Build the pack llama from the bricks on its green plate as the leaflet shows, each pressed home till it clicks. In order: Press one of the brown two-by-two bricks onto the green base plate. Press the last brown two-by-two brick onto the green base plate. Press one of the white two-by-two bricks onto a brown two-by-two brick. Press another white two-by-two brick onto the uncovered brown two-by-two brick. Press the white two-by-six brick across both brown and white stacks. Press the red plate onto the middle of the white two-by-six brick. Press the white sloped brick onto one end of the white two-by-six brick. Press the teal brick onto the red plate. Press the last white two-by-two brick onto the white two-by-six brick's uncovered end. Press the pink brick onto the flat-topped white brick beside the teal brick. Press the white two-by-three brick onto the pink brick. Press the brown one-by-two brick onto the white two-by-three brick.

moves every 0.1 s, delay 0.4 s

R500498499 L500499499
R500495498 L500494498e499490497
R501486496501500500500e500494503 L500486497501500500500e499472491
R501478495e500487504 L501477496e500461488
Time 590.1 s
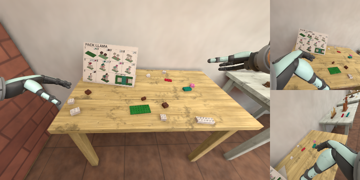C540 R572534330448548570585534539081t513490603i518589604m503590605e631534253 L447555310581558512524487404081t513510603i518411604m503411605e372560232 E485527

R500474496e500479502 L501474497e502460490
R500475499e499476501 L500476499e503465493
R500480501e499478501 L499481500e503471495
R499488502e500481500 L498488502e503478496
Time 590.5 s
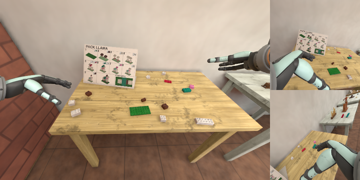C538 R571533332448548571585534540081t513490603i518589604m503590605e630537256 L447555311580558513524488404081t513510603i518411604m503411605e371554231 E485527

R499496502499500500500e500490501 L499496502499500500500e501488498
Re499498502
L500500499
hold
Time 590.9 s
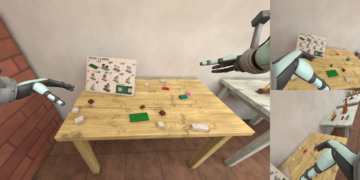C536 R569536339448548570585534540081t513490603i518589604m503590605e628539263 L445558318581558513524488404081t513510603i518411604m503411605e370552234 E485527

hold
hold
R500498498 B502495501
B505486504
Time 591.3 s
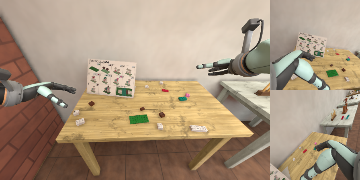C536 R569538339448549570585535540081t513490603i518589604m503590605e628539264 L445559319581558512524487404081t513510603i518411604m503411605e370552234 E485527

B508477506
B511469508
B515461510
B517453512
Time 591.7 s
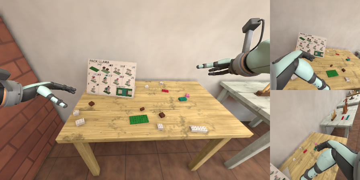C535 R569537340448549570585534540081t513490603i518589604m503590605e630539265 L445559319581558513524487404081t513510603i518411604m503411605e372552236 E485527

B519447514
B521443516
B523440516
B524438516
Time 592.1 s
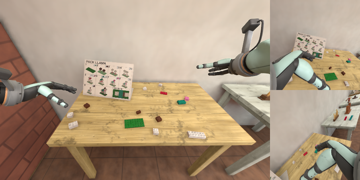C535 R569537340448549570585534540081t513490603i518589604m503590605e629539264 L445559319581558512524487404081t513510603i518411604m503411605e371552235 E485527

B524437517
B523437517
B523438516
B522441516
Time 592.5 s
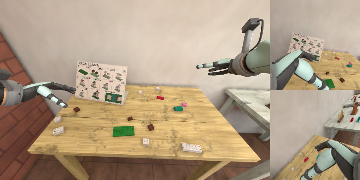C535 R569537340448549570585535540081t513490603i518589604m503590605e628539264 L445559319581558513524487404081t513510603i518411604m503411605e370552235 E485527

B520445515
B518451513
B516458511
B513465509
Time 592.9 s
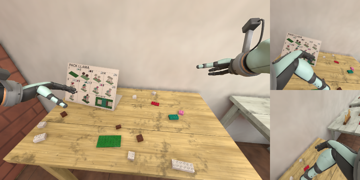C536 R569538339447548570585535540081t513490603i518589604m503590605e628539264 L445559318580558512524487404081t513510603i518411604m503411605e370552234 E485527

B510473507
B506482505
B503491503
hold
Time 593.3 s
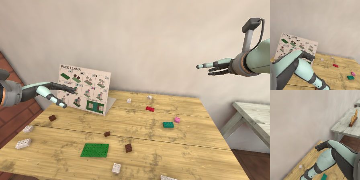C536 R569538339447549570585535540081t513490603i518589604m503590605e627539263 L444559318580558512524487404081t513510603i518411604m503411605e369552233 E485527

hold
L498499499
hold
hold
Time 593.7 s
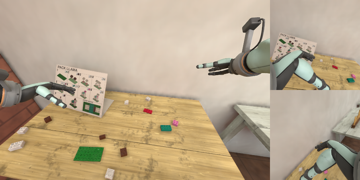C536 R568537339447548570585535540081t513490603i518589604m503590605e627539263 L444559318580558512524487404081t513510603i518411604m503411605e369552233 E485527

hold
hold
hold
hold
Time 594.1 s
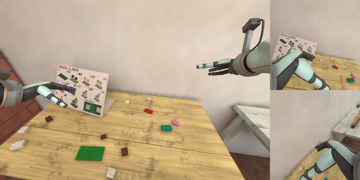C536 R569537339448549570585535540081t513490603i518589604m503590605e628539264 L445559319581558512524487404081t513510603i518411604m503411605e370552235 E485527

hold
E510510
E535535
E566566
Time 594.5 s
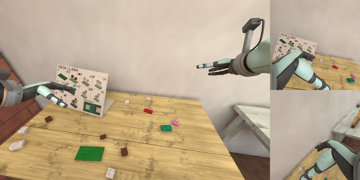C536 R569537339448549570585535540081t513490603i518589604m503590605e628539264 L445559319581558512524487404081t513510603i518411604m503411605e370552235 E485527

E588588
E591591
E572572
hold
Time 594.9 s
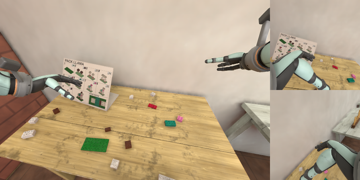C543 R582535331456549576589535529081t513490603i518589604m503590605e632536249 L456556326581558503512487402081t513510603i518411604m503411605e372549251 E492534

hold
hold
hold
hold
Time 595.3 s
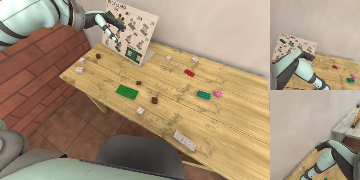C562 R611529304483549586594535499081t513490603i518589604m503590605e632530210 L490550339578558476480487403081t513510603i518411604m503411605e387543296 E511553

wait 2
L497502502500499501500t500495501i500505501m500505500
L493506506501498501500t500490501i500510501m500511500
L488512512502497503500t500489501i500512501m500512500
L483518518502496504500t500495500i500504500m500505500
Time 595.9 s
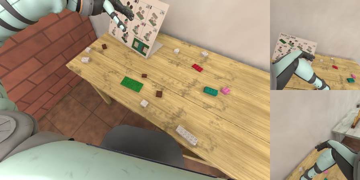C563 R613528302485549586594535497081t513490603i518589604m503590605e631530207 L493550340577558474478487403081t513510603i518411604m503411605e388543299 E512555

L478524524502495505500t500496500i500504500m500505500
L474527528503494506500t500497500i500502500m500502500
L473528530503493507500t500487500i500508500m500505499
L474529530502492507500t500498500i500500499m500501500
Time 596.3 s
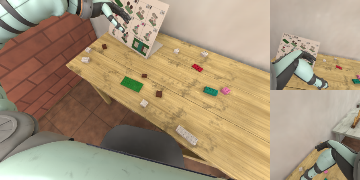C563 R613528302485549586594535497081t513490603i518589604m503590605e631530207 L488556345576561479482488402065t513500605i518422606m503422605e386544297 E512555

L474530529502493507500t500491500i500505500m500504500
L474529529503493507500t500504500i500497500m500499501
L474529530503493508500t500504500i500498500m500499500
L474529530502493508500
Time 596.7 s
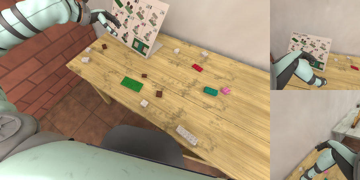C563 R613528302485549586594535497081t513490603i518589604m503590605e631530207 L476569359571569488493490401053t513492605i518427605m504426605e385548296 E512555

L474529529501492507500
L474529529502492507500
L474528530502493507500
L474529530501493508500
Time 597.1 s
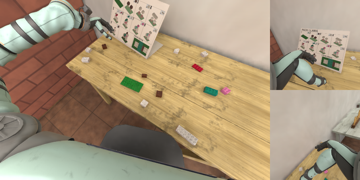C563 R613528302485549586594535497081t513490603i518589604m503590605e631530207 L465583373564577497504493400057t513495605i518425605m504425605e386553297 E512555

L475529530501493508500
L475529530501493507500
L475529530501492507500
L475527530501492508500
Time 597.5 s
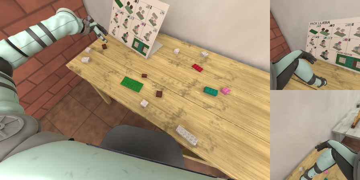C563 R613528302485549586594535497081t513490603i518589604m503590605e631530207 L453597387555583504515495401058t513496605i518425605m504425605e390559300 E512555

L478524527501494507500
L482521522501495506500
L488514515500496504500
L493507509500497503500
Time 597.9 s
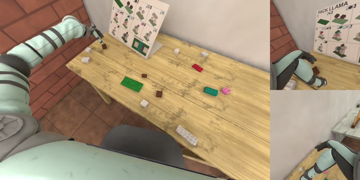C563 R613528301485549586594535497081t513490603i518589604m503590605e631530207 L441610400545589510526498403058t513496605i518425605m504425605e398565305 E512555

L497501504
hold
hold
hold
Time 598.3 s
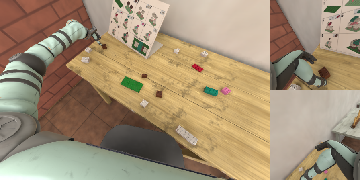C563 R613528301485549586594535497081t513490603i518589604m503590605e631530207 L435618408539591512531499405058t513496605i518425605m504425605e406568309 E512555

hold
hold
L500497499
hold
L500497498
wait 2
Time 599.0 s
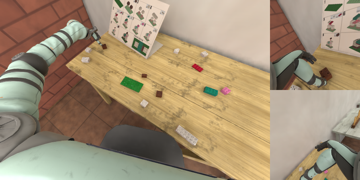C563 R613528301485549586594535497081t513490603i518589604m503590605e631530207 L435618408538592512531500405058t513496605i518425605m504425605e406568309 E512555

hold
hold
hold
hold
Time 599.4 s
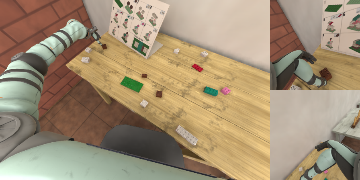C563 R613528301485549586594535497081t513490603i518589604m503590605e631530207 L435618408538591512531500405058t513496605i518425605m504425605e406567309 E512555

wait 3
L501503498t500496500i500505500m500505500
L503509499500499500500
L506515500501498500500i500505500m500505500
L507519500501498500500t500497500i500505500m500505500
L506517500t500497500i500505500m500505500
L504511500t500497500i500505500m500505500
L502505499t500496500i500505500m500505500
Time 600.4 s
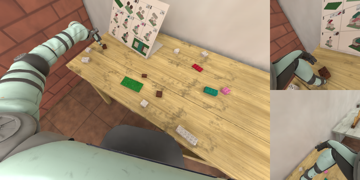C563 R613528301485549586594535497081t513490603i518589604m503590605e631530207 L437622408538591513533500405051t513493605i518430605m504429605e408570309 E512555

L500500499t500496500i500505500m500505500
Lt500496500i500505500m500505500
Lt500495500i500505500m500505500
Lt500495500i500505500m500505500
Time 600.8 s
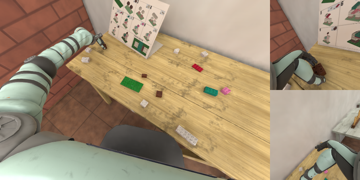C563 R613528301485549586594535497081t513490603i518589604m503590605e631530207 L438628409538591514534500406041t513489605i518436605m504436605e411572310 E512555

Lt500495500i500505500m500505500
Lt500499500i500503500m500505500
Lt500495499m500500499
L500498498t500490498i500504499m500501499
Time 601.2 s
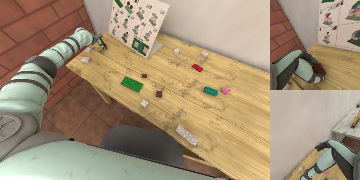C563 R613528301485549586594535497081t513490603i518589604m503590605e631530207 L438628409538591514534500406030t513484605i518442605m504442605e411572310 E512555

L500494498t501486497i500506498m500502499
L501488497t501488498
L505480491500502500500t501488498i500508498m500505499
L509475483500505500500
L516479471500509499500
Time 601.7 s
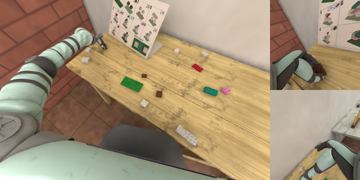C563 R613528301485549586594535497081t513490603i518589604m503590605e631530207 L439628409538591514534500406028t513483605i518443606m504442605e411572310 E512555

L521487461500512499500e474493486
L524493457499514500500e476493484
L526496456499514500500e481495486
L526498456499514499500e484497487
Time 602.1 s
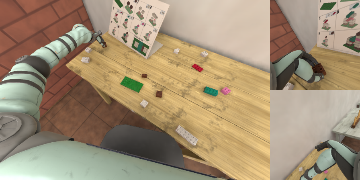C563 R613528301485549586594535497081t513490603i518589604m503590605e631530207 L442619404539591512529501404027t513483605i518443605m504443605e402569306 E512555

L526499456499514499500e486498488
L526500456499514499500e489498490
L526500456500514499500
L526500456500514500500
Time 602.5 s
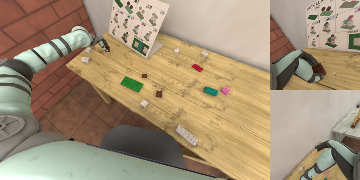C563 R613528302485549586594535497081t513490603i518589604m503590605e631530207 L453617385540592505510501400027t513483605i518443605m504443605e393566300 E512555

L526501456499514500500
L526501456499514499500
L526501456499514499500
L526500456499514500500
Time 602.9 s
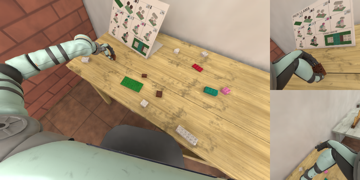C563 R613528302485549586594535497081t513490603i518589604m503590605e631530207 L464617366540591497489501401027t513483605i518443605m504443605e388566295 E512555

L525501457499514500500
L522505463500512500500
L517508471500510499500
L510509483499506499500
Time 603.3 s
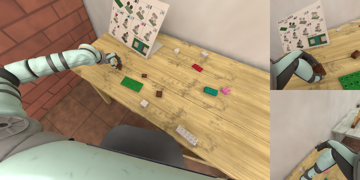C563 R613528302485549586594535497081t513490603i518589604m503590605e631530207 L475618347539591488469500405027t513483605i518443605m504443605e387567293 E512555

L504508492
L501505497
hold
hold
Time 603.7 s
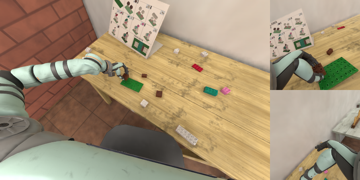C563 R613528302485549586594535497081t513490603i518589604m503590605e631530207 L484621333536591482454501411027t513483605i518443605m504443605e388572293 E512555

hold
hold
hold
L499499500
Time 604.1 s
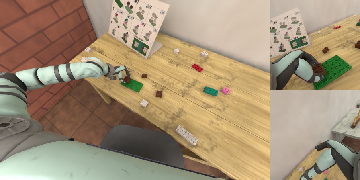C563 R613528302485549586594535497081t513490603i518589604m503590605e631530207 L484623332536591481453500411027t513483605i518443605m504443605e389573293 E512555

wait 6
L499501499501500501500t502483496i499511497m500507497
L499503499502501502500t503480495i499513496m500508497
L499503498t503479494
L499502498500500500500
L500501499t501479494
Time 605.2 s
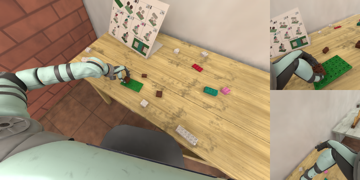C563 R613528302485549586594535497081t513490603i518589604m503590605e631530207 L484624332536592481453500411027t513483605i518443605m504443605e389573293 E512555

L501500500
L500500501
hold
L499500500
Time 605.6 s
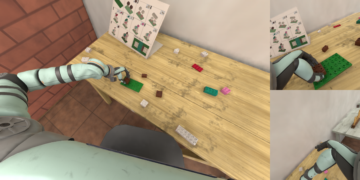C563 R613528302485549586594535497081t513490603i518589604m503590605e631530207 L484625332535592482453500412026t514482605i518444605m503444605e389574293 E512555

L499501499
hold
hold
hold
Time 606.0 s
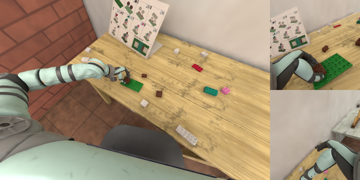C563 R613529302485549586594535497081t513490603i518589604m503590605e631530208 L484625332535592482453500412026t514482604i518444605m503444605e389574293 E512555

hold
Lt500479495
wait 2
L499502499t501471491i499518494m501510497
L499504499t501469489i499519493m501510496
L499506499500500500500
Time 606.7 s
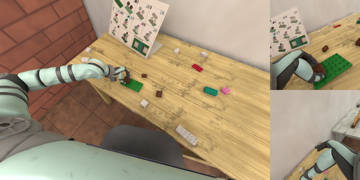C563 R613529302485549586594535497081t513490603i518589604m503590605e631530208 L484626332535592482453501412026t514482605i518444605m503444605e389574293 E512555

L499506499m500511496
L499506499
L499508499
hold
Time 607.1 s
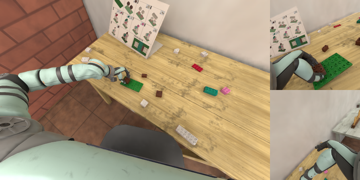C563 R613529302485549586594535497081t513490603i518589604m503590605e631530208 L484626332535592482453501412026t514482605i518444605m504444605e389575293 E512555

hold
hold
hold
hold
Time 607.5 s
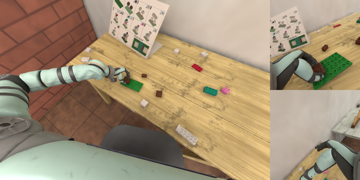C563 R613529302485548586594535497081t513490603i518589604m503590605e631530208 L484627333535592482453501412025t514482605i518444605m504444605e389575293 E512555

L499502499500500500500t501484496i500510497m500505498
L499498499t500501500i500501500m500501500
Li500499500m500499500
Lt500501500i500498500m500498500
L499498498t500501500i500498500m500498500
Lt500502500i500497500m500497500
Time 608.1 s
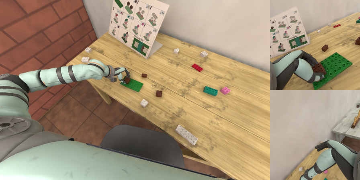C563 R613529302485549586594535497081t513490603i518589604m503590605e631530208 L484626332535592482453501412027t514483605i518443605m504443605e389575293 E512555

Lt499501500
L500496499t499505500i500493500m500492500
L500490499t499509500i500488500m500488500
L504482497500499500500t499510500i500487500m499487500
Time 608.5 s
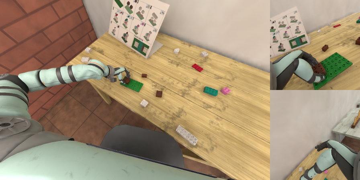C563 R613528302485548586594535497081t513490603i518589604m503590605e631530207 L484626332535592482453501412032t514485605i518441605m504441605e389575292 E512555

L511474494500497500500
L523477487500495500500
L536486481500493500500m500498500
L543493478500492499500
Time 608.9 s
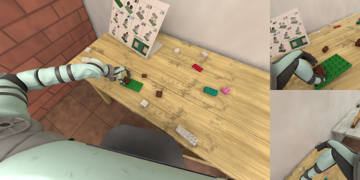C563 R613528302485549586594535497081t513490603i518589604m503590605e631530207 L485622331535592482453501412051t513493605i518429605m504429605e389573293 E512555

L545497476500492499500
L545500476499492500500e549529513
L544500476500491500500e553527510
L540500478500492500500e551524505
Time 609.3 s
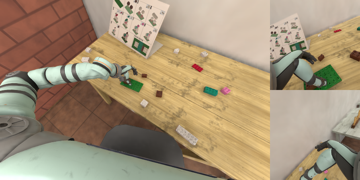C563 R613528302485549586594535497081t513490603i518589604m503590605e631530207 L499616325537592486462501407059t513497605i518426605m503425605e400581299 E512555

L534500481500493499500e545520501
L524500486500495499500
L514499491500497500500
L507498496
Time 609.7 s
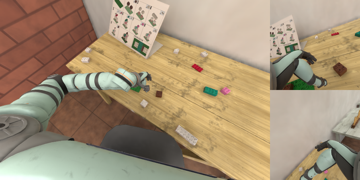C563 R613529302485549586594535497081t513490603i518589604m503590605e631530207 L518617315539592490474500403059t513497605i518425605m503425605e422593303 E512555

hold
L499499499
hold
hold
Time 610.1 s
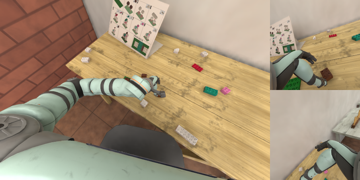C563 R613528302485549586594535497081t513490603i518589604m503590605e631530207 L526617311540591492479500402059t513497605i518425605m503425605e432597302 E512555

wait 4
L499502499t500496500i500506500m500505500
L500505499
L503510499t500496500m500505500
L504515498t500496500i500505500m500505500
L505517497500501499500t500496500i500505500m500505500
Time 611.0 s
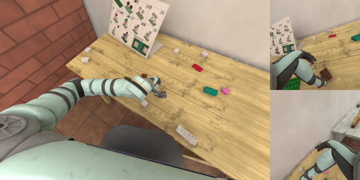C563 R613528302485549586594535497081t513490603i518589604m503590605e631530207 L526617311540591492479500402059t513497605i518426605m503425605e432597302 E512555

L505517497t500496500i500505500m500505500
L504512499t500496500i500505500m500505500
L502506499500500500500t500496500i500505500m500505500
L500502499t500496500i500505500m500505500
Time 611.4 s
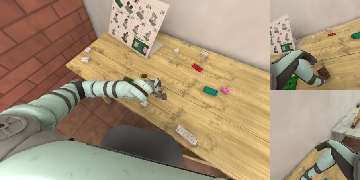C563 R613528302485549586594535497081t513490603i518589604m503590605e631530207 L528623310540591492479500402047t513492605i518433605m504432605e433599300 E512555

L499500499t500495500i500505500m500505500
Lt500495500i500505500m500505500
Lt500495500i500505500m500505500
Lt500500499i499500500m500505500
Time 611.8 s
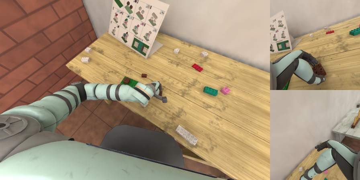C563 R613528302485549586594535497081t513490603i518589604m503590605e631530207 L530628310540591491478500402036t513487605i518439605m504438605e434601299 E512555

Lt500496499i499502499m500500499
Lt500491498i499505498m500500499
Lt501486498i500507498m500501499
L499497499m500503499
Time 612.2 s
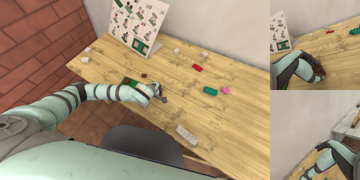C563 R613528302485549586594535497081t513490603i518589604m503590605e631530207 L530628310540591491478500402029t513484605i518443606m504443605e433601299 E512555

L499493499t501489498e501496504
L498487500m500504499
L492478503500502500500
L484473507500504500500
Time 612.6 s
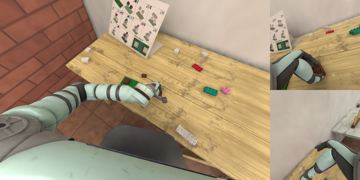C563 R613528302485549586594535497081t513490603i518589604m503590605e631530207 L530628310540591491478500402027t513483604i518443605m504442605e433601299 E512555

L470480513500507500500
L458491519500509500500e448473505
L452498522500510499500e442469499
L453502521499510499500
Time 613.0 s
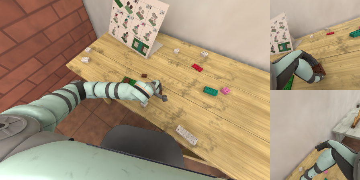C563 R613529302485549586594535497081t513490603i518589604m503590605e631530207 L527621311540591491476500403027t513483604i518443605m503443605e430597302 E512555

L459506518499509500500
L468509514500507500500
L481510508500504500500
L493510503500502500500
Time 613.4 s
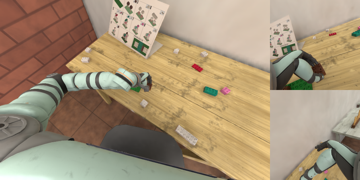C563 R613528302485549586594535497081t513490603i518589604m503590605e631530207 L510618319539591485463500407027t513483604i518443605m503443605e407584302 E512555

L499507500
hold
hold
L499498499
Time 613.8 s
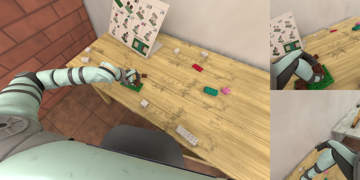C563 R613528302485549586594535497081t513490603i518589604m503590605e631530207 L498622324537591481455500411027t513483604i518443605m503443605e398580298 E512555

hold
hold
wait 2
L499501499501500500500t501484496i500511497m500505498
L499503498502499500500t501481496i499512497m500506498
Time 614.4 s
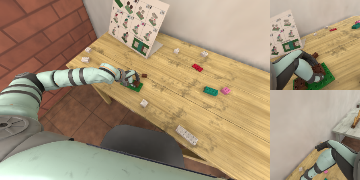C563 R613528302485549586594535497081t513490603i518589604m503590605e631530207 L498624324537591481455500411027t513483604i518443605m503443605e398580298 E512555

L499503498t501481495i499513496m500507498
L499503498
L500501499
L501500500
L500501501
hold
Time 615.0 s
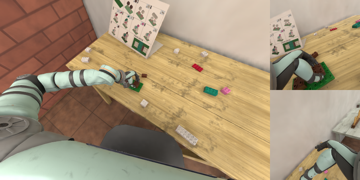C563 R613528302485549586594535497081t513490603i518589604m503590605e631530207 L498625324537591483456501410026t513482604i517444605m503443605e398582296 E512555

L499500499
L499501499
hold
hold
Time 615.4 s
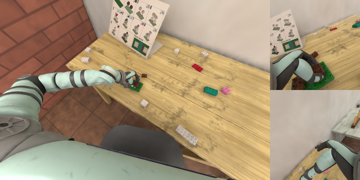C563 R613528302485549586594535497081t513490603i518589604m503590605e631530207 L498626325537591483456501410026t513483604i517444605m503443605e398582297 E512555

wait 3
L499502499t502473491i500517494m500509496
L499503499t502471490i500519493
L499505500t502471490m501510496
L499506500
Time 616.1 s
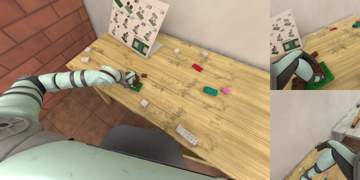C563 R613528302485549586594535497081t513490603i518589604m503590605e631530208 L498626325537591483456501410026t513482604i517444605m503443605e398582297 E512555

L499507499
L500508499
L500508499
L500508499
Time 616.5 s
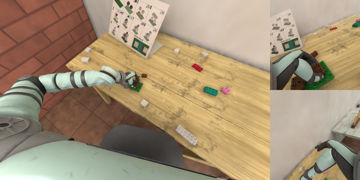C563 R613528302485548586594535497081t513490603i518589604m503590605e631530208 L498627325537591483456502410026t514482604i519444605m504444604e398583296 E512555

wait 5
L499503499t500484496i498509497m500504499
L499499499500500500500t500500501i500501500m500501500
L499498500t500501500i500499500m500499500
Lt500501500i501499500
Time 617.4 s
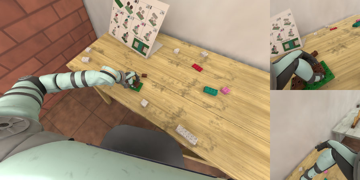C563 R613528302485548586594535497081t513490603i518589604m503590605e631530208 L498627325538591483456502410025t514482604i520445605m504444604e398583297 E512555

Lt500501500i500498500m500498500
Lt500502500i500498500m500497500
Lt500503500i500496500m500496500
L499495499i500497500m500496500
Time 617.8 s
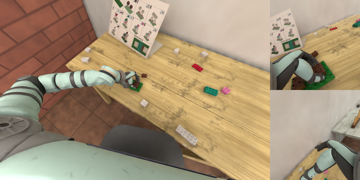C563 R613528302485549586594535497081t513490603i518589604m503590605e631530207 L498627325537591483456502410030t514485605i520443605m504443604e398583296 E512555

L499490500m500498500
L494481505499499498500t499499500i499498500m500499500
L488474512497499494500i499498500m499499501
L478472517495498491500t499498500i499498500m499498501
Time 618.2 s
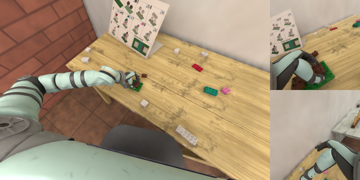C563 R613528302485549586594535497081t513490603i518589604m503590605e631530207 L498626325537591483456502410036t514487605i520439605m504439604e398582296 E512555

L467473521494498489500i499499500
L458478516494498489500i499499500
L451486507495499490500
L448492498496499492500
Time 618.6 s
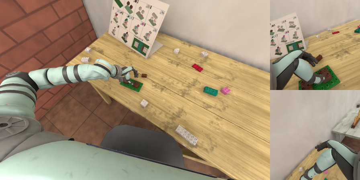C563 R613528302485549586594535497081t513490603i518589604m503590605e631530207 L493616329545587480457501409037t513487605i519437605m504437605e392574296 E512555

L449496491497500494500
L453497481498501496500
L458497472499501497500
L470496465499502498500
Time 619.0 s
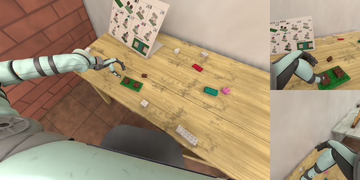C563 R613528302485549586594535497081t513490603i518589604m503590605e631530207 L473610333557578475460500409037t513486605i518436605m504436605e378555285 E512555

L482496463499503499500
L491497469499503499500
L497497479500503499500
L499498489500502500500
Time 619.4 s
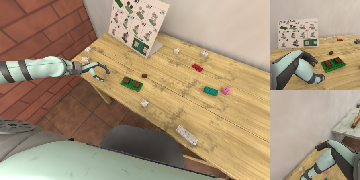C563 R613528302485549586594535497081t513490603i518589604m503590605e631530207 L455608323561575473459500409037t513486605i518436605m504436605e371542270 E512555

hold
hold
hold
hold
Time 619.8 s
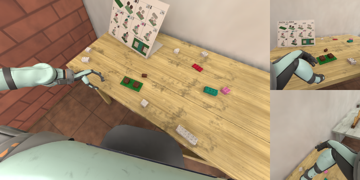C563 R613528302485549586594535497081t513490603i518589604m503590605e631530208 L453608314560574471456500410037t513486605i518436605m504436605e370537265 E512555

hold
L500498498
hold
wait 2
R500499499500500501500
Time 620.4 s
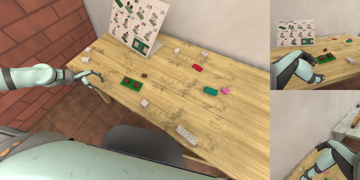C563 R613528302485549586594535497081t513490603i518589604m503590605e631530208 L453608313560574471456500410037t513486605i518436605m504436605e370537264 E512555

R501500501502500505500
R501502504504500512500
R502503507506500520500
R502503511509501528500
R502502515512502537500
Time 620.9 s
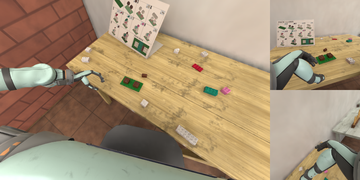C563 R613529302484547587593538497081t513490603i518589604m503590605e631531207 L453608313560574471456500410037t513486605i518436605m504436605e370537264 E512555

R502501518514502546500e504527500
R503497520515503556500e503530503
R506491523516504565500e502534508
R511487526516505573500e501539512
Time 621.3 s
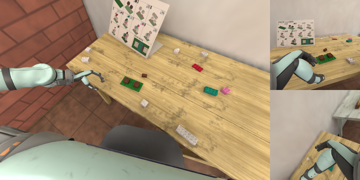C563 R613530308470525592569572503081t513490603i518589604m503590605e633538208 L453608313560574471456500410037t513486605i518436605m504436605e370537264 E512555

R520486528514505582500e499541517
R531489530512505589500e496544522
R542495533510504594500e493542527
R549509537507503598500e490540531
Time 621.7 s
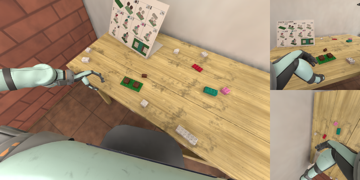C563 R616526319477473594482596523081t513490603i518589604m503590605e634553211 L453608314560574471456500410037t513486605i518436605m504436605e369538265 E512555

R551528541505502599500e487538535
R546548546503501598500
R535566550500502595500
R518580551497503590500
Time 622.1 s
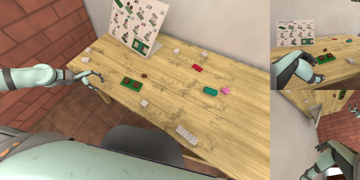C563 R635524334535469588407496535081t513490603i518589604m503590605e631570222 L453608313560574471456500410037t513486605i518436605m504436605e369537264 E512555

R499588548494505583500e476519540
R481589543492507575500e475515539
R467584537489508566500e476510536
R459576529487509555500e478506533
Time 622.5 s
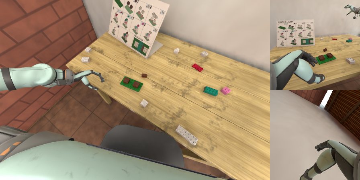C563 R651554355538531587493407537081t513490603i518589604m503590605e623582240 L453607313560574471456500410037t513486605i518436605m504436605e369537264 E512555

R456564520486509545500e479503528
R458550512487508536500e482501523
R464537507489507526500e485500519
R473526503491505518500e489499514
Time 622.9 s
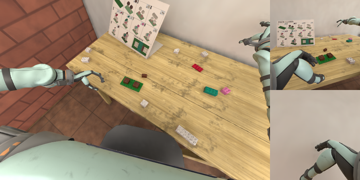C563 R638592372496563578577452543081t513490603i518589604m503590605e613587255 L453608313560574471456500410037t513486605i518436605m504436605e370537264 E512555

R484513501494503510500e493499509
R494504499497501504500e497499505
R499499499
hold
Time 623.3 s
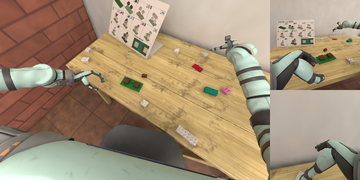C563 R621611376475569568593496538081t513490603i518589604m503590605e607588263 L453608313560574470456500410037t513486605i518436605m504436605e370537264 E512555

hold
hold
hold
R501497498
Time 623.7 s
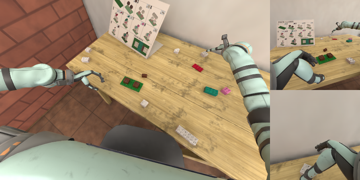C563 R619613376474570567593500537081t513490603i518589604m503590605e606588264 L453608313560574470456500410037t513486605i518436605m504436605e370537264 E512555

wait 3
R500501498t500506501i500494501m500494500
R500505498t500511501i500489501m500488500
R500511499t500508501i500488501m500488500
R500515499501500500500t500505500i500496500m500495500
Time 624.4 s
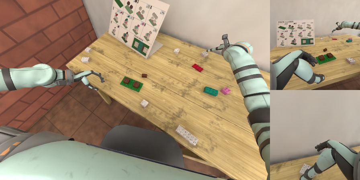C563 R620612376474570567593500537081t513490603i518589604m503590605e606588263 L453608313560574470456500410037t513486605i518436605m504436605e370537264 E512555

R500513498t500505500i500497500m500496500
R500508498t500501500i500501500m500499500
R500503499t500507501i500495500m500496500
Rt500502500i500499500m500498500
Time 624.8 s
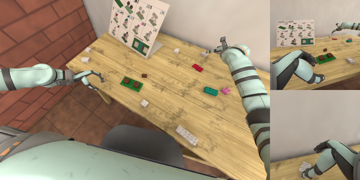C563 R620617376474569567593500537066t513499605i518577606m503578605e605590263 L453608313560574470456500410037t513486605i518436605m504436605e370537264 E512555

Rt500506500i500498500
Rt500512499i500493500m500496499
Rt500498500i500501500m500501500
Ri500502500m500501500
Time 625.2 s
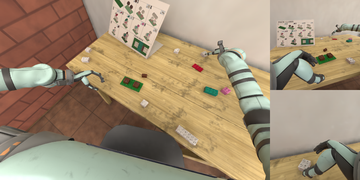C563 R619620376474569567593500537058t513504605i518574606m504575605e604590263 L453608313560574470456500410037t513486605i518436605m504436605e370537264 E512555

Rt500493500
hold
hold
R499501500t500503500i500497500m500495500
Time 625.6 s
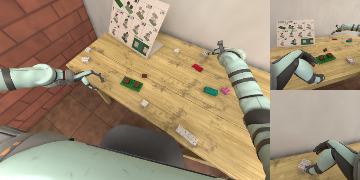C563 R619620376474569567593500537055t513506605i518574606m504574605e604590263 L453608313560574470456500410037t513486605i518436605m504436605e370537264 E512555

R498504502
R496507505t500503500i500497500m500495500
R495511508t500503500i500497500m500495500
R494513509t500503500i500496500m500495500
R495513509t500503500m500495500
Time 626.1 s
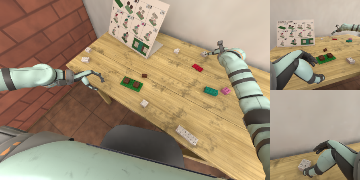C563 R619620376474569567593500537055t513505605i518573606m504572605e603590264 L453608313560574470456500410037t513486605i518436605m504436605e370537264 E512555

R496509507t500503500i500496500m500495500
R498505503t500504500i500495500m500495500
Rt500504500i500495500m500495500
Rt500504500i500494500m500495500
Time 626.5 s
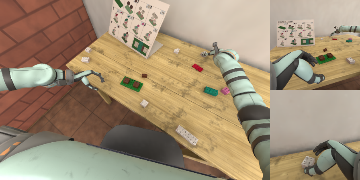C563 R617626380473569567593500537047t513508605i518569606m504566605e599590269 L453608313560574470456500410037t513486605i518436605m504436605e370537264 E512555

Rt500505500i500494500m500495500
Rt500505500i500493500m500495500
Rt500505500i500493500m500495500
Rt500500499i500493500m500501500
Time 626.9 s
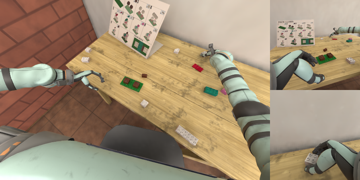C563 R616629382474569567593500537037t513512605i518564606m504560605e597590270 L453608313560574470456500410037t513486605i518436605m504436605e370537264 E512555

Rt500503499i500498499m500499499
Rt500509499i500496499m500498499
R500498499t501514498i500494498m500496499
R499493499t501514498i500493498m500496499
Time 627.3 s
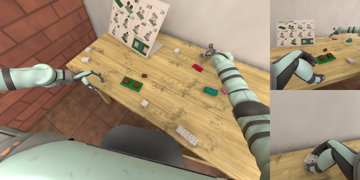C563 R616628382474569567593500537029t513515605i518557606m504556606e597590270 L453608313560574470456500410037t513486605i518436605m504436605e370537264 E512555

R498486498500499500500t501512498i500492498
R495475496500498500500
R491464495500497500500e513494494
R486456493500495500500
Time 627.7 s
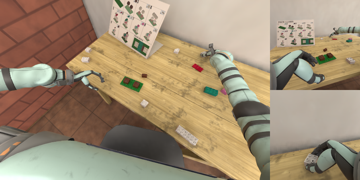C563 R616628382474569567593500537027t513516605i518556606m504557605e597590270 L453608313560574470456500410037t513486605i518436605m504436605e370537264 E512555

R481452492500493501500
R476453490500493501500
R471457487500493500500
R464465485500492500500
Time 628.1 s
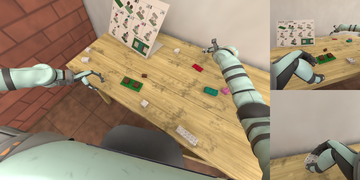C563 R613616381472569566592500540027t513516605i518556606m504556605e602588267 L453608313560574470456500410037t513486605i518436605m504436605e370537264 E512555

R458472483501492500500e502501497
R454479481501493501500
R452485480500493501500
R451489480500492501500
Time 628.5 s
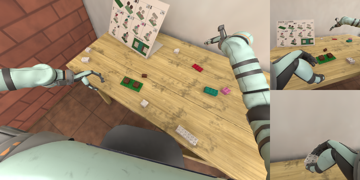C563 R601597376465569563587500549027t513516605i518556606m504556605e605587265 L453608313560574470456500410037t513486605i518436605m504436605e370537264 E512555

R451491481500492501500
R450493480500493500500
R450495480500493500500e487508505
R451497480500492501500e486507505
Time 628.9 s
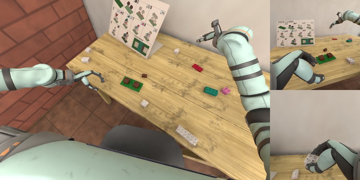C563 R581589368458569559581500558027t513516605i518556606m504556605e603590264 L453608313560574470456500410037t513486605i518436605m504436605e370537264 E512555

R451498480500492501500e483508505
R451499480500493500500e480509506 L500498498
R451500479500493500500e478509507
R451501480500493501500e478508506
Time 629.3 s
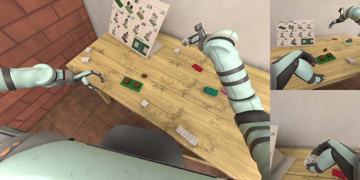C563 R559587360452569555575499566027t513516605i518556606m504556605e598594265 L453608313560574470456500410037t513486605i518436605m504436605e370537264 E512555

R452502480500493501500
R452503480500492500500
R452506480500492500500
R452508480500493501500e476506503
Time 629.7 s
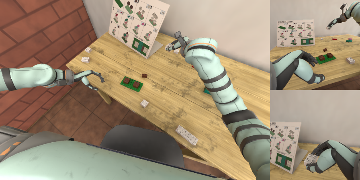C563 R537587351446569549567499574027t513516605i518556606m504556605e588598268 L453608313560574470456500410037t513486605i518436605m504436605e370537264 E512555

R453512480500493501500e478505502
R456517481500493500500e481506499
R459524483500493500500e484506497
R466533486500492501500e492506495
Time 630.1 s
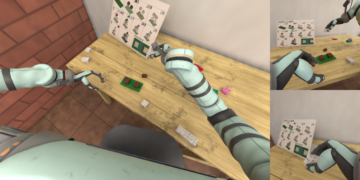C563 R515590342441568543559499581027t513516605i518556606m504556605e577602269 L453608313560574470456500410037t513486605i518436605m504436605e370537264 E512555

R473540488500492501500e499506493
R480539490500493500500e501505494
R486535493500495500500e502503495
R492525495500497501500t502512498i499492498m500495499
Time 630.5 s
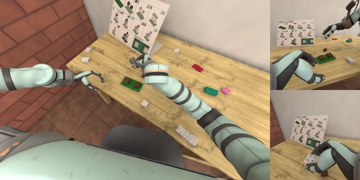C563 R495600335437568537550499586027t513516605i518556606m504556605e570605268 L453608313560574470456500410037t513486605i518436605m504436605e370537264 E512555

R497515497
R500506498499499500500
R501501499
R501498500500500500500
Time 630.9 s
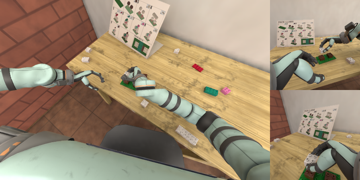C563 R486617331434568531542499591027t513516605i518556606m504556605e571607265 L453608313560574470456500410037t513486605i518436605m504436605e370537264 E512555

hold
hold
hold
hold
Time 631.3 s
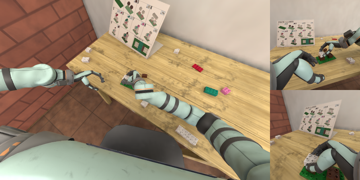C563 R486620331433568530541500591027t514516605i518556606m503556606e571608265 L453608313560574470456500410037t513486605i518436605m504436605e370537264 E512555

hold
R501501499501500497500t501518496i499489497m500494498
R501503500501500495500t501520495i499487496m500493497
R500503499501500496500t501522495i500486496m500492497
R500502498
R501500499t500522494
R502500500
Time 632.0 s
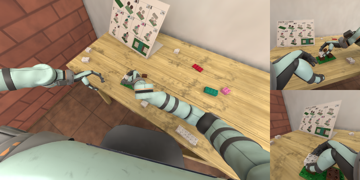C563 R486620331435570531541498591027t514517605i517556606m503555606e570607265 L453608313560574470456500410037t513486605i518436605m504436605e370537264 E512555

R501500500
R500500500
R500501500
hold
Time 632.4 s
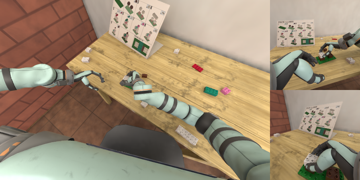C563 R486621331437571531541497591026t514517605i518555606m503555605e570608265 L453608313560574471456500410037t513486605i518436605m504436605e370537264 E512555

R501501499
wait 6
R501499499499501500500
R501497499
hold
hold
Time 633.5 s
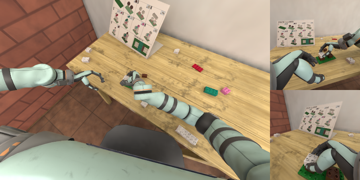C563 R486622332437571531541497591026t514517605i518555606m503555605e570608265 L453608313560574471456500410037t513486605i518436605m504436605e370537264 E512555

R501499499
R500500499
R500501499
Rt500521494i499486495m501491496
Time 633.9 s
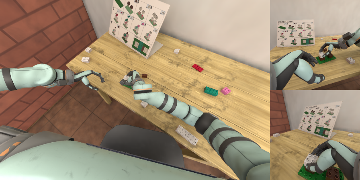C563 R486621331437571531542497591026t513517605i518555606m503555605e569608265 L453608313560574470456500410037t513486605i518436605m504436605e370537264 E512555

hold
R501500498
R501500499
Re502498503
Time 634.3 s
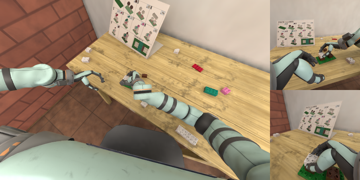C563 R486622332437571531542497591026t513517605i518555606m503555605e569608265 L453608313560574470456500410037t513486605i518436605m504436605e370537264 E512555

hold
R500500500
hold
R501500499
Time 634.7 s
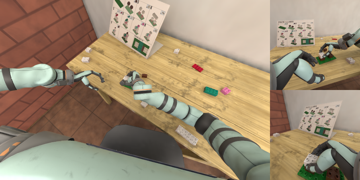C563 R486622331437571531542497591026t513516605i518555605m504555605e570608265 L453608313560574471456500410037t513486605i518436605m504436605e370537264 E512555

Rt500522495m500493498
hold
hold
hold
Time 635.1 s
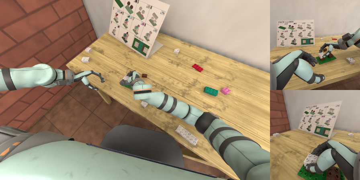C563 R486622332437571531542497591026t513516605i518554605m504555605e570608265 L453608313560574470456500410037t513486605i518436605m504436605e370537264 E512555

hold
hold
R500501499t502531490i499483494m500490496
R500503499t502532489i499481493m500489496
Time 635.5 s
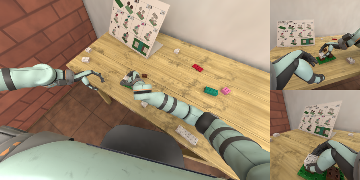C563 R486622331437571531542497591026t513516605i518554605m504555605e570608265 L453608313560574470456500410037t513486605i518436605m504436605e370537264 E512555

R501504499t502533489
R501505499t502532489m500489495
R500506499
R500507499
R500507499t500531489i497480492
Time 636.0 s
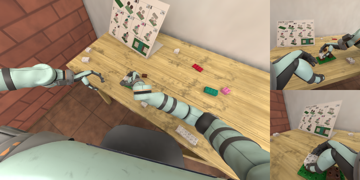C563 R486623331437571531542497591026t514517605i519555605m504555605e570608265 L453608313560574471456500410037t513486605i518436605m504436605e370537264 E512555

hold
hold
hold
hold
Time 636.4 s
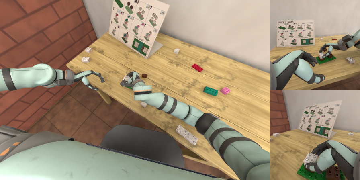C563 R486623332437571532542497591025t516517604i519555606m504555605e570608265 L453608313560574471456500410037t513486605i518436605m504436605e370537265 E512555

hold
R500502499500500500500t500516496i499489497m500494498
R500498499t499500500i500499500m500499500
R500498499t500499500i500501500m500501500
R500499498t500499500i500502500m500502500
Rt501499500i500502500m500502500
Rt500498500i500502500m500503500
Rt499494500i500509500m500508500
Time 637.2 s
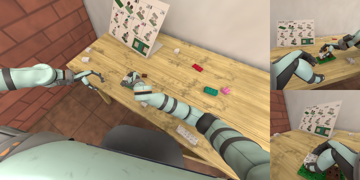C563 R486623331437571531542497591028t515515605i518556606m504556605e570608265 L453608313560574470456500410037t513486605i518436605m504436605e370537264 E512555

R501495499t498497500
R502490499t498499500i500506499e501496504
R509483501500501499500t498501500m499502500e505495506
R519477503499502497500
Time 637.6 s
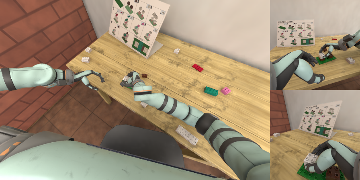C563 R486623331437571531542497591033t515513605i518559606m504559605e570608264 L453608313560574471456500410037t513486605i518436605m504436605e370537264 E512555

R531479506497503495500t499501500
R542484508496505493500m500501500e517493502
R548490509496506492500t500501500e521492501
R549494510495505491500e522492500
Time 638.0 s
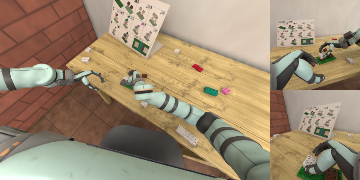C563 R489618331438572532543497590042t513511605i518566605m504565605e572607266 L453608313560574470456500410037t513486605i518436605m504436605e370537264 E512555

R549497510494505491500e521492500
R549497510495506491500e521492500
R549497510495506492500e521491499
R549498509494506492500e520490499
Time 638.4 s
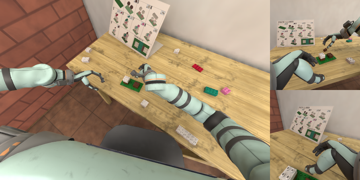C563 R507612335448580531549497587042t513512605i518566605m503566605e581604266 L453608313560574470456500410037t513486605i518436605m504436605e370537264 E512555

R549498510494506492500e519488500
R549499510494506492500e519488500
R549499510494506492500e518487500
R549499510494506492500
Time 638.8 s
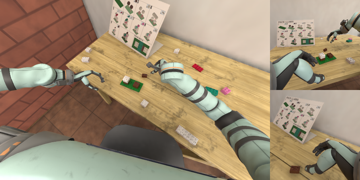C563 R529612340461588528555498583042t513512605i518566605m503566605e590600265 L453608313560574470456500410037t513486605i518436605m504436605e370537264 E512555

R549499510494506492500
R550499510494505492500
R549499510493505493500
R549499510493506493500
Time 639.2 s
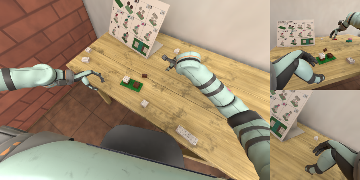C563 R551612345474594522562499578042t513512605i518566605m503566605e598594265 L453608313560574470456500410037t513486605i518436605m504436605e370537264 E512555

R549499510493506492500e511483505
R549498510494506493500
R545499509494505494500
R539499508494504495500
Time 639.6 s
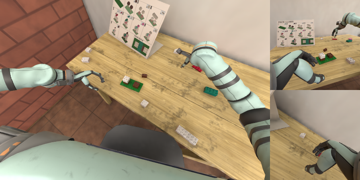C563 R573613349486598513568500573042t513512605i518566605m503566605e604588266 L453608313560574471456500410037t513486605i518436605m504436605e370537264 E512555

R528498505496503496500
R517498503498502497500
R509498501
R503498499500501499500
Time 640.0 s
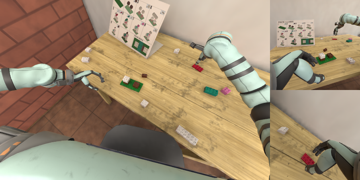C563 R594613353496600503574501567042t513512605i518566605m503566605e607582268 L453608313560574471456500410037t513486605i518436605m504436605e370537264 E512555

hold
R500499499
hold
Le497509495
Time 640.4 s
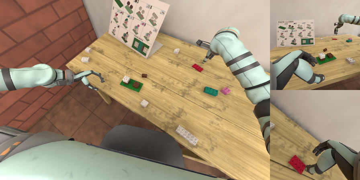C563 R601613355500600500576500565042t513512605i518566605m503566605e607580269 L453608313560574470456500410037t513486605i518436605m504436605e370537264 E512555

Le496516492
Le495518490
Le495523488
Le496530486
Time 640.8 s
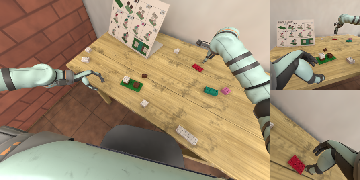C563 R601613355500600500576500565042t513512605i518566605m503566605e607580269 L453608313560574470456500410037t513486605i518436605m504436605e369538263 E512555

Le497529487
hold
hold
hold
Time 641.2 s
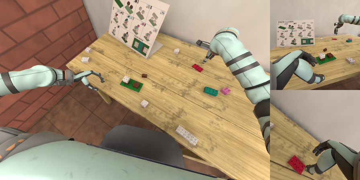C563 R601613355500600500576500565042t513512605i518566605m503566605e607580269 L453608313560574470456500410037t513486605i518436605m504436605e367548258 E512555

hold
L505499497500501500500t499501500i500498500m500498500
L511501496t499507500i500493500m500492500
L521503494500502500500t500511500i500489500m500489500
L530504492501504501500t500509500
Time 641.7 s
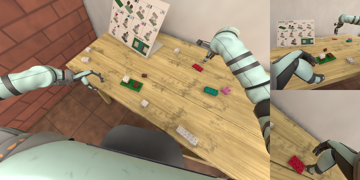C563 R601612355500600500576500565042t513512605i518566605m503566605e607580269 L453607313560574470456500410037t513486605i518436605m504436605e367552256 E512555

L539506489501505501500e509527524
L545508487501506501500e514550521
L548508487501506502500
L548508488501506502500
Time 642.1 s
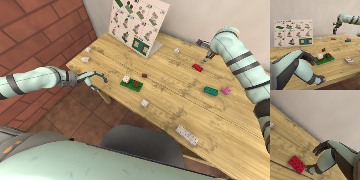C563 R601612355500600500576500565042t513512605i518566605m503566605e607580269 L459609311559574469453500412053t513493605i518428605m503428605e369552263 E512555

L548508488501506501500
L547508487501505501500
L541507488501504501500
L534505490501504501500
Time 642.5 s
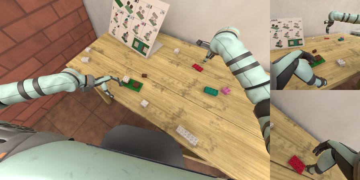C563 R601612355500600500576500565042t513512605i518566605m503566605e607580269 L479613306554576465446500416059t513496605i518425605m503425605e377575273 E512555

L523503493501503500500
L514501496500502500500
L506500498
hold
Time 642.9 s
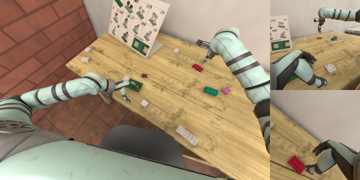C563 R601613355500600500576500565042t513512605i518566605m503566605e607580269 L498617301550577462439500421059t513496605i518425605m503425605e392592280 E512555

hold
hold
hold
hold
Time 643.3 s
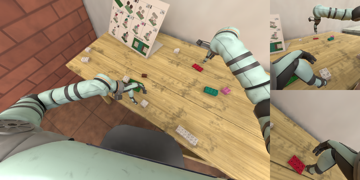C563 R601613355500600500576500565042t513512605i518566605m503566605e607580269 L504618299549578460437500422059t513496605i518425605m503425605e396595282 E512555

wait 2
L501501498t500495500i500506500m500505500
L503504497
L505509495i500506500m500505500
L507513493t500496500i500505500m500505500
L508515493t500496500i500505500m500505500
L508515493t500496500i500505500m500505500
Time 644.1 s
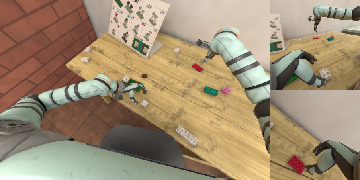C563 R601613355500600500576500565042t513512605i518566605m503566605e607580269 L504619299549578460437500422052t513493605i518429605m504428605e396595281 E512555

L506511494t500496500i500505500m500505500
L503506496t500496500i500505500m500505500
Lt500496500i500505500m500505500
L500499499t500496500i500504500m500505500
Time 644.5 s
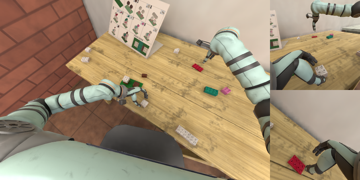C563 R601613355500600500576500565042t513512605i518566605m503566605e607580269 L507626296549577460437500422042t513489605i518435605m504434605e399601278 E512555

Lt500495500i500504500m500505500
Lt500495500i500504500m500505500
Lt500499500i500501500m500501500
Lt500494499i500502499m500501499
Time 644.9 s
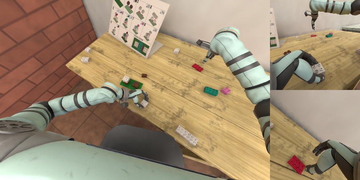C563 R601613355500600500576500565042t513512605i518566605m503566605e607580269 L508628296549578460437500422031t513485605i518441605m504440605e400602277 E512555

L500499499t500490498i500505499m500502499
Lt501488498i500506499m500503499
L500498499
L500493499t501488498i499508498m500505499
L499487500
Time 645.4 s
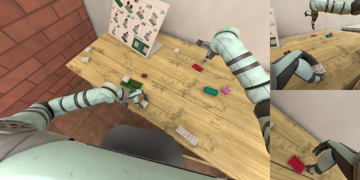C563 R601613355500600500576500565042t513512605i518566605m503566605e607580269 L508628296549578460437500422029t513483605i518442605m504442605e400602277 E512555

L497479505500498500500
L495472511500496500500
L490473525500494500500
L486479537500493500500
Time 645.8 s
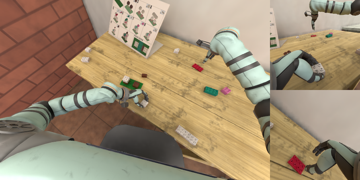C563 R601613355500600500576500565042t513512605i518566605m503566605e607580269 L508626296549578460437500422027t513482605i518442605m504442605e400601278 E512555

L483485543500492500500e492483510
L483491543500491500500e494487506
L486501535500492499500
L490511526500493499500
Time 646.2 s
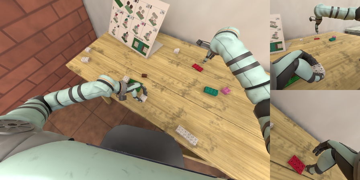C563 R601613355500600500576500565042t513512605i518566605m503566605e607580269 L505616304552578464443500418027t513482605i517443605m503442605e397594285 E512555

L494513514500495500500
L498511504
L500506499
hold
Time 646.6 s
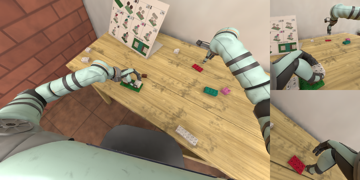C563 R601613355500600500576500565042t513512605i518566605m503566605e607580269 L499615322556577469453499412027t513482605i517443605m503442606e395592285 E512555

hold
hold
hold
hold
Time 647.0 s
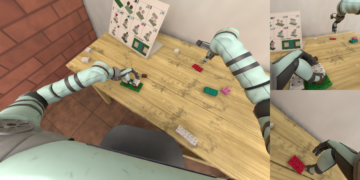C563 R601613355500600500576500565042t513512605i518566605m503566605e607580269 L498619324557577471456499410027t513482605i517443605m503442605e396593284 E512555

hold
L499501499501500501500t500483496i500511497m500507498
L499503498502500501500t501481494i500513496m500508497
L499503497t501479494i500513496
L499502498
L500501499
L501500500
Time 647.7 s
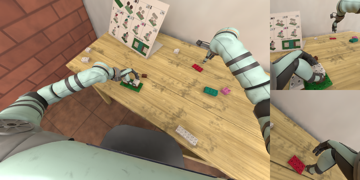C563 R601613355500600500576500565042t513512605i518566605m503566605e607580269 L498620324556578472456500410026t513482605i518443605m503443605e396593284 E512555

hold
L499500500
L499501499
hold
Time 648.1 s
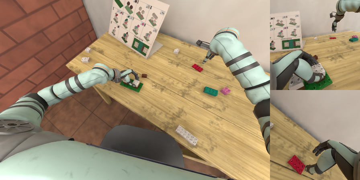C563 R601613355500600500576500565042t513512605i518566605m503566605e607580269 L498621324556578473456501410026t513482604i518443605m503443605e396594283 E512555

L500501499
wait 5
L500499499
L500497500499499500500
hold
hold
L500500499
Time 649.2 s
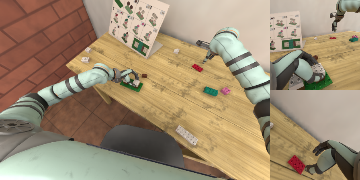C563 R601613355500600500576500565042t513512605i518566605m503566605e607580269 L498621324556578473456501410026t513482604i518443605m503443605e396594283 E512555

L500501499
L500501499
hold
L500500498
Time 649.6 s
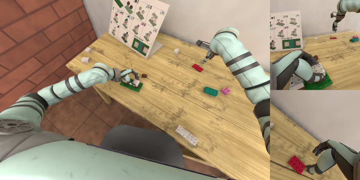C563 R601613355500600500576500565042t513512605i518566605m503566605e607580269 L498621324557578472456500410026t513482604i518443605m503443605e396594283 E512555

hold
hold
L501500499
L500500500
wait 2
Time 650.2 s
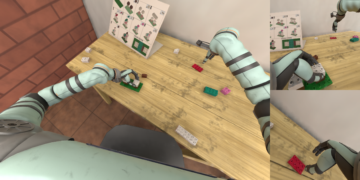C563 R601613355500600500576500565042t513512605i518566605m503566605e607580269 L498621324557578472456500410026t513482604i518443605m503443605e396594283 E512555

L500500499
hold
hold
hold
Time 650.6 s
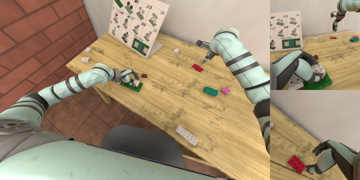C563 R601613355500600500576500565042t513512605i518566605m503566605e607580269 L498622325557578472456500410026t513482604i518443605m503443605e396594283 E512555

hold
hold
L500502499t502472490i499518494m501511496
L499504499t502470489i499519493
L499505499
L500506499t502470489
L500507499
L500508499
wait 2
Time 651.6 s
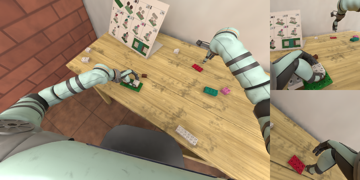C563 R601613355500600500576500565042t513512605i518566605m503566605e607580269 L498623325557578473456500410026t514481604i518444605m504443605e396595283 E512555

hold
hold
hold
L500503499500500500500t500484496i499510497m500506498
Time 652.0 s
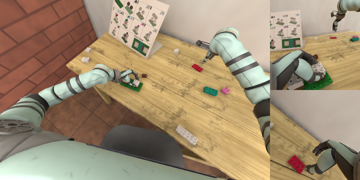C563 R601613355500600500576500565042t513512605i518566605m503566605e607580270 L498623325557577473456501410025t515481604i518444605m505443605e396595283 E512555

L499498498t500501500i500501500m500501500
Li500499500m500499500
L500499499t500501500i500499500m500499500
L500498498t500501500i500498500m500498500
Lt500502500i500497500m500497500
Lt499506500i500492500m500493500
L500496499t499504500i500493500
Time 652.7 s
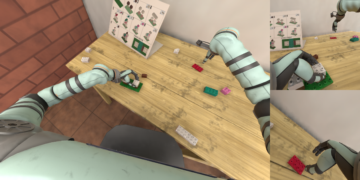C563 R601613355500600500576500565042t513512605i518566605m503566605e607580269 L497623324557577472456500410030t515484605i519442605m505442605e396594282 E512555

L501491499t499507500i499490500m499490500
L504484495t499508500i499490500m499489500
L509477487501501500500t499507500
L518477477501503501500
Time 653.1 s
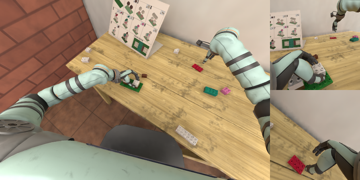C563 R601613355500600500576500565042t513512605i518566605m503566605e607580269 L497622324557577472456501410040t514488605i519435605m505436605e395594282 E512555

L527484468500504502500
L532491462500504501500
L534495460501505501500
L534497459501505502500
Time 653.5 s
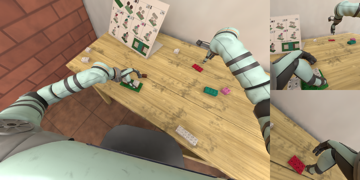C563 R601613355500600500576500565042t513512605i518566605m503566605e607580269 L502614319556578472454501411058t513496605i518426605m504425605e398594285 E512555

L533498459501505501500
L533500460500505501500
L533500460500504501500
L533501460501504501500
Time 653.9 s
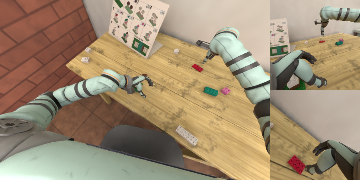C563 R601613355500600500576500565042t513512605i518566605m503566605e607580269 L516612302552580469449501414059t513496605i518425605m504425605e411602288 E512555

L533501460501505502500
L533503460501505502500
L532504460501505501500
L529506463500504501500
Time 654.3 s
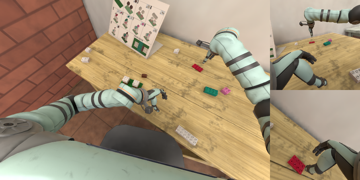C563 R601613355500600500576500565042t513512605i518566605m503566605e606580269 L531613285549581467443501418059t513496605i518425605m504425605e429610285 E512555

L525507468500503501500
L519506475501503500500
L512505484
L505503492500501500500
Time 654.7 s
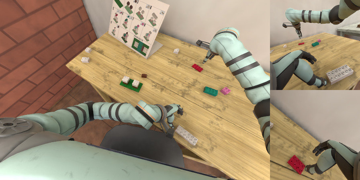C563 R601613355500600500576500565042t513512605i518566605m503566605e606580269 L545615268544582465438500422059t513496605i518425605m504425605e447615279 E512555

L501500497
hold
hold
hold
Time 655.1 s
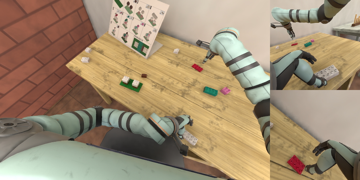C563 R601613355500600500576500565042t513512605i518566605m503566605e606580269 L551618260543583464435500424059t513496605i518425605m504425605e453616276 E512555

hold
hold
L498499500
hold
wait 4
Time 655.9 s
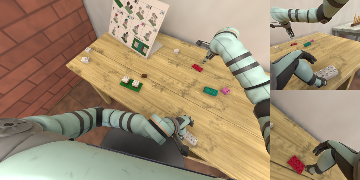C563 R601613355500600500576500565042t513512605i518566605m503566605e606580269 L551618260543583464435500424059t513496605i518425605m504425605e453616276 E512555

hold
L500501499t500495500i500505500m500505500e499498505
L501505498
L502510497t500495500i500505500m500505500
L504514495t500496500i500505500m500505500
L505516494500501500500t500496500i500505500m500505500
L505515495t500496500i500505500m500505500
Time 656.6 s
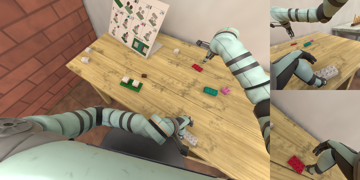C563 R601613355500600500576500565042t513512605i518566605m503566605e606580269 L552619260543583464435500424052t513493605i518429605m504429605e453616276 E512555

L504510496t500496500i500505500m500505500
L502505497t500496500i500505500m500505500
L500502498t500496500i500505500m500505500
Lt500496500i500505500m500505500
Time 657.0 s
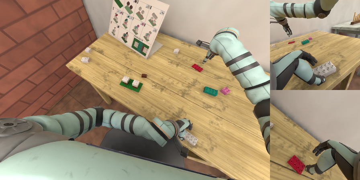C563 R601613355500600500576500565042t513512605i518566605m503566605e606580269 L554627258542583464435500424042t513489605i518435605m504434605e453616275 E512555

Lt500496500i500505500m500505500
Lt500495500i500505500m500505500
Lt500499500i500501500m499500500
Lt500494499i500502499m500501499
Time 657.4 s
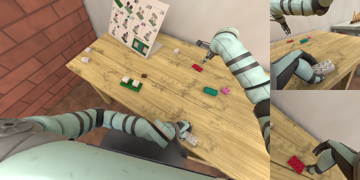C563 R601613355500600500576500565042t513512605i518566605m503566605e606580269 L555628257542583464435500424031t513484605i517441605m504440605e453616275 E512555

Lt500490498i500505499m500502499
Lt500488497i500507498
L499498499m500504499
L499494500t501489498i500508498m500505499
L500488503
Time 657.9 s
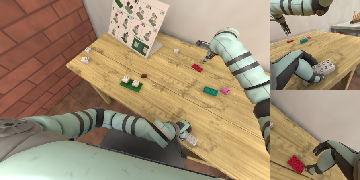C563 R601613355500600500576500565042t513512605i518566605m503566605e606580269 L555628257542583464435500424028t513483605i518442605m504442605e453616275 E512555

L500482512500499500500e505495510
L500477522
L496479534500498500500
L489484542500496500500
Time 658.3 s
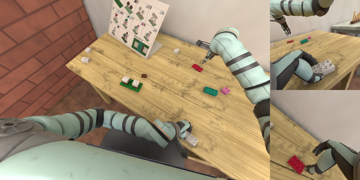C563 R601613355500600500576500565042t513512605i518566605m503566605e606580269 L555626258542583464435500424027t513483604i518443605m504442605e453616275 E512555

L481487543500496500500e479490522
L474489542500496500500e472489522
L470490540500496500500e468490519
L468491538500497500500
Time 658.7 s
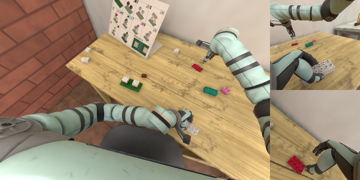C563 R601613355500600500576500565042t513512605i518566605m503566605e606580269 L553618272543583465437499422027t513483604i518443605m504443605e452613282 E512555

L467491538501497500500
L466491537501496500500
L465492536500496500500
L464493536500496500500
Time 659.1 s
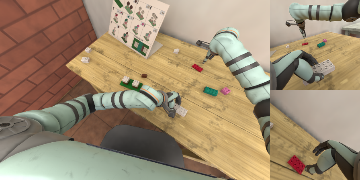C563 R601613355500600500576500565042t513512605i518566605m503566605e606580269 L541614290545583467441499419027t513483604i518443605m504443605e439608290 E512555

L464493535500496500500
L464493534500496500500
L462494533500496500500
L460495532500497500500
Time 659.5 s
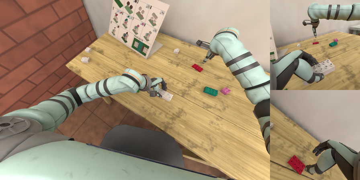C563 R601613355500600500576500565042t513512605i518566605m503566605e607580269 L526611307547583470446500416027t513483604i518443605m504443605e423602294 E512555

L458497527500497500500
L457500520500496501500
L460506510500496501500
L467511502
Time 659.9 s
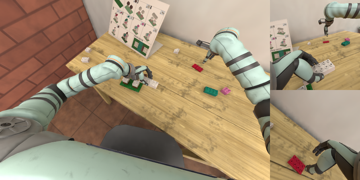C563 R601613355500600500576500565042t513512605i518566605m503566605e607580269 L510609322549583472451500413027t513483604i518443605m504443605e408594294 E512555

L480512499500499500500
L491510499
L497505499
hold
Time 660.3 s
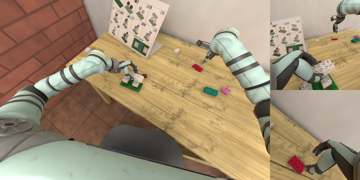C563 R601613355500600500576500565042t513512605i518566605m503566605e607580269 L493612328550583474455499411027t513483604i518443605m504443605e394589287 E512555

hold
hold
hold
hold
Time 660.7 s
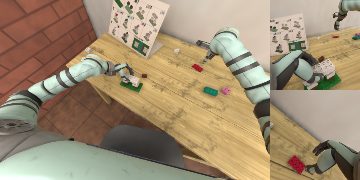C563 R601613355500600500576500565042t513512605i518566605m503566605e607580269 L490615328550583474455499411027t513483604i518443605m504443605e392589284 E512555

L502498499
hold
hold
hold
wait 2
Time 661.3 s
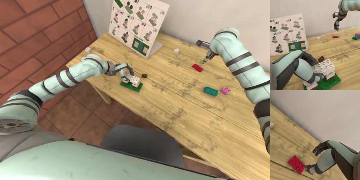C563 R601613355500600500576500565042t513512605i518566605m503566605e607580269 L491614328550583474455499411027t513483604i518443605m504443605e393589285 E512555

hold
L500501498501498501500t502483496i499511497m500507497
L500503497501497502500t503480495i499512496
L500503497t503479495i499513496m500508497
L499502498
L500500499t501479495
L501500500
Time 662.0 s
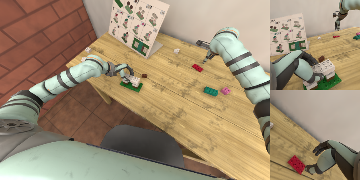C563 R601613355500600500576500565042t513512605i518566605m503566605e607580269 L491616328549584476457499410026t514483604i518444605m503443605e393590284 E512555

L500500500
L499500500
hold
L500501499
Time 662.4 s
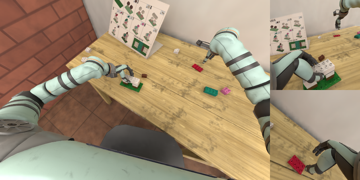C563 R601613355500600500576500565042t513512605i518566605m503566605e607580269 L491616328549584476458499409026t514483605i517444605m503444605e393591284 E512555

hold
hold
hold
Lt500479494i500512497m501506498
hold
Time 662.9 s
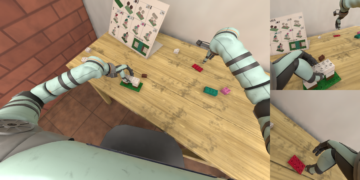C563 R601613355500600500576500565042t513512605i518566605m503566605e607580269 L491616328549584476458499409026t514483605i517444605m503444605e393591284 E512555

hold
L500499500500502500500
L501497500499504500500
L501497500
hold
L499500499
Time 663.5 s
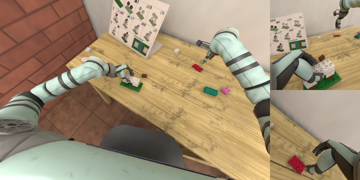C563 R601613355500600500576500565042t513512605i518566605m503566605e607580269 L491616328549584476457499410026t514482605i518444605m504443605e393590284 E512555

L499501499
L500501499
hold
L500500498
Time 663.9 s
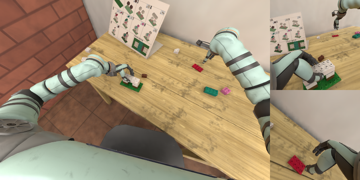C563 R601613355500600500576500565042t513512605i518566605m503566605e607580268 L491616328548584474454498411026t513482605i518443605m504443605e393589285 E512555

hold
hold
L501500499
L500500500
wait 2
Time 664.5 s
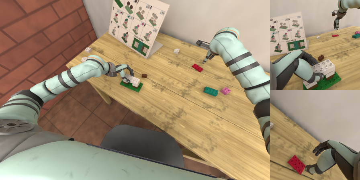C563 R601613355500600500576500565042t513512605i518566605m503566605e607580269 L491617328548584474455498411026t513482604i518443605m504443605e393590285 E512555

L500501499
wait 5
L500502499t501473491i499518494m500510497
L500504499t501471490i499519493m500511496
L500506499t501470490i499520493
L500507499
L500508499
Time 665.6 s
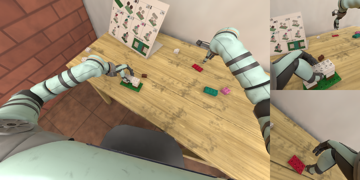C563 R601613355500600500576500565042t513512605i518566605m503566605e607580269 L491617328548584474454498411026t514482604i518443605m504443605e393590285 E512555

L500509499
Lt502469489i498518493
hold
hold
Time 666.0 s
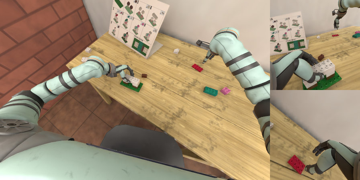C563 R601613355500600500576500565042t513512605i518566605m503566605e607580269 L491618329549583474455499411026t514482605i519444605m505444605e393590285 E512555

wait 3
L500503499500500500500t500484496i499510497m499505498
L500498499t499500500i500501500m500501500
Lt500501500i500499500m500499500
L500499498t500501500i500499500m500498500
Lt500501500i500498500m500498500
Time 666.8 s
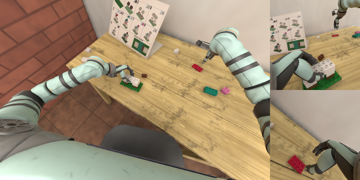C563 R601613355500600500576500565042t513512605i518566605m503566605e607580270 L490618329549583474454499411026t515482605i519444605m505444604e393590285 E512555

Lt500502500i500497500m500497500
Lt499505499i500492500m500493500
Rt500499500i499501501m500499500 Lt499503499i499493500
Rt500494501i499507502m500490496 Lt499501500m499495500
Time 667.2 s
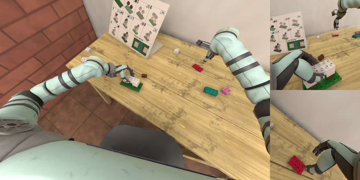C563 R601613355500600500576500565042t513512605i518566605m503566605e607580269 L490618328549583474454499411031t515485605i519442605m505441605e393590284 E512555

Rt500486501i497513501m501478482 Lt499500500
Rt500481499i496519498m501473469 Lt499499500
Rt500483497i496515497m501482465
Rt500490498i498509498m500492479
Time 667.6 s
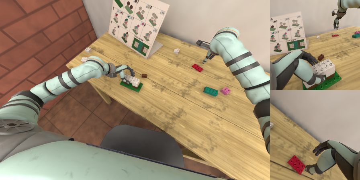C563 R601613355500600500576500565043t513511605i517569606m503563604e607580269 L490618328549583474454499411041t514488604i518435605m504435605e393590284 E512555

Ri499503499m501498491
Rm501500495
Ri499499500
R499501499t500505501i499494501 L500495499
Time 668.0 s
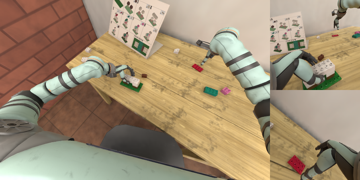C563 R601613355500600500576500565059t513491604i513588604m505537568e607580269 L491618328549583474454499411041t513488604i518434605m504434605e393590284 E512555

R498505499t500509500i500489497 L499489499
R496511500t500512495i500486490 L494481497500500499500e494493501
R495517501500499500500t500513488i500487487 L486474494499500498500
R494516501t500511487i500491490 L473477488499500497500
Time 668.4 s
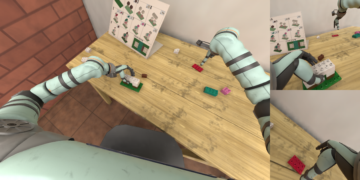C563 R601613355500600500576500565058t513491604i512586604m505537563e607581269 L491617328549583474454499411041t513488604i518434605m504434605e393590284 E512555

R496511500t500506492i500497495 L459486482498500496500
R498506499t500504496i501498499 L451495479498500495500
Rt500499500 L449500478498500495500e466469451
Rt500502501i501495500m500500499 L453501480498500495500e475473454
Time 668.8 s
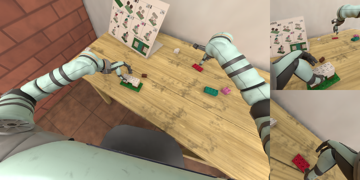C563 R598620355500600500575500566033t513507595i513568593m506537563e605583268 L484608325551582473454500411041t513488604i518434605m504434605e386583281 E512555

R500499499t500502499i499500500m499500500 L458501483498500496500e483479459
R500499499i499501500 L468501487498500497500
Rt500501499 L479500491
Ri500501500 L489500494499500499500
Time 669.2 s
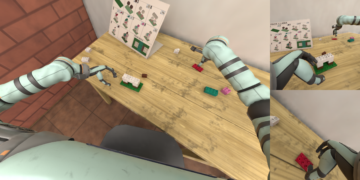C563 R598622356500600500575500566029t513510592i514566592m506537562e605584269 L463607317557577471455501411041t513488604i518434605m504434605e371569261 E512555

Rm501500500 L496499497
L499499499
hold
hold
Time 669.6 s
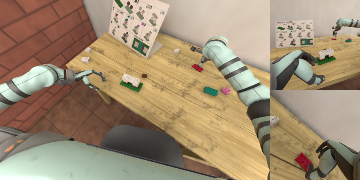C563 R598622356500600500575500566027t513512591i513567592m505537563e604584269 L453607313560574470455500411041t513488604i518434605m504434605e368566251 E512555

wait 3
R500502499
R500506498
R500511498
R500516498
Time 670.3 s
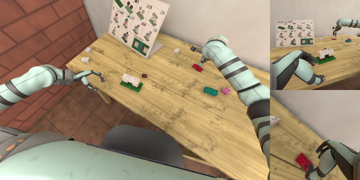C563 R598622356500600500575500566027t513512591i513567592m506537563e604584269 L453608313560574470455500411041t513488604i518434605m504434605e368566250 E512555

R500518498500501500500
R500518499
R500513499
R500507499
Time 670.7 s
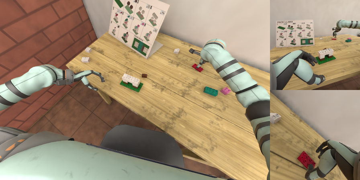C563 R598627355500600500575500566027t513512591i513567592m506537563e604585268 L453608313560574470455500411041t513488604i518434605m504434605e368566251 E512555

R501503499
hold
hold
hold
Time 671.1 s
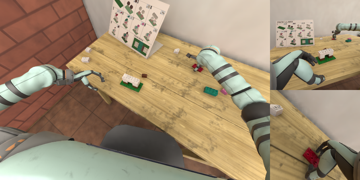C563 R598633355500600500576500565027t513512591i513567591m506537563e602587268 L453608313560574470455500411041t513488604i518434605m504434605e368566250 E512555

Rt500505500i500495501
hold
hold
R500500498t501502500i501495500
Ri501495500
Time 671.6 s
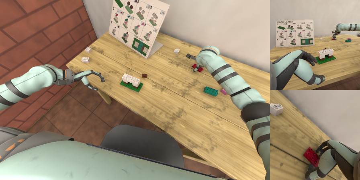C563 R598634356500600500576500565026t513513591i513566591m506537563e602587268 L453608313560574470455500411041t513488604i518434605m504434605e368566251 E512555

Ri500495500
Rt499496500i500495500
Rt500500499i500499500
Rt500504499i500498499m500500497
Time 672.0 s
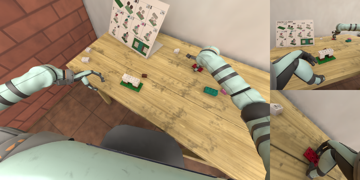C563 R598634355500600500576500565019t514517591i514560591m506537563e602588268 L453608313560574470455500411041t513488604i518434605m504434605e368566251 E512555

hold
Rt500505500i500497500
Rm500500497
Rt500503499
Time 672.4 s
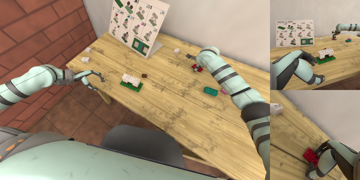C563 R598634355500600500576500565019t514516590i514558591m506537562e602588268 L453608313560574470455500411041t513488604i518434605m504434605e368566251 E512555

Ri501496499m500500497
hold
R500497499m500500497
R500492499
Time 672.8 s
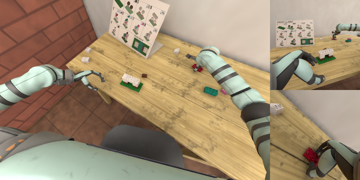C563 R598634355500600500576500565017t514518591i514558591m506537558e602588268 L453608313560574470455500411041t513488604i518434605m504434605e368566251 E512555

R496485498500498500500e504494501
R488479496500495500500
R480479493500490501500
R474483491500486501500
R469487491500483501500
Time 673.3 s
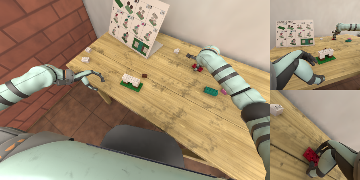C563 R598632355500600500576500565016t514519591i515558592m506537555e603586268 L453608313560574470455500411041t513488604i518434605m504434605e368566250 E512555

R467489491499482501500
R467491491499483502500
R467491490499483502500
R467491490499482501500
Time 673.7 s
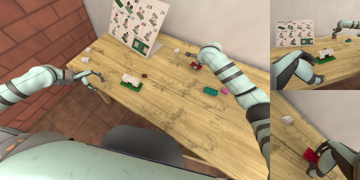C563 R588624353499600500564500577016t514519591i515558592m506537554e605586266 L453608313560574470455500411041t513488604i518434605m504434605e368566251 E512555

R467491490499482501500
R467492491499482501500e498496505
R467492491499482501500
R467492490499483502500
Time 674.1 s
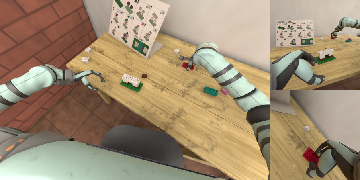C563 R573620349498600498541502591016t514519591i515558592m506537554e605587266 L453608313560574470455500411041t513488604i518434605m504434605e368566251 E512555

R467492490498483501500
R467492490498483501500
R466492490499482501500
R467492490499482501500
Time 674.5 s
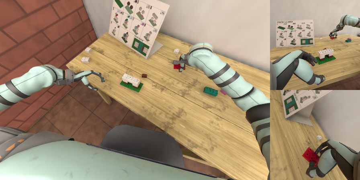C563 R558618345498600496514504599016t514519591i515558592m506537554e604586268 L453608313560574470455500411041t513488604i518434605m504434605e368566251 E512555

R467492491499483501500
R466493490499483501500
R467493490499482500500
R467492490499482500500
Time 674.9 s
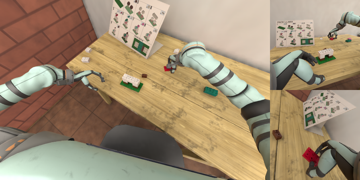C563 R543615341499600494487506599016t514519591i515558592m506537554e600585272 L453608313560574470455500411041t513488604i518434605m504434605e368566251 E512555

R467492490498483501500
R467493490498483501500
R467494491499482500500
R466494490499482500500
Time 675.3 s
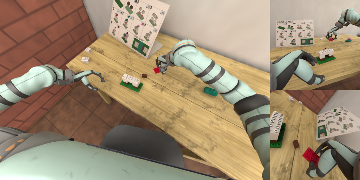C563 R528612337501600492461508592016t514519591i515558592m506537554e594584277 L453608313560574470455500411041t513488604i518434605m504434605e368566251 E512555

R466494490499483500500
R466496490499483500500
R467500490499482500500
R470503491499483500500
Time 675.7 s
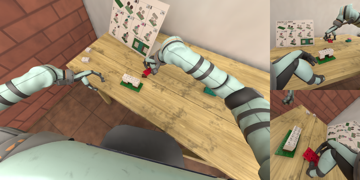C563 R513610333503599490438510578016t514519591i515558592m506537554e586582283 L453608313560574470455500411041t513488604i518434605m504434605e368566251 E512555

R476508492500486500500
R484510494500490500500
R492510496500495501500
R497507498
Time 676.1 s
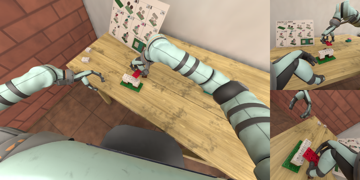C563 R498610329507599490420511558016t514519591i515558592m506537554e575581287 L453608313560574470455500411041t513488604i518434605m504434605e368566251 E512555

hold
R501499498500500500500
hold
hold
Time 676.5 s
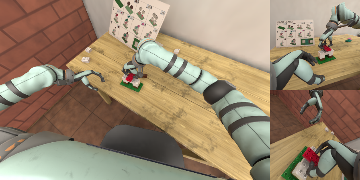C563 R492614328508599490413511548016t514519591i515558592m506537554e571583286 L453608313560574470455500411041t513488604i518434605m504434605e369566251 E512555

Rt501502499
hold
hold
R501500499e498505498
R501502499501500500500
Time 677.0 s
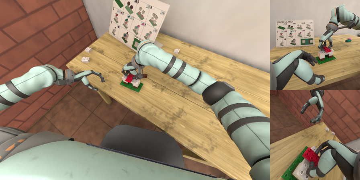C563 R491615328508599490413511548016t514519591i515558591m506537554e571583286 L453608313560574470455500411041t513488604i518434605m504434605e369566251 E512555

R501502499
R501501499
R501501499
hold
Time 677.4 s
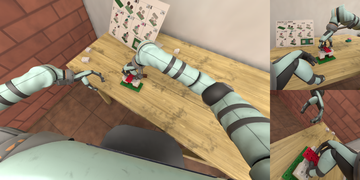C563 R491615327508599490413511548016t515519591i515558591m506537554e571585286 L453608313560574470455500411041t513488604i518434605m504434605e368566251 E512555

R501500498
hold
hold
R502499499
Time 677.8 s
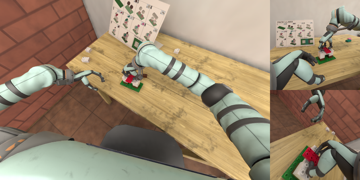C563 R491616328508599491413511548016t515519591i515558591m506537554e571585285 L453607313560574470455500411041t513488604i518434605m504434605e368566251 E512555

R501499500
R500499500
R500499499
R501500498
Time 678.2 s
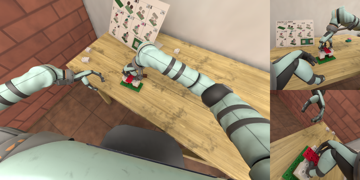C563 R492616327508599491413511548017t515519591i515558591m506537554e571585285 L453608313560574470455500411041t513488604i518434605m504434605e368566251 E512555

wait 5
R500499499t500501499i500498499
R500498499t500500501i500499500
Rt500499500i500501500
Rt500498500i500502500
R501498499t500497500i500503500
Rt500497500i500503500
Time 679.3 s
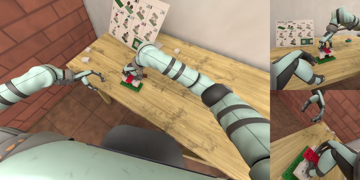C563 R491616328508599491413511548017t515518591i514559591m506537554e571585285 L453607313560574470455500411041t513488604i518434605m504434605e368566251 E512555

Rt499500500i499499500m500500505
R501494499t499506499i500495500m500500508
R501489498
R500490498t500505500i501495500
R500495499i500495500
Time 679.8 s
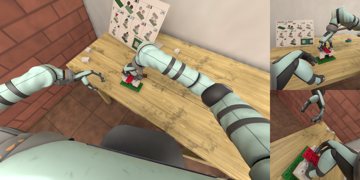C563 R491616328508599491413511548021t515515591i514561591m506537555e571585285 L453607313560574470455500411041t513488604i518434605m504434605e368566251 E512555

Ri500495500
Rt500502500i500495500
Rt501503500i501495500
Rt501504500i501496500
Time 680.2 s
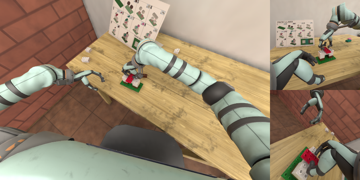C563 R491613327508599491413511548012t514522591i515555592m506537562e571583286 L453607313560574470455500411041t513488604i518434605m504434605e368566251 E512555

R503499498t500504500
R506499498t500504500
R505502498t500503500
R503505498t500504500
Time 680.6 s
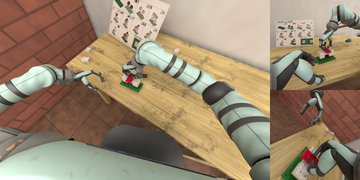C563 R491613327508599491413511548006t515525591i515549592m506537562e571583286 L453607313560574470455500411041t513488604i518434605m504434605e368566251 E512555

R501506499t500500499i500499499
R500507499t500503498i500496499m500500499
R501507499t501505497i501494498m500500497
R502507499t501508496i501493498
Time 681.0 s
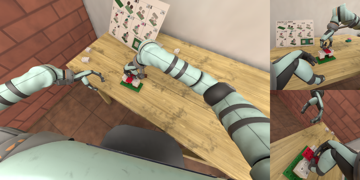C563 R493615327508599491413511548001t515529591i516548591m506537562e572584285 L453607313560574470455500411041t513488604i518434605m504434605e368566251 E512555

Rt501507496i501496499m500500497
Rt501504498i500500501m500500497
R501500499t500503499i499500502
R501493498m500500498
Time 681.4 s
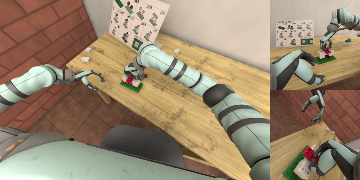C563 R493616328507599491413510548000t515529590i517542588m506537560e572585285 L453608313560574470455500411041t513488604i518434605m504434605e368566251 E512555

R501484499t500504499
R501477499t500501501i499505502m500500501
R500479498m499500506
R501484498
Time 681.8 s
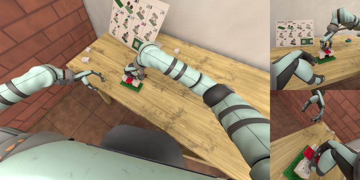C563 R493615327507599491413511548000t515531590i516542589m506537557e572585285 L453608313560574470455500411041t513488604i518434605m504434605e368566251 E512555

R501490499
hold
hold
hold
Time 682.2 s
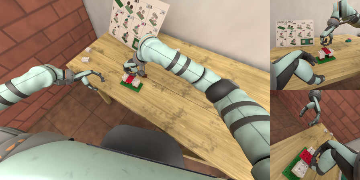C563 R493607327508599491413511548000t515532590i515547591m505537561e573580288 L453607313560574470455500411041t513488604i518434605m504434605e368566251 E512555

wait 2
Rt500499501i500501502m500500501
Rt500493506i498510509m500500509
Rt500480513i498524514m499509527
Rt499466512i501534510m498533539
Rt500466506i502527503m498550531
Rt499478501i504516499m500544515
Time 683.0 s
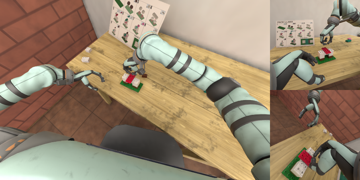C563 R493607327508599491413511548000t515531591i515549593m505537563e573579288 L453607313560574470455500411041t513488604i518434605m504434605e368566251 E512555

Rt499490498i503508498m500522502
Rt498496499i502504499m501509500
hold
Rm500502500
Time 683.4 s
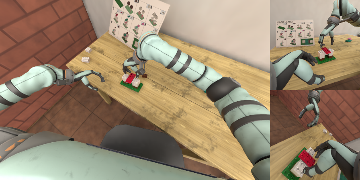C563 R493607327508599491413511548070t514496605i515584605m503574605e573579288 L453607313560574470455500411041t513488604i518434605m504434605e368566251 E512555

hold
R501497498
R503492498
R508486497500501500500
R519481494499504501500
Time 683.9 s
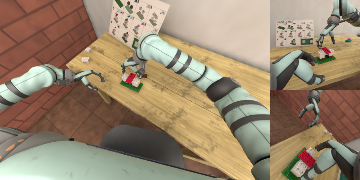C563 R493607327508599491413511548081t512490603i518588605m504589605e573579288 L453607313560574470455500411041t513488604i518434605m504434605e368566251 E512555

R531480490498507502500
R543484486498511502500e538499487
R550490484497513503500
R553495483496514503500
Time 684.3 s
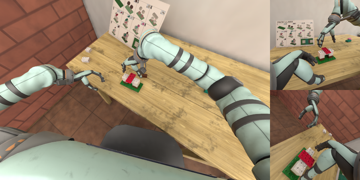C563 R495603326507599491414511549081t512490603i518588604m503589605e577577288 L453608313560574470455500411041t513488604i518434605m504434605e369566250 E512555

R553498483497515503500
R553500483497515503500e544502464
R553501483497514503500e541502459
R553502483497514503500e539500455
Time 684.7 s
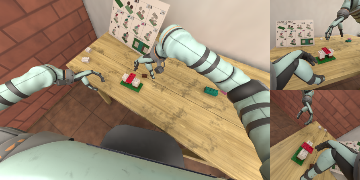C563 R514597321501599487423509563081t512490603i518588604m503589605e596577280 L453607313560574470455500411041t513488604i518434605m504434605e368566251 E512555

R554502483497514503500e536497452
R554502482498514504500e533495449
R553503482498515504500e529492446
R553503483498515504500e524489444
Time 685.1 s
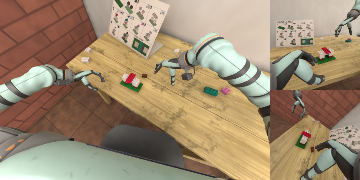C563 R536598314493598484438508578081t512490603i518588604m503589605e615577262 L453608313560574470455500411041t513488604i518434605m504434605e368566251 E512555

R554503483499514503500e519487444
R553504482499514503500e514486445
R553504483499514504500e509486447
R553503483499515504500e504488449
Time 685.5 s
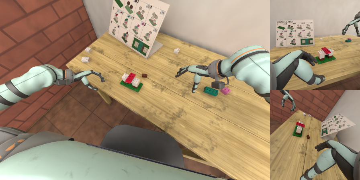C563 R559599306483597484456507590081t512490603i518588604m503589605e627574238 L453607313560574470455500411041t513488604i518434605m504434605e368566251 E512555

R553504482500515503500e499492453
R553504482500514503500e496497457
R553504482500514504500e493502463
R553504483500515504500e491505467
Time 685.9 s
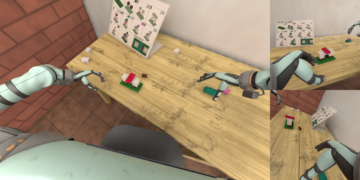C563 R582601299473596488476506597081t512490603i518588604m503589605e631568214 L453607313560574470455500411041t513488604i518434605m504434605e368566251 E512555

R553504483501515503500e490506472
R553504482501515503500e490508476
R552504481501515504500
R553504482501515504500
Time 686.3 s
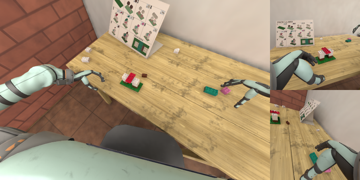C563 R604602292465594494497505600081t512490603i518588604m503589605e629569197 L453607313560574470455500411041t513488604i518434605m504434605e368566251 E512555

R553504482501515503500
R552504482501515503500
R552503481502514503500
R552503481502514502500
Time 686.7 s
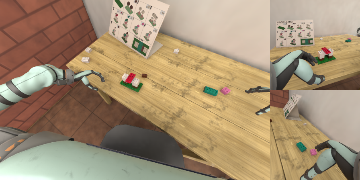C563 R627604285459591505519503598081t512490603i518588604m503589605e625572189 L453607314560574470455500411041t513488604i518434605m504434605e368566251 E512555

R552504481502515502500
R552504481503516503500
R552503481503515503500
R552503481502515502500
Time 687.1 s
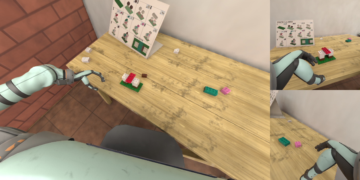C563 R650606278456589516539502592081t512490603i518588604m503589605e623573187 L453608314560574470455500411041t513488604i518434605m504434605e368566251 E512555

R550502482502515502500
R544501484503513501500
R536501486502511501500
R525501490501508501500
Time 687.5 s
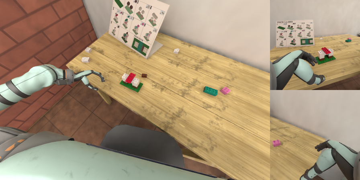C563 R673607271457585529558501581081t512490603i518588604m503589605e625574191 L453608314560574470455500411041t513488604i518434605m504434605e368566251 E512555

R514500494501505500500
R506500497
R501499498
hold
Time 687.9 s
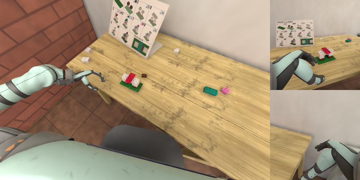C563 R691608265460583539571501570081t512490603i518588604m503589605e627573199 L453608314560574470455500411041t513488604i518434605m504434605e368566251 E512555

hold
hold
hold
R498499500
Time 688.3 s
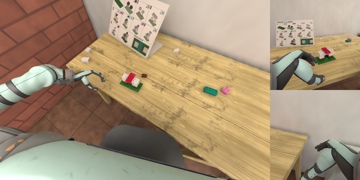C563 R693608264462583541573500568081t512490603i518588604m503589605e628573200 L453607314560574470455500411041t513488604i518434605m504434605e368566251 E512555

hold
hold
hold
B500505502
B501515508
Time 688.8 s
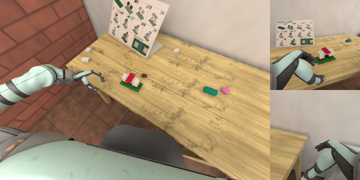C563 R693609264462583541573500568081t512490603i518588604m503589605e627573199 L453607314560574470455500411041t513488604i518434605m504434605e368566251 E512555

B503529515
B504541522
B504551526
B504557529
B504560531
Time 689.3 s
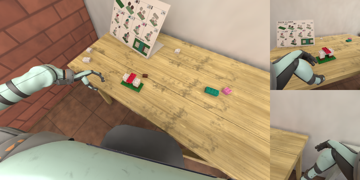C563 R692610265461582541573500568081t512490603i518588604m503589605e623573201 L452607314559575470455500411041t513488604i518434605m504434605e363567252 E512555

B503559531
B503554528
B503546524
B503536519
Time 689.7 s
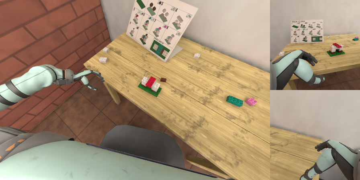C563 R693608264462583541573500568081t512490603i518588604m503589605e625573201 L452608313560574470455500411041t513488604i518434605m504434605e364566250 E512555

B502523512
B501510505
B506505505
B517508510
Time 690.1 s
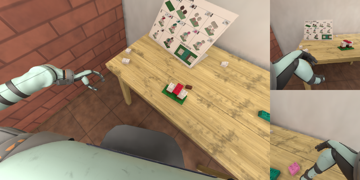C563 R694608264462583541573500568081t512490603i518588604m503589605e628573200 L453608313560574470455500411041t513488604i518434605m504434605e368566251 E512555

B529516517
B539523523
B546528527
B550530530
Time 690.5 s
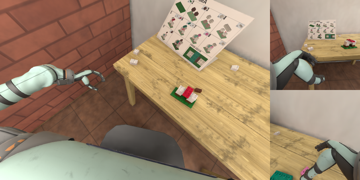C563 R693609265462582542573500568081t512490603i518588604m503589605e627573203 L453607314559575470455501411041t513488604i518434605m504434605e367567254 E512555

B551531531
B549530530
B544527527
B536522522
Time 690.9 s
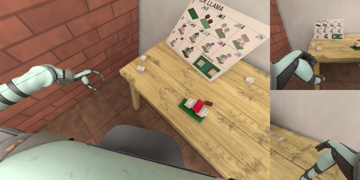C563 R693608264462583541573500568081t512490603i518588604m503589605e627573204 L452608314560574470455500411041t513488604i518434605m504434605e366567253 E512555

B527516516
B515508509
hold
hold
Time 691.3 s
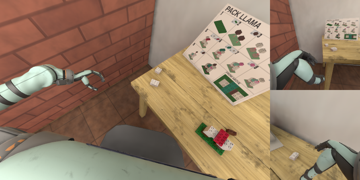C563 R693609264462583541573500568081t512490603i518588604m503589605e627573201 L453608313560574470455500411041t513488604i518434605m504434605e367566251 E512555

hold
hold
hold
hold
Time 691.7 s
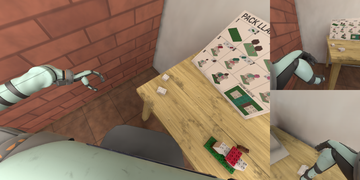C563 R693608263462583541573500568081t512490603i518588604m503589605e628573197 L453607313560574470455500411041t513488604i518434605m504434605e368566250 E512555

hold
hold
hold
E488499
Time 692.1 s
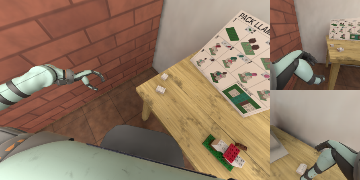C563 R693609264462583541573500568081t512490603i518588604m503589605e628573199 L453608314560574470455500411041t513488604i518434605m504434605e368566251 E512555

E465497
E434494
E403491
E376488
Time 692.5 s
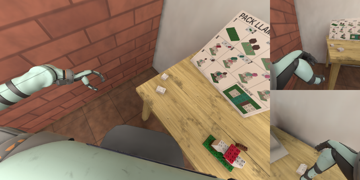C563 R693609265462583541573500568081t512490603i518588604m503589605e627573200 L452607313560574470455500411041t513488604i518434605m504434605e368566251 E512555

E357486
E347486
E346486
E354486
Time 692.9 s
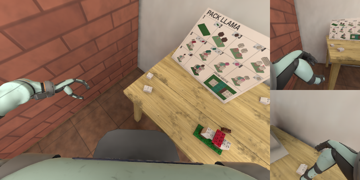C561 R675609319451583528550500586081t512490603i518588604m503589605e632573238 L431608296566574489483500401041t513488604i518434605m504434605e368567211 E495553

R500498499 E371488
E397490
L500499499 E429493
hold
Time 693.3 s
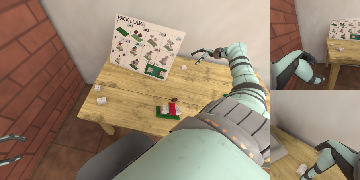C555 R586611407444583493487500599081t512490603i518588604m503589605e601575316 L407610239559574531546500411041t513488604i518434605m504434605e408568134 E457550

hold
hold
hold
hold
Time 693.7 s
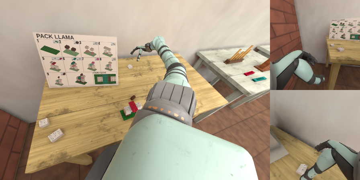C550 R504612426453583470446500584081t512490603i518588604m503589605e556577350 L412611198540574553580500439041t513488604i518434605m504434605e458570104 E432547

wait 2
R500502498t500504501i500495501m500496500
R500507498t500509501i500490501m500490500
R500514498t500512501i500489500m500488500
R500519497t500506500i500492499m500494500
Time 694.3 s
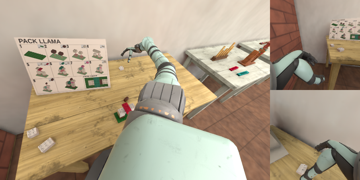C549 R497613426454583468443500582081t512490603i518588604m503589605e551577352 L413612195539574555582500442041t513488604i518434605m504434605e462570102 E430547

R500516497t500504500i500499499m500495500
R500510498t500503500i500499500m500498500
Rt500510501i500495501m500496500
Rt500502500i500498500m500499500
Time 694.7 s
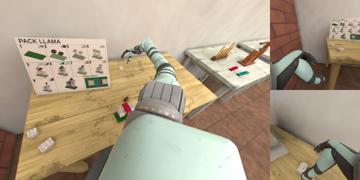C549 R497618425454583468443500582066t513500605i518577606m503579605e550580351 L413612195539574555582500442041t513488604i518434605m504434605e462570102 E430547

R500498499t500507500i500495500m500497500
Rt500497499i500502499m500499500
Ri500503500m500501500
Rt500496500m500501500
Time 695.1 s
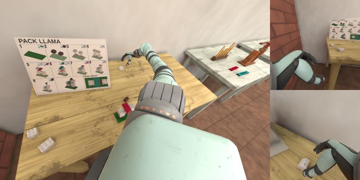C549 R496622425454583468443500582056t513506605i518573606m503575605e550582350 L413612195539574555582500442041t513488604i518434605m504434605e463570102 E430547

R501498499
hold
hold
hold
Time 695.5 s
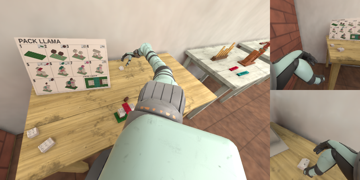C549 R496622425454583468443500582059t512504605i518575606m503575605e549582350 L413612195539574555582500442041t513488604i518434605m504434605e462570102 E430547

R499501498t500502500i500498500m500497500
R498504497t500504500i500496500m500495500
R495508496m500495500
R493513494t500504500i500496500m500495500
R492515493t500504500i500496500m500495500
R493514494t500504500i500496500m500495500
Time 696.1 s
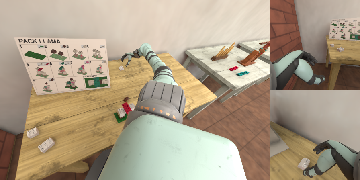C549 R496624424454583468443500582055t513505605i518573606m504573605e549583350 L413612195539574555582500442041t513488604i518434605m504434605e462570102 E430547

R495511495t500504500i500496500m500495500
R497506497t500504500i500495500m500495500
R499501498t500504500i500495500m500495500
Rt500504500i500494500m500495500
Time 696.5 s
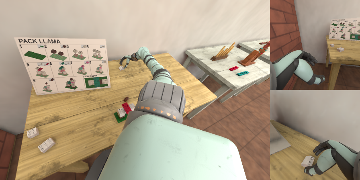C549 R492631422454583468443500582045t513510605i517568606m504567605e548587349 L413612195539574555582500442041t513488604i518434605m504434605e463570102 E430547

Rt500504500i500494500m500495500
Rt500505500i500494500m500495500
Rt500505500i500494500m500495500
Rt500500499i500494500m500500499
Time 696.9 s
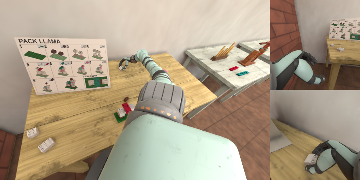C549 R491633421454583468443500582035t513514605i517563606m504560605e547588348 L413612195539574555582500442041t513488604i518434605m504434605e463570102 E430547

Rt500504499i500497499m500499499
Rt501509498i500496498m500498499
Rt501514498i500494498m500496499
R501494497
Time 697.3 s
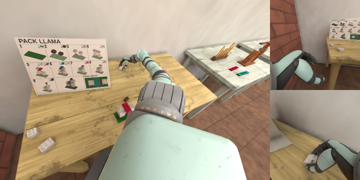C549 R491633421454583468443500582029t513515605i518557606m504557606e547588348 L413612195539574555582500442041t513488604i518434605m504434605e463570102 E430547

R501488493
R503484483500496500500t501511498
R504482472500491500500m500495499
R505482461500487500500
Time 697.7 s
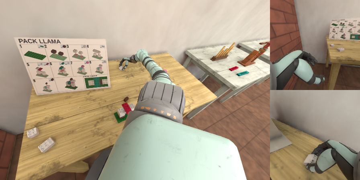C549 R491632421454583468443500582027t513517604i518557605m504557605e548588348 L413612195539574555582500442041t513488604i518434605m504434605e463570102 E430547

R506484453500484501500
R507486449499482501500
R508488449499481500500
R510490450499481500500
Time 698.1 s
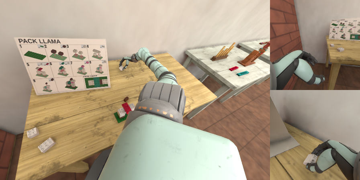C549 R493625410458583464434500576027t513517604i518557605m503557605e559586344 L413612195539574555582500442041t513488604i518434605m504434605e463570102 E430547

R512491451499481501500
R514492455499481501500
R515493459499481500500
R515494464499481500500
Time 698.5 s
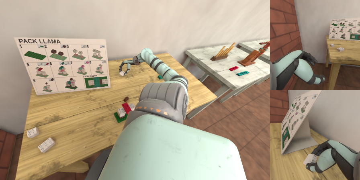C549 R496621388470583454417500555027t513517604i518557605m503557606e570585336 L413612195539574555582500442041t513488604i518434605m504434605e462570102 E430547

R516496468499481500500
R516497471499481500500
R515497473499481500500
R514497476499481500500
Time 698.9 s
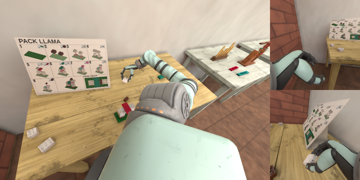C549 R503618370483583448405500531027t513517604i518557605m503557606e578582331 L413612195539574555582500442041t513488604i518434605m504434605e462570102 E430547

R514497478499481500500
R513497480499481500500
R513498481499481500500
R512498483500481500500
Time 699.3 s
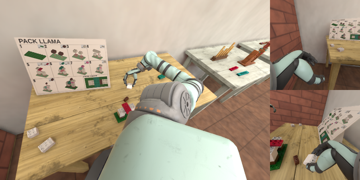C549 R510618358498583445400500503027t513517604i518557605m503557606e581579329 L413612195539574555582500442041t513488604i518434605m504434605e462570102 E430547

R512498484500481500500
R511498484499481500500
R510498484499482500500
R509498484500482500500
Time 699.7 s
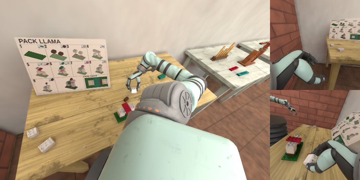C549 R516617350514583446403500475027t513517604i518557605m503557606e582575330 L413612195539574555582500442041t513488604i518434605m504434605e462570102 E430547

R508497485500482500500
R507497485500482500500
R507497485500482500500e496495506
R507497486500482500500e495497506
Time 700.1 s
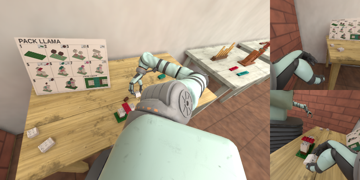C549 R521617343529583452414500449027t513517604i518557605m503557606e582571332 L413612195539574555582500442041t513488604i518434605m504434605e462570102 E430547

R506497486500482500500
R504497486500482500500
R503496486500482500500
R502496486500482500500t499511498m500495498
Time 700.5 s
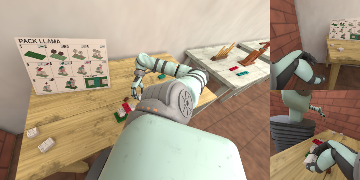C549 R524616337541583462432500427027t513517604i518557605m503557606e580568335 L413611195539574555582500442041t513488604i518434605m504434605e462570102 E430547

R501495486500482500500
R499495487499482499500
R496495488500482500500
R493494490500482500500e480487518
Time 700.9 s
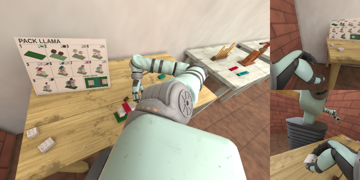C549 R526615331550583475455500411027t513517604i518557605m503557605e578565338 L413611195539574555582500442041t513488604i518434605m504434605e462570102 E430547

R492494492500482500500e476486519
R491494494499482500500
R491495494499483501500
R491495495500483501500
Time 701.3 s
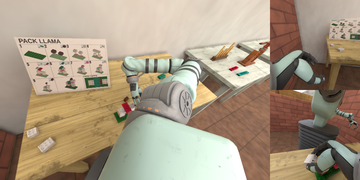C549 R524613327555583490481501402027t512517605i518557605m503557605e571561345 L413611195539574555582500442041t513488604i518434605m504434605e462570102 E430547

R491495495500482500500
R491496495500482500500e469487514 Le500500500
R492496496500482500500t501511498
R493496496500482501500
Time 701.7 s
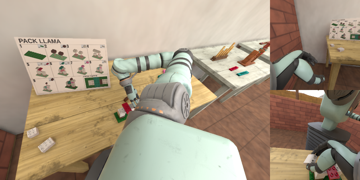C549 R520612325556583505509500400027t512517605i518557605m503557605e560557352 L413612195539574555582500442041t513488604i518434605m504434605e463570102 E430547

R493498495500483501500
R493499496500485500500
R494500497500487500500e479506505
R495503497499492501500e485504503
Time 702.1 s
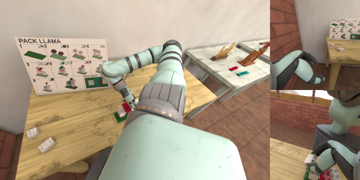C549 R516610323552583521537501407027t512517605i518557605m503557605e547553358 L413612195539574555582500442041t513488604i518434605m504434605e463570102 E430547

R496505498499497501500e491506501
R498503499500499500500
hold
hold
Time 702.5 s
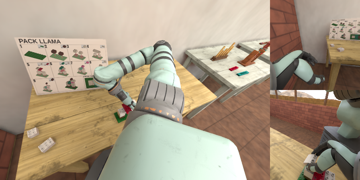C549 R513612322547583530554500416027t512517605i518557605m503557605e538557360 L413612195539574555582500442041t513488604i518434605m504434605e463570102 E430547

hold
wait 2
R502499500
hold
R501499500
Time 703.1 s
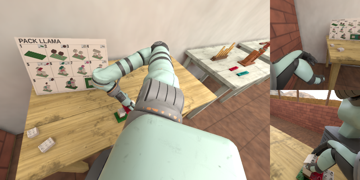C549 R512612322547583531554500416027t512517605i518557605m503557605e537558360 L413612195539574555582500442041t513488604i518434605m504434605e463570102 E430547

hold
hold
R501499500
hold
Rt502511498i499493498m501494497
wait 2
R502502500499501501500t501517496i500490497m500494498
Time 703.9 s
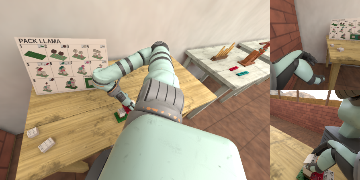C549 R512612322547583531554500416027t512517605i518557605m503557605e538558360 L413612195539574555582500442041t513488604i518434605m504434605e463570102 E430547

R503505500498502502500t501520495i500489497m500493498
R502505500499502501500i500488497
R501505500m500492497
R500503499t500520495
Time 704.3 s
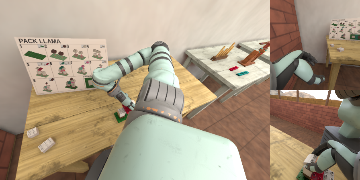C549 R513613322547583530554500416027t514517605i517556605m504556604e538558360 L413612195539574555582500442041t513488604i518434605m504434605e463570102 E430547

R500502498
R501501500
R501500501
R500500501
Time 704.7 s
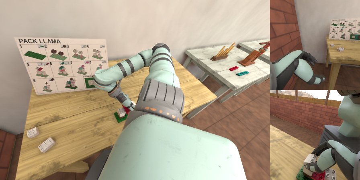C549 R513616322547584528552500415026t514517605i517556605m504556605e539560360 L413611195539574555582500442041t513488604i518434605m504434605e463570102 E430547

R500501500
hold
R501501500
hold
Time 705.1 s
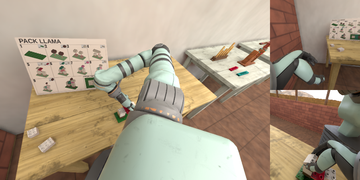C549 R512616322547584528552500415026t513517605i518556605m504556604e539560360 L413612195539574555582500442041t513488604i518434605m504434605e463570103 E430547

hold
hold
hold
hold
R501501500t501528491i499483494m500490496
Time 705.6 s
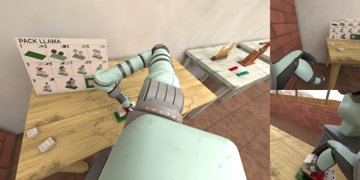C549 R512616322547584528552500415026t514517605i518556605m504556604e539560360 L413612195539574555582500442041t513488604i518434605m504434605e463570102 E430547

R501503500t501530490i499482494m500489496
R501505500
R501506500
R501507500
R501508500t501531489i500482493m500491497
R502508501
hold
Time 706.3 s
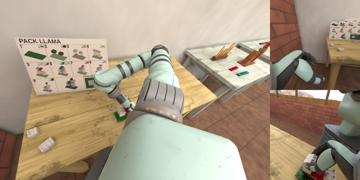C549 R512617322547584529552500415026t514517605i517555605m504555604e538562360 L413612195539574555582500442041t513488604i518434605m504434605e463570103 E430547

hold
hold
hold
hold
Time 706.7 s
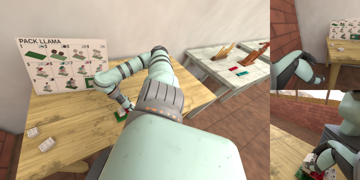C549 R512618322547584529553500415025t516517604i519555605m504555604e538562360 L413612195539574555582500442041t513488604i518434605m504434605e463570103 E430547

R502502501t499516497i499491498m500495499
R501499500500500500500t499500500i500499500m500499500
R501499500t500499500i500501500m500501500
R502499500t500499500i500501500m500502500
Rt500499500i500502500m500502500
Rt500498500i500502500m500503500
Rt499495500i500509500m500509500
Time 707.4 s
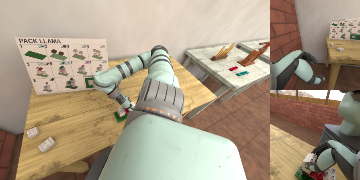C549 R512617322547584529553500415028t516515605i519556605m505556605e538562360 L413612195539574555582500442041t513488604i518434605m504434605e463570102 E430547

R500495498t498496500i499508500m499509500
R499490497t497499500
R497486491500503500500m499502501
R494485483500507500500t499502500
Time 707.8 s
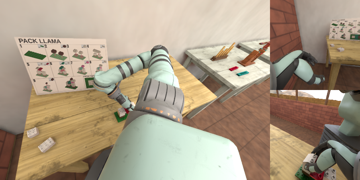C549 R512617322547584529553500415033t516514605i519559605m505559605e538562360 L413611195539574555582500442041t513488604i518434605m504434605e463570102 E430547

R491486477500512499500t499501500e493507501
R489488474500516499500
R487491473500518499500
R486492474500519499500
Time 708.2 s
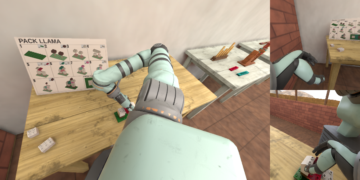C549 R511613319547584527550500413043t513511605i518566605m504567605e536560360 L413611195539574555582500442041t513488604i518434605m504434605e463570102 E430547

R483491476500519499500
R479490479500519499500
R476489484500519500500
R474488487499519500500e494508499
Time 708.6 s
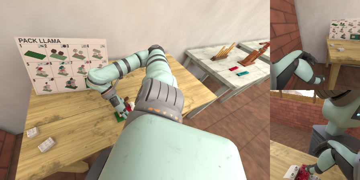C549 R506608307554583516528500404042t513512605i518566605m503566606e533564360 L414611195539574555582500442041t513488604i518434605m504434605e463570102 E430547

R473487489499519499500e493508499
R474487490500519499500
R473487492500519500500
R472487493499519500500
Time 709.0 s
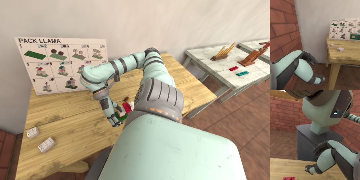C549 R496604298557582500500500400042t513512605i518566605m503566606e529567360 L414611195539574555582500442041t513488604i518434605m504434605e463570102 E430547

R472487494499519499500
R473487495500519499500
R473487496500519500500
R473487496499519500500
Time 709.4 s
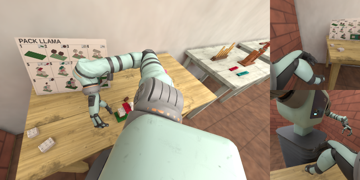C549 R483599294556581483472500404042t513512605i518566605m503566606e525569360 L413612195539574555582500442041t513488604i518434605m504434605e463570102 E430547

R472486496499519500500
R472486497499518500500
R473486497499518500500
R473487498500519500500
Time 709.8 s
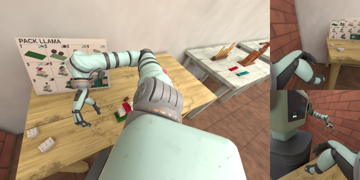C549 R471593291550580468446500416042t513512605i518566605m503566606e523568360 L413612195539574555582500442041t513488604i518434605m504434605e463570102 E430547

R473487498500519500500
R473486499499519500500e491499500
R472486499499519500500
R472487500499519500500
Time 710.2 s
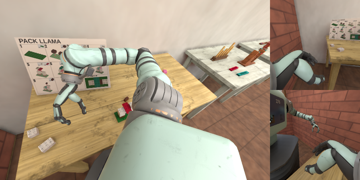C549 R458587289540579454425500434042t513512605i518566605m503566606e519567361 L413612195539574555582500442041t513488604i518434605m504434605e463570102 E430547

R473487501499519500500
R473487501499519500500
R473488502499519501500
R473488503500519501500
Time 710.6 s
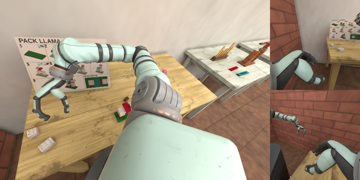C549 R444582288526578444409500458042t513512605i518566605m503566606e514565361 L414611195539574555582500442041t513488604i518434605m504434605e463570102 E430547

R473488505500519500500
R473488506499519500500
R473489507499519501500
R473490509500519501500
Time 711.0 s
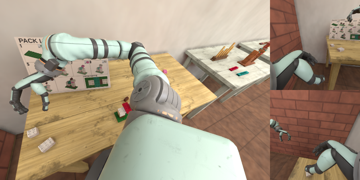C549 R431576289509577437401500486042t513512605i518566605m503566606e509561361 L414611195539574555582500442041t513488604i518434605m504434605e463570102 E430547

R473491511500519500500
R474491513500519500500
R475491515500519501500
R476493516499519501500
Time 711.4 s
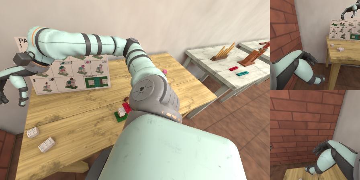C549 R418572292491576436401500514042t513512605i518566605m503566606e502557360 L414611195539574555582500442041t513488604i518434605m504434605e463570102 E430547

R477494518499519501500
R478495521500519501500
R482496521500518501500
R485498519500516501500
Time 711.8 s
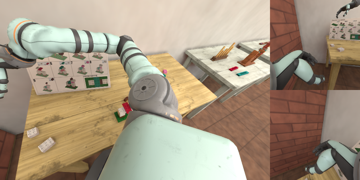C549 R406568298473575440409500541042t513512605i518566605m503566606e495556358 L414611195539574555582500442041t513488604i518434605m504434605e463570102 E430547

R490499515501512500500
R495499510501507500500
R498498506
R500499502500501500500
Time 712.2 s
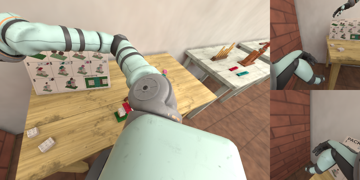C549 R396566307457574448423500564042t513512605i518566605m503566606e491555356 L414611195539574555582500442041t513488604i518434605m504434605e463570102 E430547

R501499500500501500500
hold
hold
B499498496
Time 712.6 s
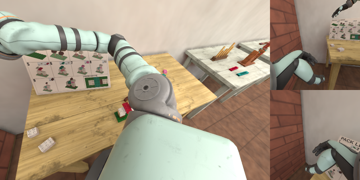C549 R393566311453574453429500571042t513512605i518566605m503566606e489555356 L414611195539574555582500442041t513488604i518434605m504434605e463570102 E430547

B495495488
B491490477
B487486465
B482482455
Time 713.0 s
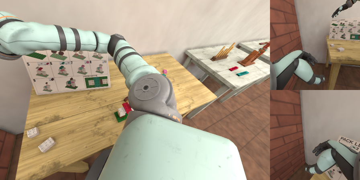C549 R393566311452574453430500571042t513512605i518566605m503566606e490555356 L414611195539574555582500442041t513488604i518434605m504434605e463570103 E430547

B478478446
B476475439
B473472432
B471471427
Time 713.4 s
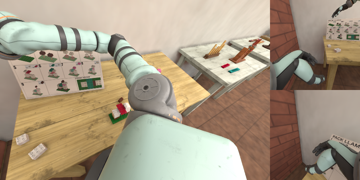C549 R393567311453575453430500571042t513512605i518566605m503566606e495555358 L414612195539574555582500442041t513488604i518434605m504434605e464570104 E430547

B469470424
B469469423
B469469424
B470470425
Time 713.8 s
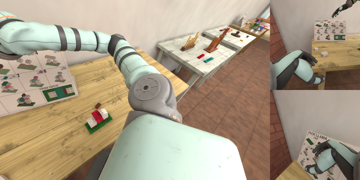C549 R393567310453574453430500571042t513512605i518566605m503566606e496555358 L414612195539574555582500442041t513488604i518434605m504434605e463570105 E430547

B471472428
B473473434
B476476441
B480479449
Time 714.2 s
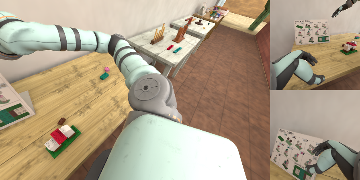C549 R393566310452574453430500571042t513512605i518566605m503566606e495555357 L414611195539574554582500442041t513488604i518434605m504434605e462570104 E430547

B484483458
B488487469
B492492480
B496496491
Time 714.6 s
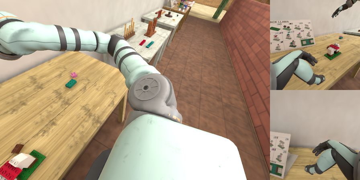C549 R393566310452574453430500571042t513512605i518566605m503566606e492555356 L414611195539575554582500442041t513488604i518434605m504434605e462570103 E430547

hold
hold
hold
hold
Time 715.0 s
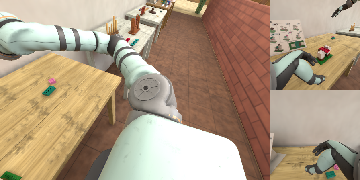C549 R392567310452574453430500571042t513512605i518566605m503566606e489555355 L413611195538575554582500442041t513488604i518434605m504434605e462570102 E430547

hold
E503500
E518499
E544498
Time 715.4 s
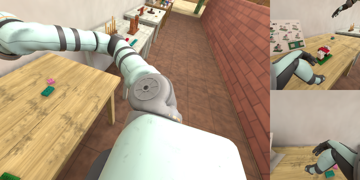C549 R393567311453574453430500571042t513512605i518566605m503566606e490555356 L414612195539574555582500442041t513488604i518434605m504434605e464570102 E430547

E575497
E604495
E629494
E648493
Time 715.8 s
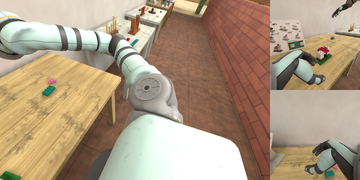C549 R396566315451574455433500574042t513512605i518566605m503566606e494555356 L412611199541574553579500439041t513488604i518434605m504434605e458570104 E432547

E659492
E662492
E656493
E643493
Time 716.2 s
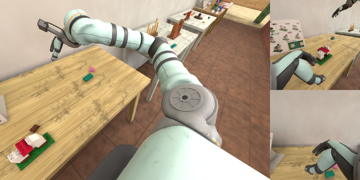C552 R444566352436574482472500596042t513512605i518566605m503566606e551554345 L407611241560574529544500410041t513488604i518434605m504434605e406569135 E459546

E623494
E596495
E565497
hold
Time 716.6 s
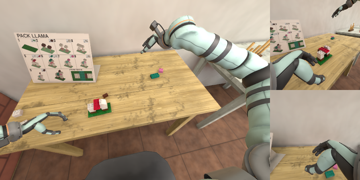C552 R535566359439574527540500592042t513512605i518566605m503566606e613554286 L435611297565574484476500403041t513488604i518434605m504434605e367569217 E499544

hold
hold
hold
hold
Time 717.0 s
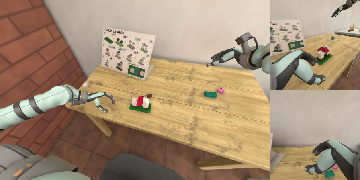C550 R583566335454574549573500568042t513512605i518566605m503566606e626555237 L467611317554574460440500420041t513488604i518434605m504434605e373570270 E522543

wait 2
R500499493500502500500t500495500i500505500m500505500
R500502487500504500500t500490500i500510500m500511500
R501510479500508500500t500485500i500515500m500515500
R503520474501512500500t500483499i499514500m500517500
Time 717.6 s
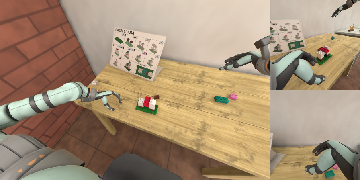C550 R586566332456574550575500566042t513512605i518566605m503566606e626555233 L470611318552574458438500422041t513488604i518434605m504434605e374570274 E524542

R507532476500515500500t500487498m500512499
R511542481500517500500i500507499
R513547488500518500500
R513548493500518500500m500501500e493537501
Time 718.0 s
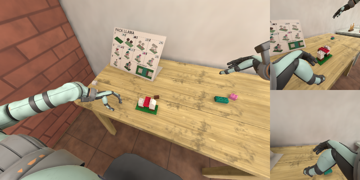C550 R587570326461574554581500559066t512500605i518579606m503579606e628555228 L470611318552574458438500422041t513488604i518434605m504434605e374570274 E524542

R515548496500518500500e486551501
R517547498501518500500e479560499
R521545501501519500500e474559498
R525543504500519500500e470554499
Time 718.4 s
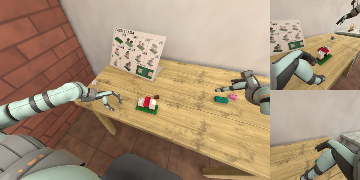C550 R592589320476574563593500536081t512490603i518588605m503588605e626567226 L470611318552574458438500422041t513488604i518434605m504434605e374570274 E524542

R531537509500518500500e468546502
R535530513500518499500e468536508
R535521514501517499500e472525514
R532512514501514499500e477516517
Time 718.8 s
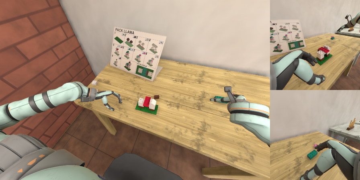C550 R601609320493573568600500509081t512490603i518587605m503589605e616592225 L470611318552574458438500422041t513488604i518434605m504434605e374570274 E524542

R523505511500510500500e483509516
R514500507500506500500e489504512
R507498503
hold
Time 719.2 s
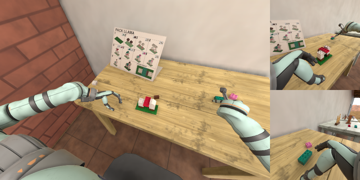C550 R616622325511573567599500484081t512490603i518587605m503589605e604604229 L470611318552574458438500422041t513488604i518434605m504434605e374570274 E524542

hold
hold
hold
hold
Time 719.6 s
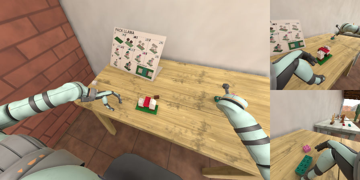C550 R622623328516573566597500477081t512490603i518587605m503589605e602605232 L470611318552574458438500422041t513488604i518434605m504434605e374570274 E524542

R501498500
hold
hold
hold
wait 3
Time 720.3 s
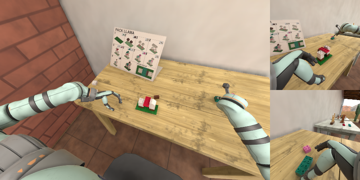C550 R622623328516573566597500477081t512490603i518587605m503589605e602604232 L470611318552574458438500422041t513488604i518434605m504434605e374570274 E524542

R500501500t500510501i500495500m500495500
R501504502500501500500i500495500e493504503
R501509505t500509501i500497500m500495500e488507506
R502513508501501500500t500507500i500501499m500495500e487507508
R502514509t500506500i500503498m500495500e486506509
R502513509500501500500t500506500m500495500e487504510
R502510507t500506500i500508498m500495500e490502508
R501506504t500501500m500495500e493502505
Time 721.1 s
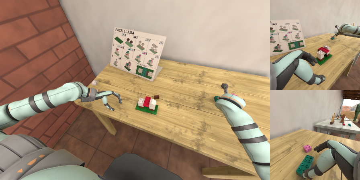C550 R622626330517573566597500476069t513500604i518580607m503583605e598607234 L470611318552574458438500422041t513488604i518434605m504434605e374570274 E524542

Rt500504500i500504499m500499500e496501503
R501500499t500508500i500498500m500497500
Rt500513500i500494502m500496500
hold
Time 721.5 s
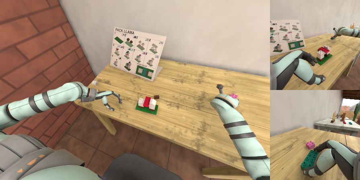C550 R623631334517573566597500475063t513505604i518583606m503579605e593608238 L470611318552574458438500422041t513488604i518434605m504434605e374570274 E524542

Ri500496501m500493500
Rt499510499m500492500
hold
hold
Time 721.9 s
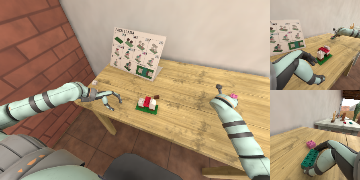C550 R623632335517573566597500475060t514508605i518582606m504580605e593609238 L470611318552574458438500422041t513488604i518434605m504434605e374570274 E524542

R500494499
R497488499
R489481498500496500500
R480477497500492500500
R470478496501488500500
R462483496501484500500e502504490
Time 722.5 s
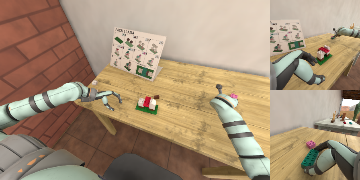C550 R623631335517573566597500475060t513508604i518581607m504580605e593609238 L470611318552574458438500422041t513488604i518434605m504434605e374570274 E524542

R459486495500482500500e504503490
R458487495500482500500e502503492
R458487495500482500500e501502494
R457488496500481501500e501500496
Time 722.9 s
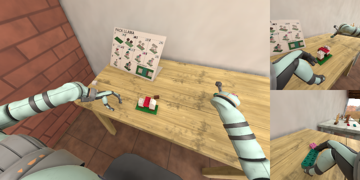C550 R612622334508573568599500489060t513508604i518581607m504580605e593611234 L470611318552574458438500422041t513488604i518434605m504434605e374570274 E524542

R457488496500481501500e501500498
R457488495500482500500e501499500
R457489495500482500500e501498503
R457488496500481501500e501497505
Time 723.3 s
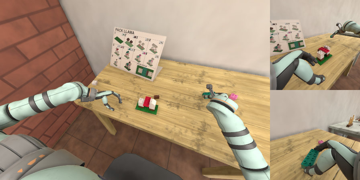C550 R593617332490573568599499515060t513508604i518581607m504580605e593612231 L470611318552574458438500422041t513488604i518434605m504434605e374570274 E524542

R456488496500481501500e500497507
R456488496500481500500e499496509
R457489496500482500500e499496511
R457489496500482501500e498495512
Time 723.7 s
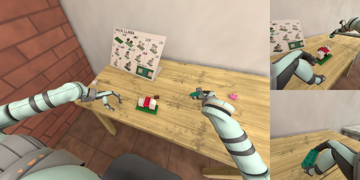C550 R573612330472573562591499542060t513508604i518581607m504580605e593611232 L470611318552574458438500422041t513488604i518434605m504434605e374570274 E524542

R457489497500481501500e497494514
R457489497500482500500e496493515
R456491496500482500500e494493517
R456491496500481501500
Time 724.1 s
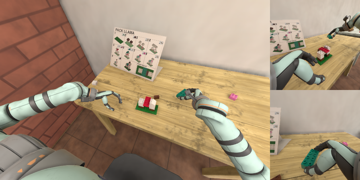C550 R553608329456573552576499565060t513508604i518581607m504580605e592610236 L470611318552574458438500422041t513488604i518434605m504434605e374570274 E524542

R457493496500481501500
R457496496500482500500
R463504497500484500500
R471510498500487501500
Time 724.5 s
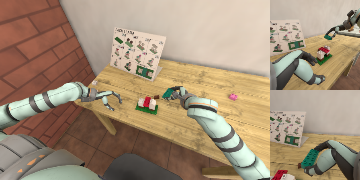C550 R533604327444573538556499583060t513508604i518581607m504580605e589607244 L470611318552574458438500422041t513488604i518434605m504434605e375570274 E524542

R483511498500492501500
R493510498t498510499
R499505499500499500500
hold
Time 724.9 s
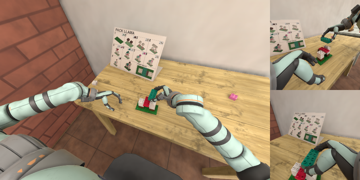C550 R515605326436573523533500594060t513508604i518581607m504580605e585606249 L470611318552574458438500422041t513488604i518434605m504434605e375570274 E524542

R501499499
hold
hold
Rt501510499
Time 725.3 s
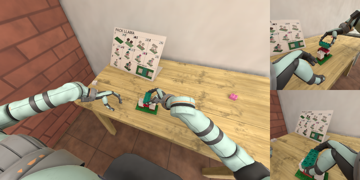C550 R512608326435573519528500596060t512508604i518581607m504580605e585607248 L470611318552574458438500422041t513488604i518434605m504434605e375570274 E524542

hold
hold
R499501499500502500500t501516499i500494501m500490500
R499504500500504500500t501518498i500492501m500489500
R500507499500503500500t501519498i500492501m500488500
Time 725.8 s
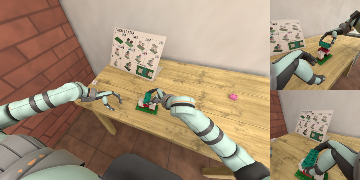C550 R512609326435573519528500596060t512508604i518581607m504580605e585607248 L470611318552574458438500422041t513488604i518434605m504434605e375570274 E524542

R500509498i500492501
R501507498
R502503498
hold
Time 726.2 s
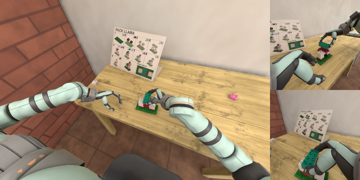C550 R512610326435573521531500595059t512509604i517580607m503579605e583608247 L470611318552574458438500422041t513488604i518434605m504434605e375570274 E524542

R502500499
R501500500
R500500500
hold
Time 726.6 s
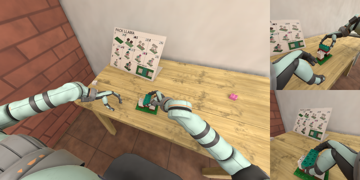C550 R512613326435573521531500595059t513508604i518580607m503579605e583609246 L470611318552574458438500422041t513488604i518434605m504434605e375570274 E524542

R500500499
hold
hold
hold
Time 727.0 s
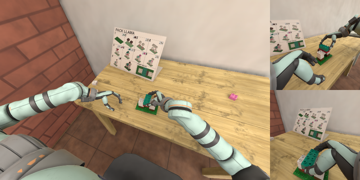C550 R512614326435573521531500595059t513508604i518580607m504579605e583609246 L470611318552574458438500422041t513488604i518434605m504434605e375570274 E524542

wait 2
R500502499t501528494i500487501m500486498e502499501
R501504498t501530493i500485501m500485498
R501506498t501531493i499484501m500484498
R500508499
R500509499
R500509499
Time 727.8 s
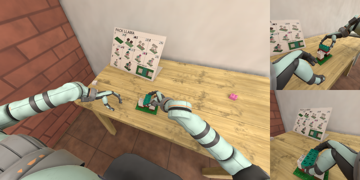C550 R512614326435573522531500595058t514509604i518580607m504579605e584609246 L470611318552574458438500422041t513488604i518434605m504434605e375570274 E524542

R499508500498501497500t500531493i499482501m499485499
R498507500498501494500
R498507500500500496500
R499508499503500499500
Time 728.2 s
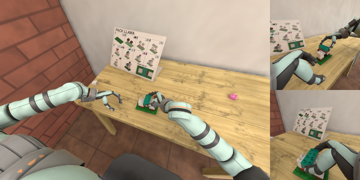C550 R512615326435573522531499595058t516510604i519580607m505579605e584609246 L470611318552574458438500422041t513488604i518434605m504434605e375570275 E524542

R500508499502501502500
R500507499499501503500
hold
R500507500499501501500
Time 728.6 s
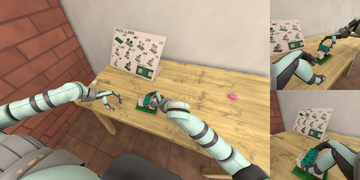C550 R512615326438575524531495595058t517510604i519580607m505579605e584609246 L470611318552574458438500422041t513488604i518434605m504434605e375570275 E524542

hold
hold
hold
hold
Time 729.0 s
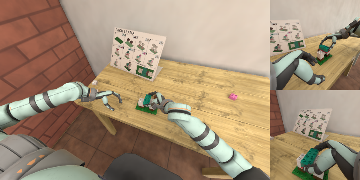C550 R512616326436573524531496595058t517510604i520580607m505579605e584610245 L470611318552574458438500422041t513488604i518434605m504434605e375570275 E524542

hold
R500502499t499516498i499491501m499493500
R500498499500500500500t499500500i500499500m500499500
R500498499t500499500i500501500m500501500
Rt500499500i500502500m500502500
Rt500499500i500502500m500502500
R500498498t500498500i500502500m500503500
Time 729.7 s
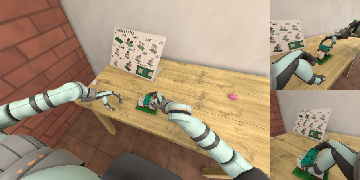C550 R512615326436573524531496595059t517509604i520581606m505580605e584610244 L470611318552574458438500422041t513488604i518434605m504434605e375570274 E524542

Rt498491500i499503499m499506500
Rt497489500i499504499m499505500
R501498499t497492500i499505498m499502500 L500499500t500503500i500496500m500496500
R502493499t497497500m499498500 L496499503500499500500t500509500i500491500m500491500
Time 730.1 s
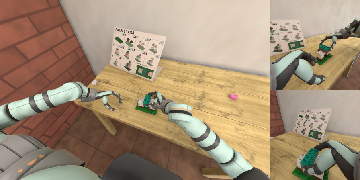C550 R512615325436573524531496595064t517506604i520583606m505582605e584610244 L470611318552574458438500422041t513488604i518434605m504434605e374570274 E524542

R505487499m499496500 L492500508500498500500
R515481499500501500500i499502500 L484502516500496500500
R527478501500503500500i499500500e519488501 L477503523500494500500
R540483502500504500500i499498501m500499500 L471504529501493501500
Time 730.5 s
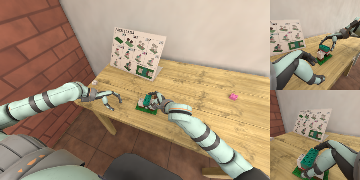C550 R513615325435573524531496595078t515496604i519587605m504587605e584610244 L470611318552574458438500422044t513489604i518432605m504432605e374570273 E524542

R549490503500505500500i500497501 L467505534501492501500
R553496503500505500500i500498500 L466505536500492501500
R553499503500505500500i500497500 L466505536500491501500
R552501503499506500500i500497500 L466505536501491501500
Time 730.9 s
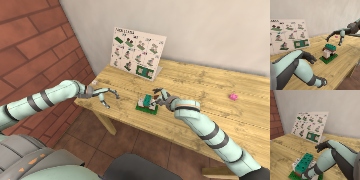C550 R521607326436573526534496594077t513496605i518587605m503583605e592605244 L461613327555574462443500418058t513496604i518425605m504425605e374572271 E524542

R553501503499506500500 L465505536501491501500
R553502503500505500500 L465505536501491501500
R553503503500505500500 L465505536501491501500
R553503503500506500500 L465505536500491501500
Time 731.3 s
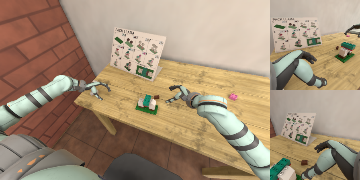C550 R544606328438573530541497591074t513496605i518583605m503583605e604601235 L446616344559574469454500411059t513497604i518425605m504425605e376575273 E524542

R552503503500506500500 L466505536500492501500
R552503503500506500500 L466505536501492501500
R553503503500506500500 L467505536501491501500
R553503503499505500500 L470504532501492501500
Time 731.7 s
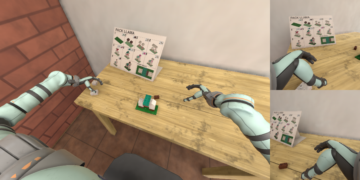C550 R568607330441573535548498588074t513496605i518582605m503583605e612596227 L431618360563575477466500406059t513497604i518425605m504425605e379578279 E524542

R552503503499505500500 L475503526501493502500
R552503502500506500500 L483502518500495502500
R553503502500506500500 L491500510500497501500
R553503503500506500500 L496498503
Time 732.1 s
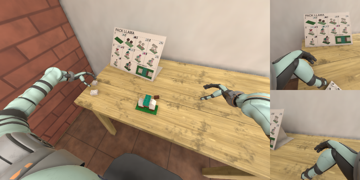C550 R591609332444573539555498583074t513496605i518582605m503583605e617591223 L416621376565575485477500403059t513497604i518425605m504425605e386581290 E524542

R552502503500506500500 L499498500
R552502503500506500500
R551502503500505499500
R546501502499505499500
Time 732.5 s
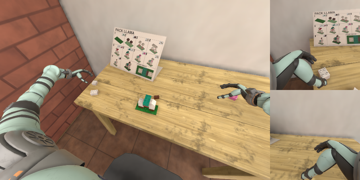C550 R614611334446573543562499579074t513496605i518582605m503583605e620586222 L409623384565575489483500401059t513497604i518425605m504425605e390581295 E524542

R538500502499505500500
R526500502
R515499501500502499500
R506499499
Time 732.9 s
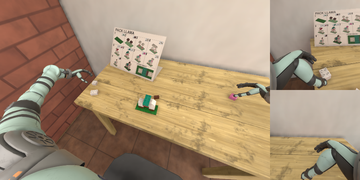C550 R637612335450573547568500574074t513496605i518582605m503583605e620583228 L409623384565576489483500401059t513497604i518425605m504425605e390581295 E524542

hold
hold
hold
hold
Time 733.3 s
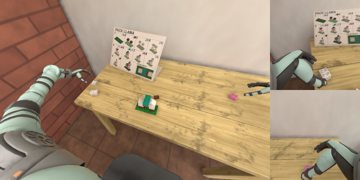C550 R647613336452573548571500571074t513496605i518582605m503583605e619582232 L409623384565576489483500401059t513497604i518425605m504425605e390581295 E524542

hold
hold
hold
hold
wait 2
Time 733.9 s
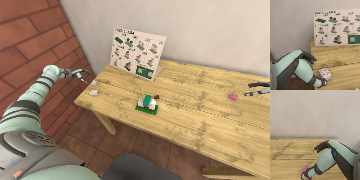C550 R647613336452573548571500571074t513496605i518582605m503583605e619582232 L409623384565576489483500401059t513497604i518425605m504425605e390581295 E524542

L502500498t500493500i500506500m500505500
L504503498
L507508498t500494500i500505500m500505500
L509512497t500495500i500505500m500505500
L511514497t499495500i500505500m500505500
L511513497i500505500m500504500
L508509497t500496500i500505500m500504500
L505506498t500496500i500505500m500504500
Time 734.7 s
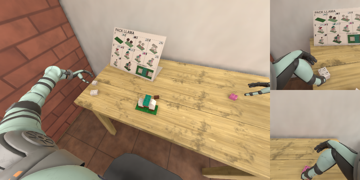C550 R647613336452573548571500571074t513496605i518582605m503583605e619582232 L411626383565576489483500401047t513490604i518431605m504430605e390583294 E524542

Lt500496500i500505500m500504500
Lt500496500i500505500m500504500
L500498498i500505500m500504500
Lt500501500i500499500m500504500
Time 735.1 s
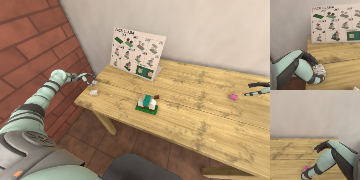C550 R647613336452573548571500571074t513496605i518582605m503583605e619582232 L415632383565576489483500401036t513485604i518438605m504436605e392586294 E524542

Li500499500m500504500
Lt500499500i500502500m500499500
Lt500493499i500506499m500499500
Lt501488498i499508498m500501499
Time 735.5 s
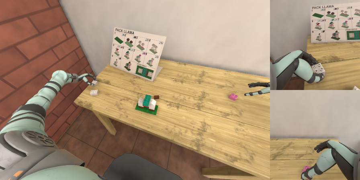C550 R647613336452573548571500571074t513496605i518582605m503583605e619582232 L415632383565576489483500401029t513483604i518442606m504441605e392586294 E524542

L500497499t501488498i499508498m500503499
L501493499
L503487498
L509480493
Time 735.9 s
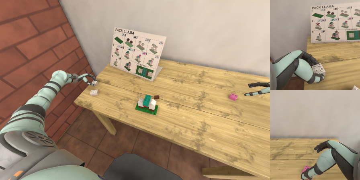C550 R647613336452573548571500571074t513496605i518582605m503583605e619582232 L415632383565576489483500401029t513483604i518442605m504441605e392586294 E524542

L518475488500501500500
L529476482500502500500e483486485
L538480476500502499500e483485485
L542483473500502499500
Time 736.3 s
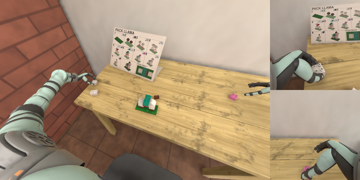C550 R647613336452573548571500571074t513496605i518582605m503583605e619582232 L416629382564576489483500401028t513482604i517443605m504441605e389584291 E524542

L543483473500503499500
L543484474500503499500
L542484474500503499500
L542484474500503499500
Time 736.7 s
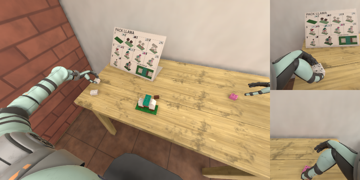C550 R647613336452573548571500571074t513496605i518582605m503583605e619582232 L430620374564576488482500402027t513482604i517443605m504441605e381577285 E524542

L543484474500503500500
L543484473500503500500
L543484473500503499500
L542485474500503499500e507500512
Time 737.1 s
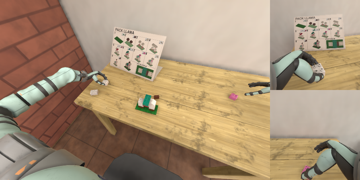C550 R647613336452573548571500571074t513496605i518582605m503583605e619582232 L449613363564576485478500403027t513482604i517443605m504441605e378568284 E524542

L542486474e509512512
L543486474500502500500e513519515
L543487474499503500500e517524518
R499498499 L543489474499503499500
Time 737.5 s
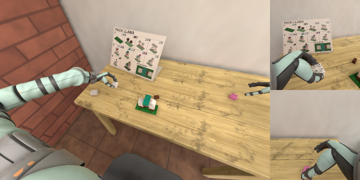C550 R647613336452573548571500571074t513496605i518582605m503583605e619581232 L467607351563576483474500404027t513482604i517443605m504441605e379562288 E524542

L542493474500502499500
L536501477500502500500
L528509482500502500500
L516512489
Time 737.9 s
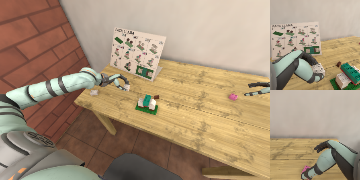C550 R647613336452573548571500571074t513496605i518582605m503583605e619582232 L486602340562576480470500405027t513482604i517443605m504441605e386572295 E524542

L506511494
hold
L499501499
hold
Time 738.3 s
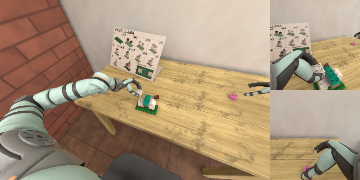C550 R647613336452573548571500571074t513496605i518582605m503583605e619582232 L501604331562576479468500405027t513482604i517443605m504441605e395583300 E524542

hold
hold
hold
hold
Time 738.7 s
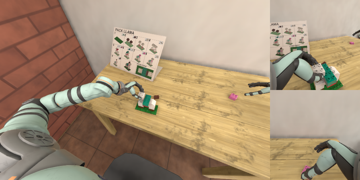C550 R647613336452573548571500571074t513496605i518582605m503583605e619582232 L502607331562576479468500405027t513482604i517443605m504441605e395585299 E524542

L499499500
hold
hold
L499498499
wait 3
L499502499499501499500t501484496i500511497m500504499
L498505498t501481495i500513496m500505499
L498508498t501481495i500514496
L499510499m500506498
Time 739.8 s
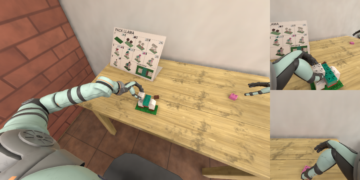C550 R647613336452573548571500571074t513496605i518582605m503583605e619582232 L502607331562576479468500405027t513482604i517443605m504441605e395585299 E524542

L500512499t502481495
L500512499
L500508498
L500503498
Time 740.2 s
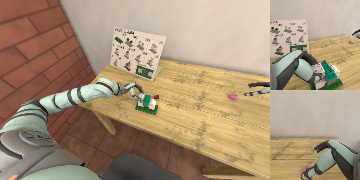C550 R647613336452573548571500571074t513496605i518582605m503583605e619582232 L501610331562575477467499406027t512481604i518443605m504441605e395586297 E524542

L501500499
L501500500
L500500500
L498499500
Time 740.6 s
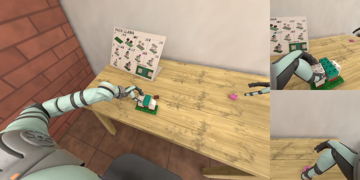C550 R647613336452573548571500571074t513496605i518582605m503583605e619582232 L501615330562575478467499406026t511482604i518443605m504442605e395589296 E524542

L498500499
L500500498
hold
hold
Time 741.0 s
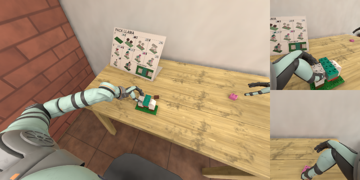C550 R647613336452573548571500571074t513496605i518582605m503583605e619582232 L502615331562575477467499406026t512482604i518443605m504442605e395589296 E524542

hold
hold
hold
L499501499t504473491i499518494m500508498
L499503499t504471490i498519494
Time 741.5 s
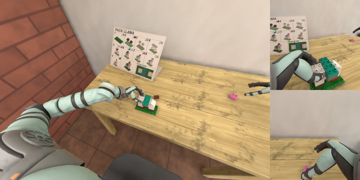C550 R647613336452573548571500571074t513496605i518582605m503583605e619582232 L502615330562575478467499406026t512482604i518443605m504442605e395589296 E524542

L500505499i498520493
L500506499m500509498
L499507499
L500508499
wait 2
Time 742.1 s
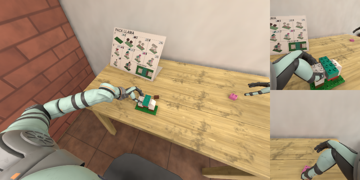C550 R647613336452573548571500571074t513496605i518582605m503583605e619582232 L502617331563575478467500406026t513481604i517443605m503442605e396590295 E524542

L500507499
hold
hold
L500502499500500500500t500485496i499511497m500505498
L499498499t499500500i500501500m500501500
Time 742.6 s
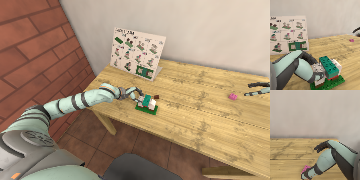C550 R647613337452573548571500571074t513496605i518582605m503583605e619582233 L502617331563574478467500406026t514480604i518443605m504442605e395590296 E524542

L499498498t500501500i500499500m500499500
Lt500501500i500499500m500498500
Lt501501500i500498500m500498500
Lt501502500i500498500m500497500
Rt500501500i500499500m500498500 Lt500506500i500492500m500494500
R500502498t500505500i500496500m500495500 L500495500t499505500i500494500m500495500
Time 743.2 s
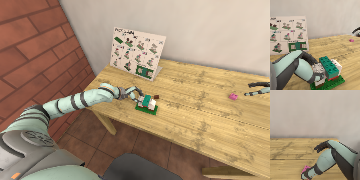C550 R647613336452573548571500571074t513496605i518582605m503583605e619582232 L501616330563574478466500406029t514483604i518441606m503441605e395590294 E524542

R500506498i500496500m500495500 L499490500t499503500
R501513497t500504500i500496500m500495500 L495482501500499500500t499501500
R502519495t500501500i501500500m500499500 L490473502500498500500t499500500
R502518495t500509500i500494500m500497500 L480471506500497500500
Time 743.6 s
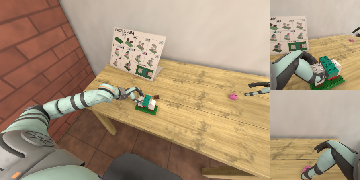C550 R647613336452573548571500571072t513497605i518581605m503582605e619582232 L501616330563574478467500406038t514486604i518436606m503436605e395590295 E524542

R501512496t500502500i500498500m500498500 L468473510500495500500
R500505497t500506500i500496500m500497500 L459480513500494500500
R499500498t500498500i500501500m500499500 L455488515500493499500
R499499499m500501500 L454493516500493499500
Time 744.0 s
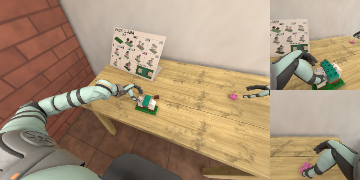C550 R648620335452573548571500571063t513501605i518578606m503577605e617585232 L498607331563575479469500405042t513488604i518433606m503434605e390581296 E524542

Rm500501500 L453496515500494500500e482465476
L453498516500494501500e486468478
L453500516500493500500
L453502515501493500500i500501500
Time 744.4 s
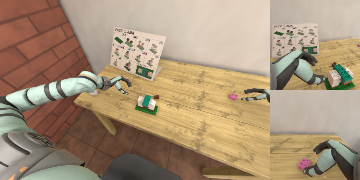C550 R648623334452573548571500571056t513506605i518574606m503574605e617586232 L480600338566574485478500402042t513488604i518433606m503434605e379562287 E524542

L453504515501493501500
L453508515500493500500
L454513515500493500500
L460516513500494500500
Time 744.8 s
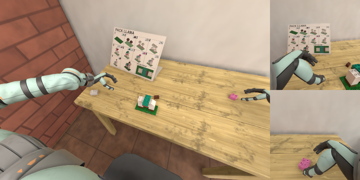C550 R648623334452573548571500571059t513504605i518575606m503575605e617586233 L460600345567574491487500401042t513488604i518433606m503434605e373551277 E524542

L468517510500495500500
L479514506500496501500
L488511503500497501500
L494505501
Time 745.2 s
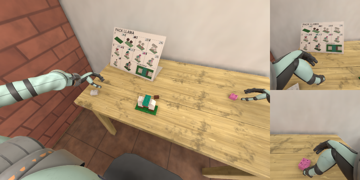C550 R648623334452573548571500571059t513504605i518575606m503575605e617586233 L440605353567574498497500400041t513488604i518434606m503434605e371555270 E524542

hold
hold
hold
hold
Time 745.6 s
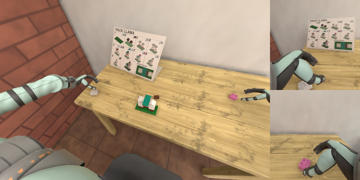C550 R648623334452573548571500571059t513504605i518575606m503575605e617586233 L432611356567574501502500400041t513488604i518434606m503434605e371560268 E524542

hold
L501498498
hold
hold
hold
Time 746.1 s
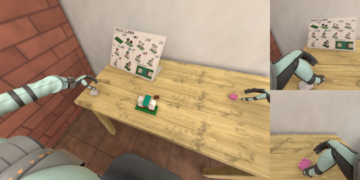C550 R648623334452573548571500571059t513504605i518575606m503575605e617586233 L432611356567574501502500400041t513488604i518434606m503434605e371560268 E524542

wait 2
R498500500t500504500i500496500m500495500
R497503502
R494509504i500496500m500495500
R492513507t500503500i500496500m500495500
R491514507t500503500i500496500m500495500
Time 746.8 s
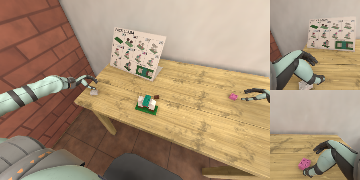C550 R648623335452573548571500571057t513505605i518574606m503574605e617586233 L432611356567574501502500400041t513488604i518434606m503434605e371560268 E524542

R491513507t500503500i500496500m500495500
R494510505t500504500i500495500m500495500
R496505503i500495500m500495500
R498501500t500504500i500495500m500495500
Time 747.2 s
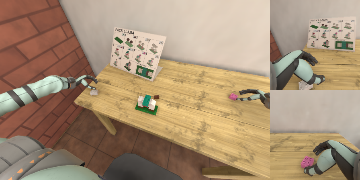C550 R645629338452573548571500571047t513509605i518569606m503567605e614588236 L432611356567574501502500400041t513488604i518434606m503434605e371559268 E524542

Rt500504500i500494500m500495500
Rt500505500i500494500m500495500
Rt499505500i500494500m500495500
Rt499505500i500494500m500495500
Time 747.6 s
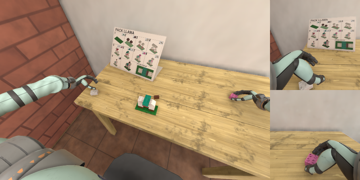C550 R643632339452573548571500571037t513513605i518563606m504561605e612589238 L432611356567574501502500400041t513488604i518434606m503434605e371560268 E524542

Rt500502500i500498500m500499500
Rt500506499i500497499m500499499
Rt501511498i500495498m500498499
R500498499t501513497i500493498m500497499
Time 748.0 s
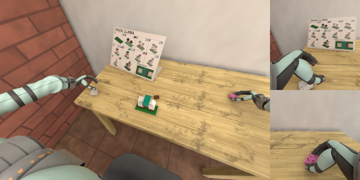C550 R643632339452573548571500571029t513516605i518557606m504557606e612589238 L432611356567574501502500400041t513488604i518434606m503434605e371560268 E524542

R499493499m500496499
R496487499t501513497i499491498m500494498
R487481498
R475477497500498500500t501512498
R462479495500496501500
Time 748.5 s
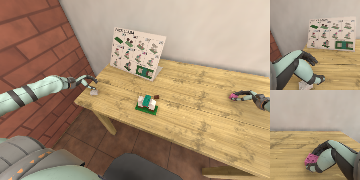C550 R643632339452573548571500571027t513517605i518557605m503557605e612589238 L432611356567574501502500400041t513488604i518434606m503434605e371560268 E524542

R453483495500496501500
R450486496501495501500
R449487496501494501500
R448488496500495501500
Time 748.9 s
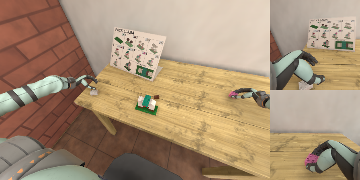C550 R635624339451573547570500572027t513517605i517557606m503557605e616588231 L432611356567574501502500400041t513488604i518434606m503434605e371560268 E524542

R448488496500495500500
R448488496500495500500
R448487496500495501500
R449488496500494501500
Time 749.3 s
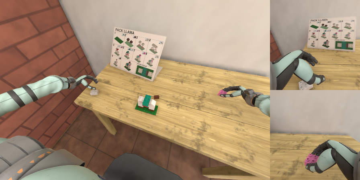C550 R613618338448573544565500576027t513517605i517556606m503556605e616591226 L432611356567574501502500400041t513488604i518434606m503434605e371560268 E524542

R449488496500494500500
R449488496500495500500
R450488495500495501500
R450489495500495501500
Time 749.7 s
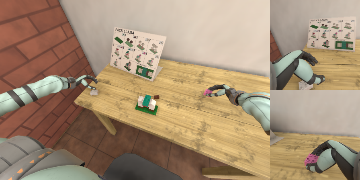C550 R590614336445573541559500581027t513517605i517556606m503556605e613594227 L432611356567574501502500400041t513488604i518434606m503434605e371560268 E524542

R449489496500495501500
R449489496500495500500
R450489496500495500500
R450489496500495500500e481502523
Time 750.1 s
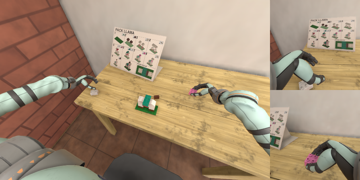C550 R568609335442573536553500585027t513517605i517556606m503556605e608598233 L432611356567574501502500400041t513488604i518434606m503434605e371559268 E524542

R449490495500495501500
R449490495500495501500
R449491495500495500500
R449494496500495500500
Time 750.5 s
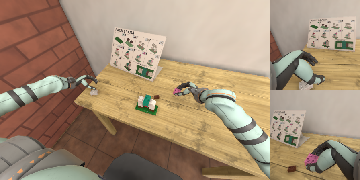C550 R545605333439573532547500588027t513517605i517556606m503556605e600600243 L432611356567574501502500400041t513488604i518434606m503434605e371559268 E524542

R450497496500495501500
R457504496500496501500
R466509496500496500500e480502508
R479511497t500513497i500492498m500496499e489502503 L501498499
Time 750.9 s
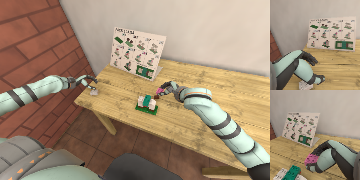C550 R522602332437573527540500591027t513517605i517556606m503556605e587602252 L432611356567574501502500400041t513488604i518434606m503434605e371559268 E524542

R491510498
R498505498
hold
hold
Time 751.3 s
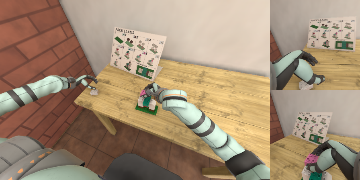C550 R505605331436573523535501594027t513517605i517556606m503556605e578603256 L433611356567574501502500400041t513488604i518434606m503434605e371559268 E524542

hold
hold
hold
R502498499
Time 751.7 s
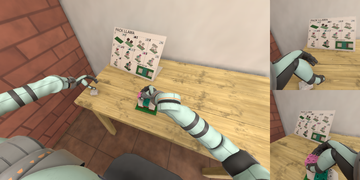C550 R503607330435573523535501594027t513517604i517556606m503557605e578604255 L432611356567574501502500400041t513488604i518434606m503434605e371559268 E524542

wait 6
R500502499501500499500t501518496i500488497m501493498e502497502
R499505499502501497500t502521495i500487496m501492497e503496503
R500505499
R501504498
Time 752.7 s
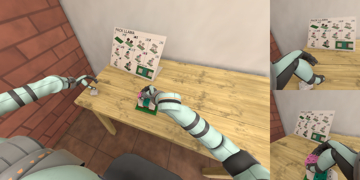C550 R503607330435573523535501594027t513517604i517556606m503557605e578604255 L432611356567574501502500400041t513488604i518434606m503434605e371559268 E524542

R501503498
R501502497
R502500498
R502499500
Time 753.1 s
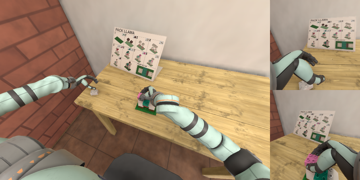C550 R503609330438574525535498594026t513517605i518556606m504556605e579603255 L432611356567574501502500400041t513488604i518434606m503434605e371559268 E524542

hold
R500499500
R500500499
R500500498
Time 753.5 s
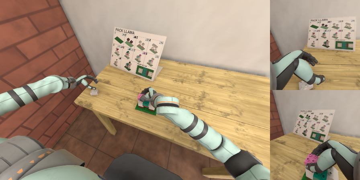C550 R504611330438574525535498594026t513517605i518556606m504556605e579604255 L432611356567574501502500400041t513488604i518434606m503434605e371559268 E524542

hold
hold
hold
hold
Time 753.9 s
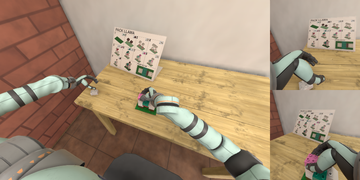C550 R504611331438574525535498594026t513517605i518556606m504556605e579604255 L432611356567574501502500400041t513488604i518434606m503434605e371559268 E524542

hold
R500501499t503529490i499482493m500490496
R500503499t503531489i499481493
R501505499t503531489
R501506499m500489496
R500506499
R500507499
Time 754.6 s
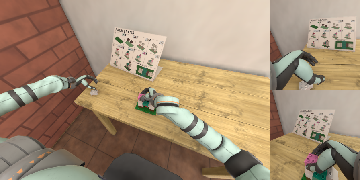C550 R504611331438574525535498594026t513517605i519555605m504556605e579604255 L432611356567574501502500400041t513488604i518434606m503434605e371559268 E524542

hold
hold
hold
hold
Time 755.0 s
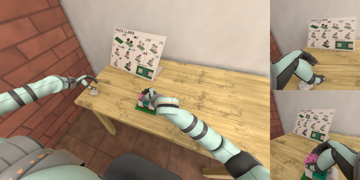C550 R504612331437574525535498594025t515518604i520556605m504556605e579605254 L432611356567574502502500400041t513488604i518434606m503434605e371560269 E524542

hold
R500502499500500500500t500516496i498490497m500495498
R500498499t499500500i500499500m500499500
R500498499t500499500i500501500m500501500
Rt500499500i501501500m500501500
Rt501499500i500502500m500502500
Rt500498500i500503500m500503500
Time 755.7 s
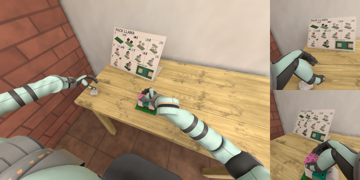C550 R504612331437573525535498594027t515517605i519557606m505557605e579605254 L432611356567574501502500400041t513488604i518434606m503434605e371560269 E524542

Rt499494500i499510500m500508500 Li500499500
R501495499t498496500i499508500m499507500 L498500499t500505500i500494500m500494500
R502489498t498499500i498505500 L494503500500499500500t500509500i500491500m500491500
R507482495 L488508501500498501500
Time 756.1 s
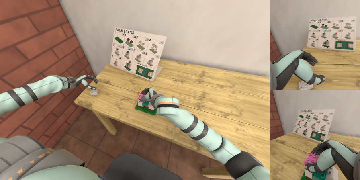C550 R504612330437574525535498594032t515515605i520559606m505559605e579605254 L432611356567574501502500400041t513488604i518434606m503434605e371559268 E524542

R516476491e514492501 L480513502500498502500
R528479485t499501500e524493493 L475516503500497502500
R539489479e533498480 L474516503500496502500
R546499475e538500470 L479513502
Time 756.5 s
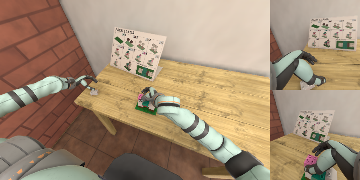C550 R505608330437574525535498594042t514512605i518567606m504566605e580604254 L429613356567575502504500400056t513495604i518426606m503426606e371562267 E524542

R548504474499500500500e539499464 L486509501500498501500
R548507474e538496460 L493504501
R547508475
R547508475
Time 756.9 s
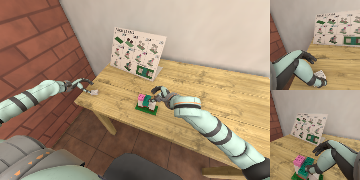C550 R521603322437573526535498594041t513512605i518567606m504566605e594602246 L419621358565576505508500400059t513497604i518425606m503425605e372569264 E524542

R547508475499500500500 L500498498
R546508475
R547508475
R544506476
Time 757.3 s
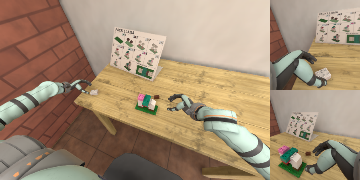C550 R541606311437574525535499594041t513512605i518567606m504566605e610600227 L417622359564576505509500400059t513497604i518425606m503425605e372571264 E524542

R538504479
R529503484499500500500
R519501490
R510499495
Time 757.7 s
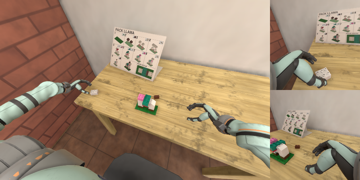C550 R561610301437574524535499594041t513512605i518567606m504566605e620590206 L416622359564576506509500400059t513497604i518425606m503425605e372571264 E524542

hold
hold
R500499499
hold
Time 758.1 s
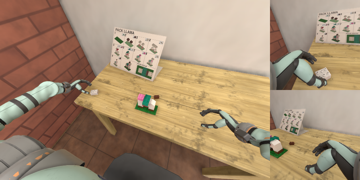C550 R570611296437574524535500594041t513512605i518567606m504566605e624582197 L416622359564576506509500400059t513497604i518425606m503425605e372570265 E524542

hold
R500500499
hold
hold
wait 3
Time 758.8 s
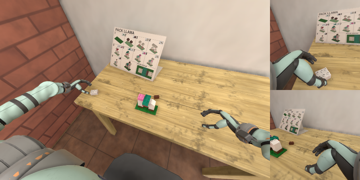C550 R570611296437574524535500594041t513512605i518567606m504566605e624582197 L416622359564576506509500400059t513497604i518425606m503425605e372570264 E524542

hold
L501501500t500494500i500503500m500505500
L503504500
L506508500t500494500m500505500
L509512501t500495500i500503500m500505500
L511514501501499500500t500495500m500505500
L511514500i500503500m500505500
L508510499t500496500i500503500m500505500
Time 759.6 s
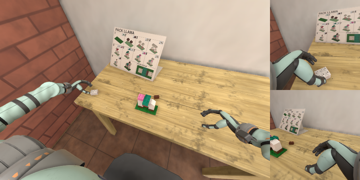C550 R570611296437574524535500594041t513512605i518567606m504566605e624582197 L418625359564576505509500400050t513491604i518428606m503430605e373572265 E524542

L505505499t500496500i500504500m500506500
Li500505500m500505500
Lt500496500i500506500m500506500
Li500506500m500506500
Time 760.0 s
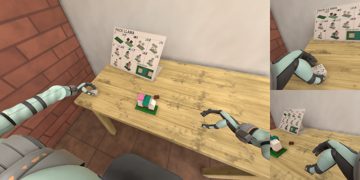C550 R570611296437574524535500594041t513512605i518567606m504566605e624582197 L422631360564576507510501400041t513487604i518431606m503436606e374575267 E524542

L500499499t499496500i500507500m500506500
Lt499501500i500507499m500500499
Li500507499
Lt500498499i500502499m500503499
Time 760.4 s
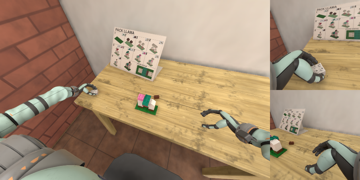C550 R570611296437574524535500594041t513512605i518567606m504566605e624582197 L423632360564576507510500400031t513483605i518438606m503442606e374576268 E524542

Lt500491499i500503500m500504500
L500497499t501487498i499505499m500505499
L501493499t501486498i499507499m500505499
L502488499i499507498m500506498
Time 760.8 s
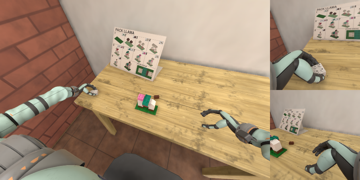C550 R570611296437574524535500594041t513512605i518567606m504566605e624582197 L423632360564576507510500400030t513485605i518443605m503443605e374576268 E524542

L509481496500501500500t500488498
L517475493500503500500
R500499498 L529475489500506500500
L539477486500507500500
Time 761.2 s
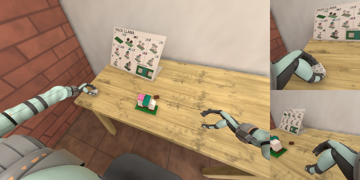C550 R570611296437574524535500594041t513512605i518567606m504566605e624582197 L423630360564576507510501400027t513483605i517443606m503443606e374574268 E524542

L543479484500508500500e501486511
L544479483500509500500e503497510
L544480484500509499500
L544480484499508499500
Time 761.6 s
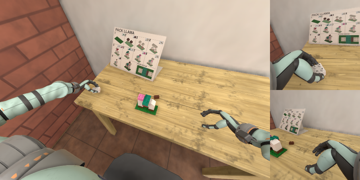C550 R570611296437574524535500594041t513512605i518567606m504566605e624582197 L435620356564577502502501400027t513483605i517443605m503443606e372563271 E524542

L544480483499508499500
L545480484500509499500
L545481484500509500500
L544481483500508500500
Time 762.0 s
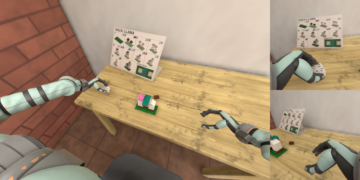C550 R570611296437574524535500594041t513512605i518567606m504566605e624583197 L454612349564577493490500401027t513483605i517443605m503443606e374563276 E524542

L544482483500508499500
L545483484500509499500
L545485484500509499500
L544489484500508499500
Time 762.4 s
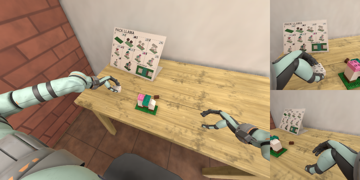C550 R570611296437574524535500594041t513512605i518567606m504566605e624582197 L474604341563577486478500403027t513483605i517443605m503443606e378565285 E524542

L538499486500507500500
L529509489500506500500
L516512493
L506510496500502500500
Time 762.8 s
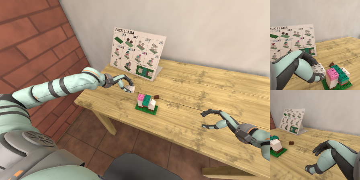C550 R570611296437574524535500594041t513512605i518567606m504566605e624582197 L493598334561576478466500406027t513483605i517443605m503443606e388573298 E524542

R499498499 L501505498
L500500499500500499500
L499499499
hold
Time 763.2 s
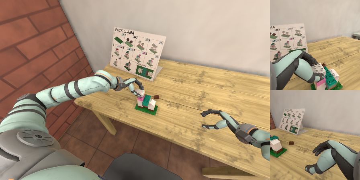C550 R570611295437574524535500594041t513512605i518567606m504566605e623582197 L502603331559576474460500408027t513483605i517443605m503443606e395580302 E524542

hold
Lt499488498
hold
hold
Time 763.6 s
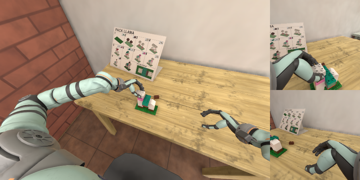C550 R570611296437574524535500594041t513512605i518567606m504566605e623582197 L502604331560576474460500408027t513483605i517443605m503443606e395581301 E524542

L499501499501500501500t501482496i500509498m501508497
L499503499501501502500t501480495i500511497
L499502498t501479494i500512496m500510496
L499501498m500510496
L500501499
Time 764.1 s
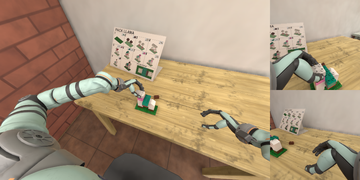C550 R570611296437574524535500594041t513512605i518567606m504566605e623582197 L502604331559576475460501408027t512483605i517443605m503443606e395581301 E524542

L500500500
hold
L499499501
L499500500e501505498
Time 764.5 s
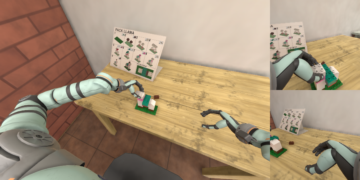C550 R570611296437574524535500594041t513512605i518567606m504566605e623582197 L501605331558577474459500409026t512483605i518444605m503444605e395581301 E524542

hold
hold
L500500498
hold
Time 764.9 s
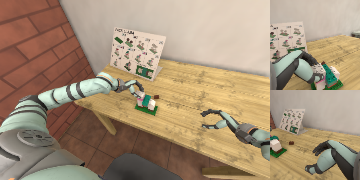C550 R570611296437574524535500594041t513512605i518567606m504566605e623582197 L501606331558577474459500409026t512483604i518444605m503444605e395582301 E524542

hold
hold
hold
Lt502479494i500511497
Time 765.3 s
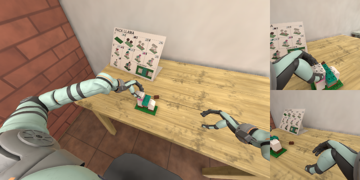C550 R570611296437574524535500594041t513512605i518567606m504566605e623583197 L501606331558577474459500409026t512483604i518444605m503444605e395583301 E524542

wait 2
L500501499t503471491i499517495m501513495
L500503499t503469489i499518494
L500505499
L500506499
L500506498
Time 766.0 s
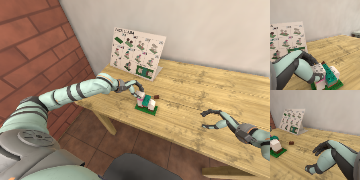C550 R570611296437574524535500594041t513512605i518567606m504566605e623583197 L501606331558577474459500409026t513482604i519444605m504444605e395583301 E524542

L501507498
L501507499m499514494
Li497520493m499512496
hold
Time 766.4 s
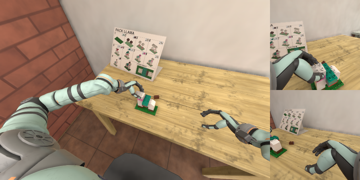C550 R570611296437574524535500594041t513512605i518567606m504566605e624583198 L501607332559577474459501409025t515482604i520444605m505444605e395584300 E524542

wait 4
L500502499t500484496i499510497m500506498
L500498499500500500500t500499500i500501500m500501500
L500498499t500501500i500499500m500499500
Lt501501500i500498500m500498500
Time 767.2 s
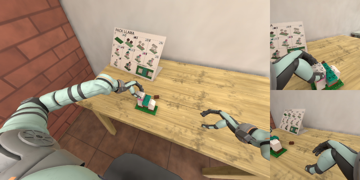C550 R570611296437574524535500594041t513512605i518567606m504566605e624583198 L501607332559577474459501409025t515482604i518444605m504444605e395584301 E524542

Lt500501500i500498500m500498500
Lt500502500i500497500m500497500
Lt499501500
L500495499t499505500i500493500m500492500
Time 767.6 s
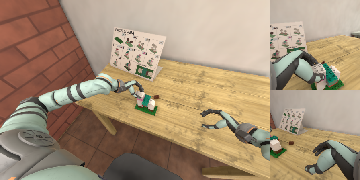C550 R570611296437574524535500594041t513512605i518567606m504566605e623582197 L501607331559577474459501409030t515485605i518442606m504443605e395583300 E524542

L500490499t499509500i500488500m500488500
L501484501500502500500t499510500i500487500m500486500
L503479503500505500500
L509480507500510500500
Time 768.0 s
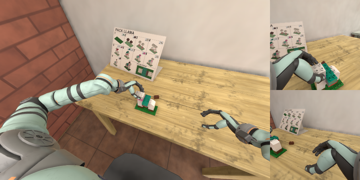C550 R570611296437574524535500594041t513512605i518567606m504566605e623582197 L501606331559577474459501409036t514487605i518438606m504438606e395583300 E524542

L514486512500514500500
L518493515500516500500
L520498516500517500500
L520502517500517500500
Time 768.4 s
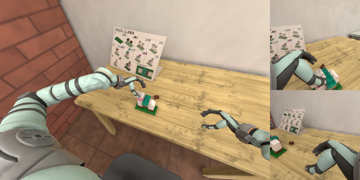C550 R570611296437574524535500594041t513512605i518567606m504566605e624582197 L503599333556577470451501413058t513496605i518426606m504425606e397577305 E524542

L520504516500517499500
L520507515500517499500
L519510514500517500500
L517514513500517500500
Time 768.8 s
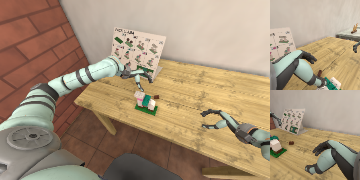C550 R570611296437574524535500594041t513512605i518567606m504566605e623582197 L511598340546577456431500428059t513497605i518426606m504425606e407577314 E524542

L515517512500516500500
L513519510500516500500
L511521508501517500500
L509522506501517500500
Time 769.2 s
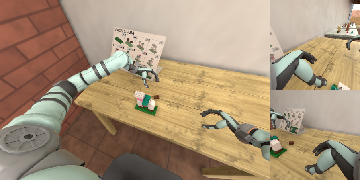C550 R570611296437574524535500594041t513512605i518567606m504566605e623582197 L520603346533576444414500449059t513497605i518426606m504425606e424581320 E524542

L508523506500516501500
L506521504500514501500
L504518503501513500500
L502513501501510500500
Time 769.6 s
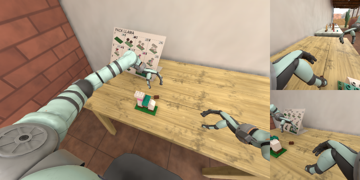C550 R570611295437574524535500594041t513512605i518567606m504566605e623582197 L524613350518576437404501473059t513497605i518426606m504425606e441583322 E524542

L501507500501505501500
L500503500501502501500
L499500499500501500500
hold
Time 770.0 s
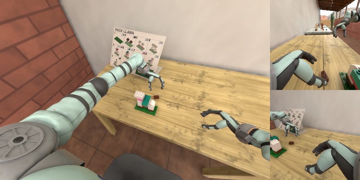C550 R570611295437574524535500594041t513512605i518567606m504566605e623582197 L526621351505575434400501493059t513497605i518425606m504425606e457581323 E524542

hold
hold
hold
L498498499
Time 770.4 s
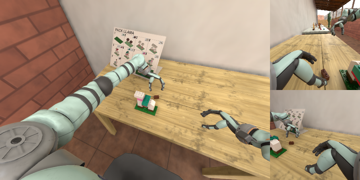C550 R570611295437574524535500594041t513512605i518567606m504566605e623582197 L527622352504575434400500495059t513497605i518425606m504425606e460580323 E524542

hold
L498499498
L498499498
hold
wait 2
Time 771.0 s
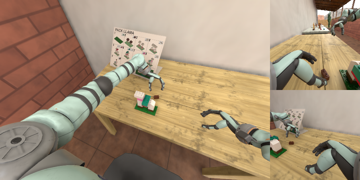C550 R570611295437574524535500594041t513512605i518567606m504566605e623582197 L526623352504575434400500495059t513497605i518425606m504425606e459580323 E524542

L499498499
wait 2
L499501497t500497500i500501500m500503500
L499504495t500495500i500504500m500505500
L500508492
L500512489500499500500t499495500i500504500m500505500
L500514487t499496500i500504500m500505500
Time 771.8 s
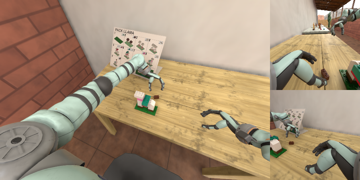C550 R570611295437574524535500594041t513512605i518567606m504566605e623582197 L526623351504575434400500495058t513496605i518426606m504425606e459580323 E524542

L499514488t500496500i500504500m500505500
L499510491t500496500i500504500m500505500
L500505494t500496500i500505500m500506500
Lt500496500i500505500m500506500
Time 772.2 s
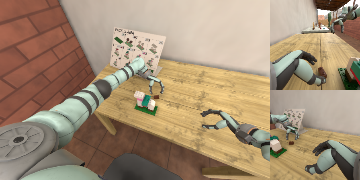C550 R570611295437574524535500594041t513512605i518567606m504566605e623582197 L527628347504575434400500494047t513491605i518431606m504431606e456585321 E524542

Lt500496500i500506500m500506500
Lt500496500i500506500m500506500
Lt500496500i500506500m500506500
Lt500500499i500506500m500501500
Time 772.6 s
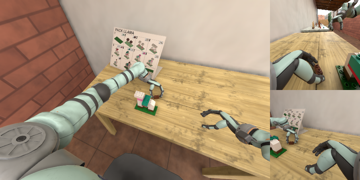C550 R570611295437574524535500594041t513512605i518567606m504566605e623582197 L527632345504575434400500494036t513486605i518436606m504438606e455587320 E524542

L499499499i500507499m500500499
Lt500495499i499503499m500503499
Lt501489499i499503499m500505499
L499497499t501485498i499505498m500505499
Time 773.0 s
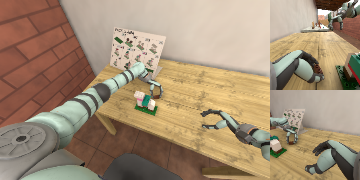C550 R570611295437574524535500594041t513512605i518567606m504566605e623582197 L527632345504575434400500494029t513485605i518443606m504443606e455587320 E524542

L499493499i500506498
L498488499501499500500t501488498i500507498m500505498
L498481499501497500500
L498475498500493500500
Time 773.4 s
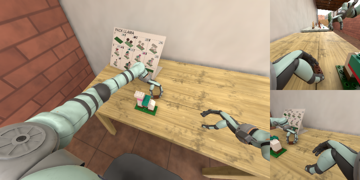C550 R570611295437574524535500594041t513512605i518567606m504566605e623582197 L527632345504575434400500494027t513483604i517444606m504444606e455587320 E524542

L497470498499488499500
L496469498499485499500
L496468498500483499500
L496468497500483499500
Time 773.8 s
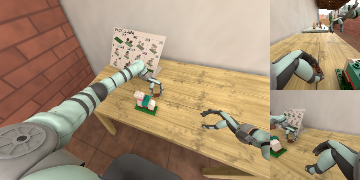C550 R570611295437574524535500594041t513512605i518567606m504566605e623582197 L527625345507576435401500488027t513483604i518444605m503444606e449587321 E524542

L495468497499483499500
L494468496499483500500
L491470494500483500500
L488472492500483499500
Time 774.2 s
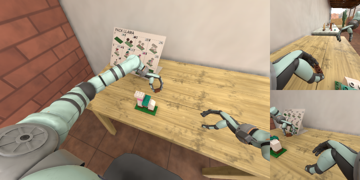C550 R570611295437574524535500594041t513512605i518567606m504566605e623582197 L526611344524576439407500464027t513483604i518444605m503444606e435585321 E524542

L482477489500483499500
L477483485499483500500t499488498
L475490483499483500500
L474496482500483499500
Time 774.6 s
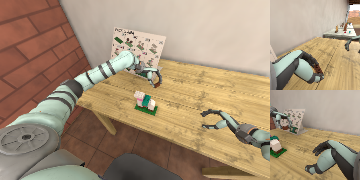C550 R570611295437574524535500594041t513512605i518567606m504566605e623582197 L523598343539576448419501441027t513483604i518444605m503444606e422579320 E524542

L473499482500483500500
L474500482499484500500
L479504485499486500500
L485508489500488500500
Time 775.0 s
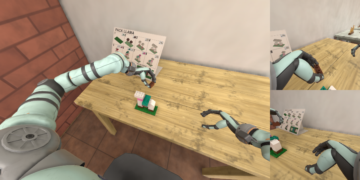C550 R570611296437574524535500594041t513512605i518567606m504566605e623582197 L513594336552576460438501422027t512483604i518444605m503444606e405574314 E524542

L492509494500493500500
L497509497500497500500
hold
L500501499
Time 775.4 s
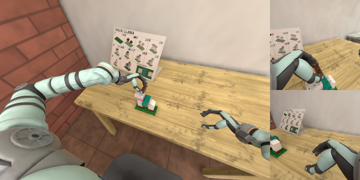C550 R570611296437574524535500594041t513512605i518567606m504566605e624582197 L504596331559576473457501410027t512483604i518444605m503444606e395572306 E524542

hold
hold
hold
hold
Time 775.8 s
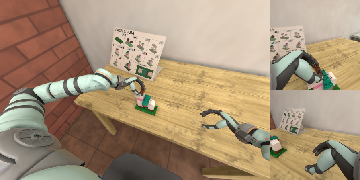C550 R570611296437574524535500594041t513512605i518567606m504566605e623582197 L503599330560576474459501409027t512483604i518444605m503444606e395574305 E524542

L500498500t502488498m500506498
hold
L500499500
hold
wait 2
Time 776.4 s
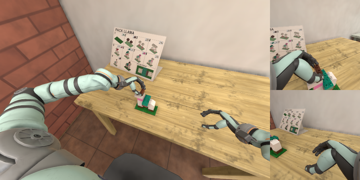C550 R570611296437574524535500594041t513512605i518567606m504566605e623582197 L503599330560576474459501409027t513483605i518444605m503444605e395574305 E524542

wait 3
L500501499t500482496i500509497m501507497
L500503499500501500500t500480495i500511497m501508497
L500503498t500479495i499512497m500509497
L499502498
L500501499i499511497
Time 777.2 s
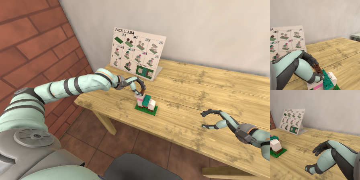C550 R570611296437574524535500594041t513512605i518567606m504566605e623583197 L503600331560576474459501409027t513483605i518444605m503444605e395575305 E524542

hold
L500500500
L499500500
hold
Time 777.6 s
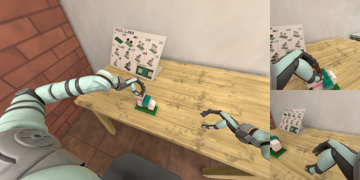C550 R570611296437574524535500594041t513512605i518567606m504566605e623582197 L504601330560576474458501409026t512483605i517444605m503444605e395576304 E524542

L500500499
hold
hold
hold
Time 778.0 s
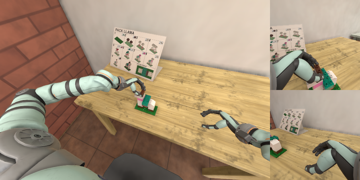C550 R570611296437574524535500594041t513512605i518567606m504566605e623583197 L503601331560576474458501409026t513483605i517444605m503444605e395576305 E524542

hold
hold
hold
L500501499t502471490i500517494m501511495
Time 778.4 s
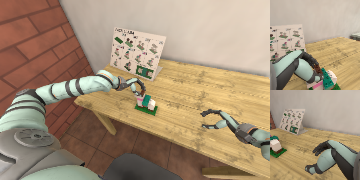C550 R570611296437574524535500594041t513512605i518567606m504566605e623583197 L504601331560576474458501409026t513483605i517444605m503444605e395576304 E524542

L500502499t502469490i500518494m501512495
L500502499
L500504499t502469489
L500505499
L500505499
L501505499
L501505499
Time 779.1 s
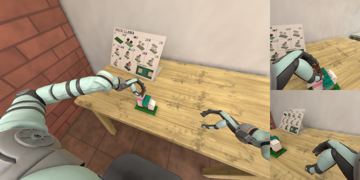C550 R570611296437574524535500594041t513512605i518567606m504566605e624583197 L504602331560576474458501409026t513483605i519445605m504445605e395576304 E524542

Lt501470489i497519492m500511496
hold
hold
hold
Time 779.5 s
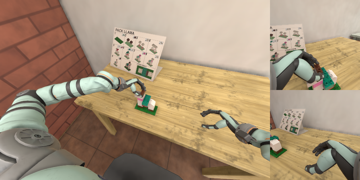C550 R570611296437574524535500594041t513512605i518567606m504566605e624583198 L504602331560575474458501409025t514482604i520444606m504444605e395577305 E524542

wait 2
L500501499t500484496i500510497m500506498
L500498499500500500500t500501500i500501500m500501500
L500498499i500499500m500499500
Lt500501500i500498500m500498500
Lt500501500i500498500m500497500
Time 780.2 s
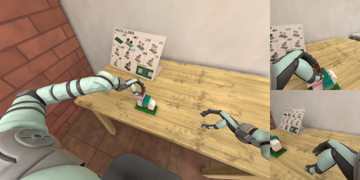C550 R570611296437574524535500594041t513512605i518567606m504566605e624583198 L504602331560575474458502409025t514482604i517444605m504444605e395576305 E524542

Lt500502500i500497500m500497500
Li500495500m500495500
L500496499t499504500i500493500m500492500
L500491499t499509500i500489500m500488500
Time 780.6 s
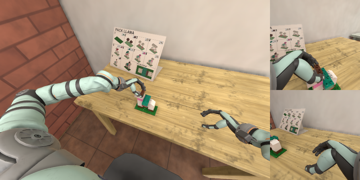C550 R570611296437574524535500594041t513512605i518567606m504566605e623582197 L504602330560575474458502409030t514485604i518442605m504443605e395576304 E524542

L498483499t499513500i500485500m500485500
L495474498t499513500i500485500m500486500
L485469495t500508500
L472469491i500496500
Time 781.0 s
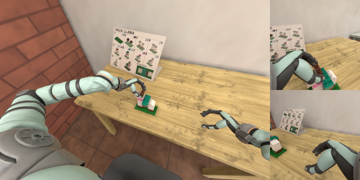C550 R570611296437574524535500594041t513512605i518567606m504566605e623582197 L504601330560575474458502409040t514488604i518436605m504435605e395575304 E524542

L466474489
L468480489
L475487492
L485493494
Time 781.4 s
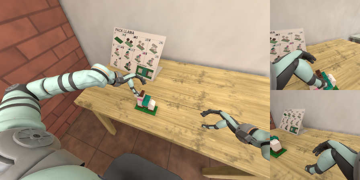C550 R570611296437574524535500594041t513512605i518567606m504566605e623582197 L499590329560576474458502409069t513502605i518420605m504420605e388561302 E524542

L493496496
hold
hold
hold
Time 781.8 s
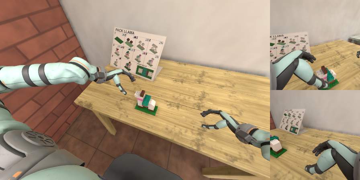C550 R570611296437574524535500594041t513512605i518567606m504566605e624583197 L487583326560576474458502409070t513502605i518419605m504420605e382539291 E524542

hold
hold
hold
L499499498
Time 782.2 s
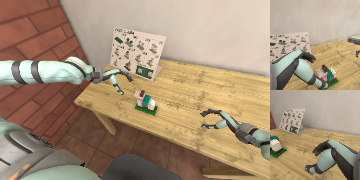C550 R570611296437574524535500594041t513512605i518567606m504566605e624582197 L486582325560575474458502409070t513502605i518419605m504420605e381536290 E524542

hold
hold
hold
hold
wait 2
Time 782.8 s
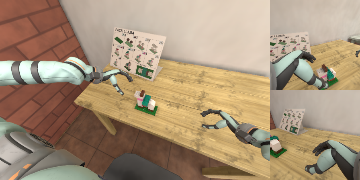C550 R570611296437574524535500594041t513512605i518567606m504566605e624583197 L486583325560575474458502409070t513502605i518419605m504420605e381536290 E524542

hold
hold
hold
hold
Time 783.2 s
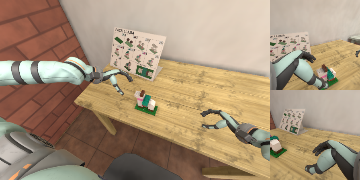C550 R570611296437574524535500594041t513512605i518567606m504566605e624583197 L486583325560575474458502409070t513502605i518419605m504420605e381536290 E524542

hold
hold
hold
hold
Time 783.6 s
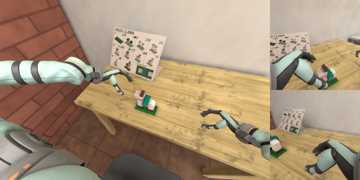C550 R570611296437574524535500594041t513512605i518567606m504566605e624583197 L486583325560575474458502409070t513502605i518419605m504420605e381536290 E524542

done
